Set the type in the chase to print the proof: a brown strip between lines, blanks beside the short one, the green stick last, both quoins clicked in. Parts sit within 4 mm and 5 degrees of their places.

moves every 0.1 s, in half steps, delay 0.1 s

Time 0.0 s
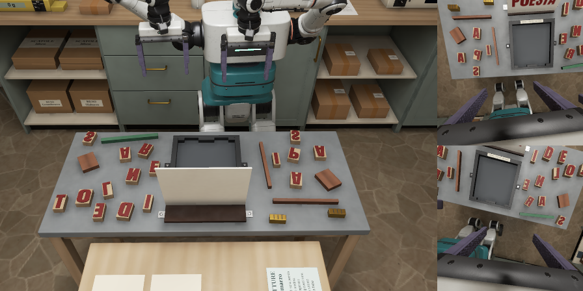C546 R460682511501600500401501490128e412633566 L526683504500600500401500490128e592628537

hold
B499500496
B496500486
B492500473
B488500459
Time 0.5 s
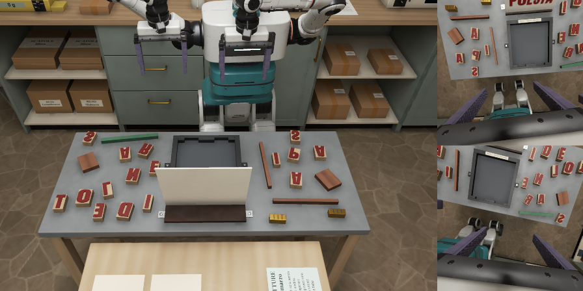C546 R457682514501600500400501493128e411633569 L523683505500600500400500493128e591628536

R498500504 L498500502 B485501448
L498500502 B483501439
B481501432
B480501427
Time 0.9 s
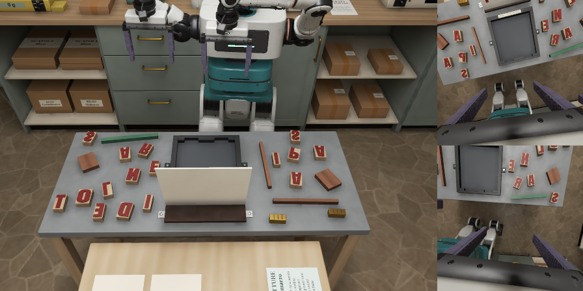C546 R444682534501600500400501509128e408633593 L508683514500600500400500509128e581628534

B479502426
B480502427
R500498500 L500500500 B481501431
B483501437
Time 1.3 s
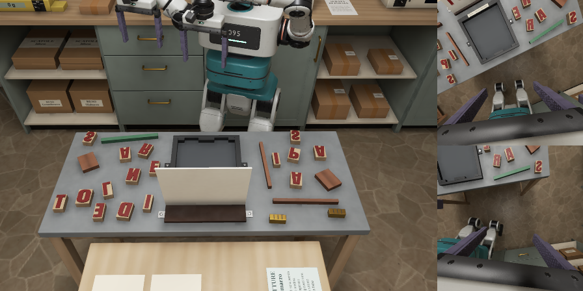C546 R431682567501600500406501534128e412633637 L488683532500600500406500534128e562628533

B485501446
B488501457
R502500498 B491500470
L502500496 B495500484
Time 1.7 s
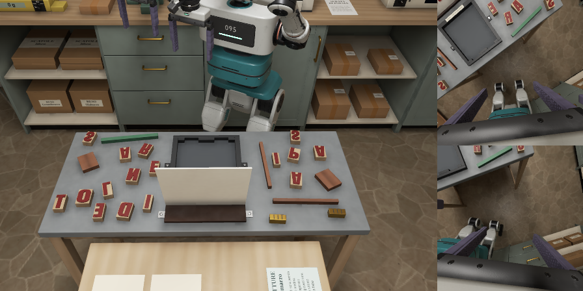C546 R428682585501600499411501545128e417633655 L480683543500600500411500545128e554628534

R500502496 B502500492
B513500486
B526499471
B539498454
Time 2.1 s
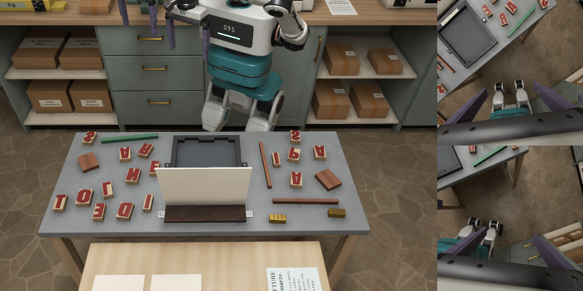C546 R426682587500600500413501549128e418633659 L476682543500600500413500549128e550628532

R496502500 L494502500 B549497442
B554497435
R498500502 B556497433
B554497435
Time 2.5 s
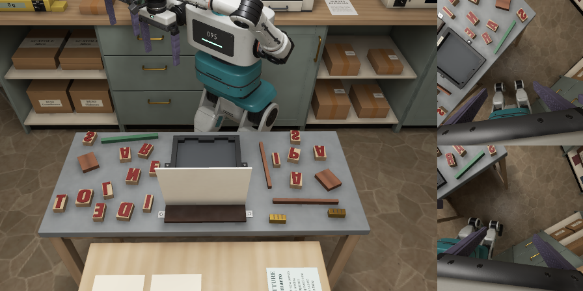C546 R409682588501600500423501564128e416633661 L450683536500600500423500564128e524628514

B548497442
B538498454
B525499469
R504498500 B511500486
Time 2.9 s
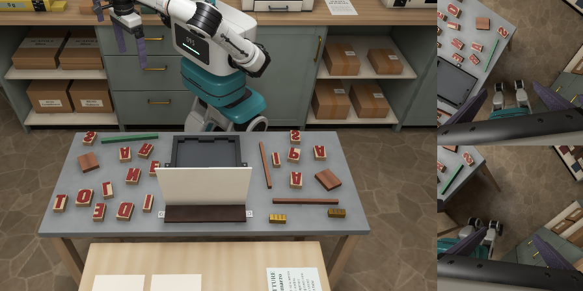C546 R394683592501600499435501576128e413633663 L427683534501600500435500576128e494628499

R504498498 L506498500 B502500501
B501500514
B503500525
B506500535
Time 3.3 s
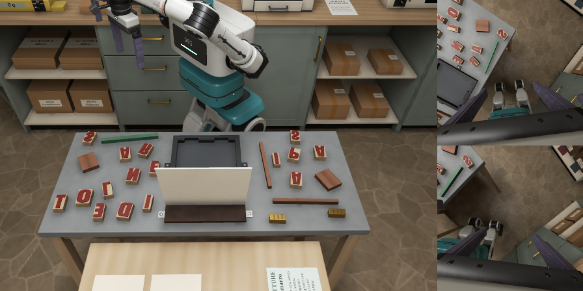C546 R394682590500600499434501575128e411633661 L427683532500600500434500575128e491628497

B507500544
R500500498 L502500498 B509500553
B510501560
R500500496 B511501567
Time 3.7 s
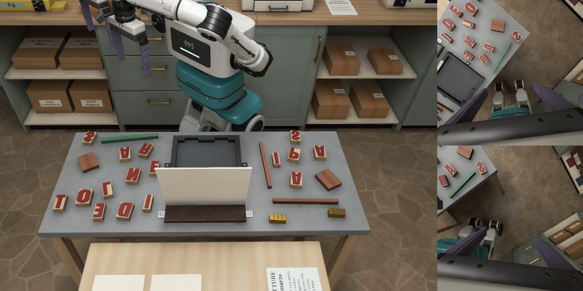C546 R391682571501600500424501565128e400633647 L433683519500600500424500565128e501628494

L500500498 B511501572
B512501576
B512501578
B512501578
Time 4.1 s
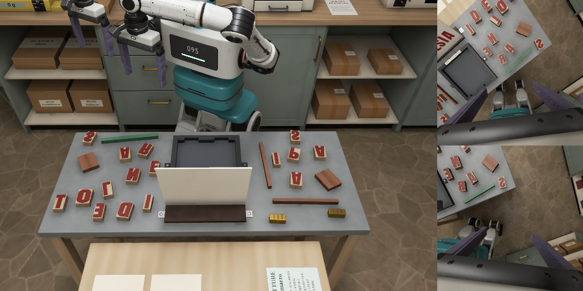C546 R394682543501600500411501546128e386633619 L446683501500600500411500546128e517628492

B512501577
B511500575
B511500571
B510501566
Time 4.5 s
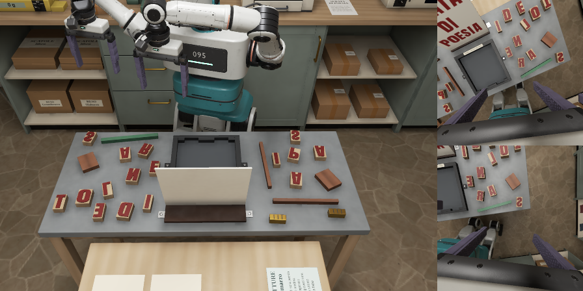C546 R403682514501600500403501524128e377633586 L463683486500600500403500524128e535628494

B509501559
B508500551
B507500542
R498500502 B505500532
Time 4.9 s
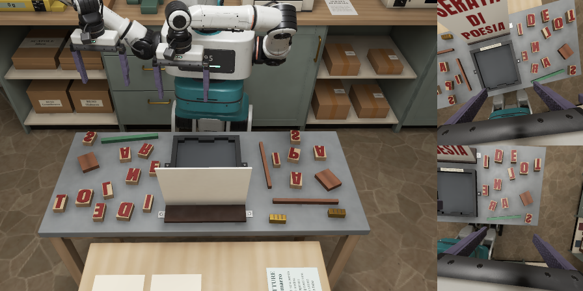C546 R414682495501600500400500507128e376633560 L478683478500600500400500507128e548628498

B503500521
L498500502 B501500511
R498500502
hold
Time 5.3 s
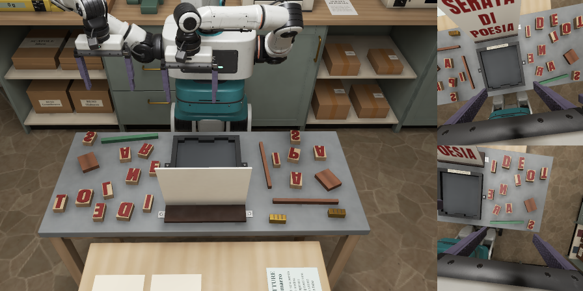C546 R418682490501600500400501501128e377633550 L483683476500600500400500501128e553628500

hold
R500500500
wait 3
R498500500
R494500500500504500500
R488500499498508500500
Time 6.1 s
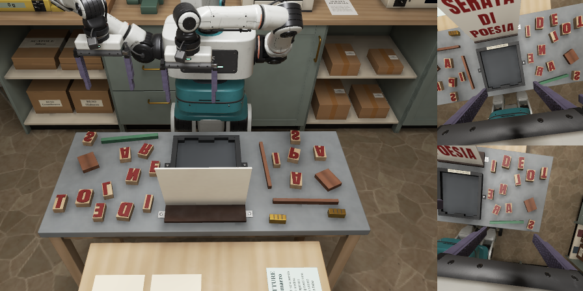C546 R418682490501600500400501502128e377633551 L483683476500600500400500501128e553628500

R484498501498510498500e495504516
R478498503498514498500e495506520
R474498503496518498500e491510522
R468500502496522498500e489512525
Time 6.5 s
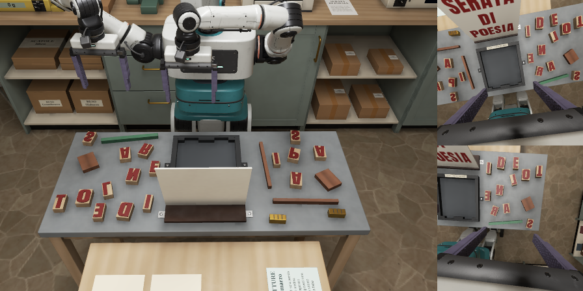C546 R414682490502600499400502509128e376634553 L483683476500600500400500501128e553628500

R464502504496524496500e489514529
R460504506496526496500e486518531
R458504508496528494500e486522533
R455508510496530494500e486524533
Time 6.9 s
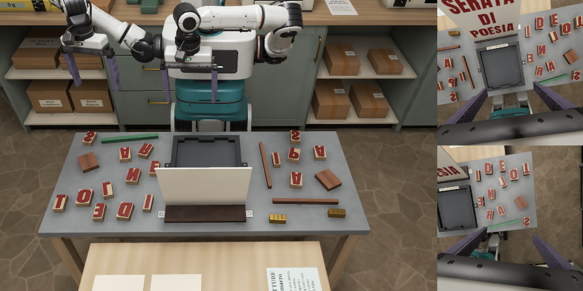C546 R406682491504600495404506527128e373638559 L483683476500600500400500501128e553628500

R455512510496532492500e484530533
R453514510496534490500e484532533
R455518510498534490500e484534531
R457524510499534488500e483540527
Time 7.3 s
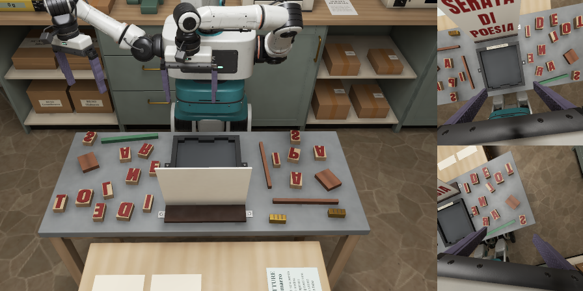C546 R397685493510599490414513549128e369645567 L483683476500600500400500501128e553628500

R459528510501534486500
R464532508501532486500
R470538505503532486500e483550515
R476542501505530484500e484552509
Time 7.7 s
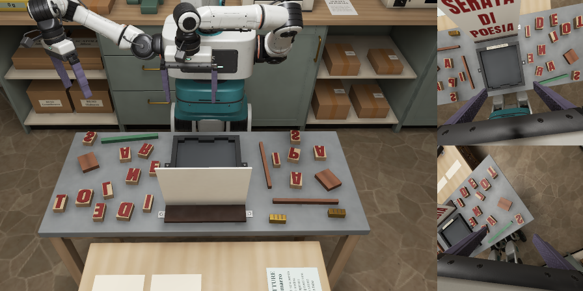C546 R388691495518597487431522569128e365654573 L483683476500600500400500501128e553628500

R482544499505528484500e484554503
R486544495507528486500e484554497
R494546492509524486500e486548491
R501546488509522486500e487550483
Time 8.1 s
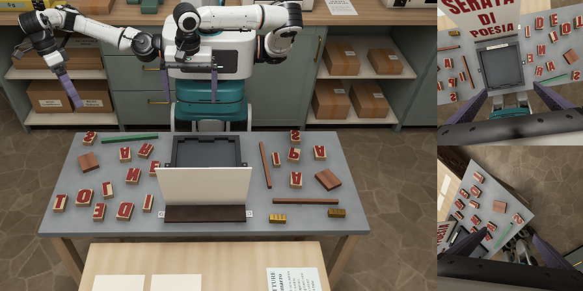C546 R384700495527595485451527583128e362666573 L483683476500600500400500501128e553628500

R505544482509520488500e487550477
R509542480510518490500e489542473
R513540479512518493500e489538469
R517536477512516495500e492530466
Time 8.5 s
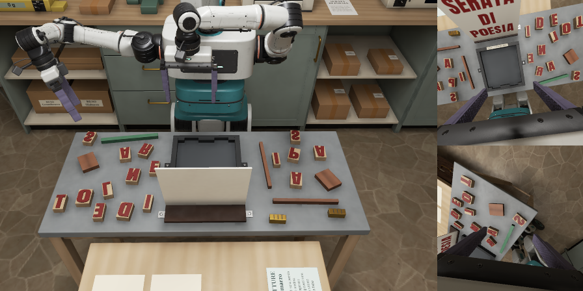C546 R385710491533593487467524591128e359676569 L483683476500600500400500501128e553628500

R519534475510514496500e492522466
R517530475510512500500e494516464
R517524475510512502500e496510462
R515522477512512505500e498506464
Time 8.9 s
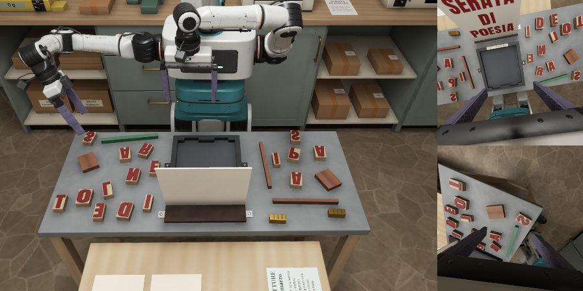C546 R389718485534594492479515597128e358682559 L483683476500600500400500501128e553628500

R513518477510512506500
R511512479510512508500
R507510480508512510500e502494466
R503508482507512512500e503492470
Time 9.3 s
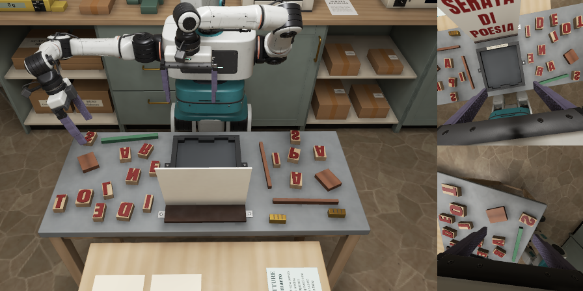C546 R392721481529596497487508599128e358682553 L483683476500600500400500501128e553629500

R499506484505512512500e503480476 Le502498498
R497502484505512512500e505478480
R491498484503514516500e505472480
R487496485505516518500e505470482
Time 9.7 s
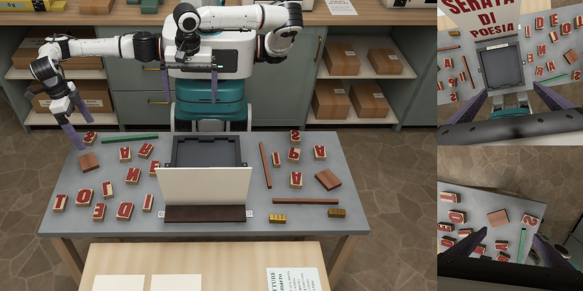C546 R392723477522598499494502600128e358680547 L483683476500600500400500501128e553628500

R488496489503514514500e505478486
R488496493501510512500e504482490
R486494493501510512500e504478492
R486494495502510510500e504480492
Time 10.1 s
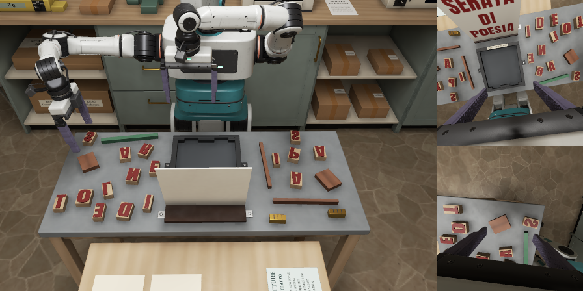C546 R389722475510600500505500600128e359675544 L483683476500600500400500501128e553628500

R488496497502508510500e502486496
R490496498500506508500e502490498
R492496498500506506500e502490498
R492498498500504504500e502492498
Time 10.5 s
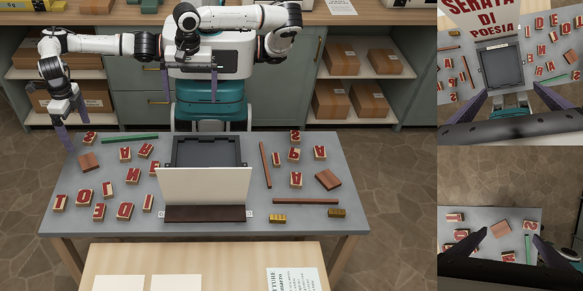C546 R386721474502600500511500599128e360671543 L483683476500600500400500501128e553628500

R494498500500502502500
R498498500500502502500
hold
hold
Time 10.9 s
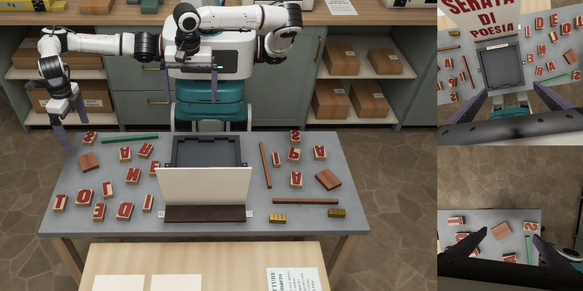C546 R385720474500600500514500599128e360670543 L483683476500600500400500501128e553628500

hold
R500522548500500500460 L518510495500492500460
R499544594500500498460 L539522486500482500460
R501546600500500498460 L567536477500468500460
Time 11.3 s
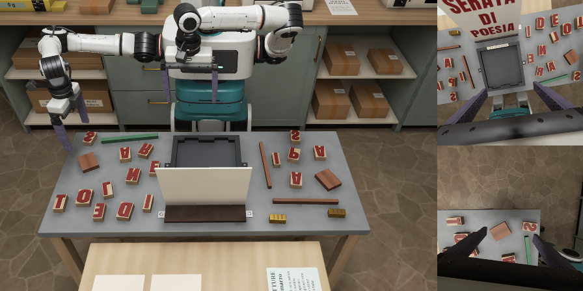C546 R385722478500600500514500599128e359673546 L484684475500600500400500499128e554628500

R500538580 L592548468500456500500e584506502
R502530546502500500460e502540540 L606556463500450500500e590508506
R501522516502498500474e501508520 L606556463500450500463e584514508
R500514502 L602556463500450500500e578520510
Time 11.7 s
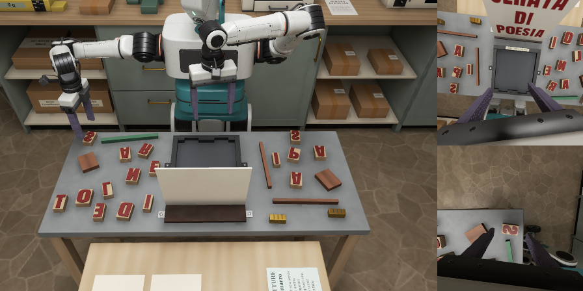C546 R385731495501600499514500599072e358691561 L505695468500600500406500465088e576631501

R500504500 L602556463500450500500e573522514
L604554463500452498500e567522515
L604554463500452498500e563526515
L604554463500450498500e559528515
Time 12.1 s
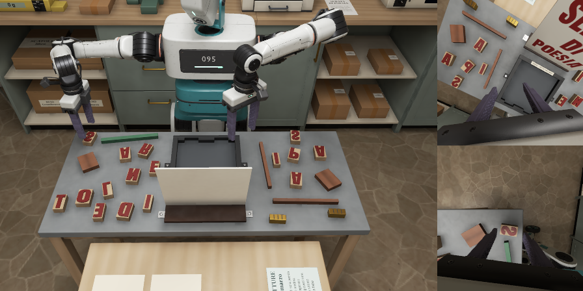C546 R385732495500600500513500599072e358691560 L525706461500600500423500436072e588635503

L604556465500450500500e555528517
L602556465500452500500e558544511
L602554465500452498500e556554507
L600552465500452498500e552558507
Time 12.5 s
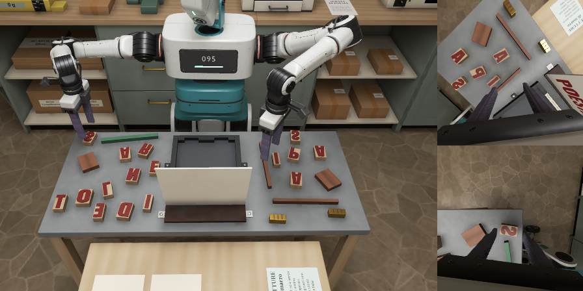C546 R385732495501600500513500599072e358691560 L548718453499600500452500412072e601643506

L592548468498456498500e542550508
L567536477498468498500e528538505
L539522486500482498500e518530501
L516518493500492500500
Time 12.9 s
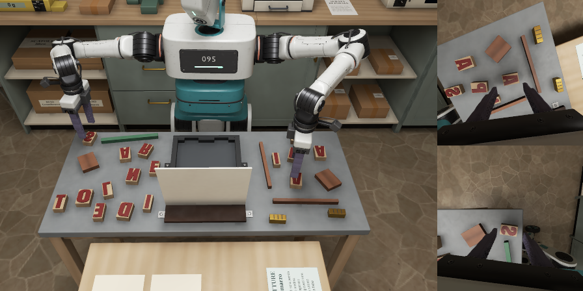C546 R385732495500600500513500599072e358691560 L567728447500600500482500402072e610654508

L504520498
L500512500
hold
hold
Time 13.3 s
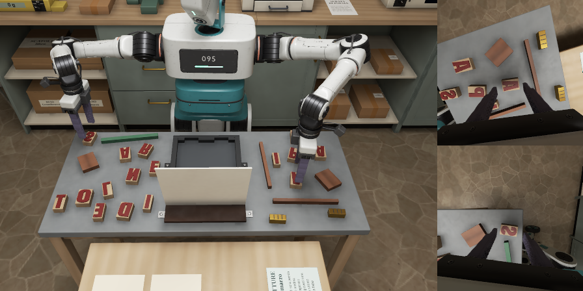C546 R385732495500600500513500599072e358690560 L569732446500600500486500401072e612657508

R500530496 L500500500
R502558492
R502556494
R502536498
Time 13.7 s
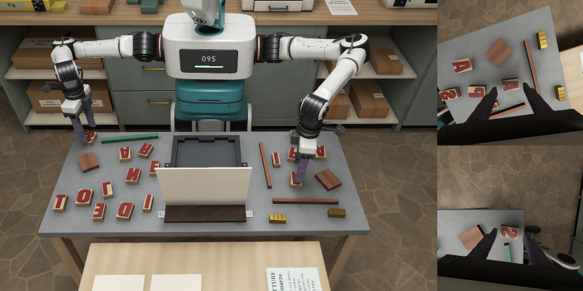C546 R385739494500600500513499599072e358691561 L569732446500600500485500401072e612657508

R500518500
R500506500498500500476
hold
hold
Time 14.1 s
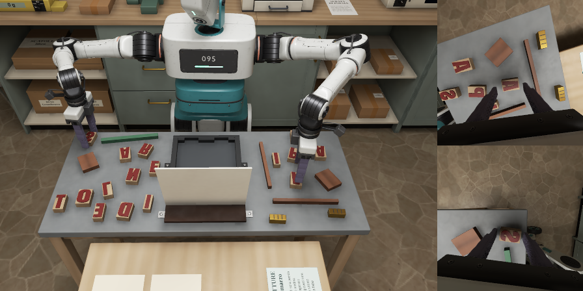C546 R386744494500600500513500599072e358692563 L569732446500600500485500401072e612657508

hold
hold
hold
R500496500
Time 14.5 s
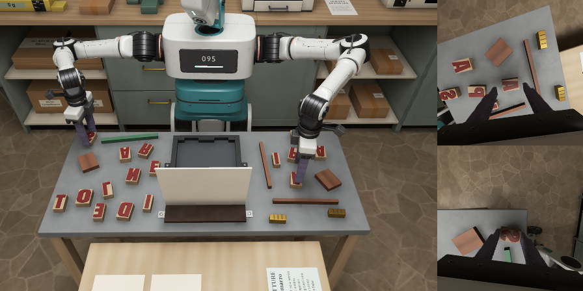C546 R386744494500600500513500599055e358692563 L569732446500600500485500401072e612657508

R500474500
R502452500500500500490
R516448491
R537458478
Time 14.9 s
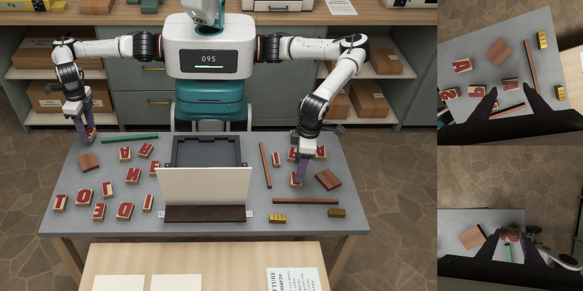C546 R387735493501600499513501599055e358689560 L569732446500600500485500401072e612657508

R568478461502496502500
R593492450500494500500
R603500445500494498500
R605500443498496498500
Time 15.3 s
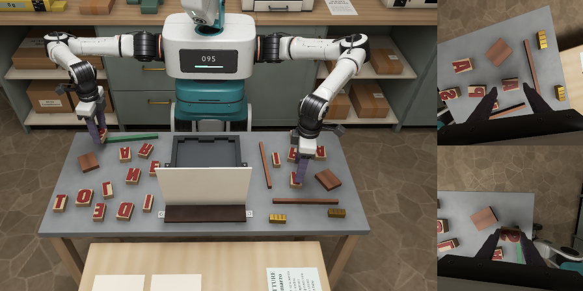C546 R402732485499600500510500599055e358678548 L569732446500600500485500401072e612657508

R605500441498496498500
R605500443498494498500
R605500443498494498500e561448403
R605500441498496498500e571454405
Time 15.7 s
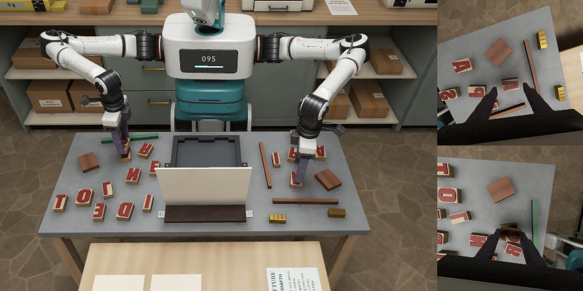C546 R425733473499600501506499600055e367665525 L569732446500600500485500401072e612657508

R605498441498496498500e578464410
R605500441498494498500e582476416
R605500441498494498500e588484422
R605500441498496498500e591490430
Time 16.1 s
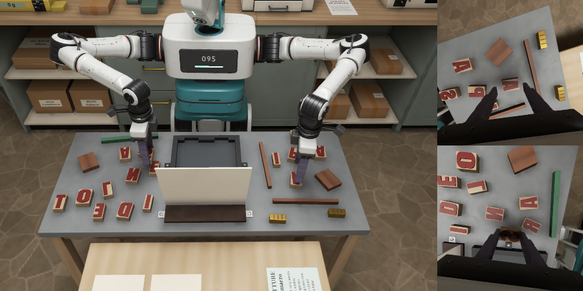C546 R451733459500600501502499600055e389655500 L569732446500600500485500401072e612657508

R601498443498496498500
R591500448498494500500
R566502461
R539506476498498498500
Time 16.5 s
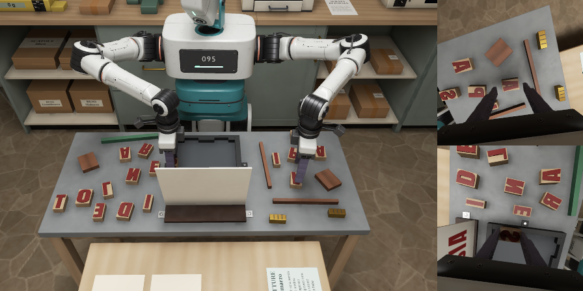C546 R471733449499600501499499600055e408655489 L569732446500600500485500401072e612657508

R517510487
R504514494
R500510498
hold
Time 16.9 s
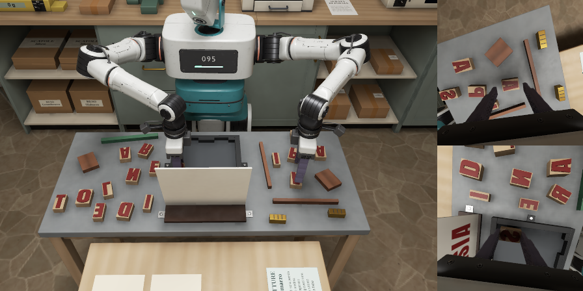C546 R473735448500600500499500600055e410657488 L569732446500600500485500401072e612657508

hold
R502518500
R504536498
R502534498
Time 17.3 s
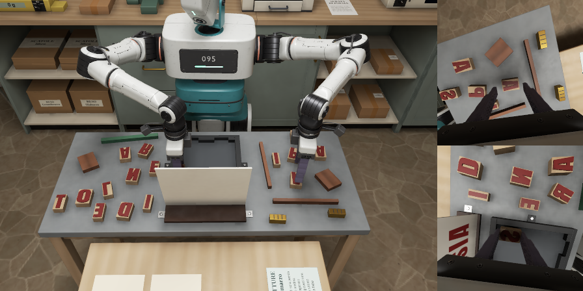C546 R473738448500600500499500600055e410658488 L569732446500600500485500401072e612657508

R496522500
R496512502
R498506500500498500510
R500502500500498500505
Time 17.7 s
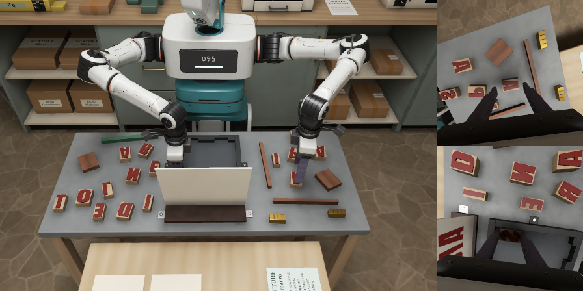C546 R473742448500600500498500600055e410660487 L569732446500600500485500401072e612657508

hold
R500500500
hold
hold
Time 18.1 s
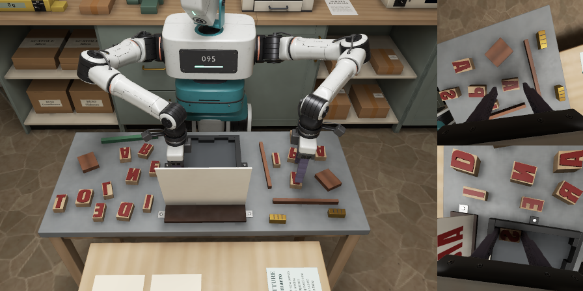C546 R473742448500600500498500600060e410660487 L569732446500600500485500401072e612657508

R500496500
R500472500
R498450500
R486458507500502500500
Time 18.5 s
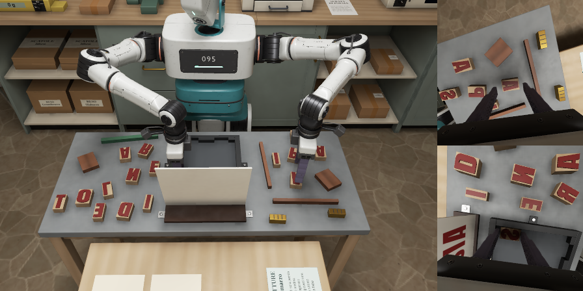C546 R473737448500600500498500600060e409658488 L569732446500600500485500401072e612657508

R469478515500502500512e473482519
R447486525500502500500
R428484535500504500500
R422482538
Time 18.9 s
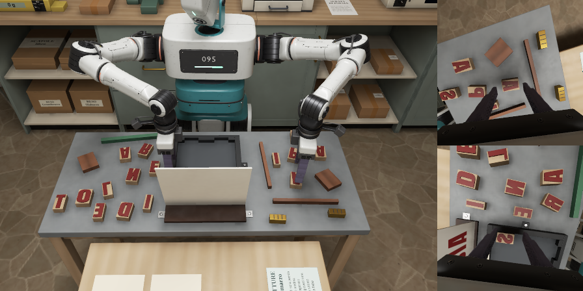C546 R464733452501600499499501600072e403656491 L569732446500600500485500401072e612657508

R428484535502504502500
R449488526
R469494515
R486506505
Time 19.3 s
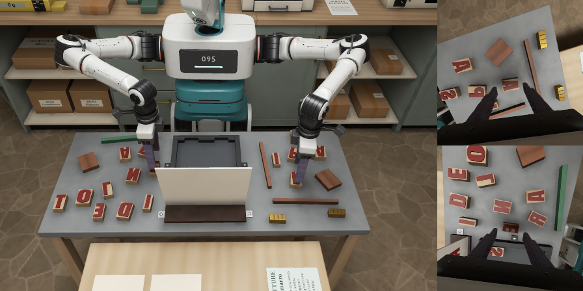C546 R451730458500600500502500600072e389655500 L569732446500600500485500401072e612657508

R496516502
R500514500
hold
R500500500
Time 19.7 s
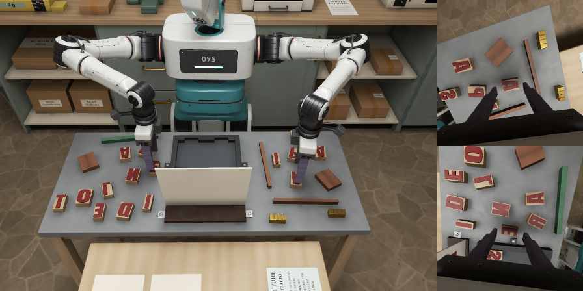C546 R450732458500600500502500600072e388656501 L569732446500600500485500401072e612657508

hold
R500506500
R504530498e502506494
R506556496e505514488
R504554496
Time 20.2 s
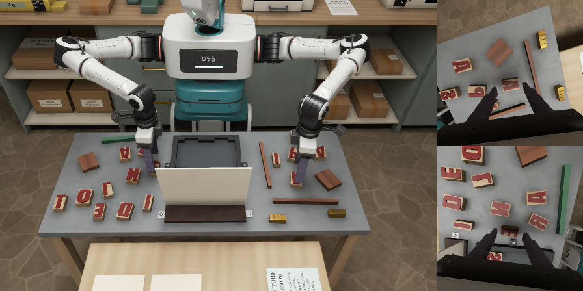C546 R450736458500600500502500600072e388657500 L569732446500600500485500401072e612657508

R502536498
R500518500
R500506500500500498476
hold
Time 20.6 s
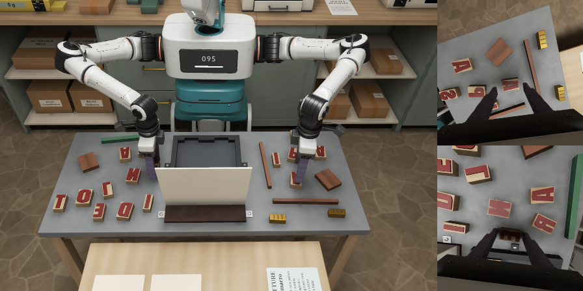C546 R450743458500600500502500600072e389660498 L569732446500600500485500401072e612657508

R500500500
hold
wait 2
R500496500
R500474500500500500490
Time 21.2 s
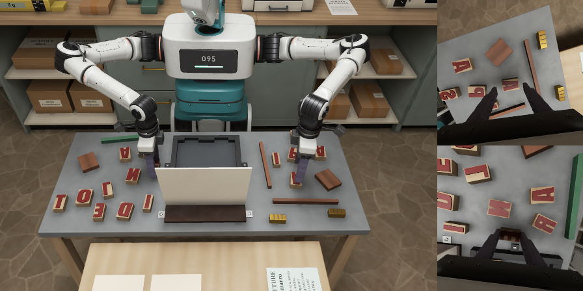C546 R450743458500600500502500600055e389660499 L569732446500600500485500401072e612657508

R504452498
R518448495
R539458488500498502500
R571478475
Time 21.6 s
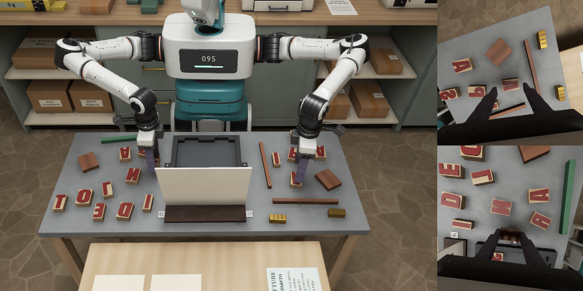C546 R452735457501600500502500600055e390657499 L569732446500600500485500401072e612657508

R598492467500496500500e586488452
R604500465e594492455
R598502467498498498500
R571504475498498498500
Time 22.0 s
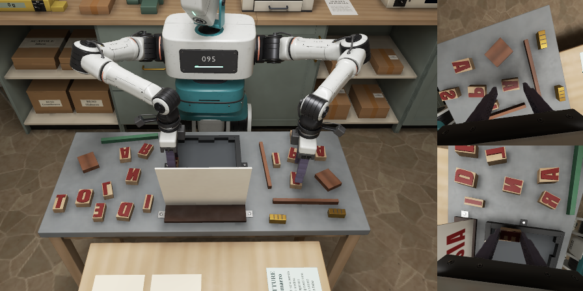C546 R471732451499600501499499600055e407655490 L569732446500600500485500401072e612657508

R541506486
R516510493
R504514496
R500510500
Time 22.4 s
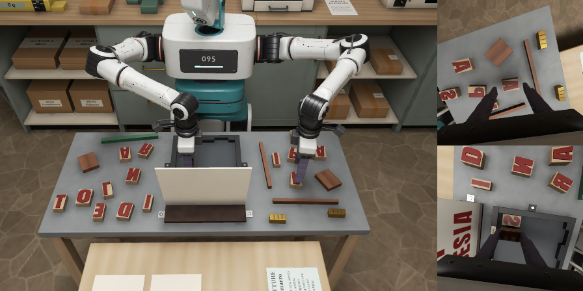C546 R481734448500600500499500600055e417656486 L569732446500600500485500401072e612657508

hold
hold
hold
R500516500
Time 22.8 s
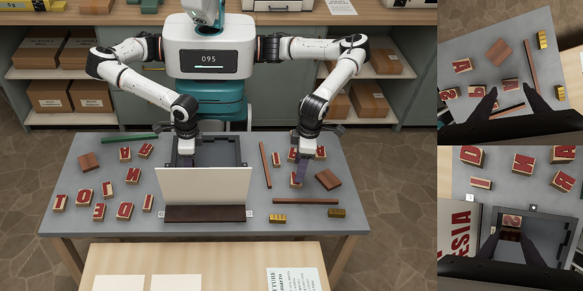C546 R482735448500600500499500600055e417657486 L569732446500600500485500401072e612657508

R500530502
R498530502
R496520502
R496512500
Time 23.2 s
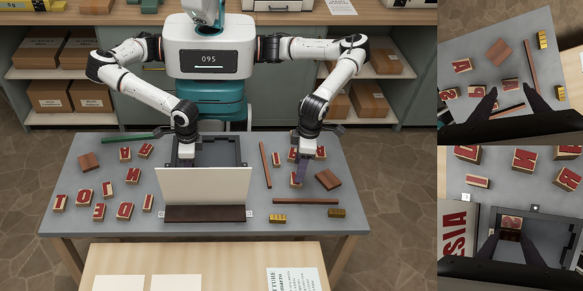C546 R481740448500600500499500600055e417659485 L569732446500600500485500401072e612657508

R498506500500498500510
R498502500500498500505
hold
hold
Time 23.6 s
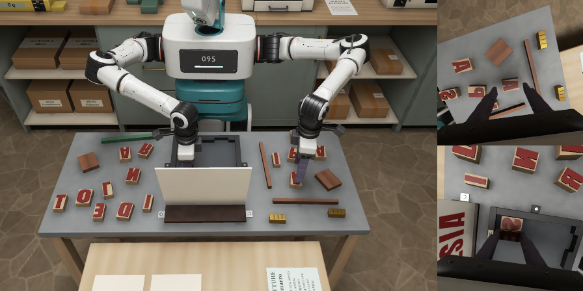C546 R481741448500600500498500600055e416660485 L569732446500600500485500401072e612657508

hold
hold
R500496500
R500478500
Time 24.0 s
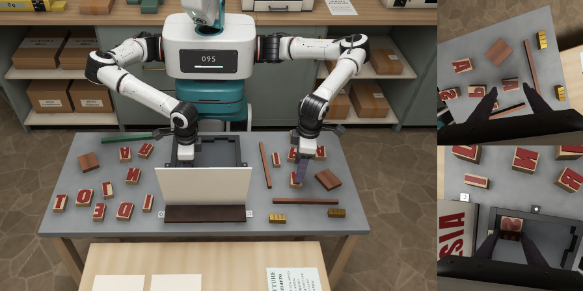C546 R481741448500600500498500600060e416660485 L569732446500600500485500401072e612657508

R498460502500502500500
R483464513500504500500
R462478530500508500512
R431488553500516500500e426478538
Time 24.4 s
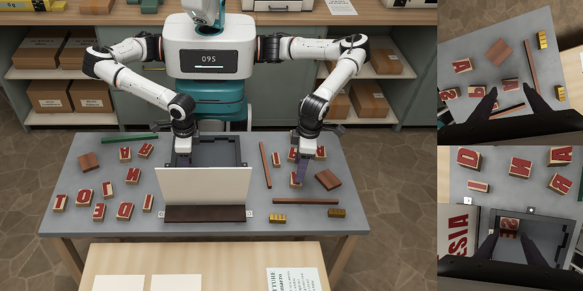C546 R478735450500600500500500600060e414657486 L569732446500600500485500401072e612657508

R407490570500522500500e403478555
R398488579500524500500e397486567
R396486581502524500500e398496577
R400486579502522500500e404504583
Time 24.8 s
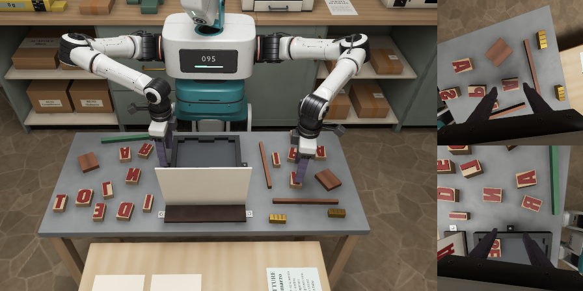C546 R458732465501600499516501599072e394653498 L569732446500600500485500401072e612657508

R408488574502520502500
R433492553502514502500
R459498530504510502500
R479508513
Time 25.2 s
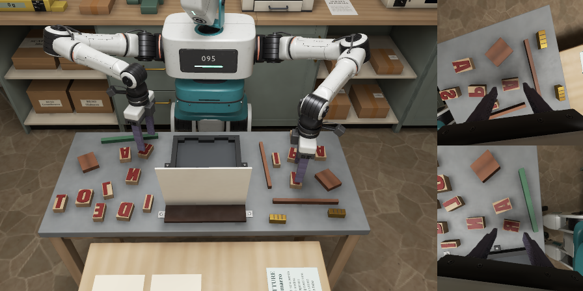C546 R441730478501600499529501596072e376655515 L569732446500600500485500401072e612657508

R494516504
R500512500
R500504500
hold
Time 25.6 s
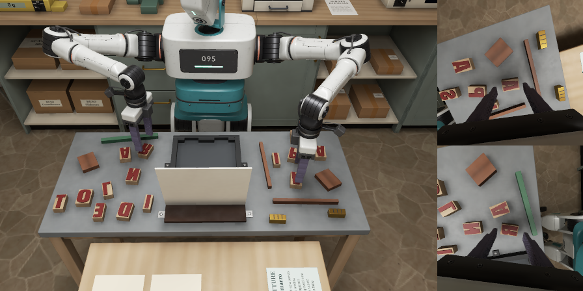C546 R440732479500600500530500595072e374657516 L569732446500600500485500401072e612657508

hold
R500532498
R500562496
R500558498
R500536498
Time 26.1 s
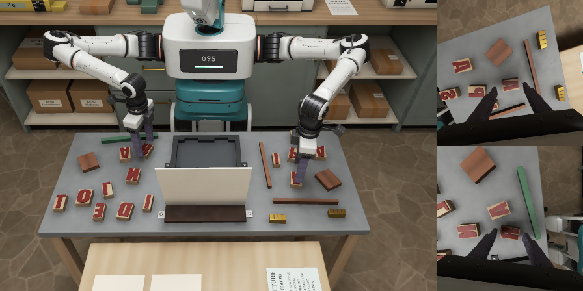C546 R440740479500600501530500595072e374659514 L569732446500600500485500401072e612657508

R500516500
R500506500498500500476e502496502
hold
hold
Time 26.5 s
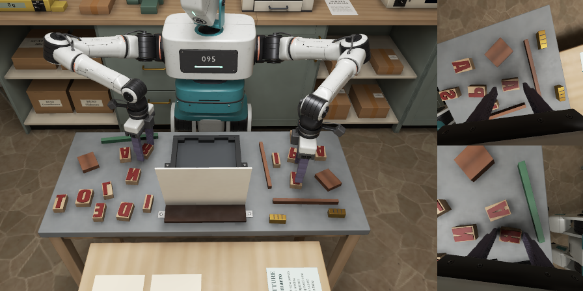C546 R440744478500600500530501595072e375661514 L569732446500600500485500401072e612657508

hold
hold
hold
R500496500
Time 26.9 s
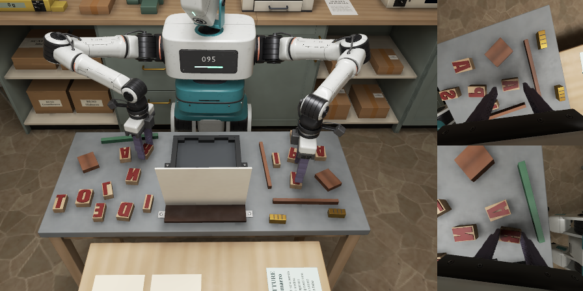C546 R440744479500600500530501595055e375660514 L569732446500600500485500401072e612657508

R500472500
R504450498500500500490
R516448491500496500500
R535460478502492500500
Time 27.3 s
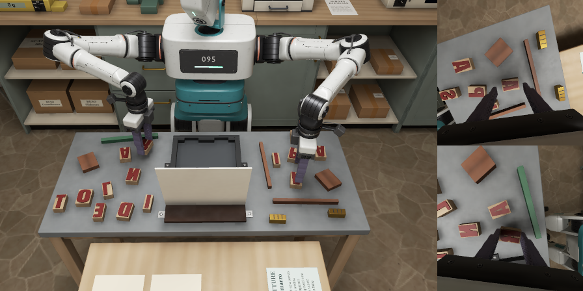C546 R440737478500600499530501596055e375659515 L569732446500600500485500401072e612657508

R564478459502488500500
R587492444500484500500e580474428
R599500439498482500500e592480426
R599500437498482498500e593492432
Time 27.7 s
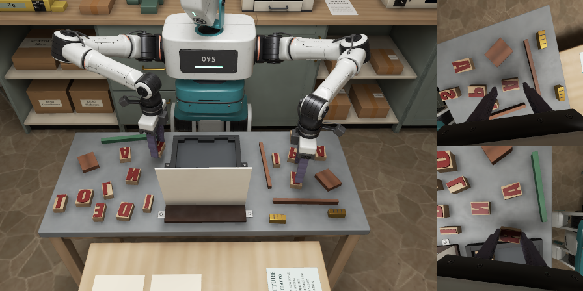C546 R455732469499600501520499598055e387653504 L569732446500600500485500401072e612657508

R599500437498482498500
R597500437498482498500
R595500441498482500500
R587500446498484500500
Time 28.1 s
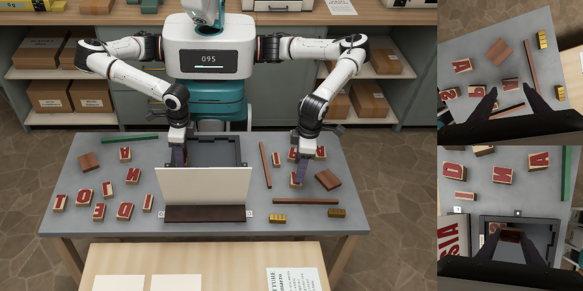C546 R480732454499600501504499600055e414654488 L569732446500600500485500401072e612657508

R562504459498488498500
R537508474498492498500
R515512487
R504514496
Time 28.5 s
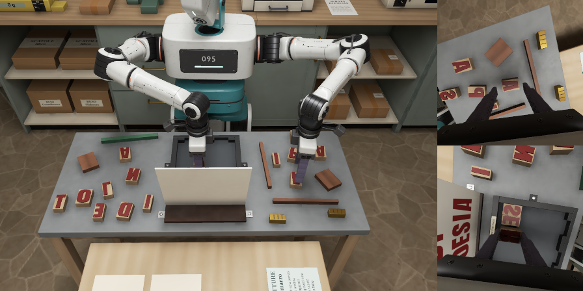C546 R490734448500600501498499600055e424657484 L569732446500600500485500401072e612657508

R500510500
hold
hold
hold
R498518500 L498532500
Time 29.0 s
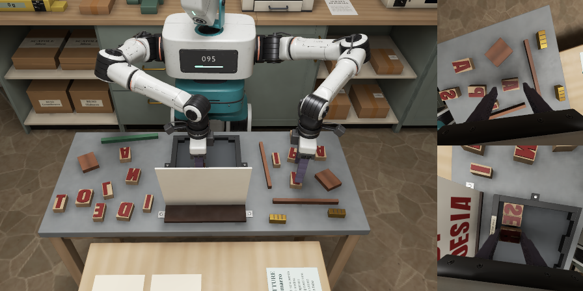C546 R490735448500600500498500600055e424658484 L569732446500600500485500401072e612657508

R498534500 L496562498
R496534498 L498558498
R494524500 L500536498
R494512502 L500516502
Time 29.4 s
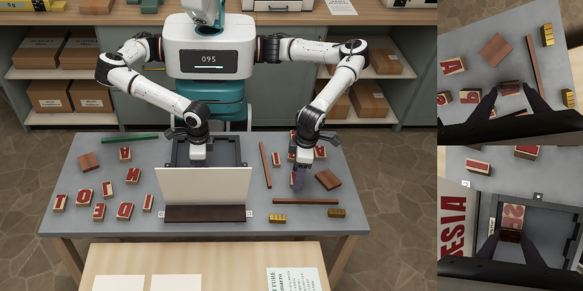C546 R489741448500600500498500600055e424660483 L569742446500600501485501401072e612660506

R498506500498502500510 L500506500498500500476
R498502500500500500505e502494502
R500500500500500500500
hold
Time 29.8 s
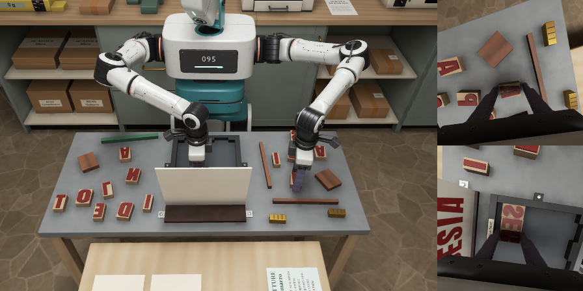C546 R489743448500600500498500600055e423660483 L569744446500600500485500401059e612661506

hold
hold
R500496500 L500494500
R500472500 L500472500500500500490e496484502
R496448500 L496450500
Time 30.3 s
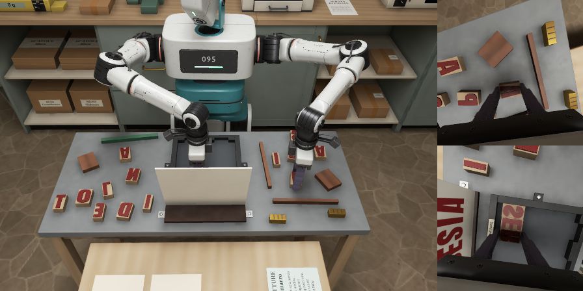C546 R489742448500600500499500600060e423660483 L569743446500600500485500401055e612661506

R480458497 L480448501
R458482490500498500512 L458460502500498500500
R425496480 L424478502502494498500
R395498475 L398492505502492500500e444476459
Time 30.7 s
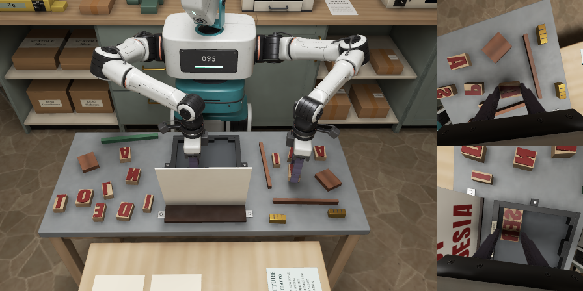C546 R484734447500600500498500600060e419656485 L564733446500600499486499401055e610657506

R383498474 L386500504500492500500e436478457
R385496474 L386500504498492500500e432482459
R385494472500498502500 L386502504500494502500e426486458
R383494472 L386500504500494502500
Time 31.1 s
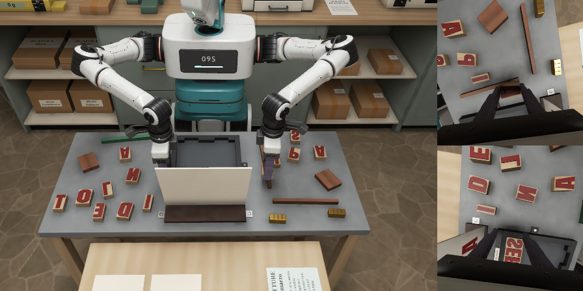C546 R460734441501600500498500600072e403658490 L541732447501600500492500400055e596652496

R385494472 L386500504500492502500
R385494474 L386500506500492502500
R385494474500498500500 L392500505500492502500
R385494472e471506521 L400500503498494500500e417496482
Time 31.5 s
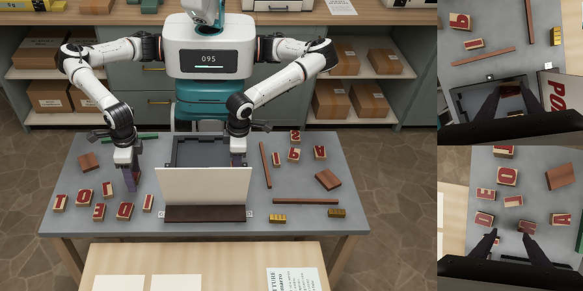C546 R435732435500600500497500600072e391661497 L516733448500600501498501400055e577650488

R385494472 L428504503498496500500e436498491
R385494472500498502500 L458508502500496502500
R385494472 L482512501
R387494473 L494514500
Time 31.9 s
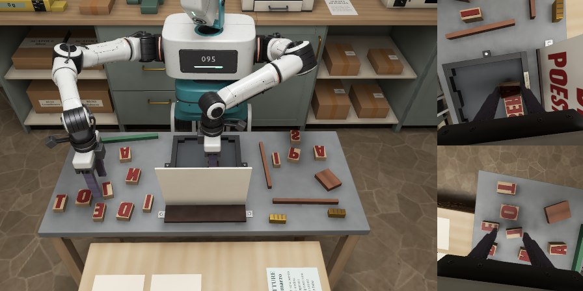C546 R410731429501600500495500600072e385663501 L499734448501600500502500400055e563651485

R391494475 L500510500
R399494477500498502500
R427496482
R457500488
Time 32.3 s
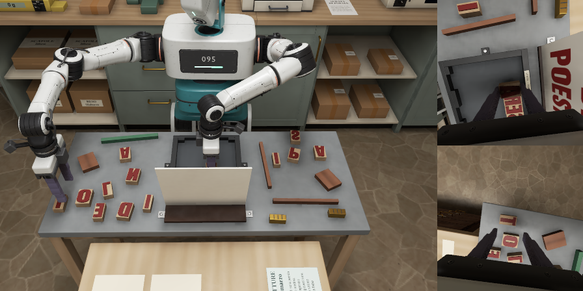C546 R386730423501600500494500600072e386666498 L499736448500600500502500400055e563652484

R482508493
R494516498
R500514498
hold
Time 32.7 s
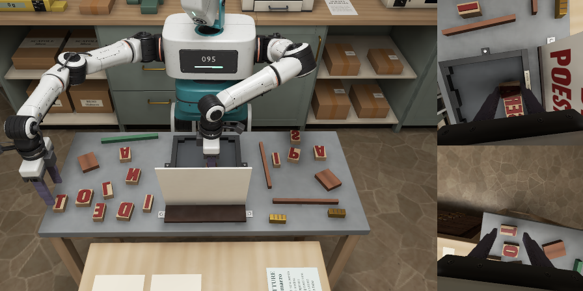C546 R380731422500600500494500600072e388668496 L499736448500600500502500400055e563652484

hold
hold
R506530496 L498518498
R510560492 L494534498
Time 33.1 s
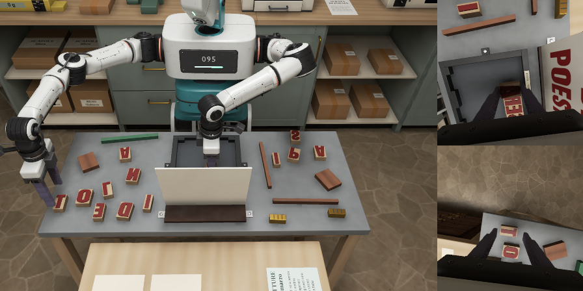C546 R380732422500600500494500600072e388669496 L499736448500600500502500400055e563652484

R506558492 L492534498500502500500
R502536496 L494522500
R500516500 L498512502
R500506502500500500476 L498506500500500500510
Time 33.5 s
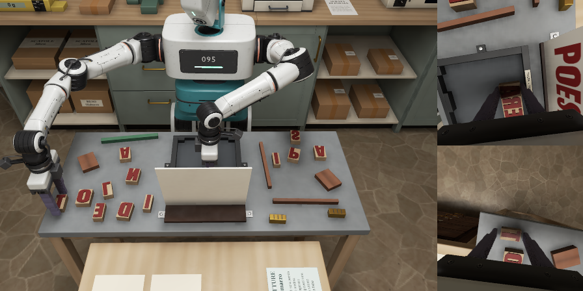C546 R381743420500600500494500600072e388673495 L497742448500600500501500400055e561655483

L498502500500500500505
hold
hold
hold
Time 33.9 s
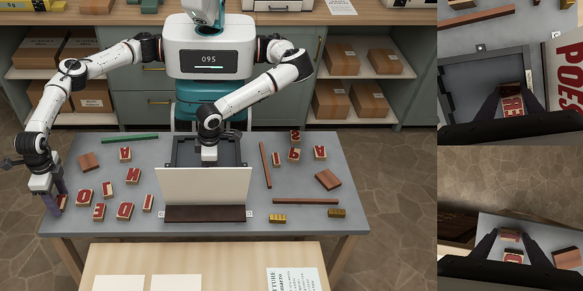C546 R381744421500600500494500600061e388674495 L497743448500600500501500400061e561655482

hold
R500496500 L500496500
R500474500 L500472500
R504450500500502500490 L504450500
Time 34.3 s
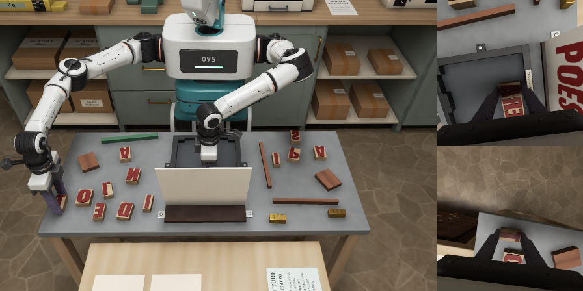C546 R381743421500600500494500600055e388674496 L497742448500600500501500400060e561655483

R522446505500514500500e502466506 L522458505
R544458508500530500500 L543480512500500500512
R575476516500554500500 L575494522
R603492523500574500500 L601498529500502500500e593482531
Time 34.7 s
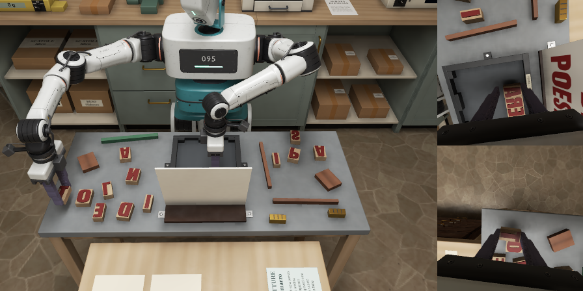C546 R388733422500600500511500599055e388667497 L504734450500600500501500400060e566651485

R617500526500584500500 L615496534
R621500524500588498500 L618494536
R621500526500588498500 L619494534502502498500
R619500526500588498500e527472489 L619494534e597506563
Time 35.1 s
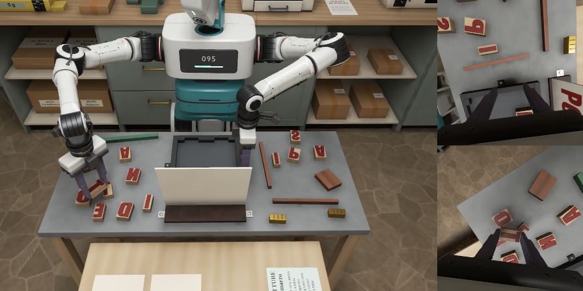C546 R417732428499600500573501568055e389662498 L532733458499600499499499400072e595649497

R619500526500590498500 L618494536502502498500e593512571
R621498524498590498500 L618492536e590522576
R621500524498588498500 L621492534500502498500e586534582
R621500526500588498500 L621494534500502498500e582556582
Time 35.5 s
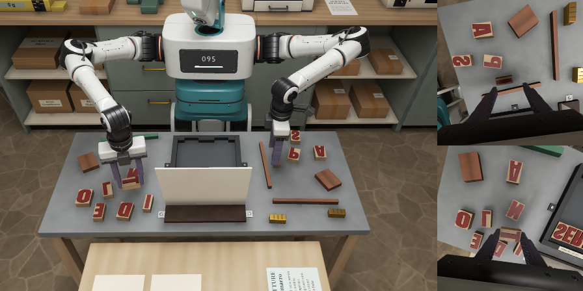C546 R443733434500600499600500509055e398655494 L558732466499600499498499400072e615654514

R619500526500588498500 L619494534502502498500
R619500524500588498500 L621494534502502498500
R619500526500588498500 L617494534
R619498526500590500500 L609494531502502496500
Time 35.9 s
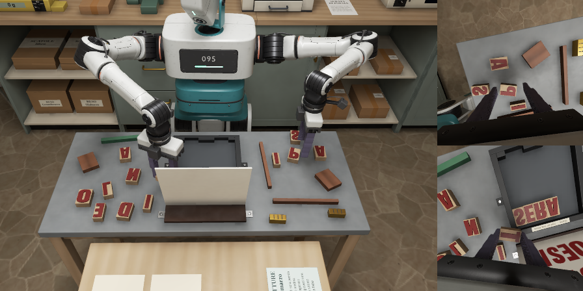C546 R466733439500600500588500453055e410651490 L580730473499600499496499400072e627665529

R619498524500590500500e597476491 L583494524
R619500524500588498500e600480497 L551498514
R615500524500584498500 L526506505500500498500
R607500523500578498500 L510514500
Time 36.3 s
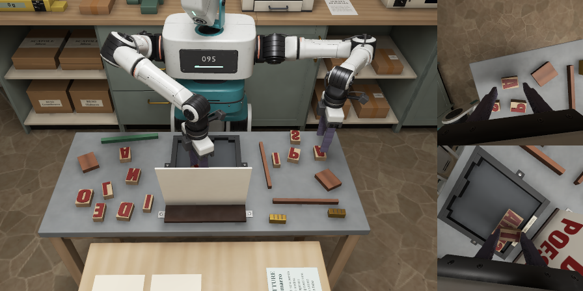C546 R495733446499600500533500406055e436646488 L595730478500600500495500400072e632676542

R581502518498560498500 L502512500
R548506510498538498500 L500506500
R520512503500518498500
R506516500
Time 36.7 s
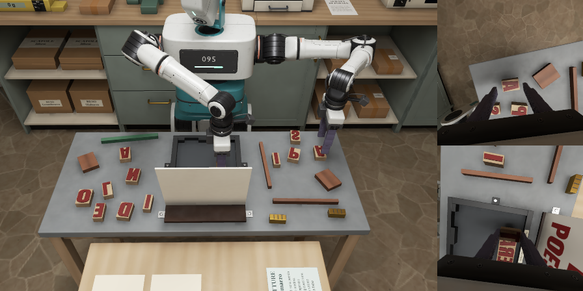C546 R507733449500600499502499400055e446646489 L595732478500600500495500400072e632677542

hold
R500504500
hold
hold
R498518500 L498532498
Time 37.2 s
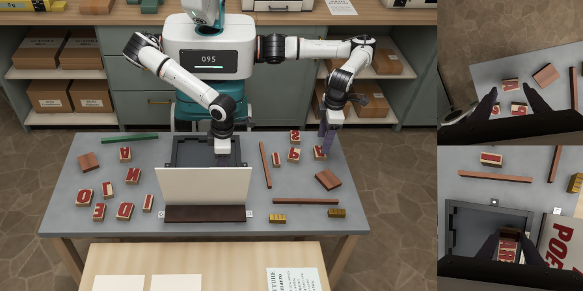C546 R508735448500600500502500400055e447647489 L595732478500600500495500400072e632677542

R494534500 L496560498
R494534500 L496558500
R494522500 L498536500
R496512500 L500518500
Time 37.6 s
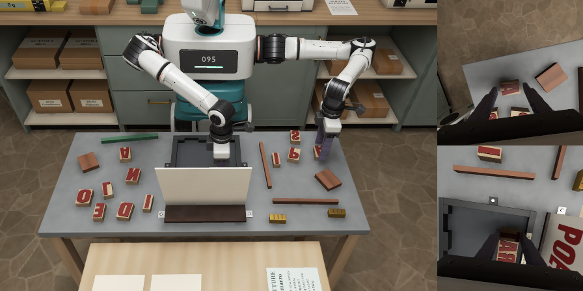C546 R507741448500600500502500400055e447649488 L595741477500600500495500400072e632678542

R498506500500500500510 L500506500500502500476
R498502500500500502505
L500500500500500500500
R498500500500500500500
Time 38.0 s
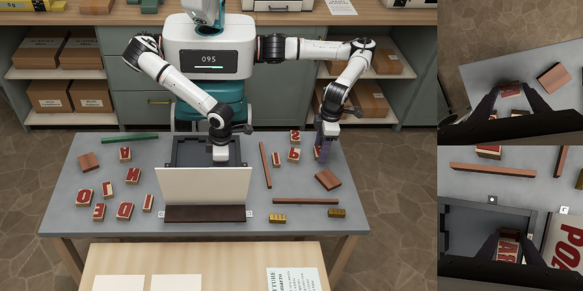C546 R506743448500600500502500400055e447650487 L595744477500600500495500400066e632679542

hold
hold
R502496500 L500494500
R502472500 L500472500500500500490
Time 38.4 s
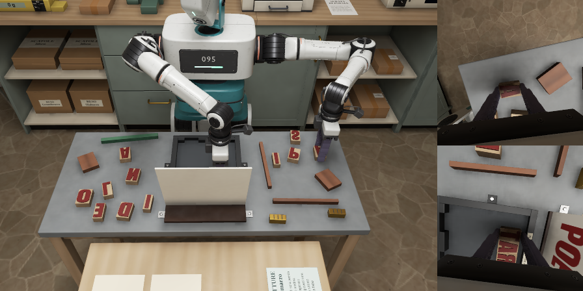C546 R506743448500600500502500400060e446650487 L595744477500600500495500400055e632679542

R496448502500498500500 L498450500
R478456505500490500500 L480448493
R456480508500476500512 L459460486
R421496510500458500500 L427478472500498500500
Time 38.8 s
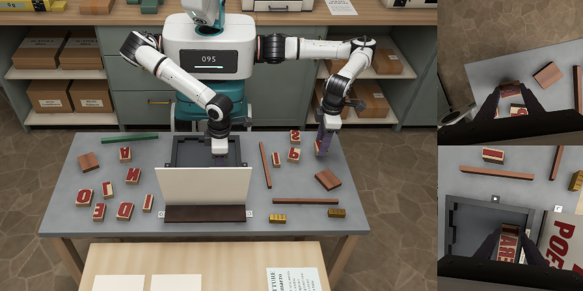C546 R504735449500600500505500400060e444646489 L593735477500600500495500400055e632676541

R391498517500444500500 L402492465
R377498520502438500500 L390498461500498500500e454440412
R377496520502438502500 L388500461e444444411
R377496520500438502500 L390500461500496502500e438454415
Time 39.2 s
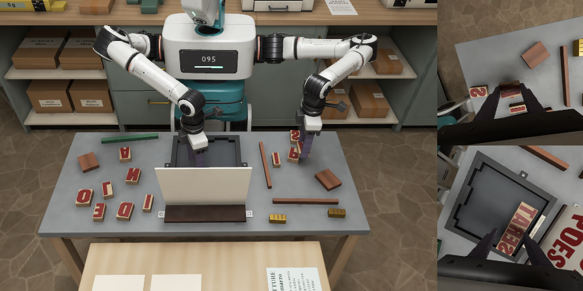C546 R483734452501600500542499409072e422643491 L574732470501600500496500400055e625665524

R377494520500436502500 L390500461e430462419
R377494520502436502500 L388500459498498502500e424468422
R379494520502438502500 L388500459498498502500e417476426
R379494520502438502500 L390500461498496502500e413484432
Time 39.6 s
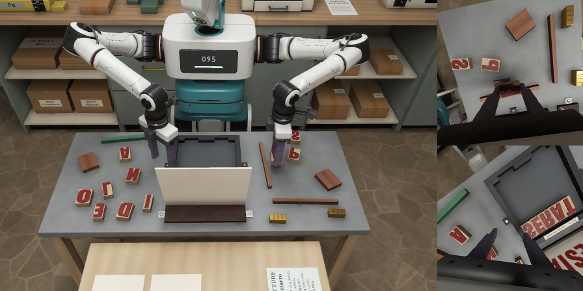C546 R456733456500600499579499439072e397645500 L550732461501600501498501400055e609656505

R377494520500436502500 L392500461e409490440
R379496520500436500500e415550568 L394500461e406494447
R379496520502436502500e425556566 L402500463500498502500
R377494518502436502500e439550567 L429504475
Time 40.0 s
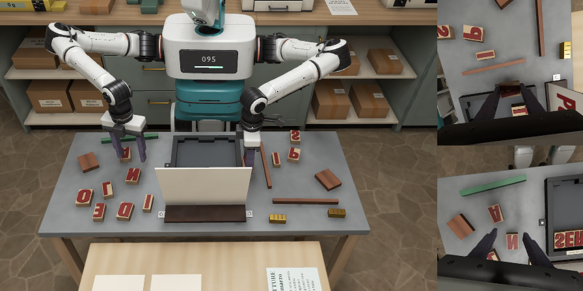C546 R429731460501600499598499483072e377654515 L526733452501600500500500400055e588653491

R379494518500438502500e449544570 L461508484498498500500
R383494520500440502500 L484510491
R393494517500444502500 L496514498
R421496512502458502500 L502512500
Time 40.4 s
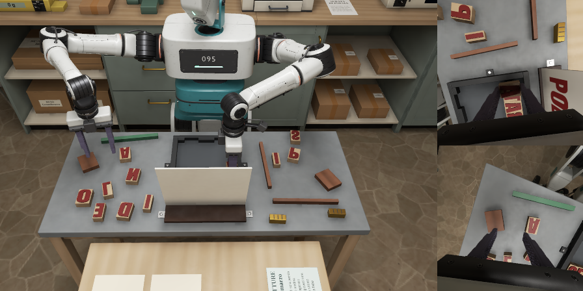C546 R400730465501600499594500534072e363667533 L515734448501600500502500400055e578654486

R454498506502474502500
R480508501500488502500
R494516500
R500512500
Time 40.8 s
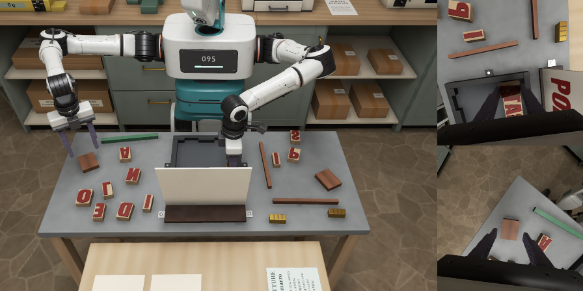C546 R391730466501600500587500549072e362669536 L515736448501600500502500400055e578654486

hold
hold
hold
L500508500
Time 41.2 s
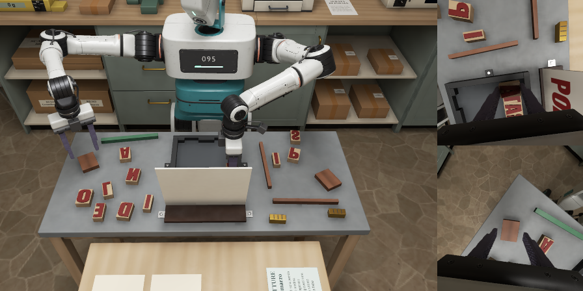C546 R391732466500600500587500549072e362670536 L515736448501600500501500400055e578654486

L498516500
L496514500
L494508500
L496514500
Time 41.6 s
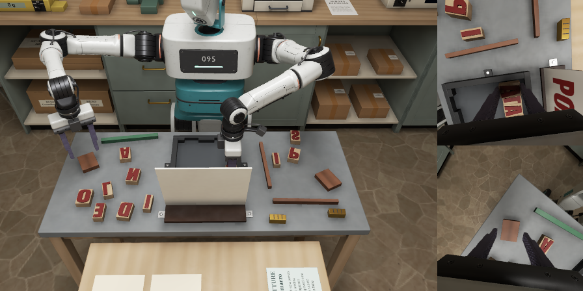C546 R391732466500600500587500549072e362670536 L514738448501600500501500400055e578655486

L498524500500500502500
L500522500
L500514500500500500510
L500508500500500500505
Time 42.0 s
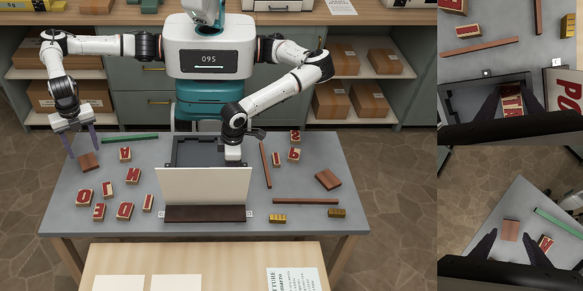C546 R391732466500600500587500549072e362670536 L515742448500600500501500400055e578657485

hold
L500500500
hold
hold
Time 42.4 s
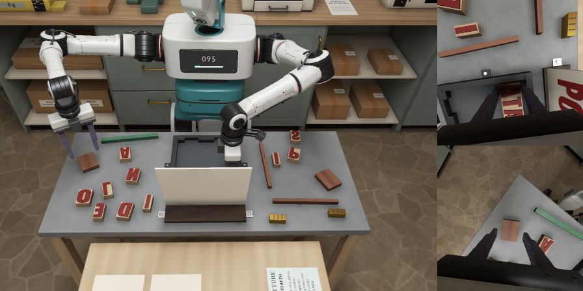C546 R391732466500600500587500549072e362670536 L514743448500600500501500400060e578658485

L500494500
L500472500
L504450498
L520458493
L543480484500502500468
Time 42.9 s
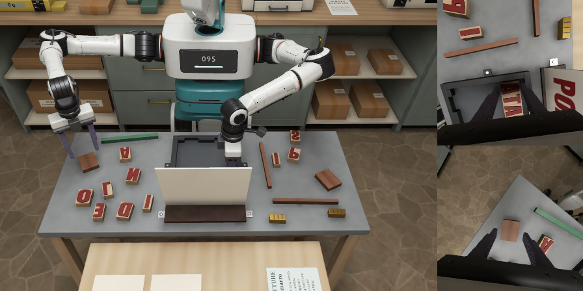C546 R391732466500600500587500549072e362670536 L515737448500600500501500400060e579655486

L576492468
L604492457
R500500500 L618492454e557508525
L618490454500502498500e549506524
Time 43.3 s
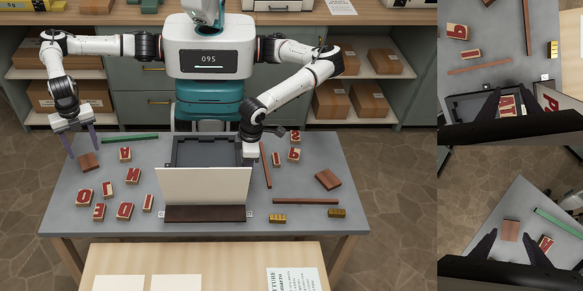C546 R391732466500600500587500549072e362670536 L533733441499600500500500400030e591657491

L616488452e541510520
L616490452e533512516
L612490453500502498500e525512513
L604490459e518512509
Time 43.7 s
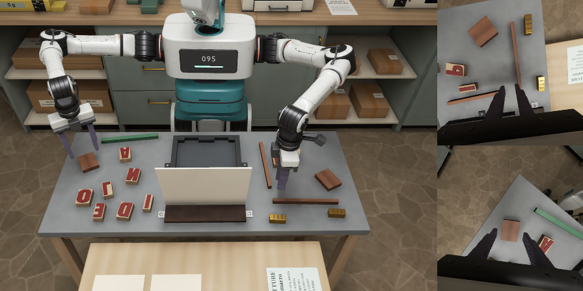C546 R391732466500600500587500549072e362669536 L556731432499600500500500400028e598659494

L576494470e508508504
L545498482
L518506491
L504516498
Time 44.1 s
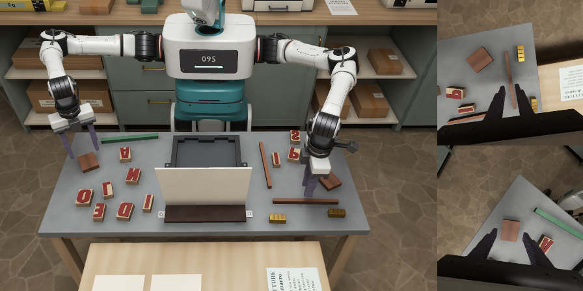C546 R391732466500600500587500549072e362670536 L574730425500600500499500400028e600661495

L500514500
hold
hold
L498532500
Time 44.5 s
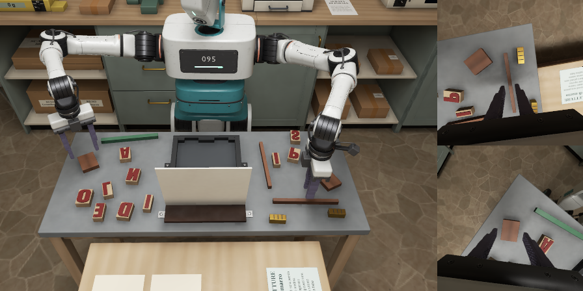C546 R391732466500600500587500549072e362670536 L574732425500600500499500400028e600662495

L496562498
L498560500
L500536500
L500516500
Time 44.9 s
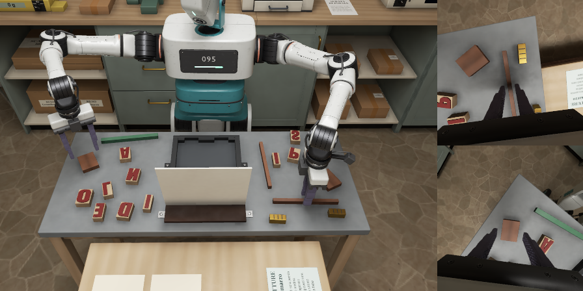C546 R391732466500600500587500549072e362670536 L573742425500600500499500400028e601666494

L500506500500500502479
L500502500
hold
hold
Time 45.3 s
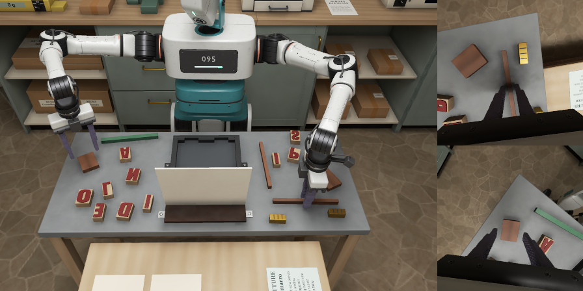C546 R391732466500600500587500549072e362670536 L574744425500600500499500400028e601667494

hold
hold
L500494500
L500472500
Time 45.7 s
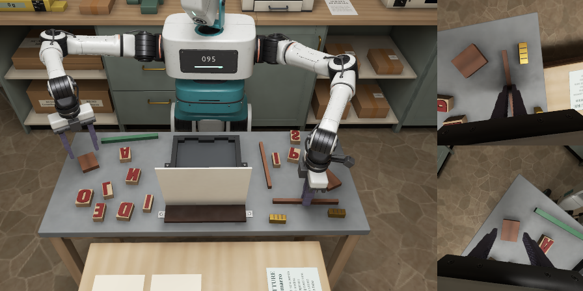C546 R391732466500600500587500549072e362670536 L574744425500600500499500400011e601667494

L496450500
L480446509
L459454518500500498500
L430474533e488472501
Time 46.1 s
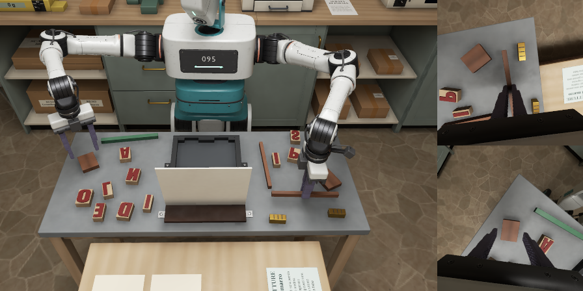C546 R391732466500600500587500549072e362670536 L569733426500600500499500400011e600662495

L404490545500498498500e482474497
L391500551e474478491
L389500551
L389500551500500500500
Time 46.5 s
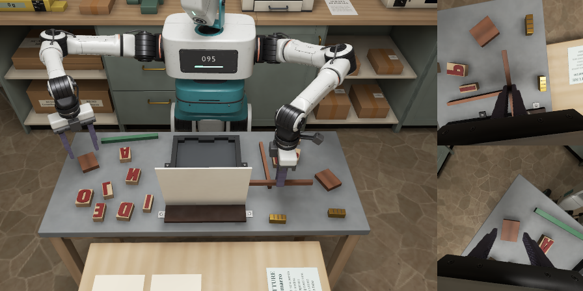C546 R391732466500600500587500549072e362670536 L550732435502600500500500400011e597658494

L389500551
L389500551502498498500
L391500551e433480479
L391500551
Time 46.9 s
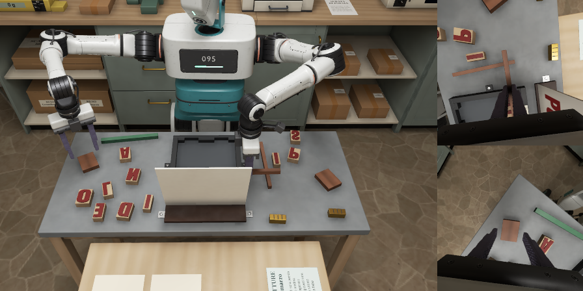C546 R391732466500600500587500549072e362669536 L525732446503600500501500400011e586654489

L392498549500500500500
L394500547
L404502543500500500500
L430504533
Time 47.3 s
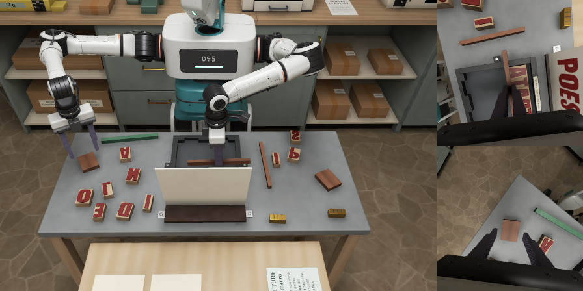C546 R391732466500600500587500549072e362670536 L502732457504600500501500400011e570651485

L459506520
L482510507
L494514500
L500510498
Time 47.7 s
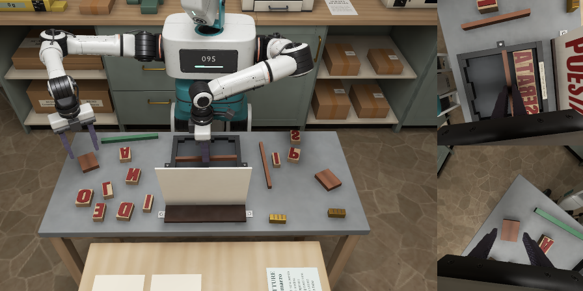C546 R391732466500600500587500549072e362670536 L494734461504600500501500400011e561651484

L502504500
hold
hold
L500514500e494498500
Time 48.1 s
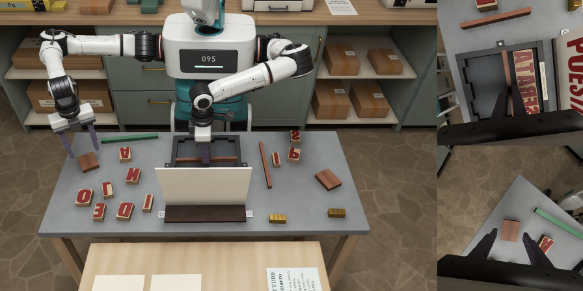C546 R391732466500600500587500549072e362670536 L494735461504600500501500400011e561652484

L500526500500498498500
L496522500
R500506500 L494510500
R502532496 L496504500498500502500
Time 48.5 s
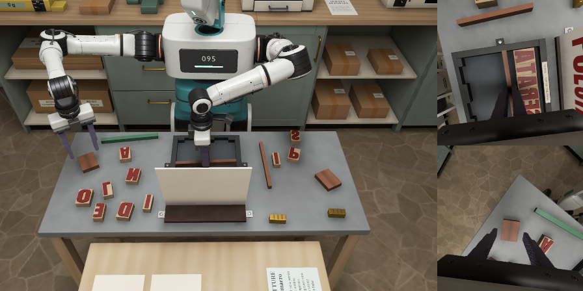C546 R391732466500600500587500549072e362669536 L493739461505600500502500400011e560653483

R504558494 L498504500500500504500
R502556496 L498512500500500506500
R500536498 L498518500500500508500
R500518500 L498516502
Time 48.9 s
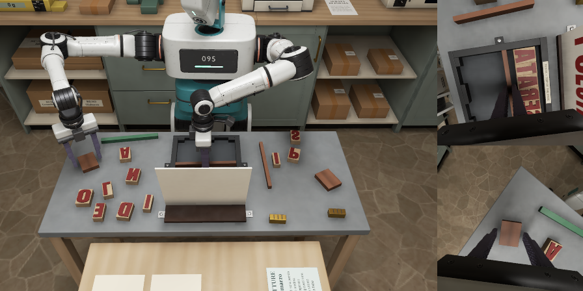C546 R391743465500600500587500549072e362672534 L493741461501600500502500400011e562654483

R500506500500500500476 L498512500500500502510
L498506500500500500506
hold
hold
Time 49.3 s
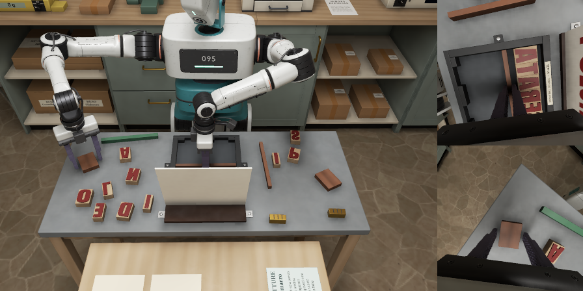C546 R391744465500600500587500549071e362672534 L493743461500600500502500400011e563655483

hold
hold
L502498500
L502484500
R500500500500500500490 L500468500500494500540
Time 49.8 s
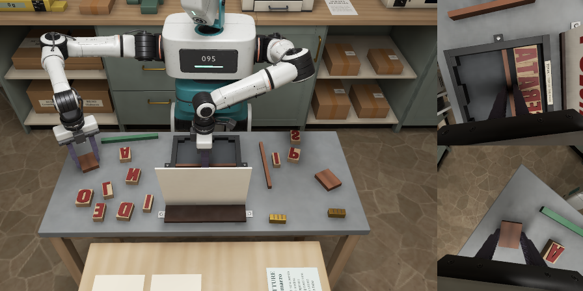C546 R391744465500600500587500549055e362672534 L493742461500600500502500400017e563654483

L500470506500458500540
L501482512500418500540
L501492516500400500540e491468516
L501498518500396500529e489466517
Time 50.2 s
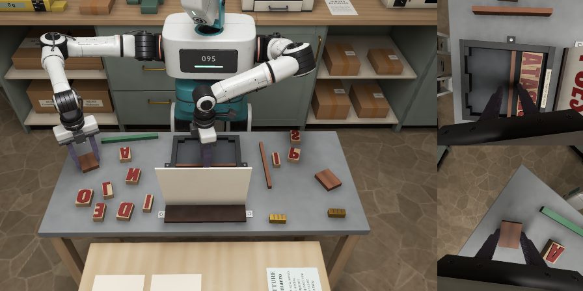C546 R391744465500600500587500549055e362672534 L493737462500600499542500409062e562649485

L499502520500394500500e489468517
L499504518502392500500e487468517
L501508512502396500500
L502514506500406500500
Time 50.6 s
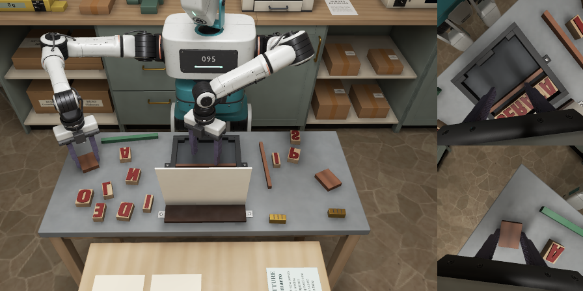C546 R391744465500600500587500549055e362672534 L493737466500600500591500458080e560643488

L500522502500442500500
L500526494500480500500
L500520466
L501508444
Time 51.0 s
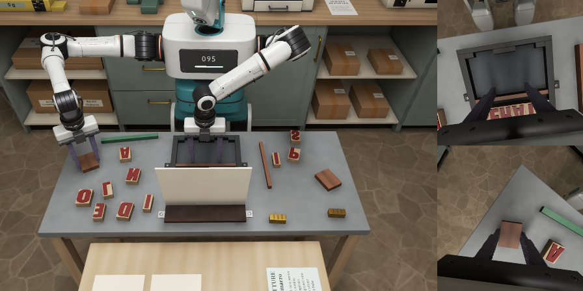C546 R391744465500600500587500549055e362672534 L493742466500600500600500502080e557642489

L502502454
L501500474
hold
R500496500
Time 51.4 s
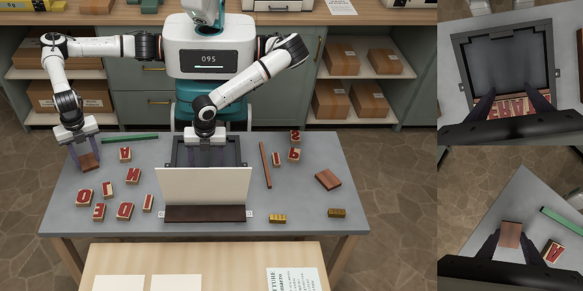C546 R391744465500600500587500549055e362672534 L494743457500600501600500501080e556646487

R500474500 L500500502
R504450498500498500500 L500494506
R522448499500494500500 L500470506
R546458500500488500500 L502450504
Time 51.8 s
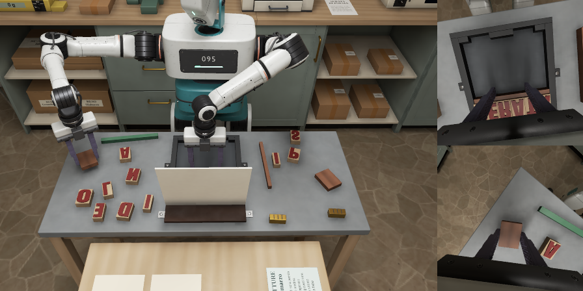C546 R391738465500600500587500550055e362671534 L494742457500600500600500501080e556645487

R582476500500480500500 L518460503500510500500
R614492500500472500500 L542480506500524500492
R628500498500468500500 L574494508500540500500
R628500498500466498500e545464432 L599498513500554500500e597498519
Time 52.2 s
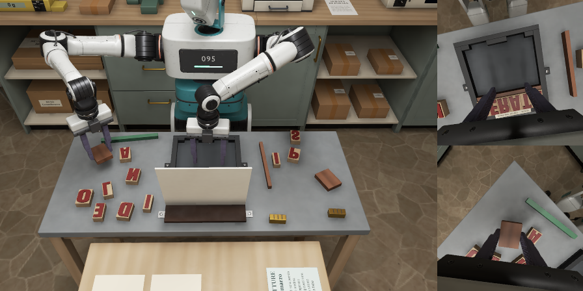C546 R408732465499600500579501562055e366666527 L498734459500600500600500492080e562642489

R628500500500466498500e553462430 L611496515500562500500e607502527
R626500500500468498500e562468427 L613492515502562498500e607510533
R626500498500468498500e570474427 L611492515502562498500e602518539
R626500498500468498500e578476428 L611494515500562498500e600522547
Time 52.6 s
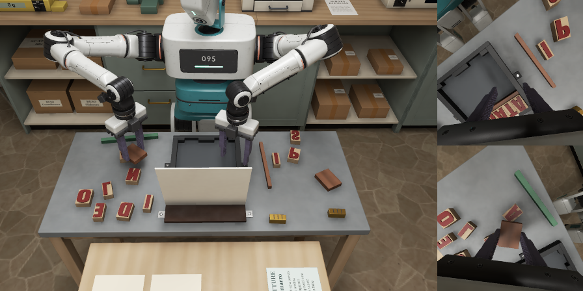C546 R436733465499600500560501580055e377658511 L521733462500600500587500451072e585643495

R628500498500468498500e585480432 L611492515500562498500e596528553
R628500498500468498500 L611492515502562498500e591532558
R626500498500468500500 L611492515502564498500e587538564
R626498498498468498500 L611492513500562498500e577540568
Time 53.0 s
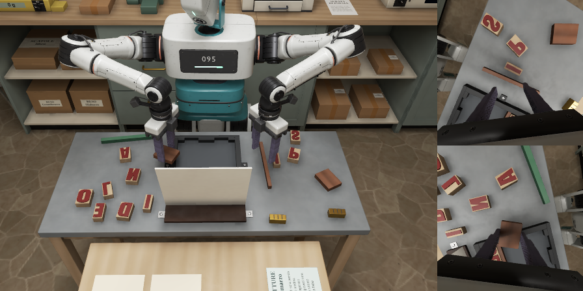C546 R464733465499600501539500592055e397653496 L545732465500600500555500417072e606649507

R626498500498468498500 L607494513500560498500e567542567
R624500498498466498500 L597494513502556498500e553540561
R620500498500468498500 L572494509502540498500
R612500499500472498500 L544498504500524498500
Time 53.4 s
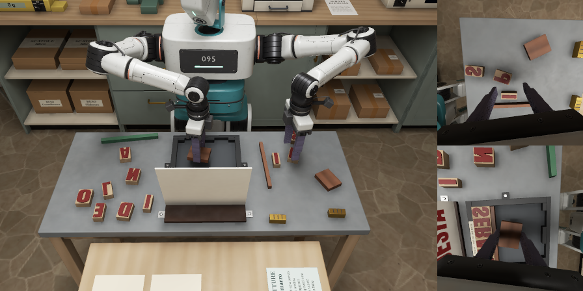C546 R492733465499600500515500599055e421653486 L568730468499600500513500401072e622659522

R580504500498480498500 L518508501500512498500
R546508498498488500500 L504516500
R520510497 L500512500
R504514498
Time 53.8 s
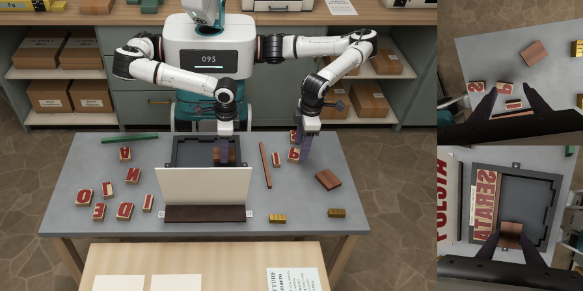C546 R510734466499600500499500600055e438656484 L574732469500600500501500400072e624662525

R498510500
R498504500
hold
R500500500500498500500
hold
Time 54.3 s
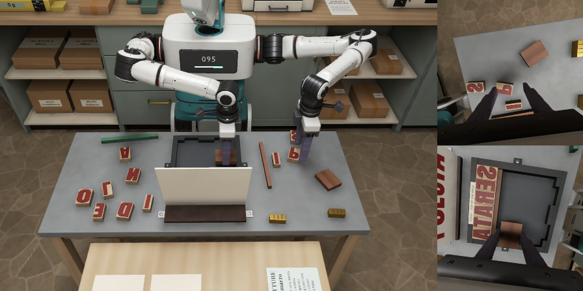C546 R511736466500600500499500600055e439657483 L574732469500600500502500400072e624662525

hold
R498518500
R498534500500498500500
R502534500
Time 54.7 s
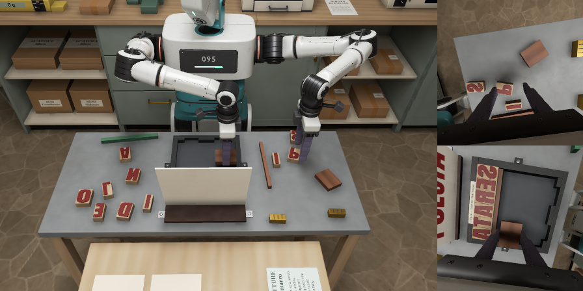C546 R511738466500600500498500600055e439659483 L574732469500600500502500400072e624662525

R506522500
R504512498
R502506500500500500510
R502502500500500498505
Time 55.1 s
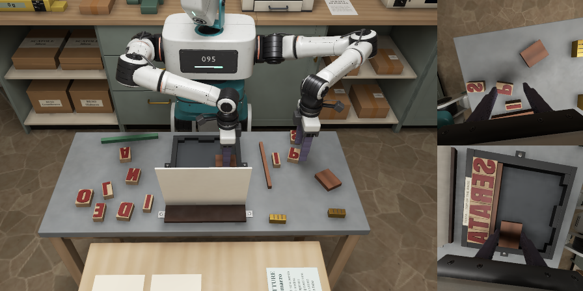C546 R511742465499600500497500600055e439660482 L574732469500600500502500400072e624662525

hold
R502500500500500500500
hold
hold
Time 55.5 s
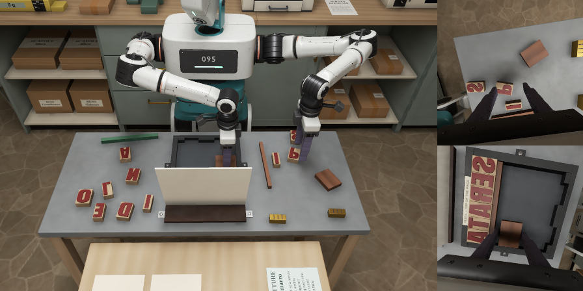C546 R512743465500600500497500600060e439661482 L574732469500600500502500400072e624662525

R498496500
R498472500
R496448500
R482456499
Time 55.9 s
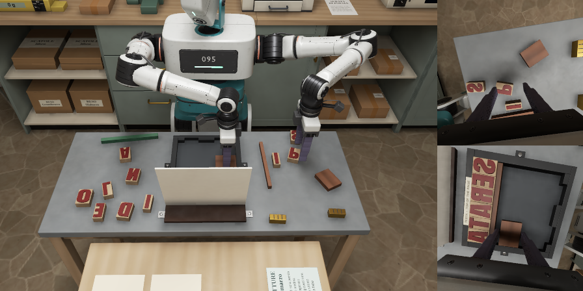C546 R511739465500600500497500600060e439658483 L574732469500600500502500400072e624662525

R458480498500502500512 L492500502
R424494490500504500500 L454494500
R397498481502504500500e409492512 L414488498
R385498470502504500500 L406488499
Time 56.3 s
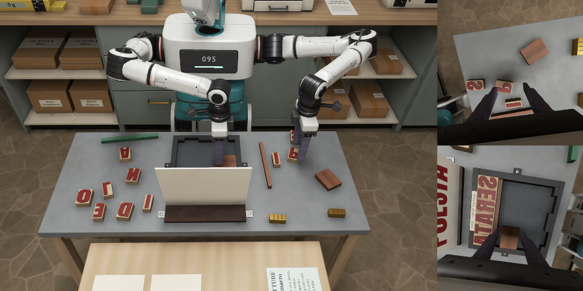C546 R499734464500600499499501600072e424656485 L568731469500600500502500400072e620658519

R388496461500506500500 L422492500
R394494453500506502500 L458506500
R399492445500504502500 L486516499
R403492437500504502500 L500512500
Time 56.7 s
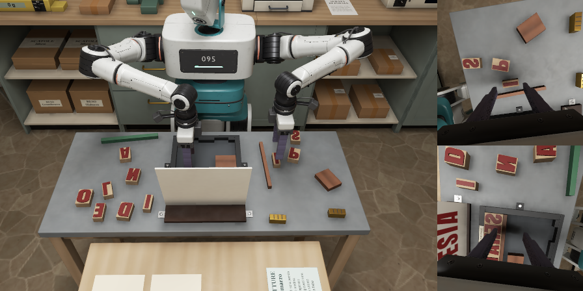C546 R475733454500600500503500600072e406658489 L554731469501600500502500400072e614654513

R405494433500506502500
R407494427500506502500 L500502500
R412494424500504502500e488508503
R416494420500504500500e500508496
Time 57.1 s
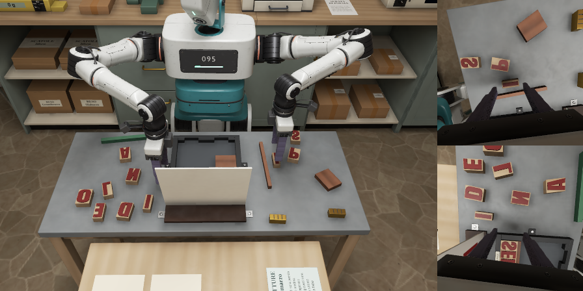C546 R457732441500600500506500600072e400660491 L554732469500600500502500400072e615655513

R418492416500506500500
R424494416498506502500
R434494423498504502500
R453496442
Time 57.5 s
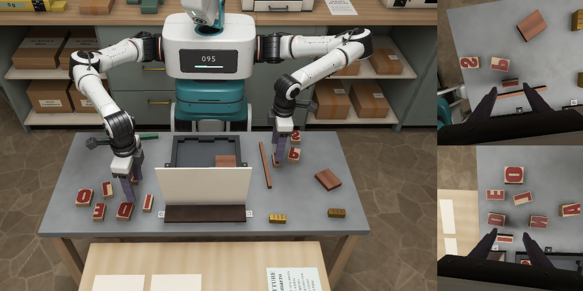C546 R439730423501600501510499599072e403663489 L554732469500600500502500400072e614655513

R474498465498502502500
R491508484
R498516494
hold
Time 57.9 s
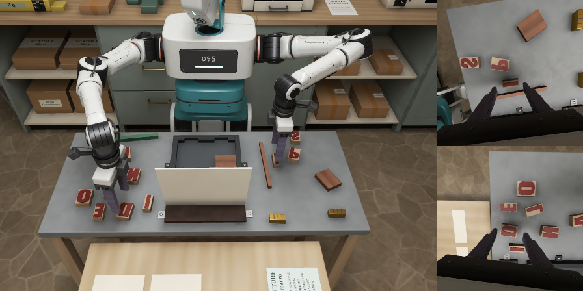C546 R432731414500600500512500599072e408666486 L554732469500600500502500400072e614655513

R502504498
hold
hold
L500532498
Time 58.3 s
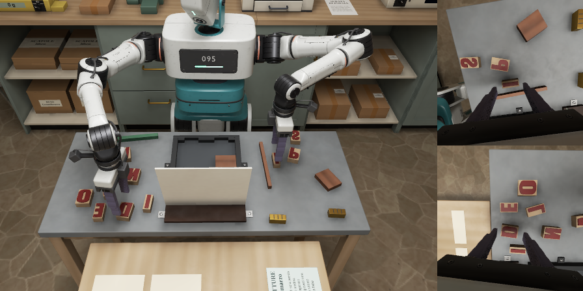C546 R432732414500600500512500599072e408666486 L554732469500600500502500400072e614655513

L498560498
R500500500 L498556498
L500536498
L500518500
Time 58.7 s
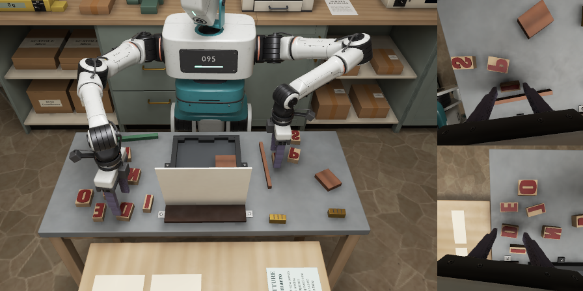C546 R432732414500600500512500599072e408666486 L554742468500600500502500400072e614659510

hold
L500500500
L500500500500500500476
hold
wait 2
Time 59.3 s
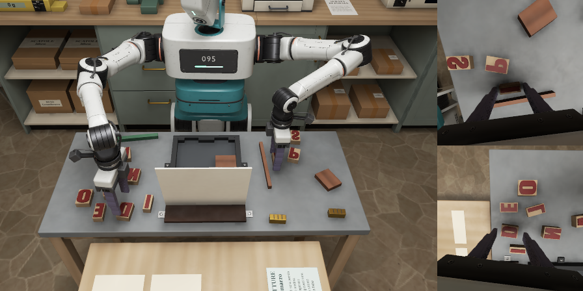C546 R432732414500600500512500599072e408666486 L554744469500600500502500400072e614659510

hold
hold
L500494500
L500472500
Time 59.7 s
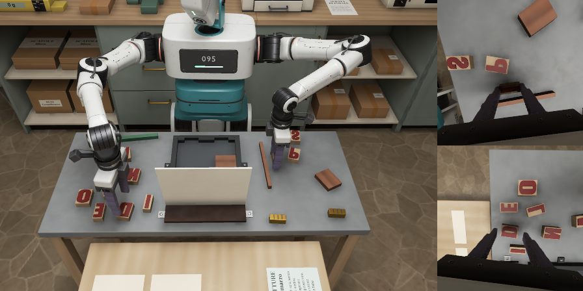C546 R432732414500600500512500599072e408666486 L554744469500600500502500400055e614659510

L498450500500500500490
L482448499
L458460498e471468483
L426478496e446464459
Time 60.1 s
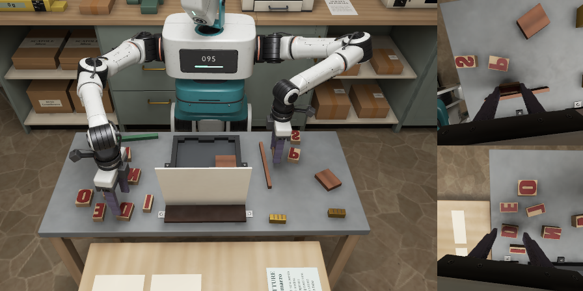C546 R432732414500600500512500599072e408666486 L552735468500600500502500400055e614656511

L400492493e427468444
L388500493e415476440
L386500492e411482446
L386500494e408486452
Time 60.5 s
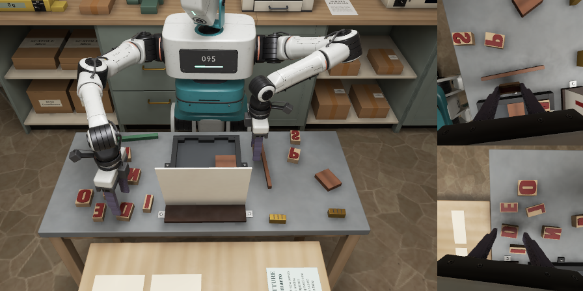C546 R432732414500600500512500599072e408666486 L533732467501600500502500400055e598649499

L388500495e406490457
L392502495e408496465
L402502493
L428502497
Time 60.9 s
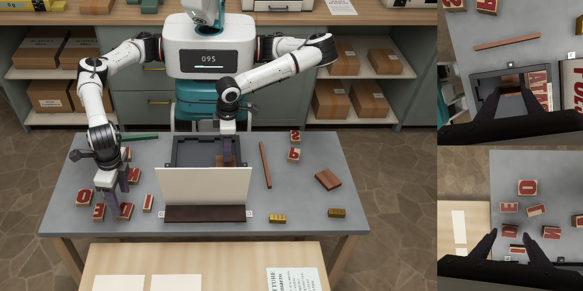C546 R432732414500600500512500599072e408667486 L506733466501600501502501400055e572647488

L458506498
L482512497
L496514498
L500510500
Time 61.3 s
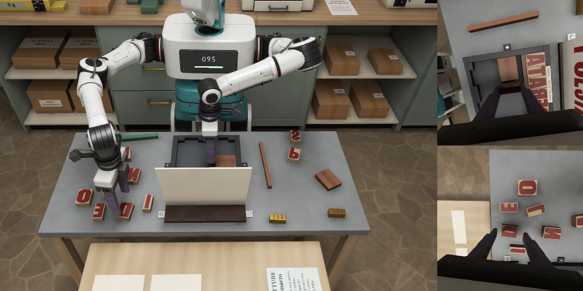C546 R432732414500600500512500599072e408666486 L497734465500600500502500400055e567648486

hold
hold
hold
R504534498 L500518500
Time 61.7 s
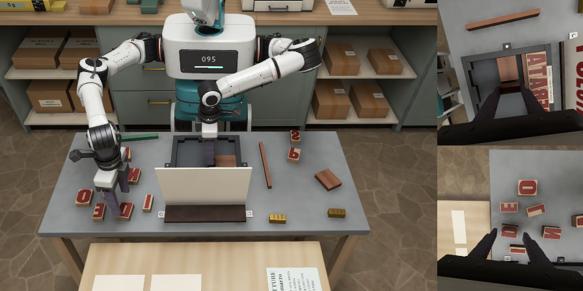C546 R432732414500600500512500599072e408667486 L497735465500600500502500400055e567649486

R508562496 L500536500
R506560496 L502536500
R502536498 L504522500
R502516500 L504510500
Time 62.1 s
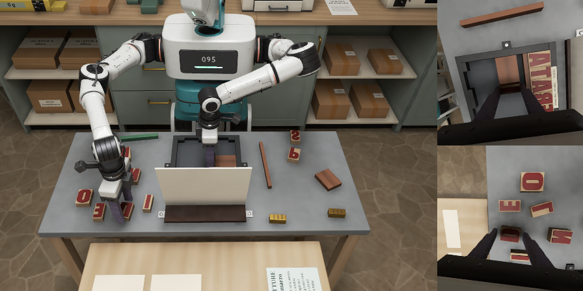C546 R433742414500600500512500599072e408671485 L498742465500600500502500400055e566651485

R500506502500500500476 L502506498498500500510
L500504498500500500505
L500500500500500500500
hold
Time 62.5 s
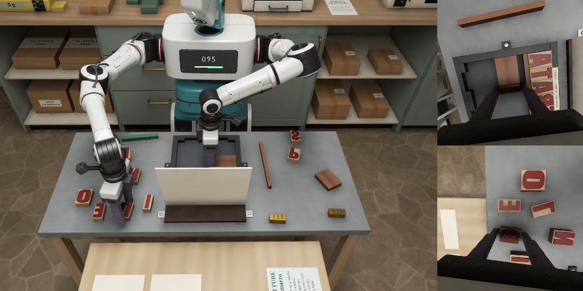C546 R433744414500600500511500599070e408672485 L498743465500600500502500400065e567652485

hold
hold
R500496500 L500496500
R500472500 L500472500
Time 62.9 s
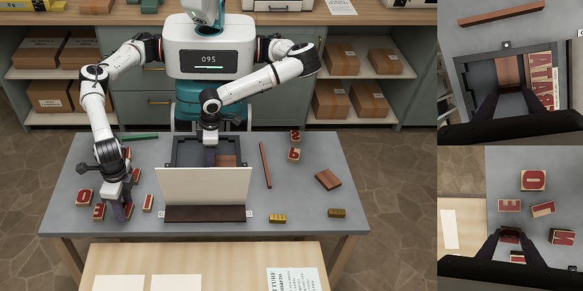C546 R433744414500600500511500599055e408672485 L498743465500600500502500400060e567652485

R500450502500502500490 L504448500
R501446516500514500500 L520456497500506500500
R502458534500534500500 L542482492500514500512e539492512
R505478560500560500500e446464533 L577496486500526500500e567500517
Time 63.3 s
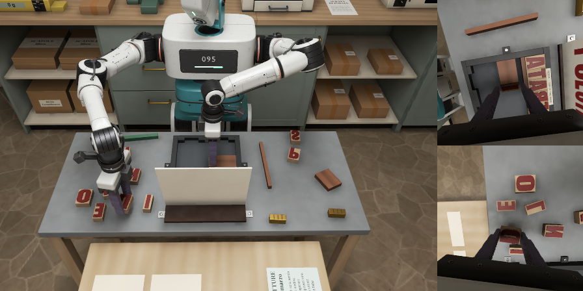C546 R434734416500600500519500598055e407668486 L501735465500600500498500400060e569649487

R510494583500580498500e436466543 L605498481500534500500
R520498591502590498500 L617496480500538500500
R528500589502594498500 L617494478500538498500
R536502586502594498500 L617494478502538498500
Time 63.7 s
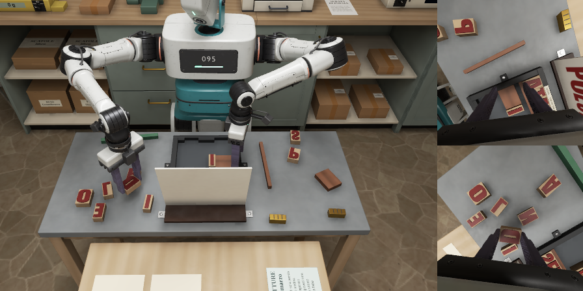C546 R436732433500600499572501570055e394661494 L523734461499600499473499404072e588651492

R544500582502592498500 L619494478502538498500
R556498575502592500500e501468514 L619494478500538498500e570520547
R565500567502594500500e518464505 L617494478500538498500e562518549
R573500558500594500500e530466495 L617492478500538498500e556522547
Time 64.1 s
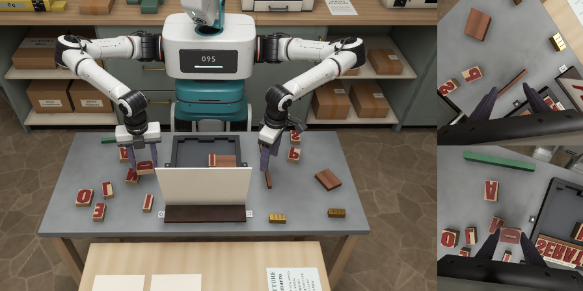C546 R447732451500600499600500507055e390655500 L549732456499600500447500415072e606657502

R580500548500594498500e541466488 L617494478500540498500e548524546
R584500540502594498500e555466483 L617494478498540498500e542522542
R587500532502594498500e565466481 L617494478498538498500e534520538
R591500524500592500500 L613492479500536498500
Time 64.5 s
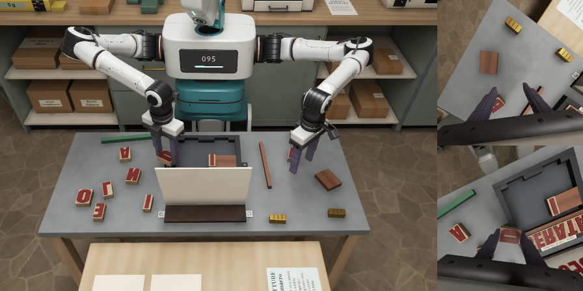C546 R464733461500600500581500441055e399648498 L575731451499600500425499434072e617662512

R591500516500592500500 L603494481500534498500
R590498510500590498500 L575496486500526498500
R582500506500582498500 L543498490500516498500
R558504503500560498500 L518508495
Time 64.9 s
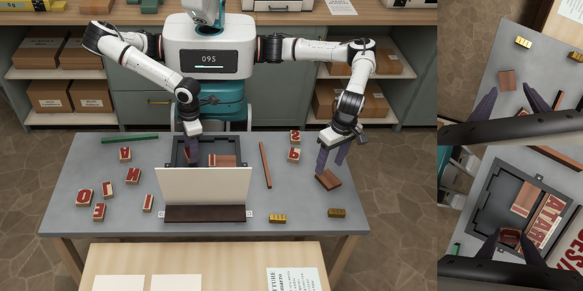C546 R484733465499600500526500403055e417641494 L595730448499600500412499452072e622666518

R534506502500536498500 L506516498
R516510501498518498500 L500514500
R504514500
R500510500500500500500 L498500500
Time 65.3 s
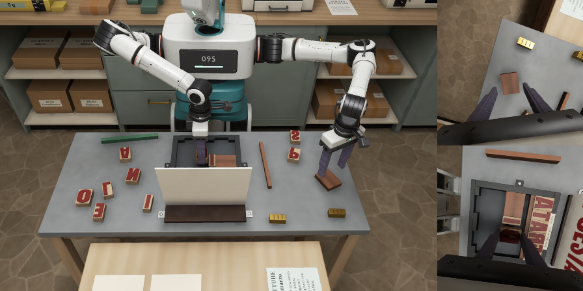C546 R491735465500600500501500400055e426639493 L596732447500600500411500454072e622667518

hold
hold
hold
R500518500 L500532498
R500536498 L500560498
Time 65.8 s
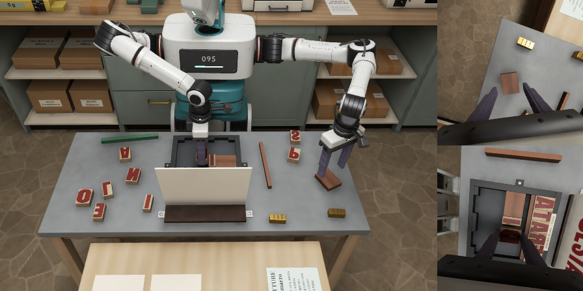C546 R491735465500600500501500400055e426640493 L596732447500600500411500453072e622667518

R504536498 L502558500
R506522500 L502536500
R504512500 L500518500e500496502
R502506500500500500510 L500506500500500500476e498492500
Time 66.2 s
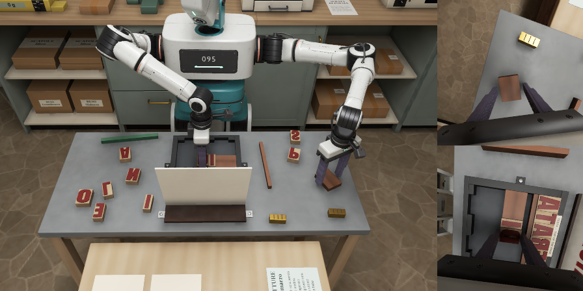C546 R491742465500600500501500400055e428643491 L596743447500600500411500453072e623670517

R502502500500500500505 Le500496502
L500500500
hold
hold
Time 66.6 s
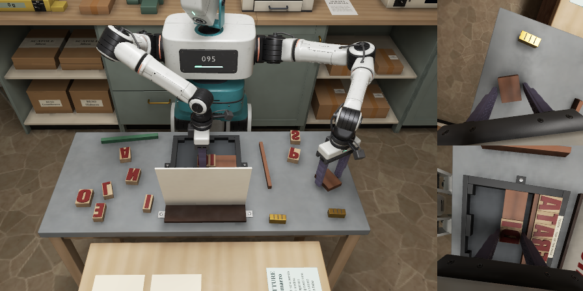C546 R491743465500600500501500400059e428643490 L596744447500600500411500453056e622669517

hold
R498494500
R498470500
R498450500500496500500 L500496500500500500490
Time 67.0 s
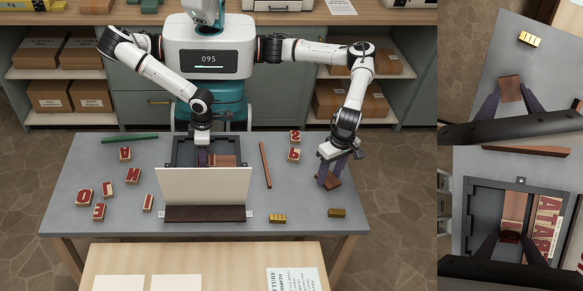C546 R492742465500600500501500400060e428643491 L596744447500600500411500453055e622669517

R490458502500484500500 L500474500
R474480503500468500512 L496450500
R452496506500442500500 L478446503500494500500
R435500509500420500500 L454458506500488500500
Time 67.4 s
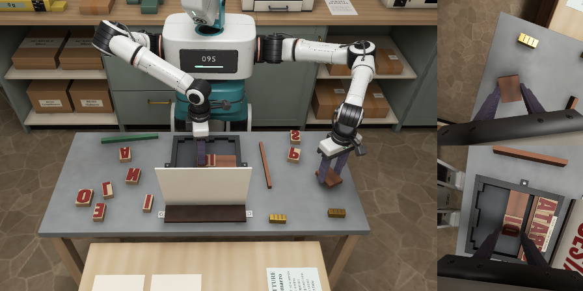C546 R489734465500600500514500401060e424640493 L596738447500600500411500454055e622668517

R429498511500410500500 L417478512500478500500
R429496511500408500500 L387492519500470500500
R428496509502408502500e429520521 L373500520500468500500e464474460
R428496509502408502500e433520525 L371500520500466502500e456470456
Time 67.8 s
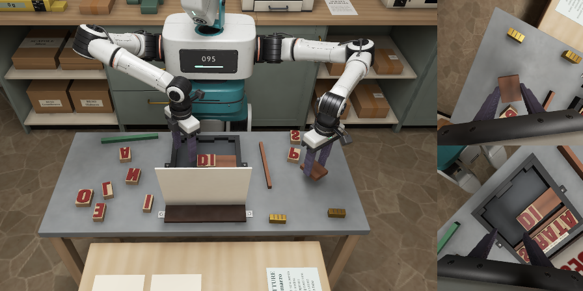C546 R472734467501600500577499436072e403646497 L575732450501600500422500438055e616662511

R430494509500410502500e433524529 L373500520500466502500e448472451
R429496511500410500500e434526531 L373500520500466502500e440474449
R429496511500408500500 L373500520500466502500e432472449
R429494511500408502500 L373500520500466502500e424474450
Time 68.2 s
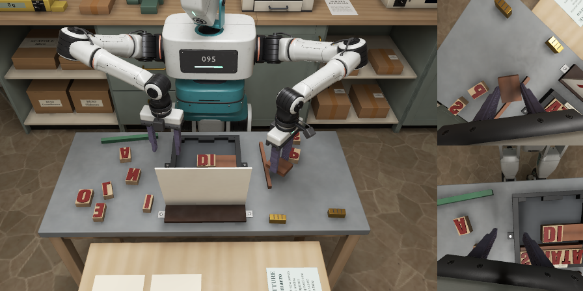C546 R458733469500600500600500490072e392650502 L551733454501600500437500422055e607657503

R430494509500408502500 L373500520500466502500e416476452
R430496509500408502500 L373500520500466502500e410478456
R427496511500408502500 L373500520500466502500e404480461
R427496511502408500500 L373498518500466502500e397484469
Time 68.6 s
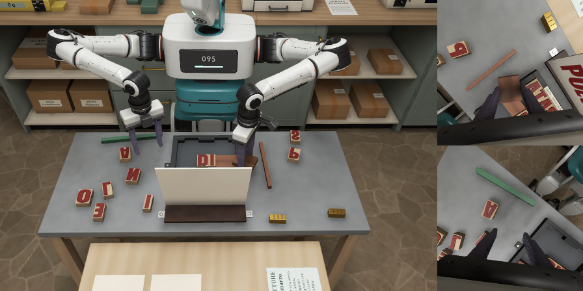C546 R441731471500600499577500563072e376658513 L520733459501600500462500407055e583651490

R430494509502408500500 L373498518500466502500e393488475
R431494509500410502500 L375500518500466502500e391492483
R433496511500412502500 L379500518498468502500
R437496509500418502500 L389500517498470502500
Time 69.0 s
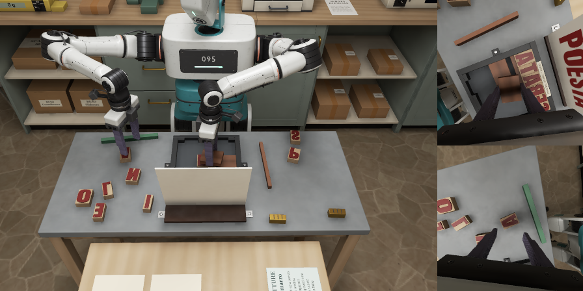C546 R427730473500600500528500596072e369663521 L495733462501600501484501401055e564649486

R454496506500440500500 L417502514500478502500
R474500503500464500500 L452506508500488502500
R490508502500484502500 L480512501500494502500
R498516500 L496516500
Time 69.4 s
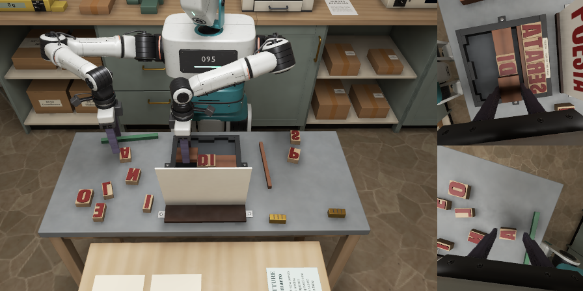C546 R417730474501600500482500598072e364668529 L477733465500600500501500400055e547650485

R500514500
hold
hold
L500500500
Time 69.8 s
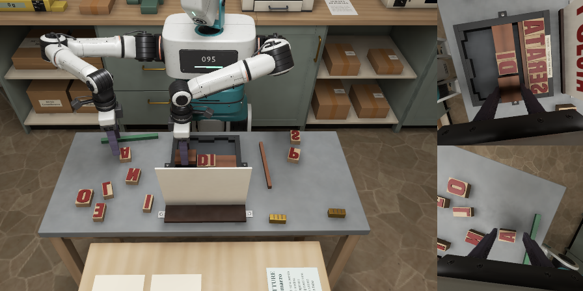C546 R416732474500600500481500598072e364669529 L476735465500600500502500400055e547651485

L500502500
L500510498
L502516498
L504514498
L506508500
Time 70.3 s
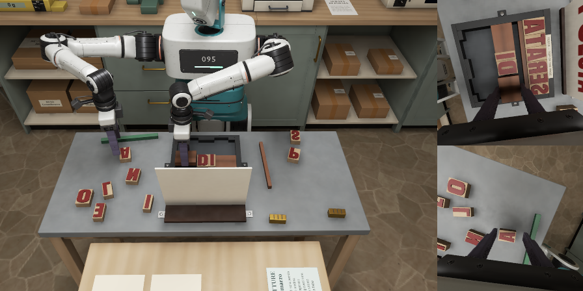C546 R416732474500600500481500598072e364669529 L476737465500600500502500400055e547652484

L504514500
L502524500
L502524500
L500514500498500500510
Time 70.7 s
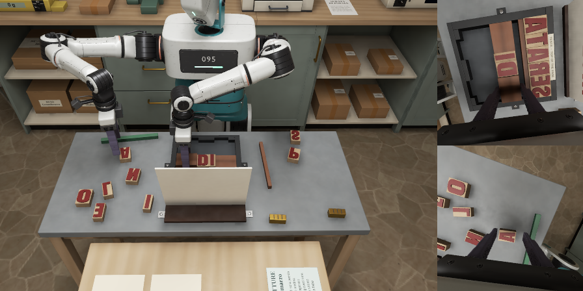C546 R416732474500600500481500598072e364669529 L477741465500600500502500400055e547653484

L500506500498500500505
hold
hold
hold
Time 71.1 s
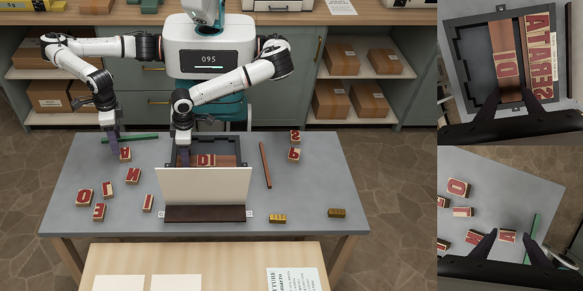C546 R417732474500600500481500598072e364669529 L477743465500600499502499400061e547654483

hold
L500496500
L500472500
L504448500500502500500
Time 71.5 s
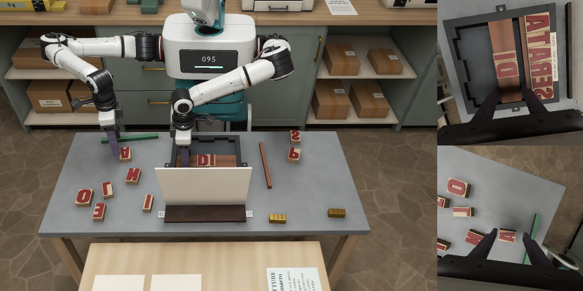C546 R417732474500600500481500598072e364669529 L477742465500600499502499400060e547654483

L518456501500512500500
L540480500500526498468e538488502
L572494499502546500500e568492501
L598496499502564500500e598498503
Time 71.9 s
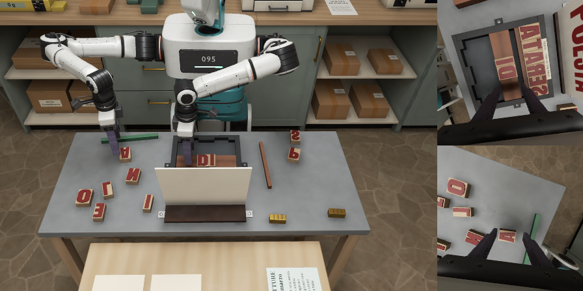C546 R416732474500600500481500598072e364669529 L481734465500600499492499400060e552650485

L610494499500570500500
L610492501500572498500
L610492501500572498500
L612492499502570498500
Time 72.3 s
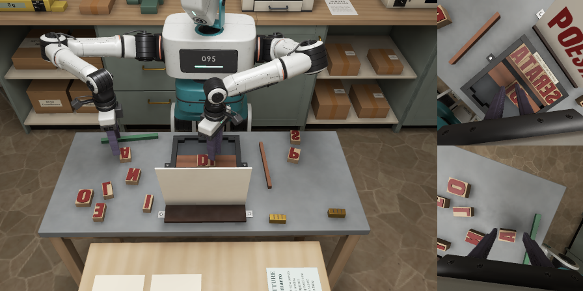C546 R417732474500600500481500598072e364669529 L504733465499600499444499417028e575651487

L612490499502570498500
L610490499500572498500e590518544
L606492501500570498500e582516550
L598492501500564498500
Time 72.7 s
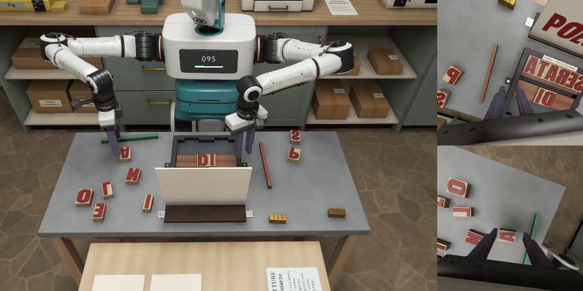C546 R417732474500600500481500598072e364669529 L528731465499600499410499457028e597656495

L572494499500546498500
L542498500500528498500
L518508499
L504516500
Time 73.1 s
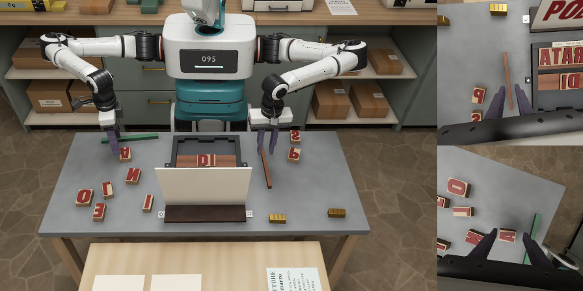C546 R417732474500600500481500598072e364669529 L544730465499600499400499492028e610660504

L500514500500500498500
hold
hold
hold
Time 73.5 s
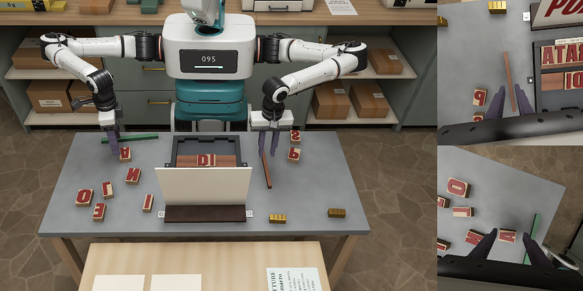C546 R416732474500600500481500598072e364669529 L545732465500600499400500493028e610661503

L500532500
L500562498
L502558498
L502536500500502500500
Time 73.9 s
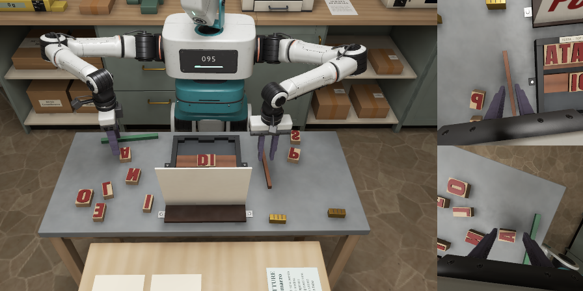C546 R417732474500600500481500598072e364669529 L545741465500600500400500493028e610665502

L500518500
L498506500500500500479
hold
L500500500
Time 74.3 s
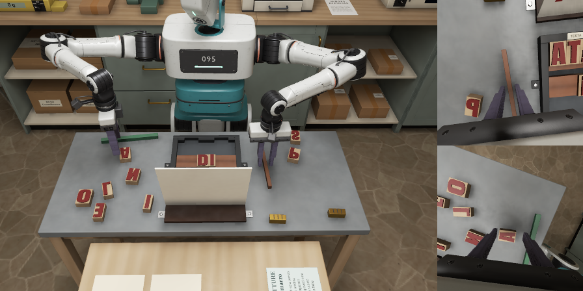C546 R417732474500600500481500598072e364669529 L545744465500600500400500494028e610666502

hold
hold
hold
L500496500e500492502
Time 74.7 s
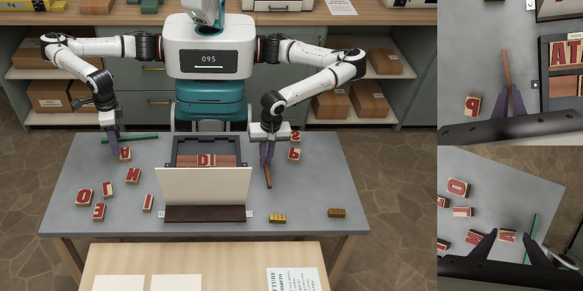C546 R417732474500600500481500598072e364669529 L545744465500600500400500494011e610666502

L500474500e500482506
L498450502500498500500
L484444505500486500500
L464454508500468500500
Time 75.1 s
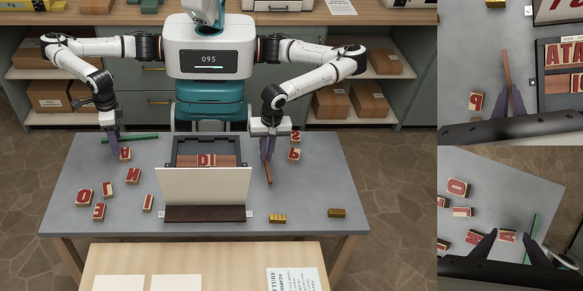C546 R417732474500600500481500598072e364669529 L544737465500600500400500492011e610663503

L433474515498444500500
L409492522498424500500e432462461
L397498525498414500500e416458458
L397500525498412500500e408460461
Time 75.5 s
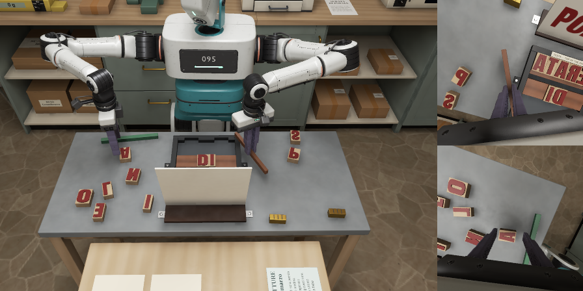C546 R416732474500600500481500598072e364669529 L526732469502600498419500441011e595653495

L399500525498412500500e403466467
L399500525498412500500e401468475
L403500525498416500500e401472483
L411500524500422500500e408476492
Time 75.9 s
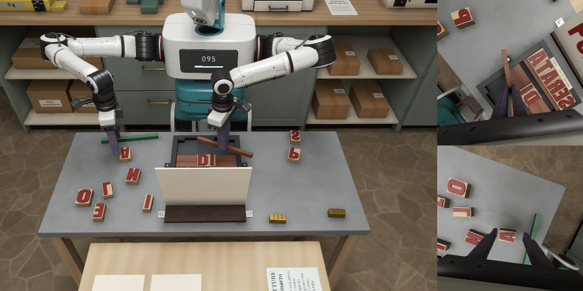C546 R417732474500600500481500598072e364669529 L506732474504600499464500407011e578648489

L435504517500442502500
L461508510500466502500
L484512505500484502500
L496514502500496500500
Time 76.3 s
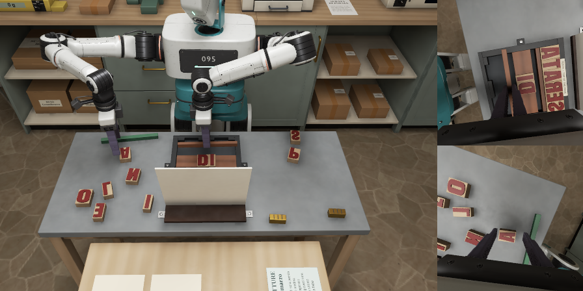C546 R417732474500600500481500598072e364669529 L494733478504600500501500400011e563644488

L500510500
hold
hold
hold
L498514500
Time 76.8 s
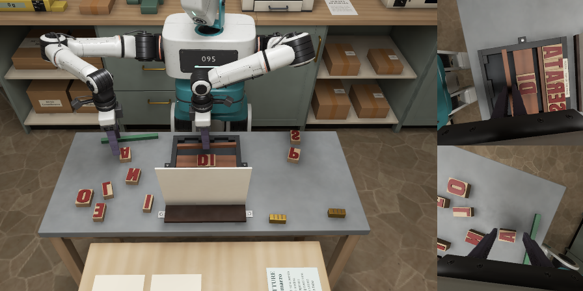C546 R417732474500600500481500598072e364669529 L494735478504600500501500400011e562645487

R504502500 L496526500
R522512497 L496522500
R538524496500498500500 L494508500
R528530497 L496504500
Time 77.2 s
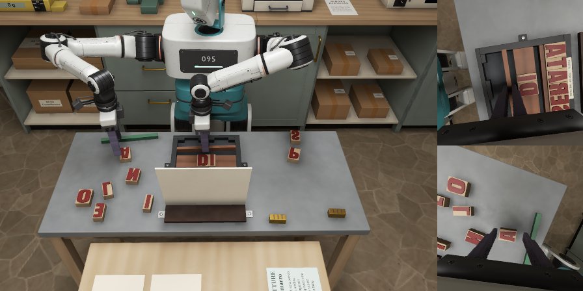C546 R418733474500600500481500598072e365669527 L493739478505600500501500400011e560647486

R510530498e504496492 L498506500500500504500
R500526500e500500500 L498512500500500506500
R500520500 L498518500500500508500
R500514500 L498516500
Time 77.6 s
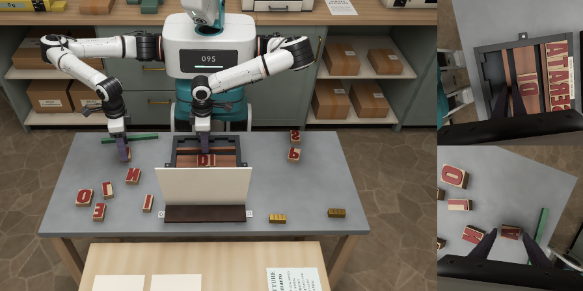C546 R422739474500600500480500598072e366668524 L493740477502600500501500400011e561647486

R498506500500500500476 L498510500500500502510
L498506500500500500506
hold
hold
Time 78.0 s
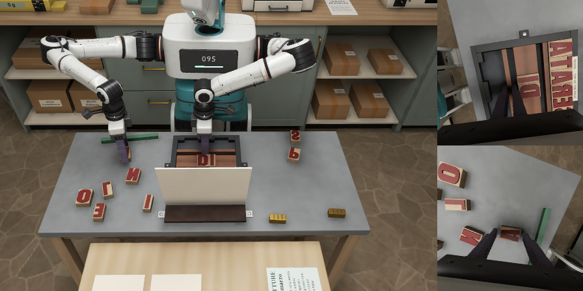C546 R422741474500600500480500598072e366669524 L493743478500600500501500400011e563649485

hold
hold
L500496500
L500482500
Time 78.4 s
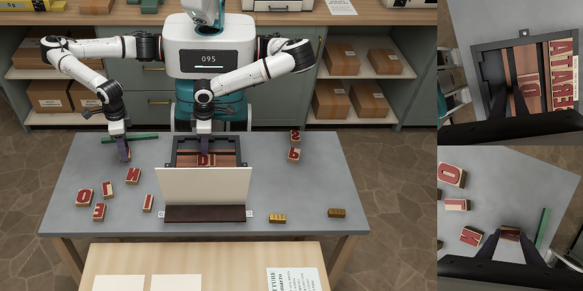C546 R422741474500600500480500598055e366669524 L492743478500600500501500400017e562649485

L502468500500494500540
R500500500500500500490 L502472504500456500540
L501482512500418500540e491462522
L501492516500400500540e487456525
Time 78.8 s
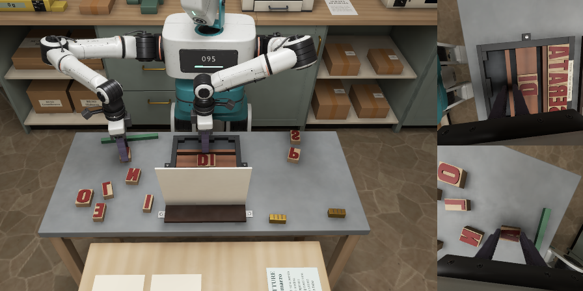C546 R422741474500600500480500598055e366669524 L493738478500600500515500401017e563646487

L501498520500396500540
L501502520500394500523
L501502516500394500500
L501508512500396500500e477466529
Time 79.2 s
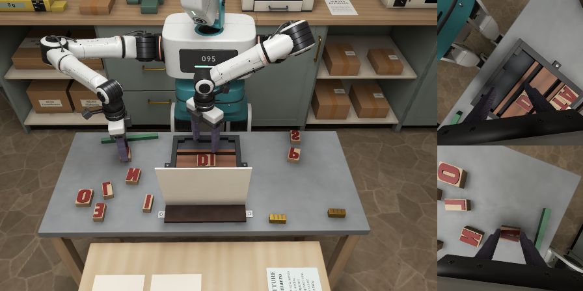C546 R422741474500600500480500598055e366669524 L493737482500600500586500448080e559635494

L502514506500406500500e473470527
L502522502500442500500
L500526494500480500500
L500520466
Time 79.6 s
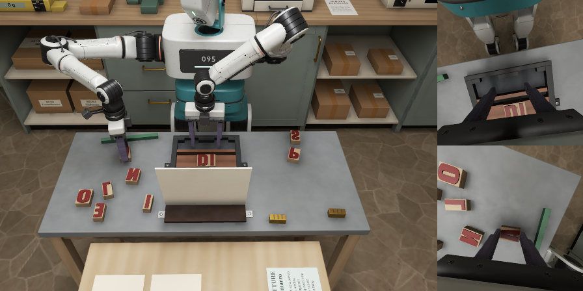C546 R422741474500600500480500598055e366669524 L493740484500600500600500500080e555632497

L501508444
L502502452
L501500474
L498500490
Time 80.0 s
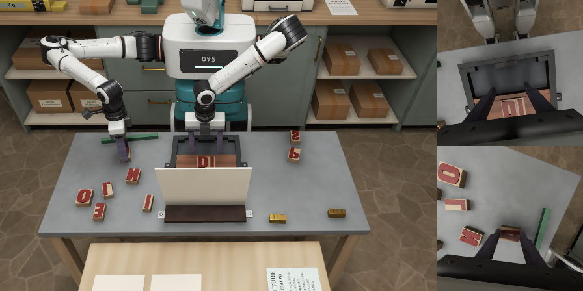C546 R422741474500600500480500598055e366669524 L493743475500600500600500501080e555636493

L498500498
L500498502
R500496498 L500494506
R500472500 L500470506
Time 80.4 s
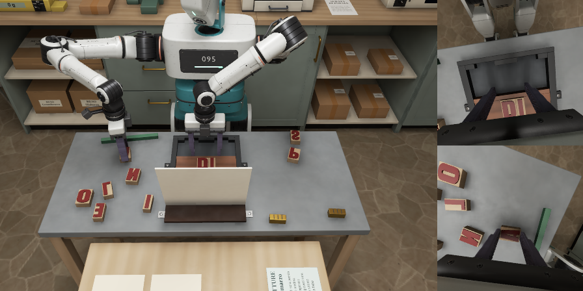C546 R422741474500600500480500598055e366669524 L493742474500600500600500501080e555636494

R504450500 L502450504500502500500
R524446501500502500500 L520460507500510500500
R548458502 L541482512500524500492
R584478502502504500500e541462446 L575494518500542500500
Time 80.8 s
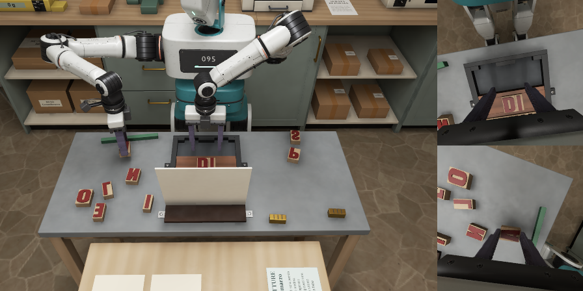C546 R425732474500600499481501598055e369665521 L496735476500600500600500495080e562633496

R614492506502506500500e560456427 L603496527502558500500
R628498506500508500500e572458421 L617496532502566500500
R630500506498506498500e584464424 L617494532500566498500
R628502506500506498500e592468428 L615492532500566498500
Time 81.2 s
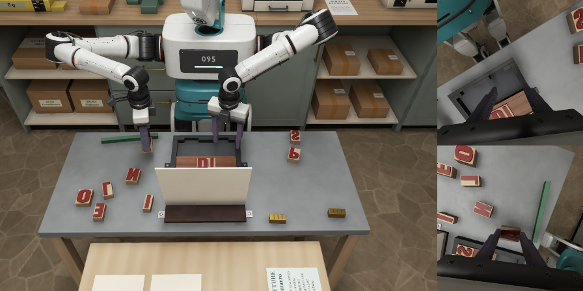C546 R446730475499600500485500599055e380657509 L515734481499600500591501459072e581634500

R628500506500508498500e601472433 L617492532500566498500
R630500506500508498500e607478441 L617492532500566498500
R630500506500506498500e612482451 L615492534502566498500e616578576
R628500506498506498500 L617492532502566496500e608596583
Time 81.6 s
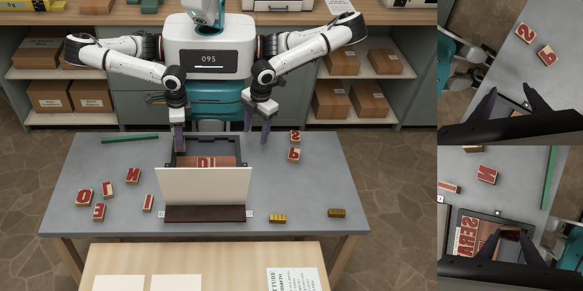C546 R475730477499600501490499599055e403651494 L540732488499600499560500420072e608643514

R628498506498506498500 L617494532500566496500e594610593
R622498506500506498500 L613492531500564496500
R612500505500506498500 L605494529502558496500
R582504502498504498500 L577496520502542496500
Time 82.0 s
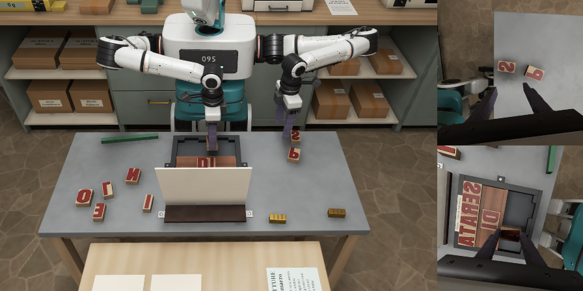C546 R505730479499600501495499600055e435649487 L567730496499600499509499400072e631672540

R548508500498502498500 L547498512502526498500
R518512499 L522506505502512498500
R504514498 L506516500
R500510498
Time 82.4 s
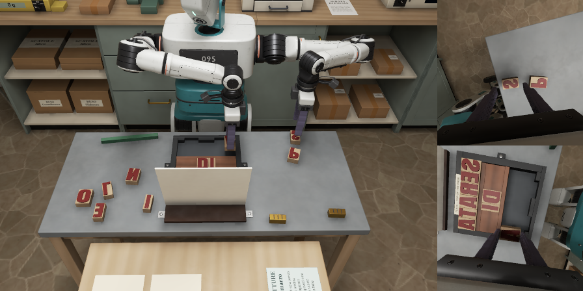C546 R515732480500600500497500600055e441651486 L576730498499600500491500400072e633679546

L500504500
hold
hold
R498518500
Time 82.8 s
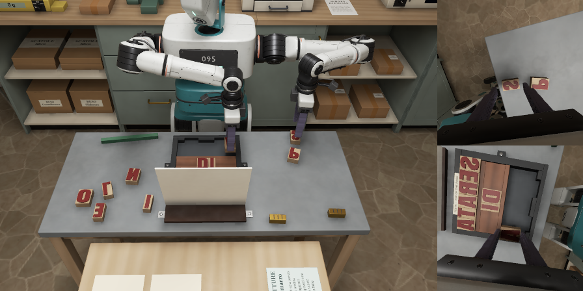C546 R515733479500600500497500600055e441651486 L576732498500600500492500400072e633679546

R498536500
R502534502
R506522500
R504512500
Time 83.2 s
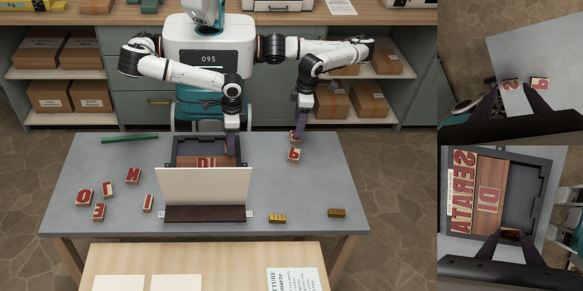C546 R515739479500600500497500600055e442654485 L576732498500600500492500400072e633679546

R502506500500500500510
R502502500500500500505
hold
hold
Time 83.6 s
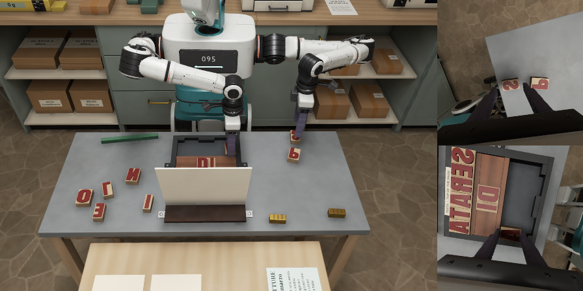C546 R515740479500600500497500600065e443655485 L576732498500600500492500400072e633679546

hold
hold
R500498500
R500484500
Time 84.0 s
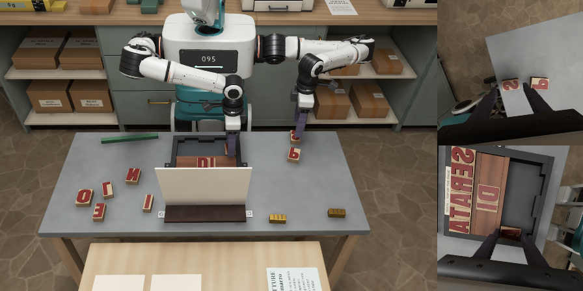C546 R515740479500600500497500600060e443655485 L576732498500600500492500400072e633679546

R496470500
R478472499
R454482496500502500512
R419490482
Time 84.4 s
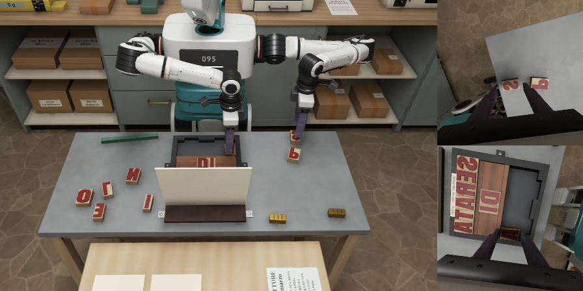C546 R512735479500600500497500600060e440652485 L576732498500600500492500400072e633679546

R391496467500502500500e397496509
R384498450502504500500e397500515
R389496439
R397494427500504502500
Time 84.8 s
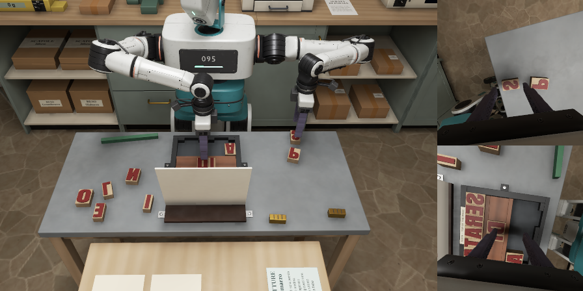C546 R490734470501600500500500600072e420651487 L576732498500600500492500400072e633679546

R404492417
R408492409500504502500
R414492406
R421492402500504502500
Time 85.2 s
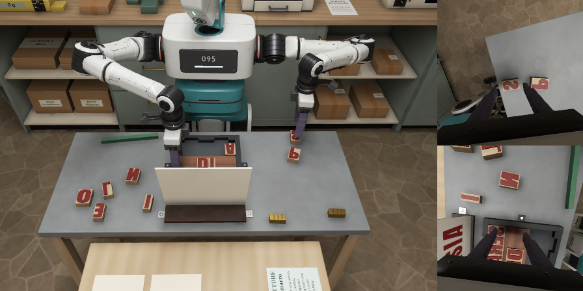C546 R469732452500600501502499600072e405656490 L576732498500600500492500400072e633679546

R423492398
R429492398498502500500e515512489
R438492407498502500500
R457492430498502502500
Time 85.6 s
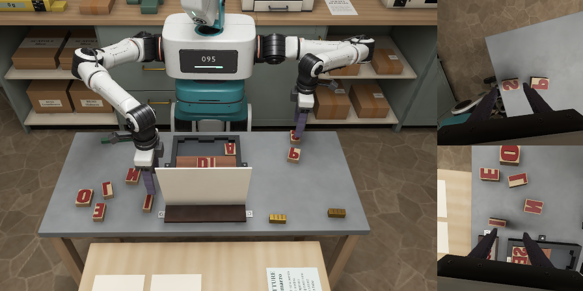C546 R453730430501600501504499600072e405660489 L576732498500600500492500400072e633679546

R478498457
R493508480
R500514494
R502512498
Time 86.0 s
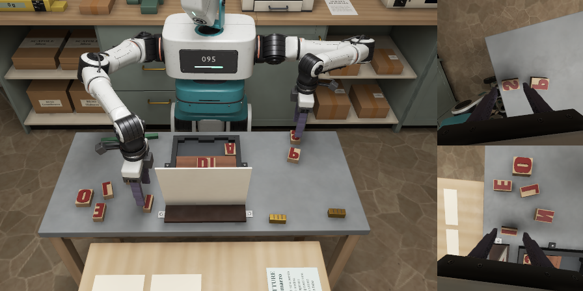C546 R448731422500600501505499600072e409662486 L576732498500600500492500400072e633679546

hold
hold
hold
R504526498
R508548496
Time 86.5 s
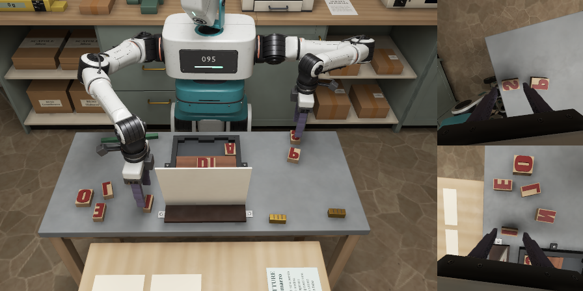C546 R448732422500600500505500600072e409663486 L576732498500600500492500400072e633679546

R506546496
R502528500
R500512500
R500504500500500500476
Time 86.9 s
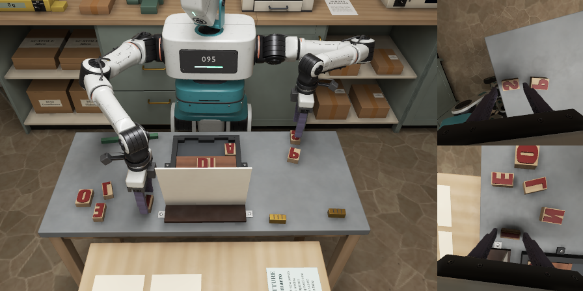C546 R449741421500600500505500600072e410667485 L576732498500600500492500400072e633679546

hold
hold
hold
hold
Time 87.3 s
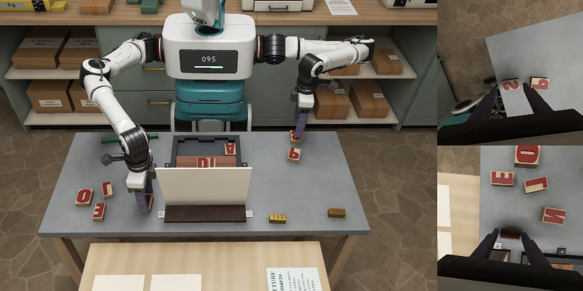C546 R449741421500600500505500600055e410667485 L576732498500600500492500400072e633679546

hold
R500496500
R500474500500500500490
R502450504
R509448518
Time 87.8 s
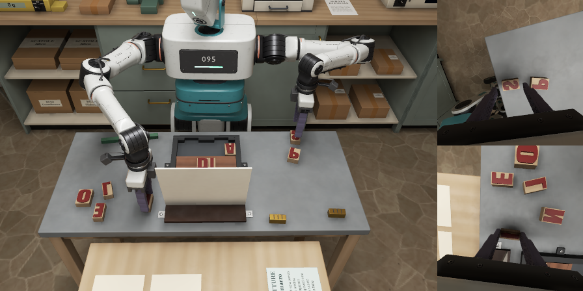C546 R449739421500600500505500600055e410666485 L576732498500600500492500400072e633679546

R520458539
R537476566500498500500
R552492591e471470523
R559500601500496500500e479472519
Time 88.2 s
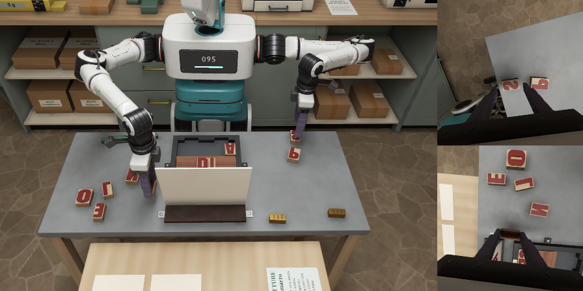C546 R454730430500600500504500600055e406660488 L576732498500600500492500400072e633679546

R561500601e489478514 L500500500
R567500597502498498500e502482508
R572500594502498498500e518480501
R576502590502496500500e530480495
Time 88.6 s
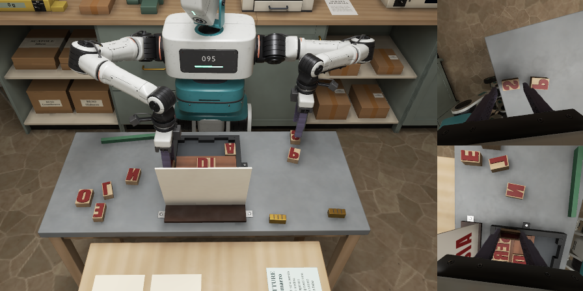C546 R467730451500600499502501600055e403655492 L576732498500600500492500400072e633679545

R582500584e545480490
R588500576502496498500e559482487
R595500569
R600500553502498498500
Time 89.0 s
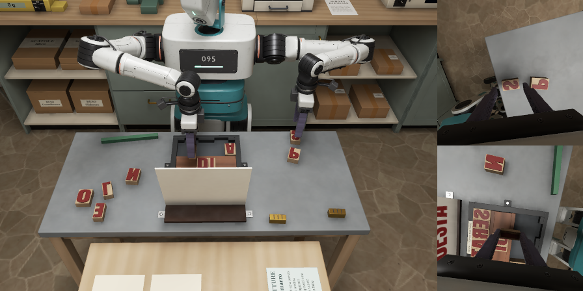C546 R485730470499600499499501600055e413650490 L576732498500600500492500400072e633679545

R596500535500498500500
R573504520500498498500
R544508506500498498500
R518512499
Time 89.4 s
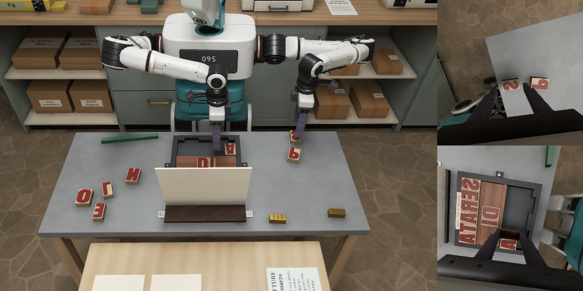C546 R504730479499600500498500600055e431649487 L576732498500600500492500400072e633679545

R504514500
R500510500
hold
hold
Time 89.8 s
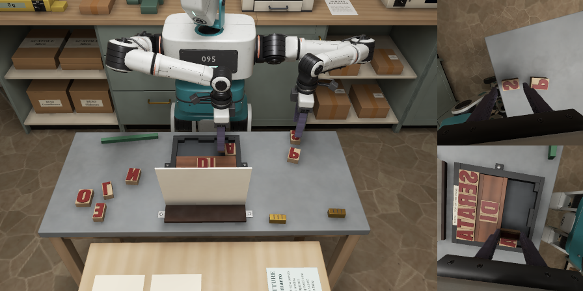C546 R506733479500600500497500600055e433650486 L576732498500600500492500400072e633679545

hold
R498518500 L498526498
R498536500 L496548498
R502534500 L498544500
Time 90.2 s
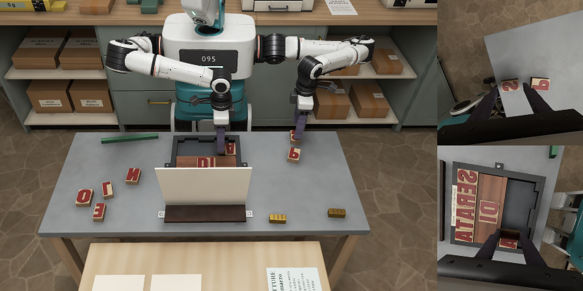C546 R506736479500600500497500600055e433651486 L576736498500600500492500400072e633679545

R506522500 L500528500
R506512500 L500514500498500500500
R502506498500500500510 L500504500498500500476
R502502500500500500505
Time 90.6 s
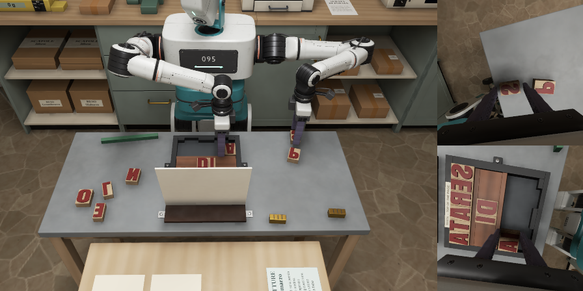C546 R507740479500600500498500600055e434653485 L576741498500600500492500400072e633681546

hold
hold
hold
hold
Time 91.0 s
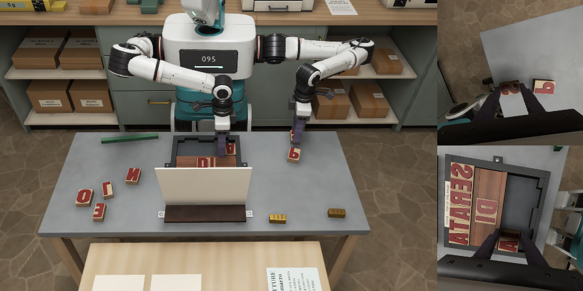C546 R507740479500600500498500600060e435653485 L576741498500600499492499400055e633681546

R500498500 L500496500
R500484500 L500474500
R496470498500502500500 L496450500500500500490
R483472487500516500500e482480509 L478448495
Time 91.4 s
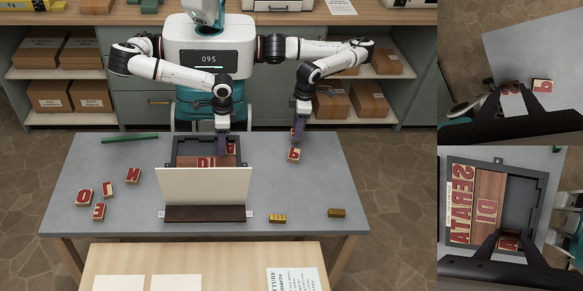C546 R507738479500600500498500600060e434653485 L576737498500600499492499400055e633680546

R463480474500534500512e467480510 L455460488502498498500
R434490455500562498500e443486513 L419476478
R409498440500584500500e427490516 L389492473500496500500
R399500433500594500500e427492518 L375500470500494502500
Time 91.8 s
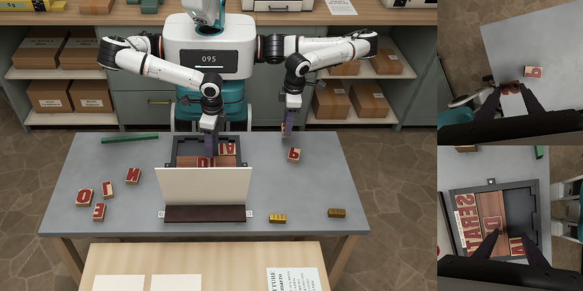C546 R496734472500600500532500595072e427649487 L563730494501600500493500400055e629667534

R399500431500596500500e433492521 L371502470
R399498431500596500500e441494521 L371500470498496504500
R399494431500594500500e449496522 L373500470498496504500
R399492431500594502500 L373500468500496504500
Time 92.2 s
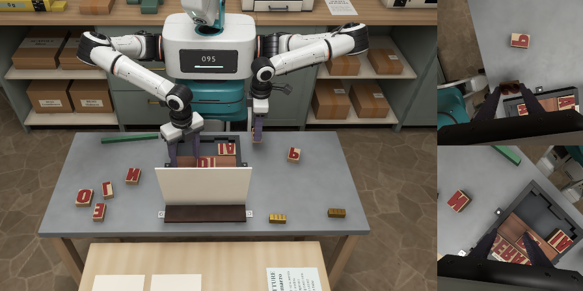C546 R474734456501600500587499549072e412648491 L535730488502600500497500400055e608648509

R399494431500596502500 L373500468500494502500
R399492431500596502500 L377500468
R399492431498594502500 L387500473498496504500
R401492431498594502500e476518503 L419504480
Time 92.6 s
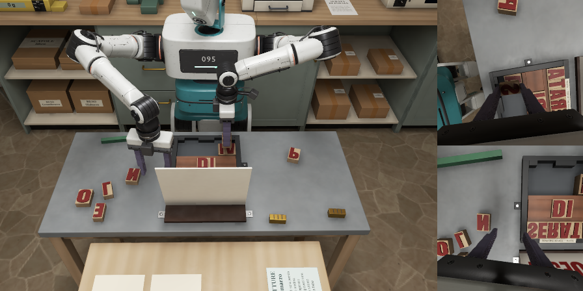C546 R449732439500600500595500470072e402649495 L505730481501600500500500400055e577644492

R401494431500596500500e480528495 L453508486
R399494433500596500500e488532489 L478512491
R399494433500594502500e501530486 L494514496
R403494433498590502500e511532479 L500510498
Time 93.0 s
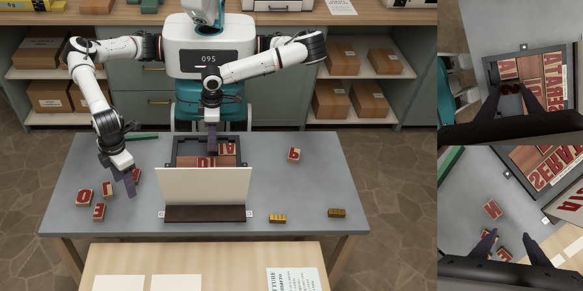C546 R427731424501600501551500414072e399656493 L499732479500600500501500400055e571645489

R413494440498584502500e519534475
R436496457500562502500e523530477
R463500472500536502500
R485508485498514502500
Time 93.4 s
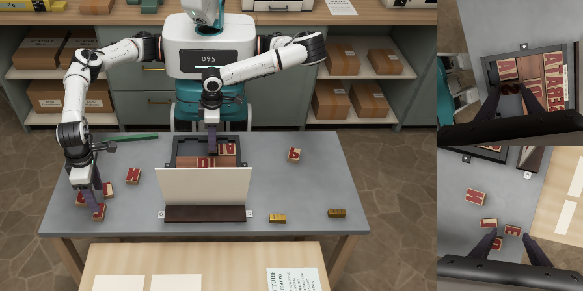C546 R414730414501600501507501400072e403661489 L499733479500600500501500400055e571645489

R496516496498504502500
R498512500500500502500
hold
hold
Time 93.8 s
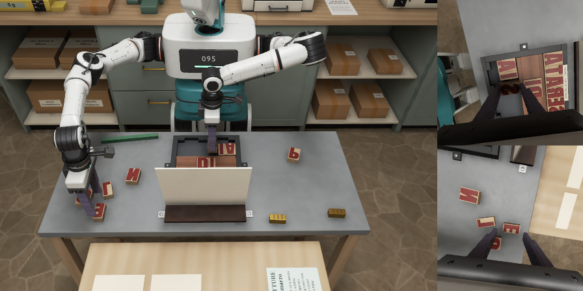C546 R412732413500600500503500400072e404663488 L499733479500600500501500400055e571645489

R502500500
R502504500 L500502500
R504526496 L500518500
R506546494 L502534500500498498500
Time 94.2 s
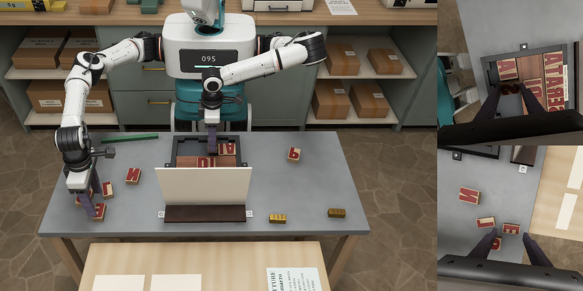C546 R413733413500600500504500400072e404663488 L499733479500600500501500400055e571645489

R506544494 L504534500
R504528498 L504524500
R502514500 L504512500
R500504500498500500476 L502504500500500502510
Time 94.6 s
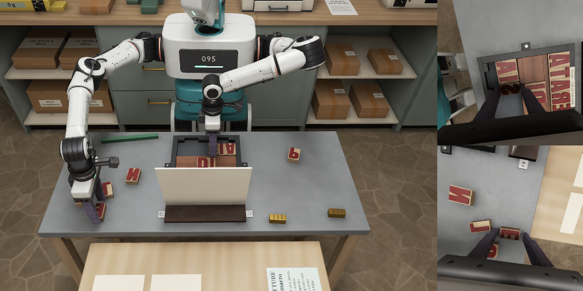C546 R414741413500600500504500400072e404667487 L500740479501600500502500400055e570647487

L502502500500500500505
R498498500500500500500
hold
hold
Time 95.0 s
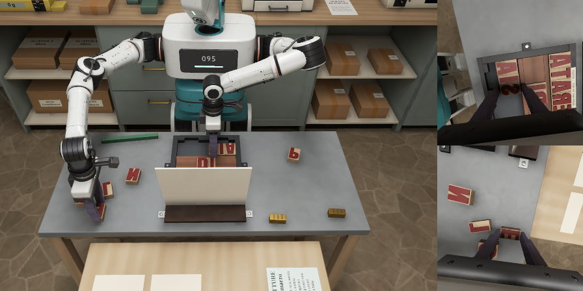C546 R414741413500600500504500400055e404667487 L500740479500600500501500400060e570648487

hold
R500496500 L498496500
R500474500500500500490 L498484500
R504450502500496500500 L504472500
R515446513500484500500 L522472501500502500500
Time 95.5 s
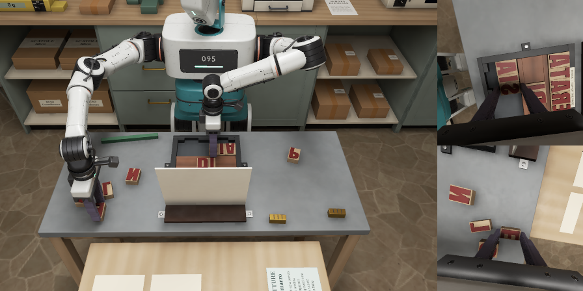C546 R414737412500600500504500400055e404665487 L500738479501600500502500400060e571647488

R531458526500466500500 L542480498500506500512
R554478545500438500500 L576490496502510500500e575500526
R575494562502416500500 L604496493502512500500e600508537
R585498570502406500500 L616496494500514500500e610516545
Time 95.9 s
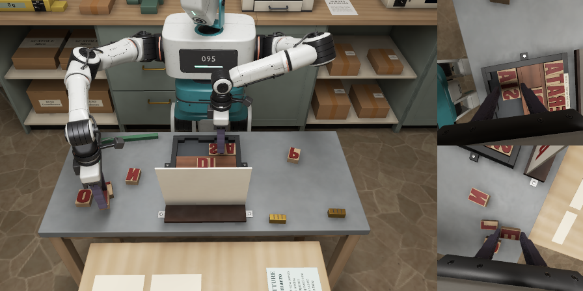C546 R420730418500600499531499405055e400660491 L509734478500600500497500400060e580646491

R585498570502404500500 L618494494500516500500e605522555
R585500570502404498500 L616490494500514498500
R585502570502404498500e496490508 L617488492500514498500
R585500570502406498500e504488502 L619488492500514498500
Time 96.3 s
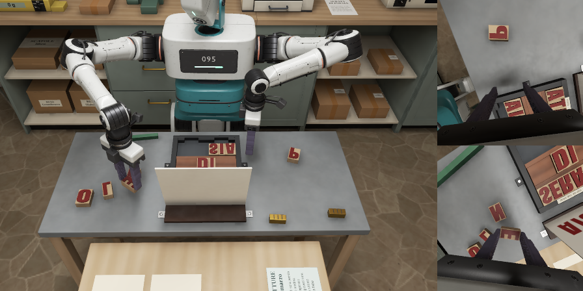C546 R439730434499600500586500449055e396656495 L535733477499600500487500401072e604651503

R585500570502406500500 L618490494500514498500
R583502570502404500500 L614490494500514498500
R583502568502404500500 L604490493500514496500
R583500568502406498500 L576494494500510496500
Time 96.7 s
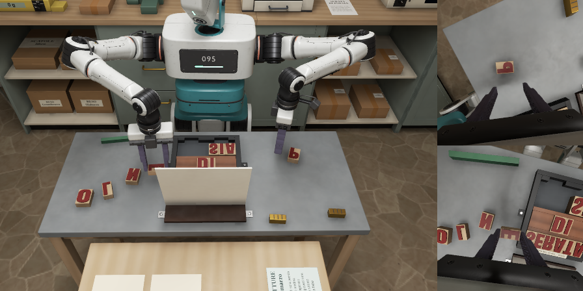C546 R459730451499600500596501528055e399654494 L563730475499600500475499403072e624663524

R583500570502406498500e533496484 L546498494
R583500570500404500500e541494482 L522506497500502498500
R583500568500406500500e547500478 L506516498
R581500566502410500500e551502478
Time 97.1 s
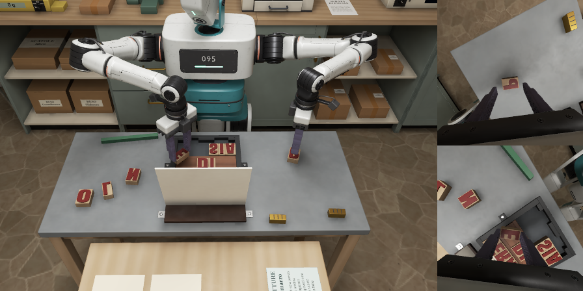C546 R475730464499600499560501580055e405653491 L572730475500600500471500404072e626666527

R573500560502416498500e551504480 L500504500
R554504545502438498500 L500500500
R533508528502464498500
R514512511500484500500
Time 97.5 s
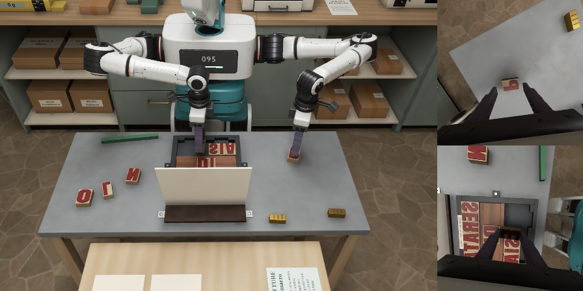C546 R490730477500600500504500600055e416654487 L572732475500600500471500404072e626666527

R504514502
R500510500
hold
hold
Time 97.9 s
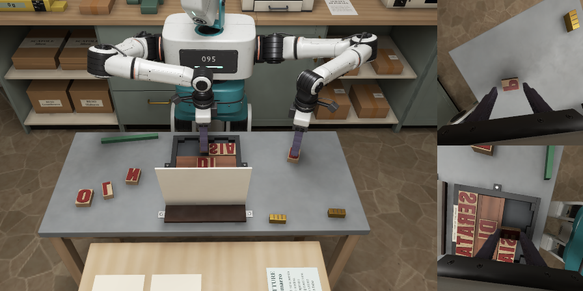C546 R492733479500600500497500600055e418655486 L572732475500600500471500404072e626666527

hold
R500518500
R500536500500502500500
R502536500
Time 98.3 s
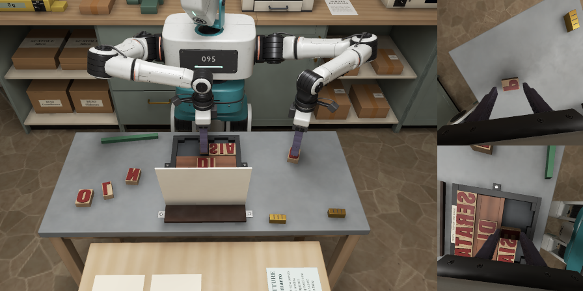C546 R492736479500600500497500600055e418656486 L572732475500600500471500404072e626666527

R506522500500502498500
R504512500
R502506500500500500510
R502502500500500500505
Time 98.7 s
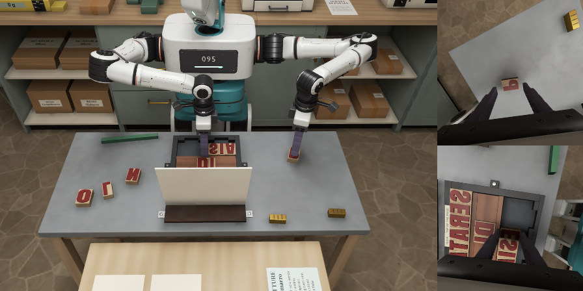C546 R493740479500600500498500600055e418659485 L572732475500600500471500404072e626666527

hold
hold
hold
hold
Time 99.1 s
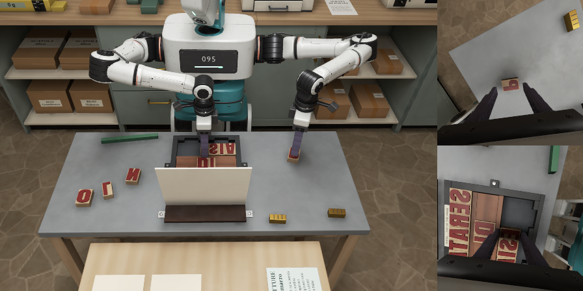C546 R493740479500600500498500600060e419659485 L572732475500600500471500404072e626666527

R500498500
R500484500
R496470498
R481472489
R459480478500500500512
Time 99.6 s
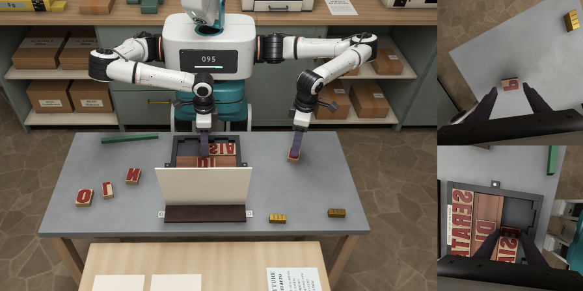C546 R492737479500600500498500600060e418657485 L572732475500600500471500404072e626666527

R426490460
R396496447e414510530
R385500440e414512536
R385498438e422516538
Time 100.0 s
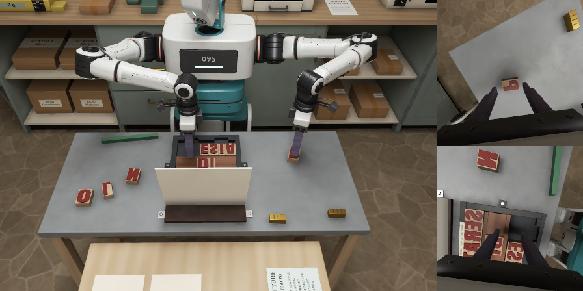C546 R477734470500600500498500600060e405658490 L572732475500600500471500404072e626666527

R387496438e432518537
R385494438e442518535
R385494438e452514534
R385492438500498502500e463512528
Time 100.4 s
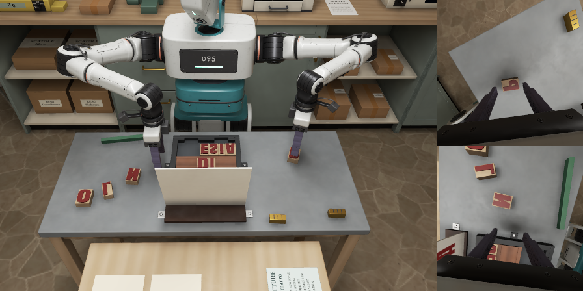C546 R449733455501600500498500600072e386663500 L572732475500600500471500404072e626666527

R387490438e471512523
R387492438e479510517
R387494438e488508509
R387494438
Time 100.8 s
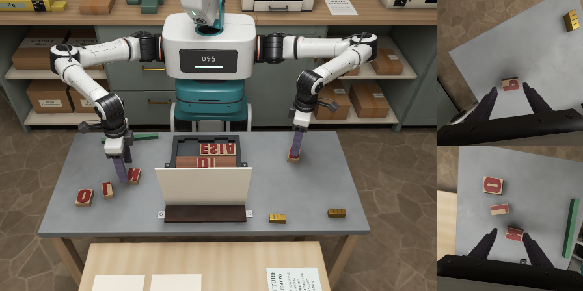C546 R427732443501600500498500600072e382665503 L572732475500600500471500404072e626666527

R391494441
R399492445
R428494458
R459498476
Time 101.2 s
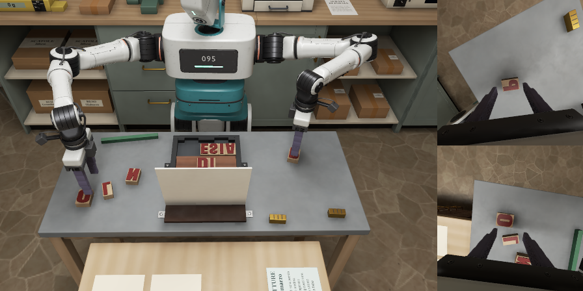C546 R403730430501600501498499600072e382667502 L572732475500600500471500404072e626666527

R485508487
R496514494
R500512498
hold
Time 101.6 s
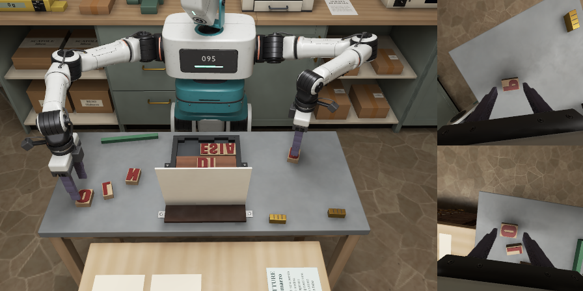C546 R398732427500600500498500600072e383668501 L572732475500600500471500404072e626666527

R502502500
hold
R502504500
R504524498
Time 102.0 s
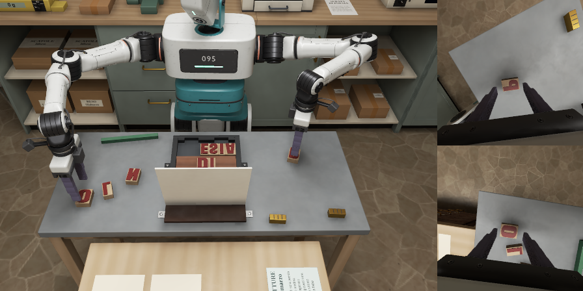C546 R398732427500600500497500600072e383669501 L572732475500600500471500404072e626666527

R508546494
R506544494
R504528498500498500500
R502512500
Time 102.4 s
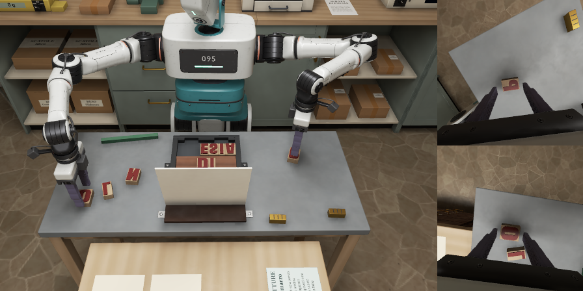C546 R399740426500600500498500600072e383672500 L572732475500600500471500404072e626666527

R500504500500500500476
hold
hold
hold
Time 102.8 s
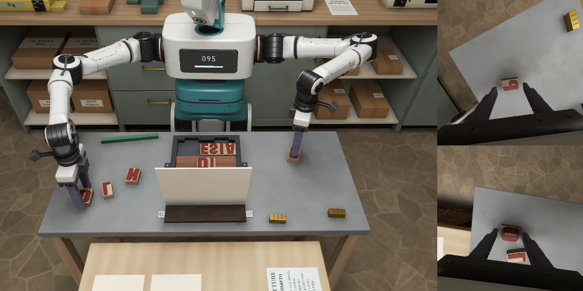C546 R399741426500600500497500600059e383672500 L572732475500600500471500404072e626666527

R500496500
R500474500
R502450502
R517446511500500500490
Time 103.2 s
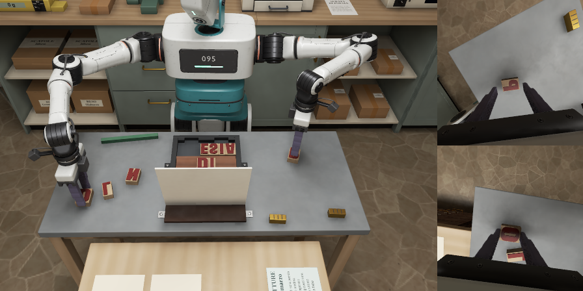C546 R399739426500600500497500600055e383671500 L572732475500600500471500404072e626666527

R537458524e495474512
R566476541e489478517
R589492554e487486519
R599500561
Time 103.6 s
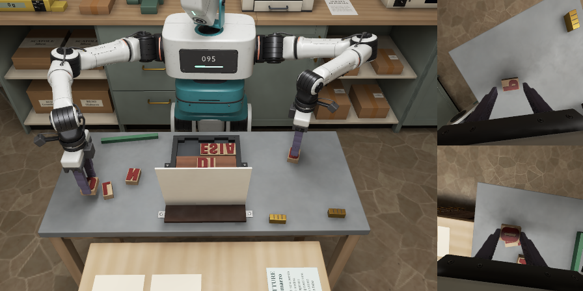C546 R407730431499600500497500600055e382666502 L572732475500600500471500404072e626666527

R601500563
R603500563
R603500563
R603500561502502498500e521484485
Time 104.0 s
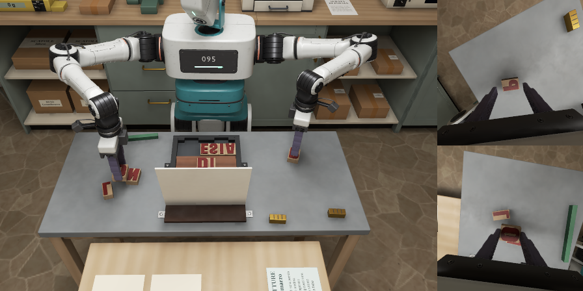C546 R432730447499600500497500600055e382664503 L572732475500600500471500404072e626666527

R603500561e529482479
R603500563e535482476
R603500563500500498500e541480474
R601498561
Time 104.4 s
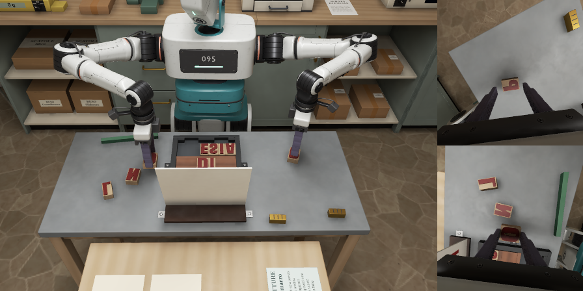C546 R451730459499600500498500600055e388661499 L572732475500600500471500404072e626666527

R599500561
R597500561
R589500554
R564504539
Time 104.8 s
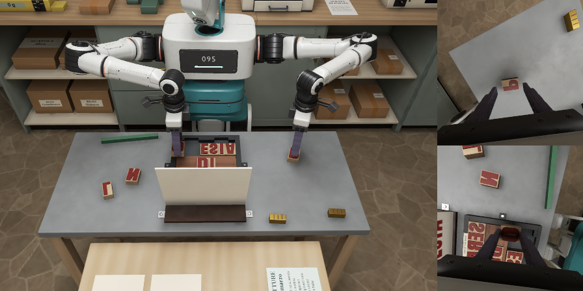C546 R475730474499600500498500600055e404656491 L572732475500600500471500404072e626666527

R539508524
R517512511e512496497
R504514502
R500510500
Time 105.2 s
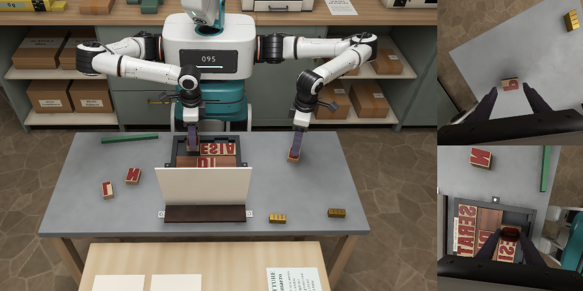C546 R483732479500600500498500600055e409655489 L572732475500600500471500404072e626666527

hold
hold
hold
R500518498 L498526500e498498498
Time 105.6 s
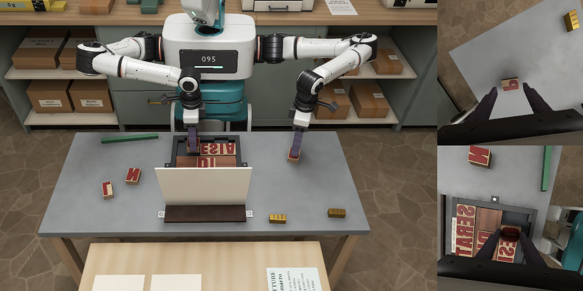C546 R483733479500600500498500600055e409655489 L572732475500600500471500404072e626666527

R500534498 L496548498
R502534498 L498544498
R506522498 L500530500
R504512500 L500514500
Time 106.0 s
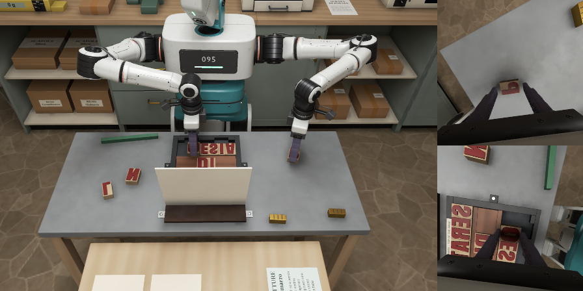C546 R483739479500600500498500600055e409658488 L571740474500600500471500404072e626667526

R502506500500500500510 L500504500500500500476
R502502500500500500505 L500500500
hold
hold
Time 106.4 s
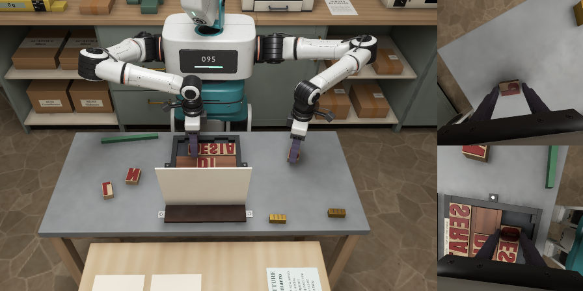C546 R484740479500600500498500600055e410659487 L571741474500600500471500404056e626667526

hold
R500500500
R500498500 L500496500
R500484500 L500474500500500500490
R496470502 L496450500
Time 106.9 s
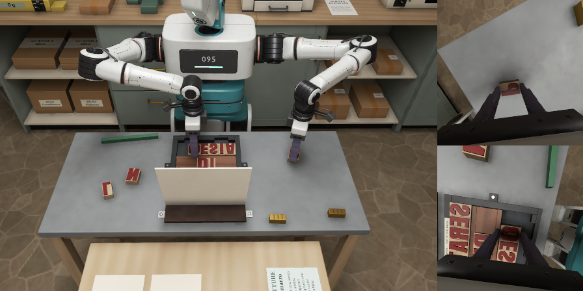C546 R484740479500600500498500600060e410658487 L571741474500600500471500404055e626667526

R478472505 L480446501500498500500
R451482510500498500472 L456458502500496500500
R415492516500496500500 L422478502500492500500e462454452
R385496522500494500500 L392494505500490500500e441446431
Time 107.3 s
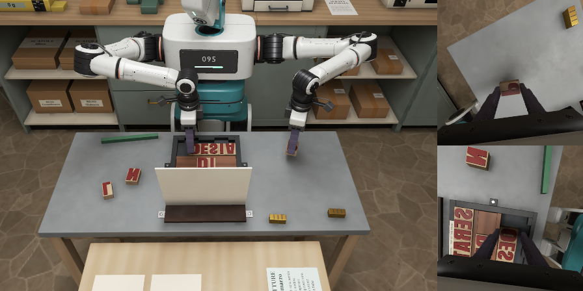C546 R479735480500600500498500600060e405657490 L567731475500600500472500404055e624663523

R373496528500494500500 L380500506500490500500e430450425
R371494528502494500500 L380500506500490502500e421458428
R371490526502494502500 L382500504500490502500e413462432
R371490526502494502500 L380500504500490502500e405468435
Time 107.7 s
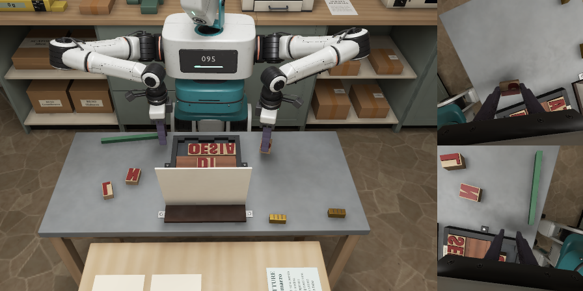C546 R449733485501600500493500600032e374663513 L539730476501600500481500402055e604650504

R371490526500494502500 L378500506500490502500e401472443
R371490526500494502500 L380500504500488502500e396478451
R377490526502496504500 L380500504500488502500e394484459
R387492525502496504500 L380500504500490502500e391488467
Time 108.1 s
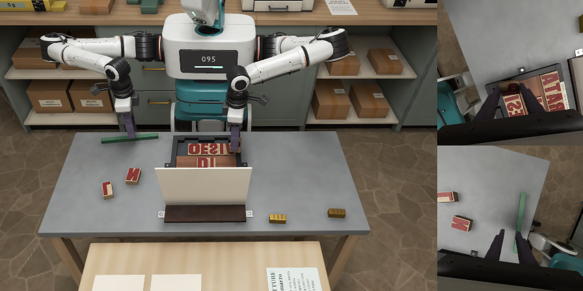C546 R424731490502600499489501599032e362672534 L516730477501600500488500401055e586645494

R415494516502496502500 L382500504498490502500
R447496509 L382500504498490502500
R476506503 L386500504500490502500
R492516500 L396500503500490502500
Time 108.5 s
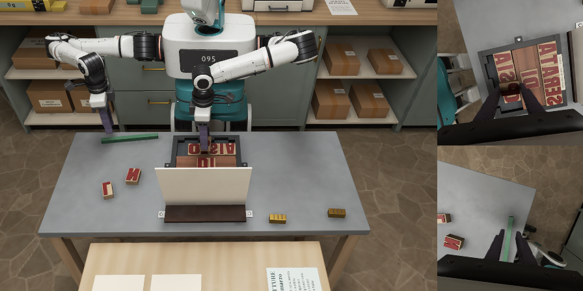C546 R405730494501600500486500599032e358681550 L486730478501600500497500400055e555645488

R498512500500500502500 L424504502
R500504500 L456508500498496502500
L482510499
L496514498
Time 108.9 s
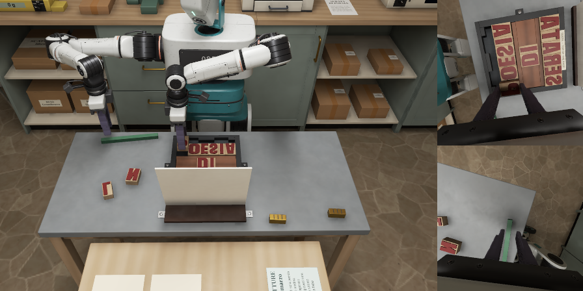C546 R405732494500600500486500599032e358681550 L472731479501600500502500400055e544647487

L500510498
hold
hold
L502508500
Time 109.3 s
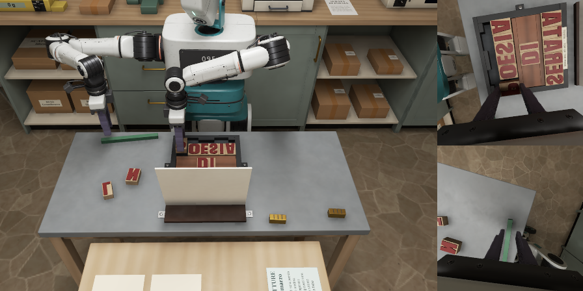C546 R405732494500600500486500599032e358681550 L472733478500600500502500400055e544647487

R500504500 L502516498
R494528498 L504514498
R488550497 L506508500e504498500
R492546500 L504514500e502500500
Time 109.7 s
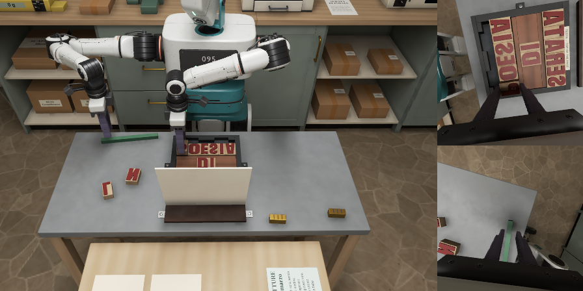C546 R404738494500600500486500599032e358683552 L472736478500600500502500400055e544648487

R498530500 L502524500e496506498
R500516500 L500524500
R500506500500500500477 L500514500500500500510
L500506500500500500505
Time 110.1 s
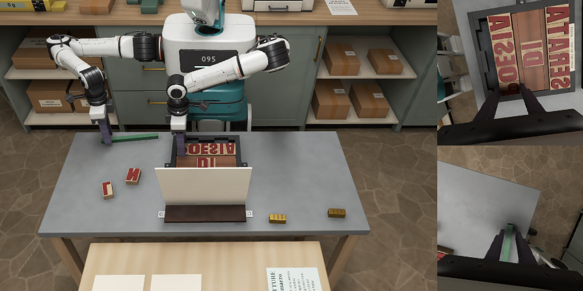C546 R403742494500600500486500599032e358683553 L472740478500600500501500400055e543649486

hold
hold
hold
hold
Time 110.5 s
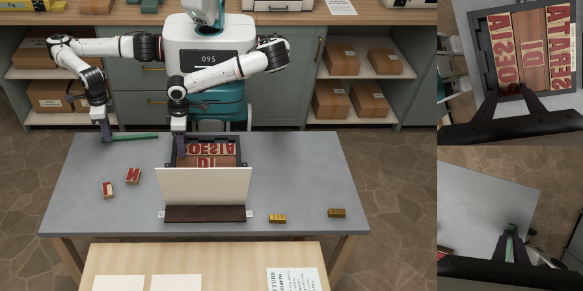C546 R403742494500600500486500599015e358683553 L473740478500600500502500400060e543649486

R500496500 L500498500
R500472500 L500484500
R502450500 L502470498
R520446499 L516470491
R542454496500502502500 L539480478500500500476
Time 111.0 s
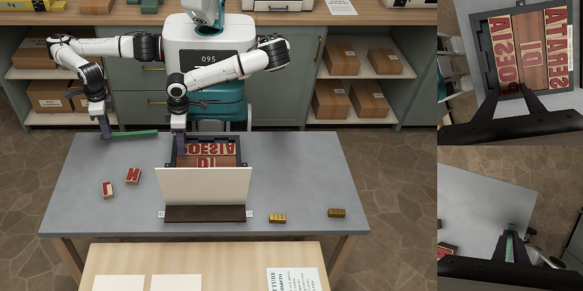C546 R404736494500600500486500599015e358683552 L473737478500600500501500400060e544648487

R576472494500504504500 L570490461500502500500
R605490491500504502500e525442407 L597498449
R617500490500504502500e537436394 L607502445502502500500
R617500490500506502500e553436388 L607500445
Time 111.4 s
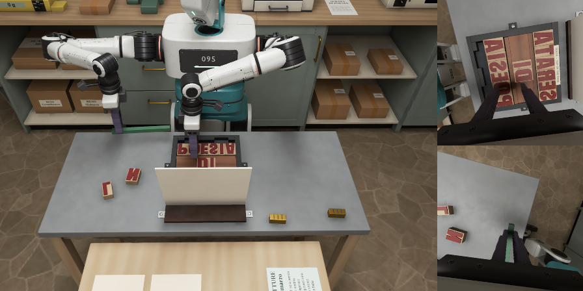C546 R419730492498600500488500599015e361673537 L487734470500600499501499400060e558647486

R619502492500506502500e568440387 L607498443500502498500
R619500490500506500500e581444394 L607498443
R619500490500506500500e595452400 L605498443500502498500
R617500490500506502500e604456411 L605494443
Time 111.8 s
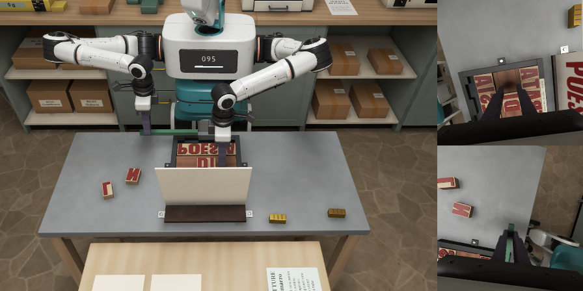C546 R444730491494600500493500600015e376660512 L510734458500600500499500400036e577650488

R613498489498506502500 L605494443498502500500
R605494491498506500500 L607494445498502500500
R578494494 L607494443500502498500e545512520
R546498494500502498500 L605494443500502498500e535512516
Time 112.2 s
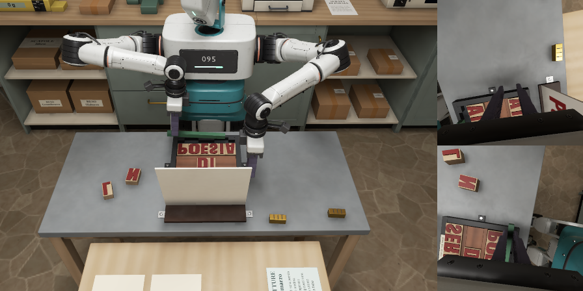C546 R468730489492600500497500600015e400651495 L534733446499600500498500400036e592654493

R520506497 L603492443e531514514
R506512498 L605494445500502498500e525516511
R500510500 L605496443e516516505
L605496443498502498500e510516500
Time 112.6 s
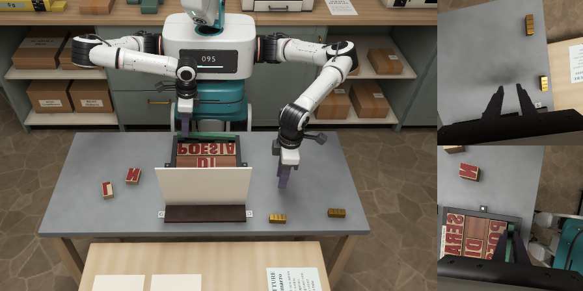C546 R475731489492600500498500600015e406651492 L560731432500600501496501400036e600658496

L605494443e500518492
L607494445500502500500e491520486
L601494445500504500500
L593494448
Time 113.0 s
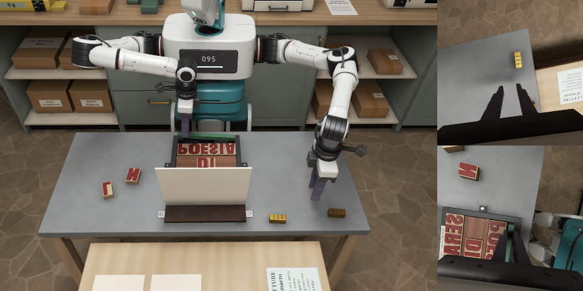C546 R475731489492600500498500600015e406651492 L580730422499600501495501400036e599661494

L566496463
L537500478
L515508489
L504516494
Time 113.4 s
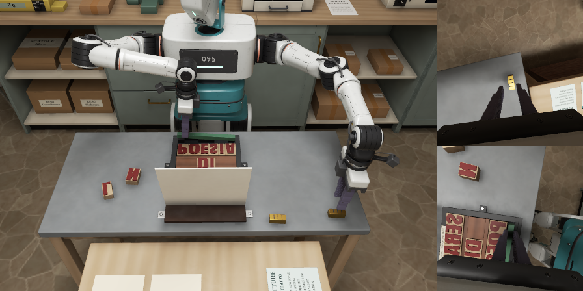C546 R475731489492600500498500600015e406651492 L596730413499600501494500400036e592667488

L500514498
hold
hold
hold
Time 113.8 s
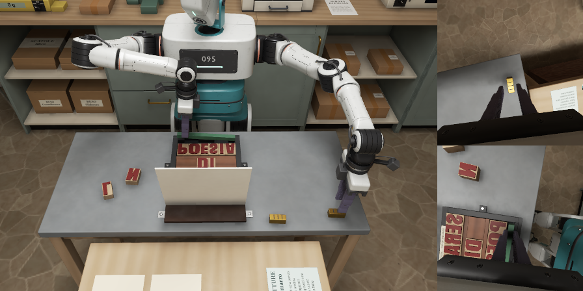C546 R475731489492600500498500600015e406651492 L596732413500600500494500400036e592667488

R500520500
R500536500
R502530500
R506514500 L500504500
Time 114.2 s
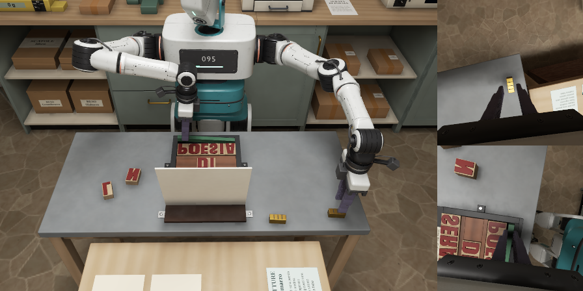C546 R475736489492600500498500600015e406653491 L596732413500600500494500400036e593667488

R504510498 L498524500
R504510494500500496500 L496546500
R504508490 L498544500
R505502488 L500530500
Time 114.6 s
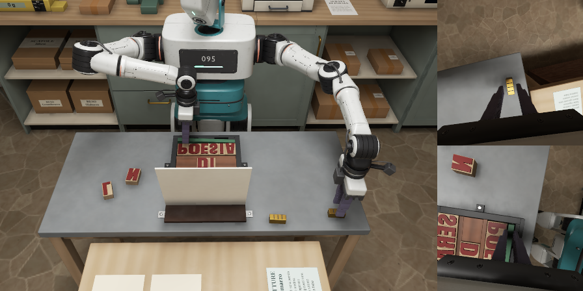C546 R475738488493600500498499600015e406655490 L595738413500600500493500400036e593669488

R504500492 L500514500
R504500496498502498510 L500506500500500500474
R504500498498502498506
hold
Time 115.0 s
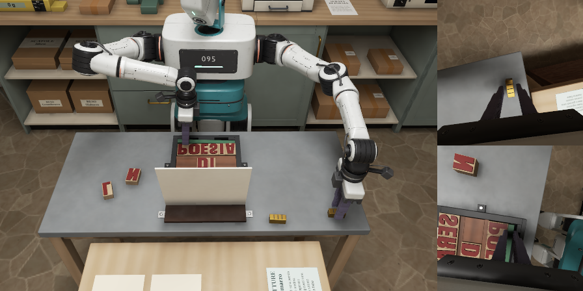C546 R475739487493600500497500600015e406655490 L595741413500600500494500400036e594671488

hold
hold
hold
R500498500 L500496500
R500488500 L500472500
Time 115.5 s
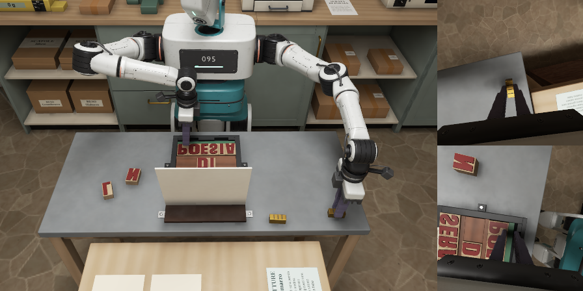C546 R475738487494600500498500600021e406655490 L595741413500600500494500400019e594671488

R496478500 L498448502
R482478497 L483446513
R468480492500500498540 L467458528
R446476489500500498540 L446476549500498500500
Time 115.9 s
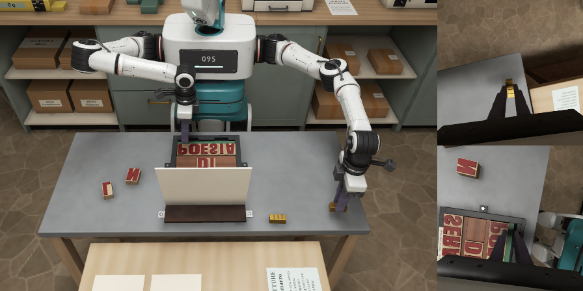C546 R474735486494600500498500600021e404654492 L594733414500600500494500400019e595667489

R427468486500500498540e428498547 L427490569e548466546
R415464484500500498540e421502558 L414498578500498500500e540470542
R409462482500500498540e423510562 L408500584e528476533
R407460479500500498540e429516565 L406502586502498502500e521482527
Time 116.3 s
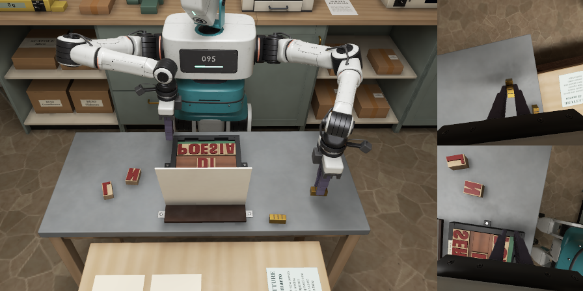C546 R457727483497600500498500600021e384656505 L577730430501600499495499400019e606658501

R407460481500500498540e437518563 L404500585502496502500e509482518
R411462482500500498528e447520560 L404500585e500482510
R413464482500500498500e457518552 L404500583502498502500e492480504
R433472485 L404500583502498502500
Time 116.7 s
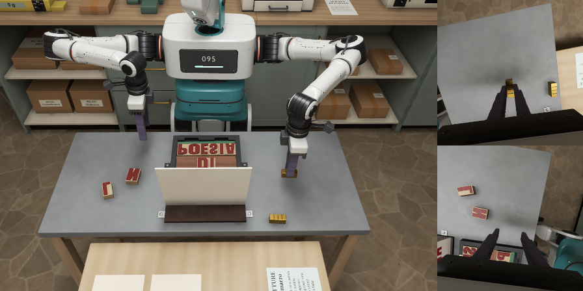C546 R437719478500600500498500600061e372660519 L556730448501600499497499400019e606654503

R458482492 L404500585502498502500
R480492495 L406500586502498502500
R492496498500500500500 L404500583502496502500e455468484
L404500583
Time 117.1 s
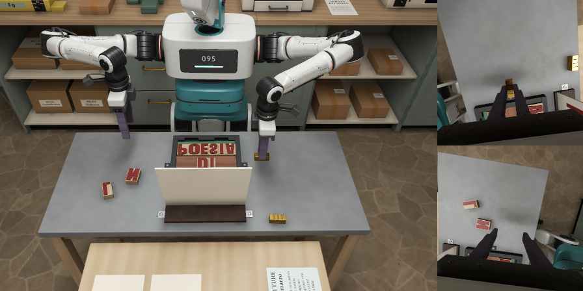C546 R429715477500600500498500600070e369661521 L538730464501600499498499400019e602650502

R500500500 L404500585502498500500
L406500584
L410500578502498502500
L429502561
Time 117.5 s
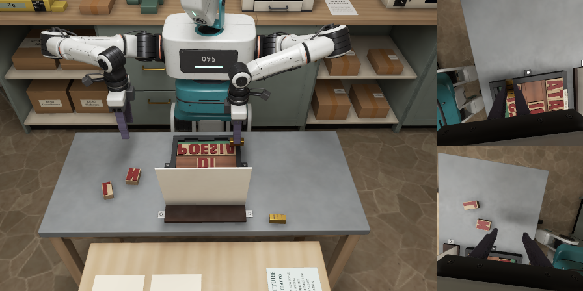C546 R429715477500600500498500600070e369662522 L518730483501600500500500400019e588643497

L454504538
L477510519e474492497
L492516508e486496497
L498512500e496502498
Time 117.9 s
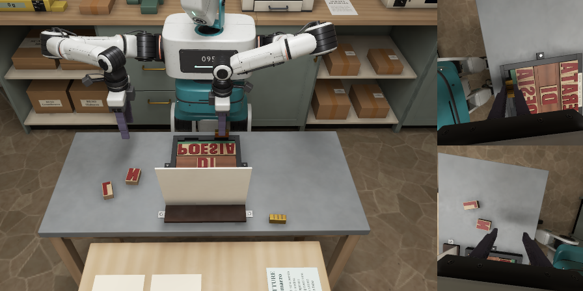C546 R429715477500600500498500600070e369662522 L507732492500600500501500400019e578640494

Le500504498
hold
hold
L500510500
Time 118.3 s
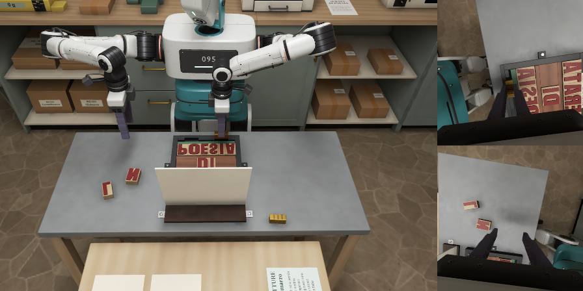C546 R429715477500600500498500600070e369662522 L507733492500600500501500400019e577640494

L500522500
L502524500
L500520502
L500522500
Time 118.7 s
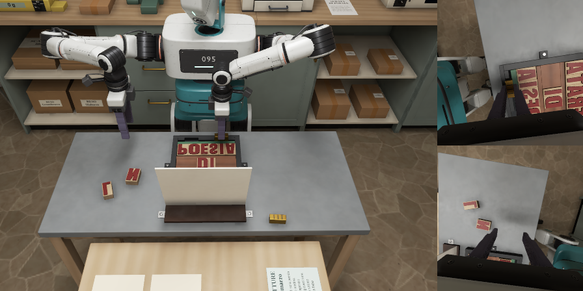C546 R429715477500600500498500600070e369662522 L507736492500600500501500400019e577641493

L500528500500500500500
L500528498
L502524498
hold
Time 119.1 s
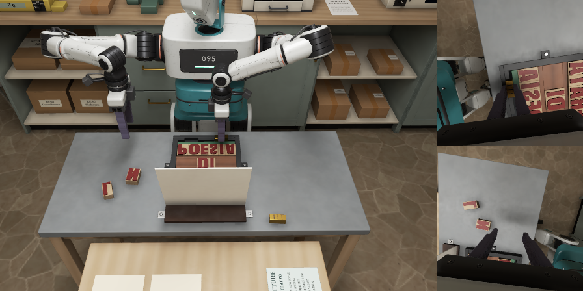C546 R429715476500600500498500600070e369662522 L507740492500600500501500400019e576643492

hold
L500508500
L500514500
L500520500
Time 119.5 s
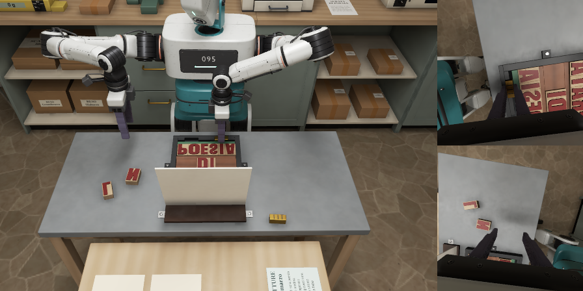C546 R429715477500600500498500600070e369662522 L507740492500600500501500400019e576643492

L500524500
hold
hold
L500514500
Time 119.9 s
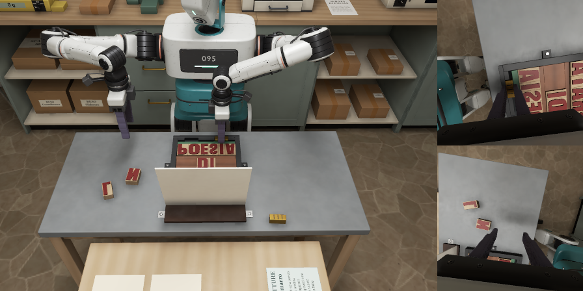C546 R429715477500600500498500600070e369662522 L507740492500600500501500400019e576643491

L500504500
L500502500
L500500500
hold
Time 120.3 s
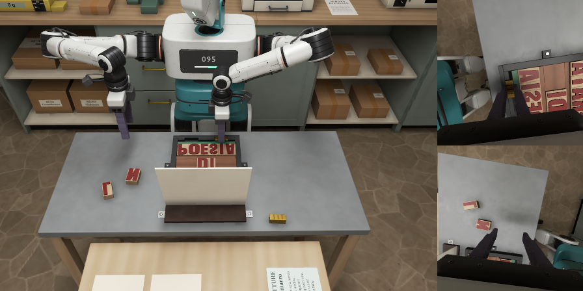C546 R429715477500600500498500600070e369662522 L507740492500600500501500400019e576643491

hold
hold
L500498500
hold
L500496500
hold
hold
hold
L500498500500500500510
L500498500500500500506
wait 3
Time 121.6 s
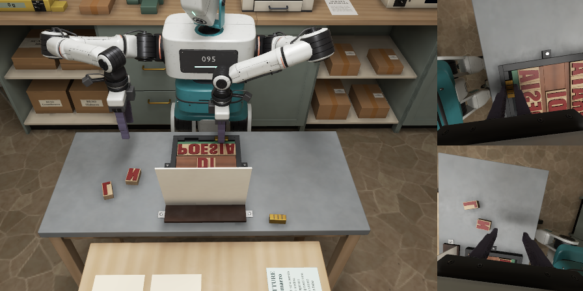C546 R429715477500600500498500600070e369662522 L507740492500600500501500400028e576643491

hold
L500492500
L500476500
L510470500500492500500
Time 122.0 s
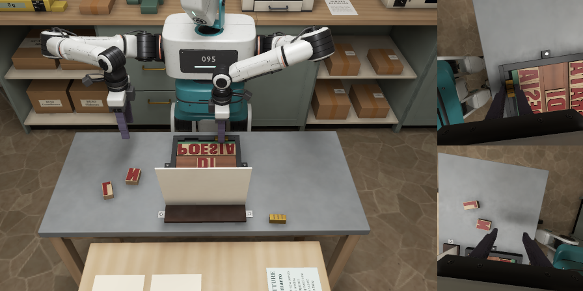C546 R429715477500600500498500600070e369662522 L507739492500600500501500400025e576643492

L528478497500476500500
L555486491500452500511e550484532
L585494478500428500500e572488546
L596498461500412500500e580498548
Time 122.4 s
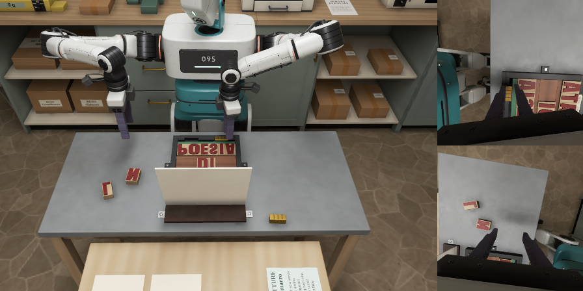C546 R429715477500600500498500600070e369662522 L515734491500600500527500404026e583640497

L593500440500406498500e568508541
L580500424500406498500e547508530
L566496413500406498500e535520512
L557494403500406498500e520526495
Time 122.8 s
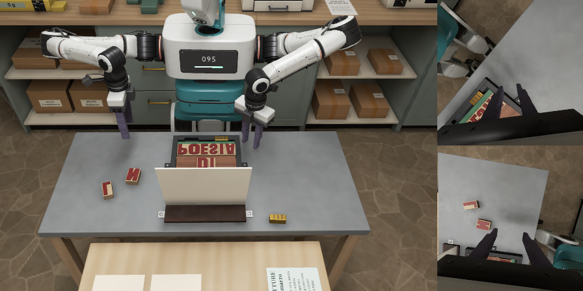C546 R429715477500600500498500600070e369662522 L534734477499600500583501445036e599641506

L547494396500406498500e507530482
L539494394498408498500e489520475
L529494391498408498500e475516469
L523492389498406498500e466520460
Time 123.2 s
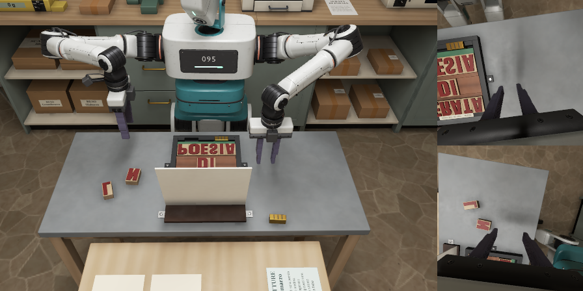C546 R429715477500600500498500600070e369662522 L544732455500600501599500512036e601647503

L517494387498406498500
L513494387498408498500
L510492386498408498500
L505492394496412500500e434534451
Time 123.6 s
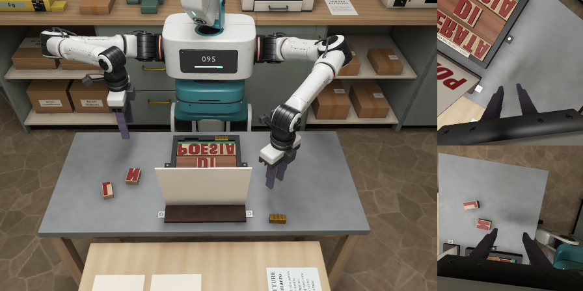C546 R429715477500600500498500600070e369662522 L549731431500600501567499574036e591651494

L502496408496424500500
L502498420498434500500
L497496438498450498500
L496500458498468498500
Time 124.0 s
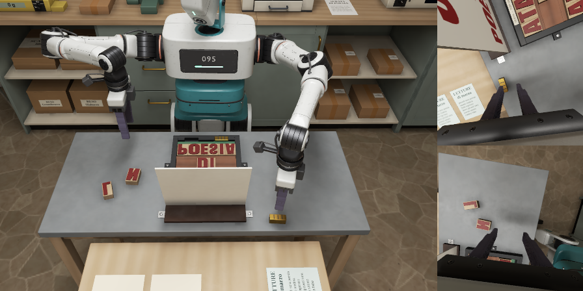C546 R429715477500600500498500600070e369661522 L550730412500600501517499598036e576659484

L497508478498484500500
L498516492
L498514498
hold
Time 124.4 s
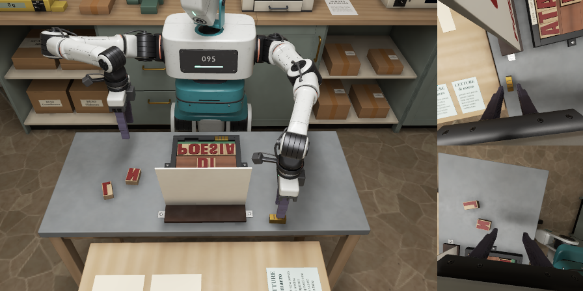C546 R429715477500600500498500600070e369662522 L550732408500600500507500600036e568664481

hold
hold
L498524498
L496548498500498500500
L498548500
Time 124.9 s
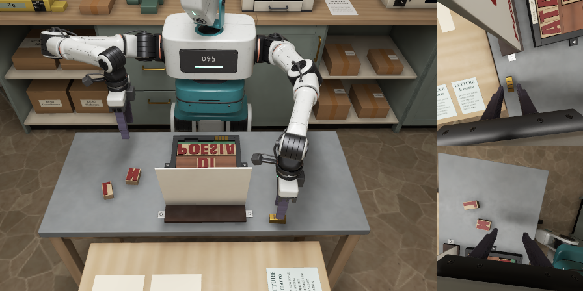C546 R429715477500600500498500600070e369662522 L549735408500600500507500600036e569666480

L500528500
L500512500
L500506500500500500474
hold
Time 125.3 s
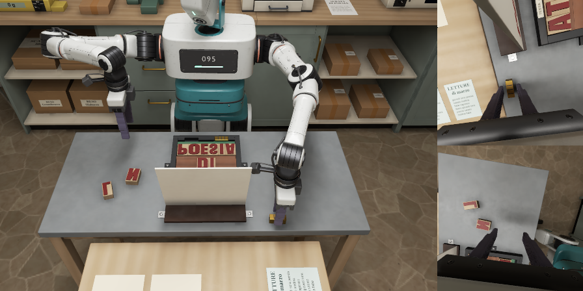C546 R429715477500600500498500600070e369662522 L549741408500600500506500600036e569667480

hold
hold
hold
hold
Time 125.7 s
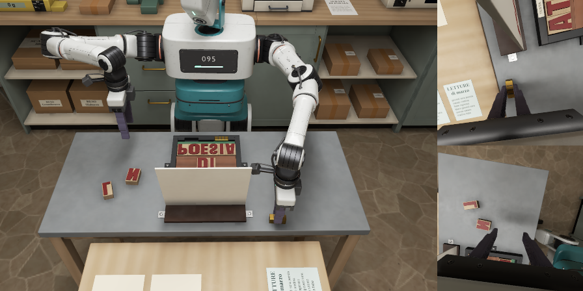C546 R429715477500600500498500600070e369662522 L549741408500600500506500600019e569668480

L500494500
L500472500
L498450504500502500500
L499446520500514500500
L500456542500530500500
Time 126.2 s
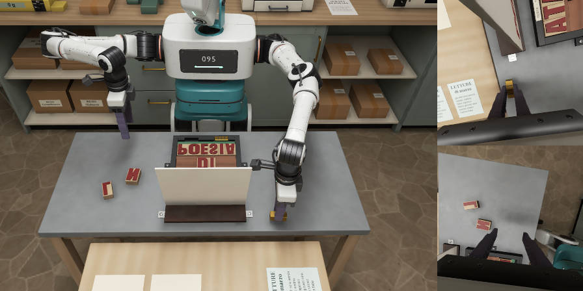C546 R429715477500600500498500600070e369662522 L549736408500600500506500600019e569665480

L497476566500548500500
L494492586500560500500
L489500600502570500500
L485500611504578500500
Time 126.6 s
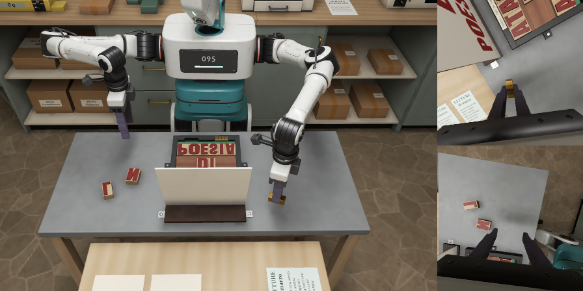C546 R429715477500600500498500600070e369662522 L548730421501600499539501592019e583655488

L478500617504582500500e560478545
L472500619502584500500e548482540
L464502616502586500500
L455502612504586500500
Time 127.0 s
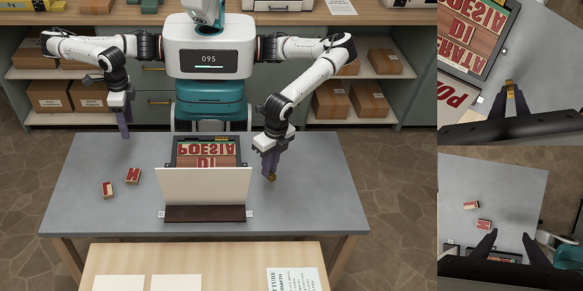C546 R429715477500600500498500600070e369661522 L544730446500600499584500554019e597650498

L447500606504584498500
L437500601502584498500
L425502595502584500500e471488487
L416502586504584500500e451486474
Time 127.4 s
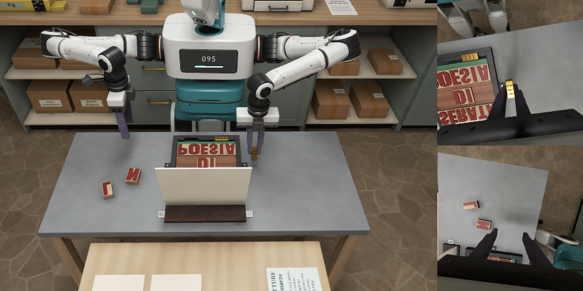C546 R429715477500600500498500600070e369661522 L532730469501600499600499492019e599649500

L406500574504584500500e432490463
L397502563502586500500e416494458
L389502551502584502500e402500457
L386500539502584502500
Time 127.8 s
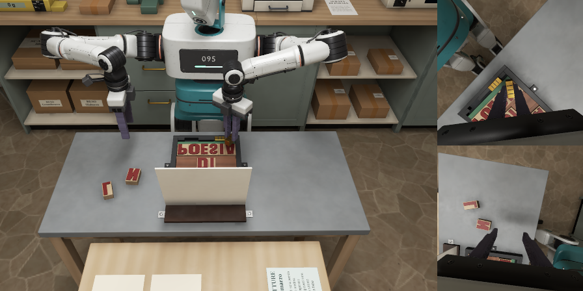C546 R429715477500600500498500600070e369662522 L513730485501600499575499434019e585646493

L387500527502582502500
L389500517502578500500
L408502508500564500500
L438506503500542502500
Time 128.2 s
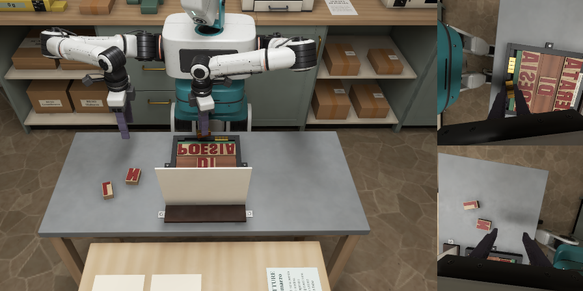C546 R429715477500600500498500600070e369661522 L488730491501600500522500403019e561649485

L468510500500522502500
L488514499500508502500
L498514500
hold
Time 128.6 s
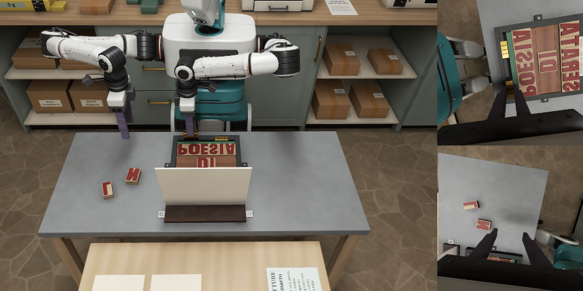C546 R429715477500600500498500600070e369661522 L479732492501600500501500400019e552652484

hold
hold
L502510500
L502522500
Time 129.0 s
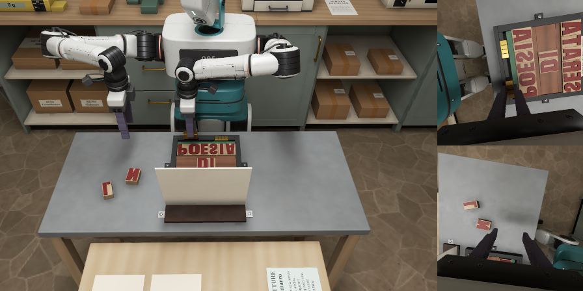C546 R429715477500600500498500600070e369661522 L479733492500600500501500400019e553652483

L502524500
L500520500
L500518500
L500516500
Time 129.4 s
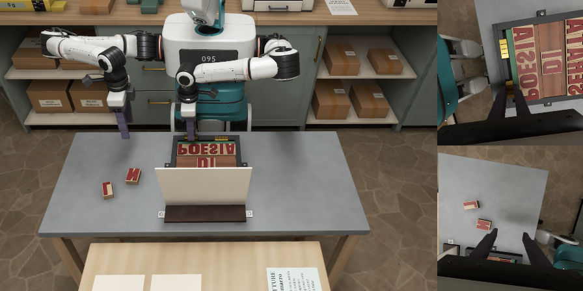C546 R429715477500600500498500600070e369661522 L480738492500600500502500400019e552655483

L500510500
hold
hold
L500508500
L500516500
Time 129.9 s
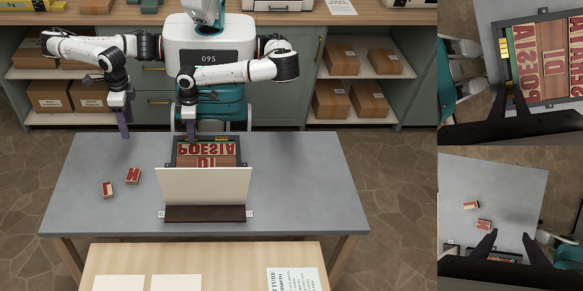C546 R429715477500600500498500600070e369661522 L480740492500600500502500400019e552655482

L500522500
L500526498
L500526498
L500524498
L500514498
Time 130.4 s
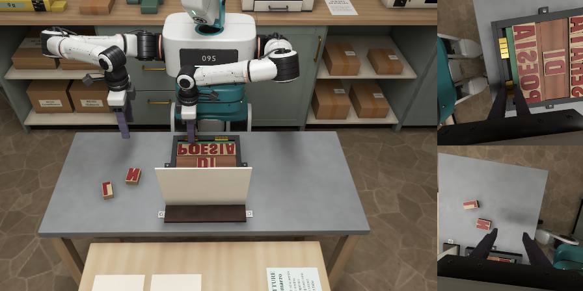C546 R429715477500600500498500600070e369661522 L480740492500600500502500400019e552656482

L500506500e500496502
L500502500e500494502
hold
hold
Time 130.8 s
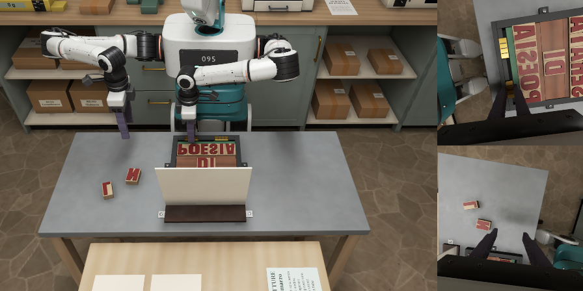C546 R429715477500600500498500600070e369662522 L480740492500600500502500400019e552655482

hold
L500500498
L500498498
hold
hold
L500498498500502500510
L500498498500502500506
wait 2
L500492502
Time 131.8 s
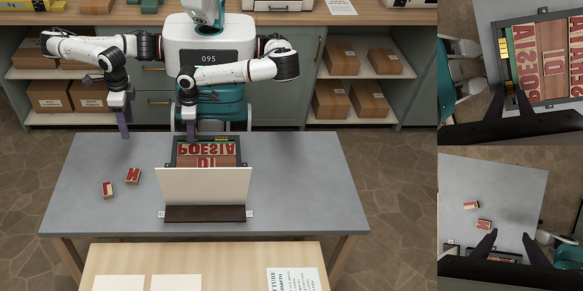C546 R429715477500600500498500600070e369661522 L480740491500600500501500400029e552655482

L500478502
L504470496
L513470487
L527462475500500500540
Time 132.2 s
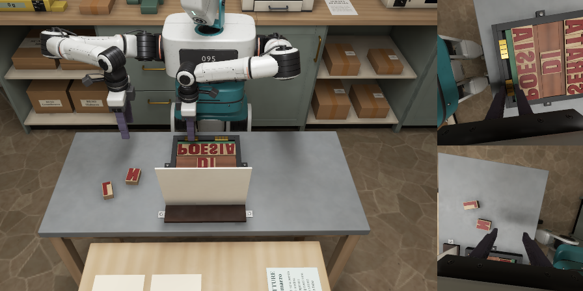C546 R429715477500600500498500600070e369661522 L480736491500600500501500400025e553653483

L544444462500498500540
L552430454500498500540
L554426451500500500540
L554430453500502498540
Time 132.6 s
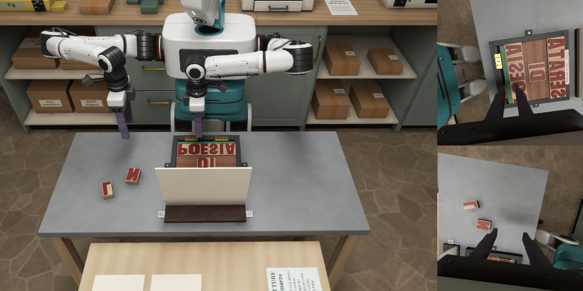C546 R429715477500600500498500600070e369661522 L490722482500600499502499400040e567649486

L550432454500500498540
L542446462500500500540
L527464475500500500534
L515482487
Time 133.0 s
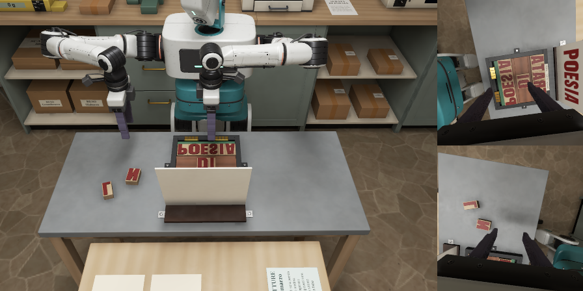C546 R429715477500600500498500600070e369661522 L499710474499600500501500400105e573647488

hold
hold
L500500500
hold
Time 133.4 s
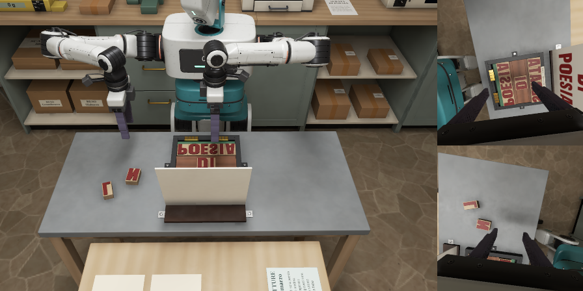C546 R429715477500600500498500600070e369661522 L501708473500600500501500400120e575647489

hold
hold
hold
hold
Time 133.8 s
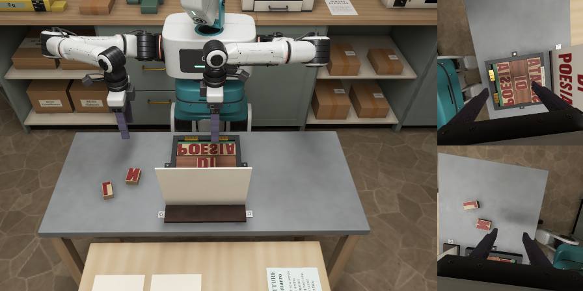C546 R429715477500600500498500600070e369661522 L501707472500600500501500400120e574647489

hold
hold
hold
hold
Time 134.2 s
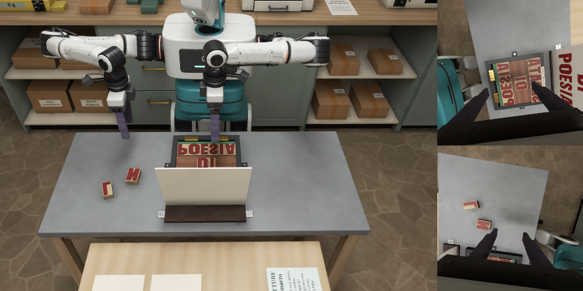C546 R429715477500600500498500600070e369661522 L501707472500600500501500400120e574647489

done
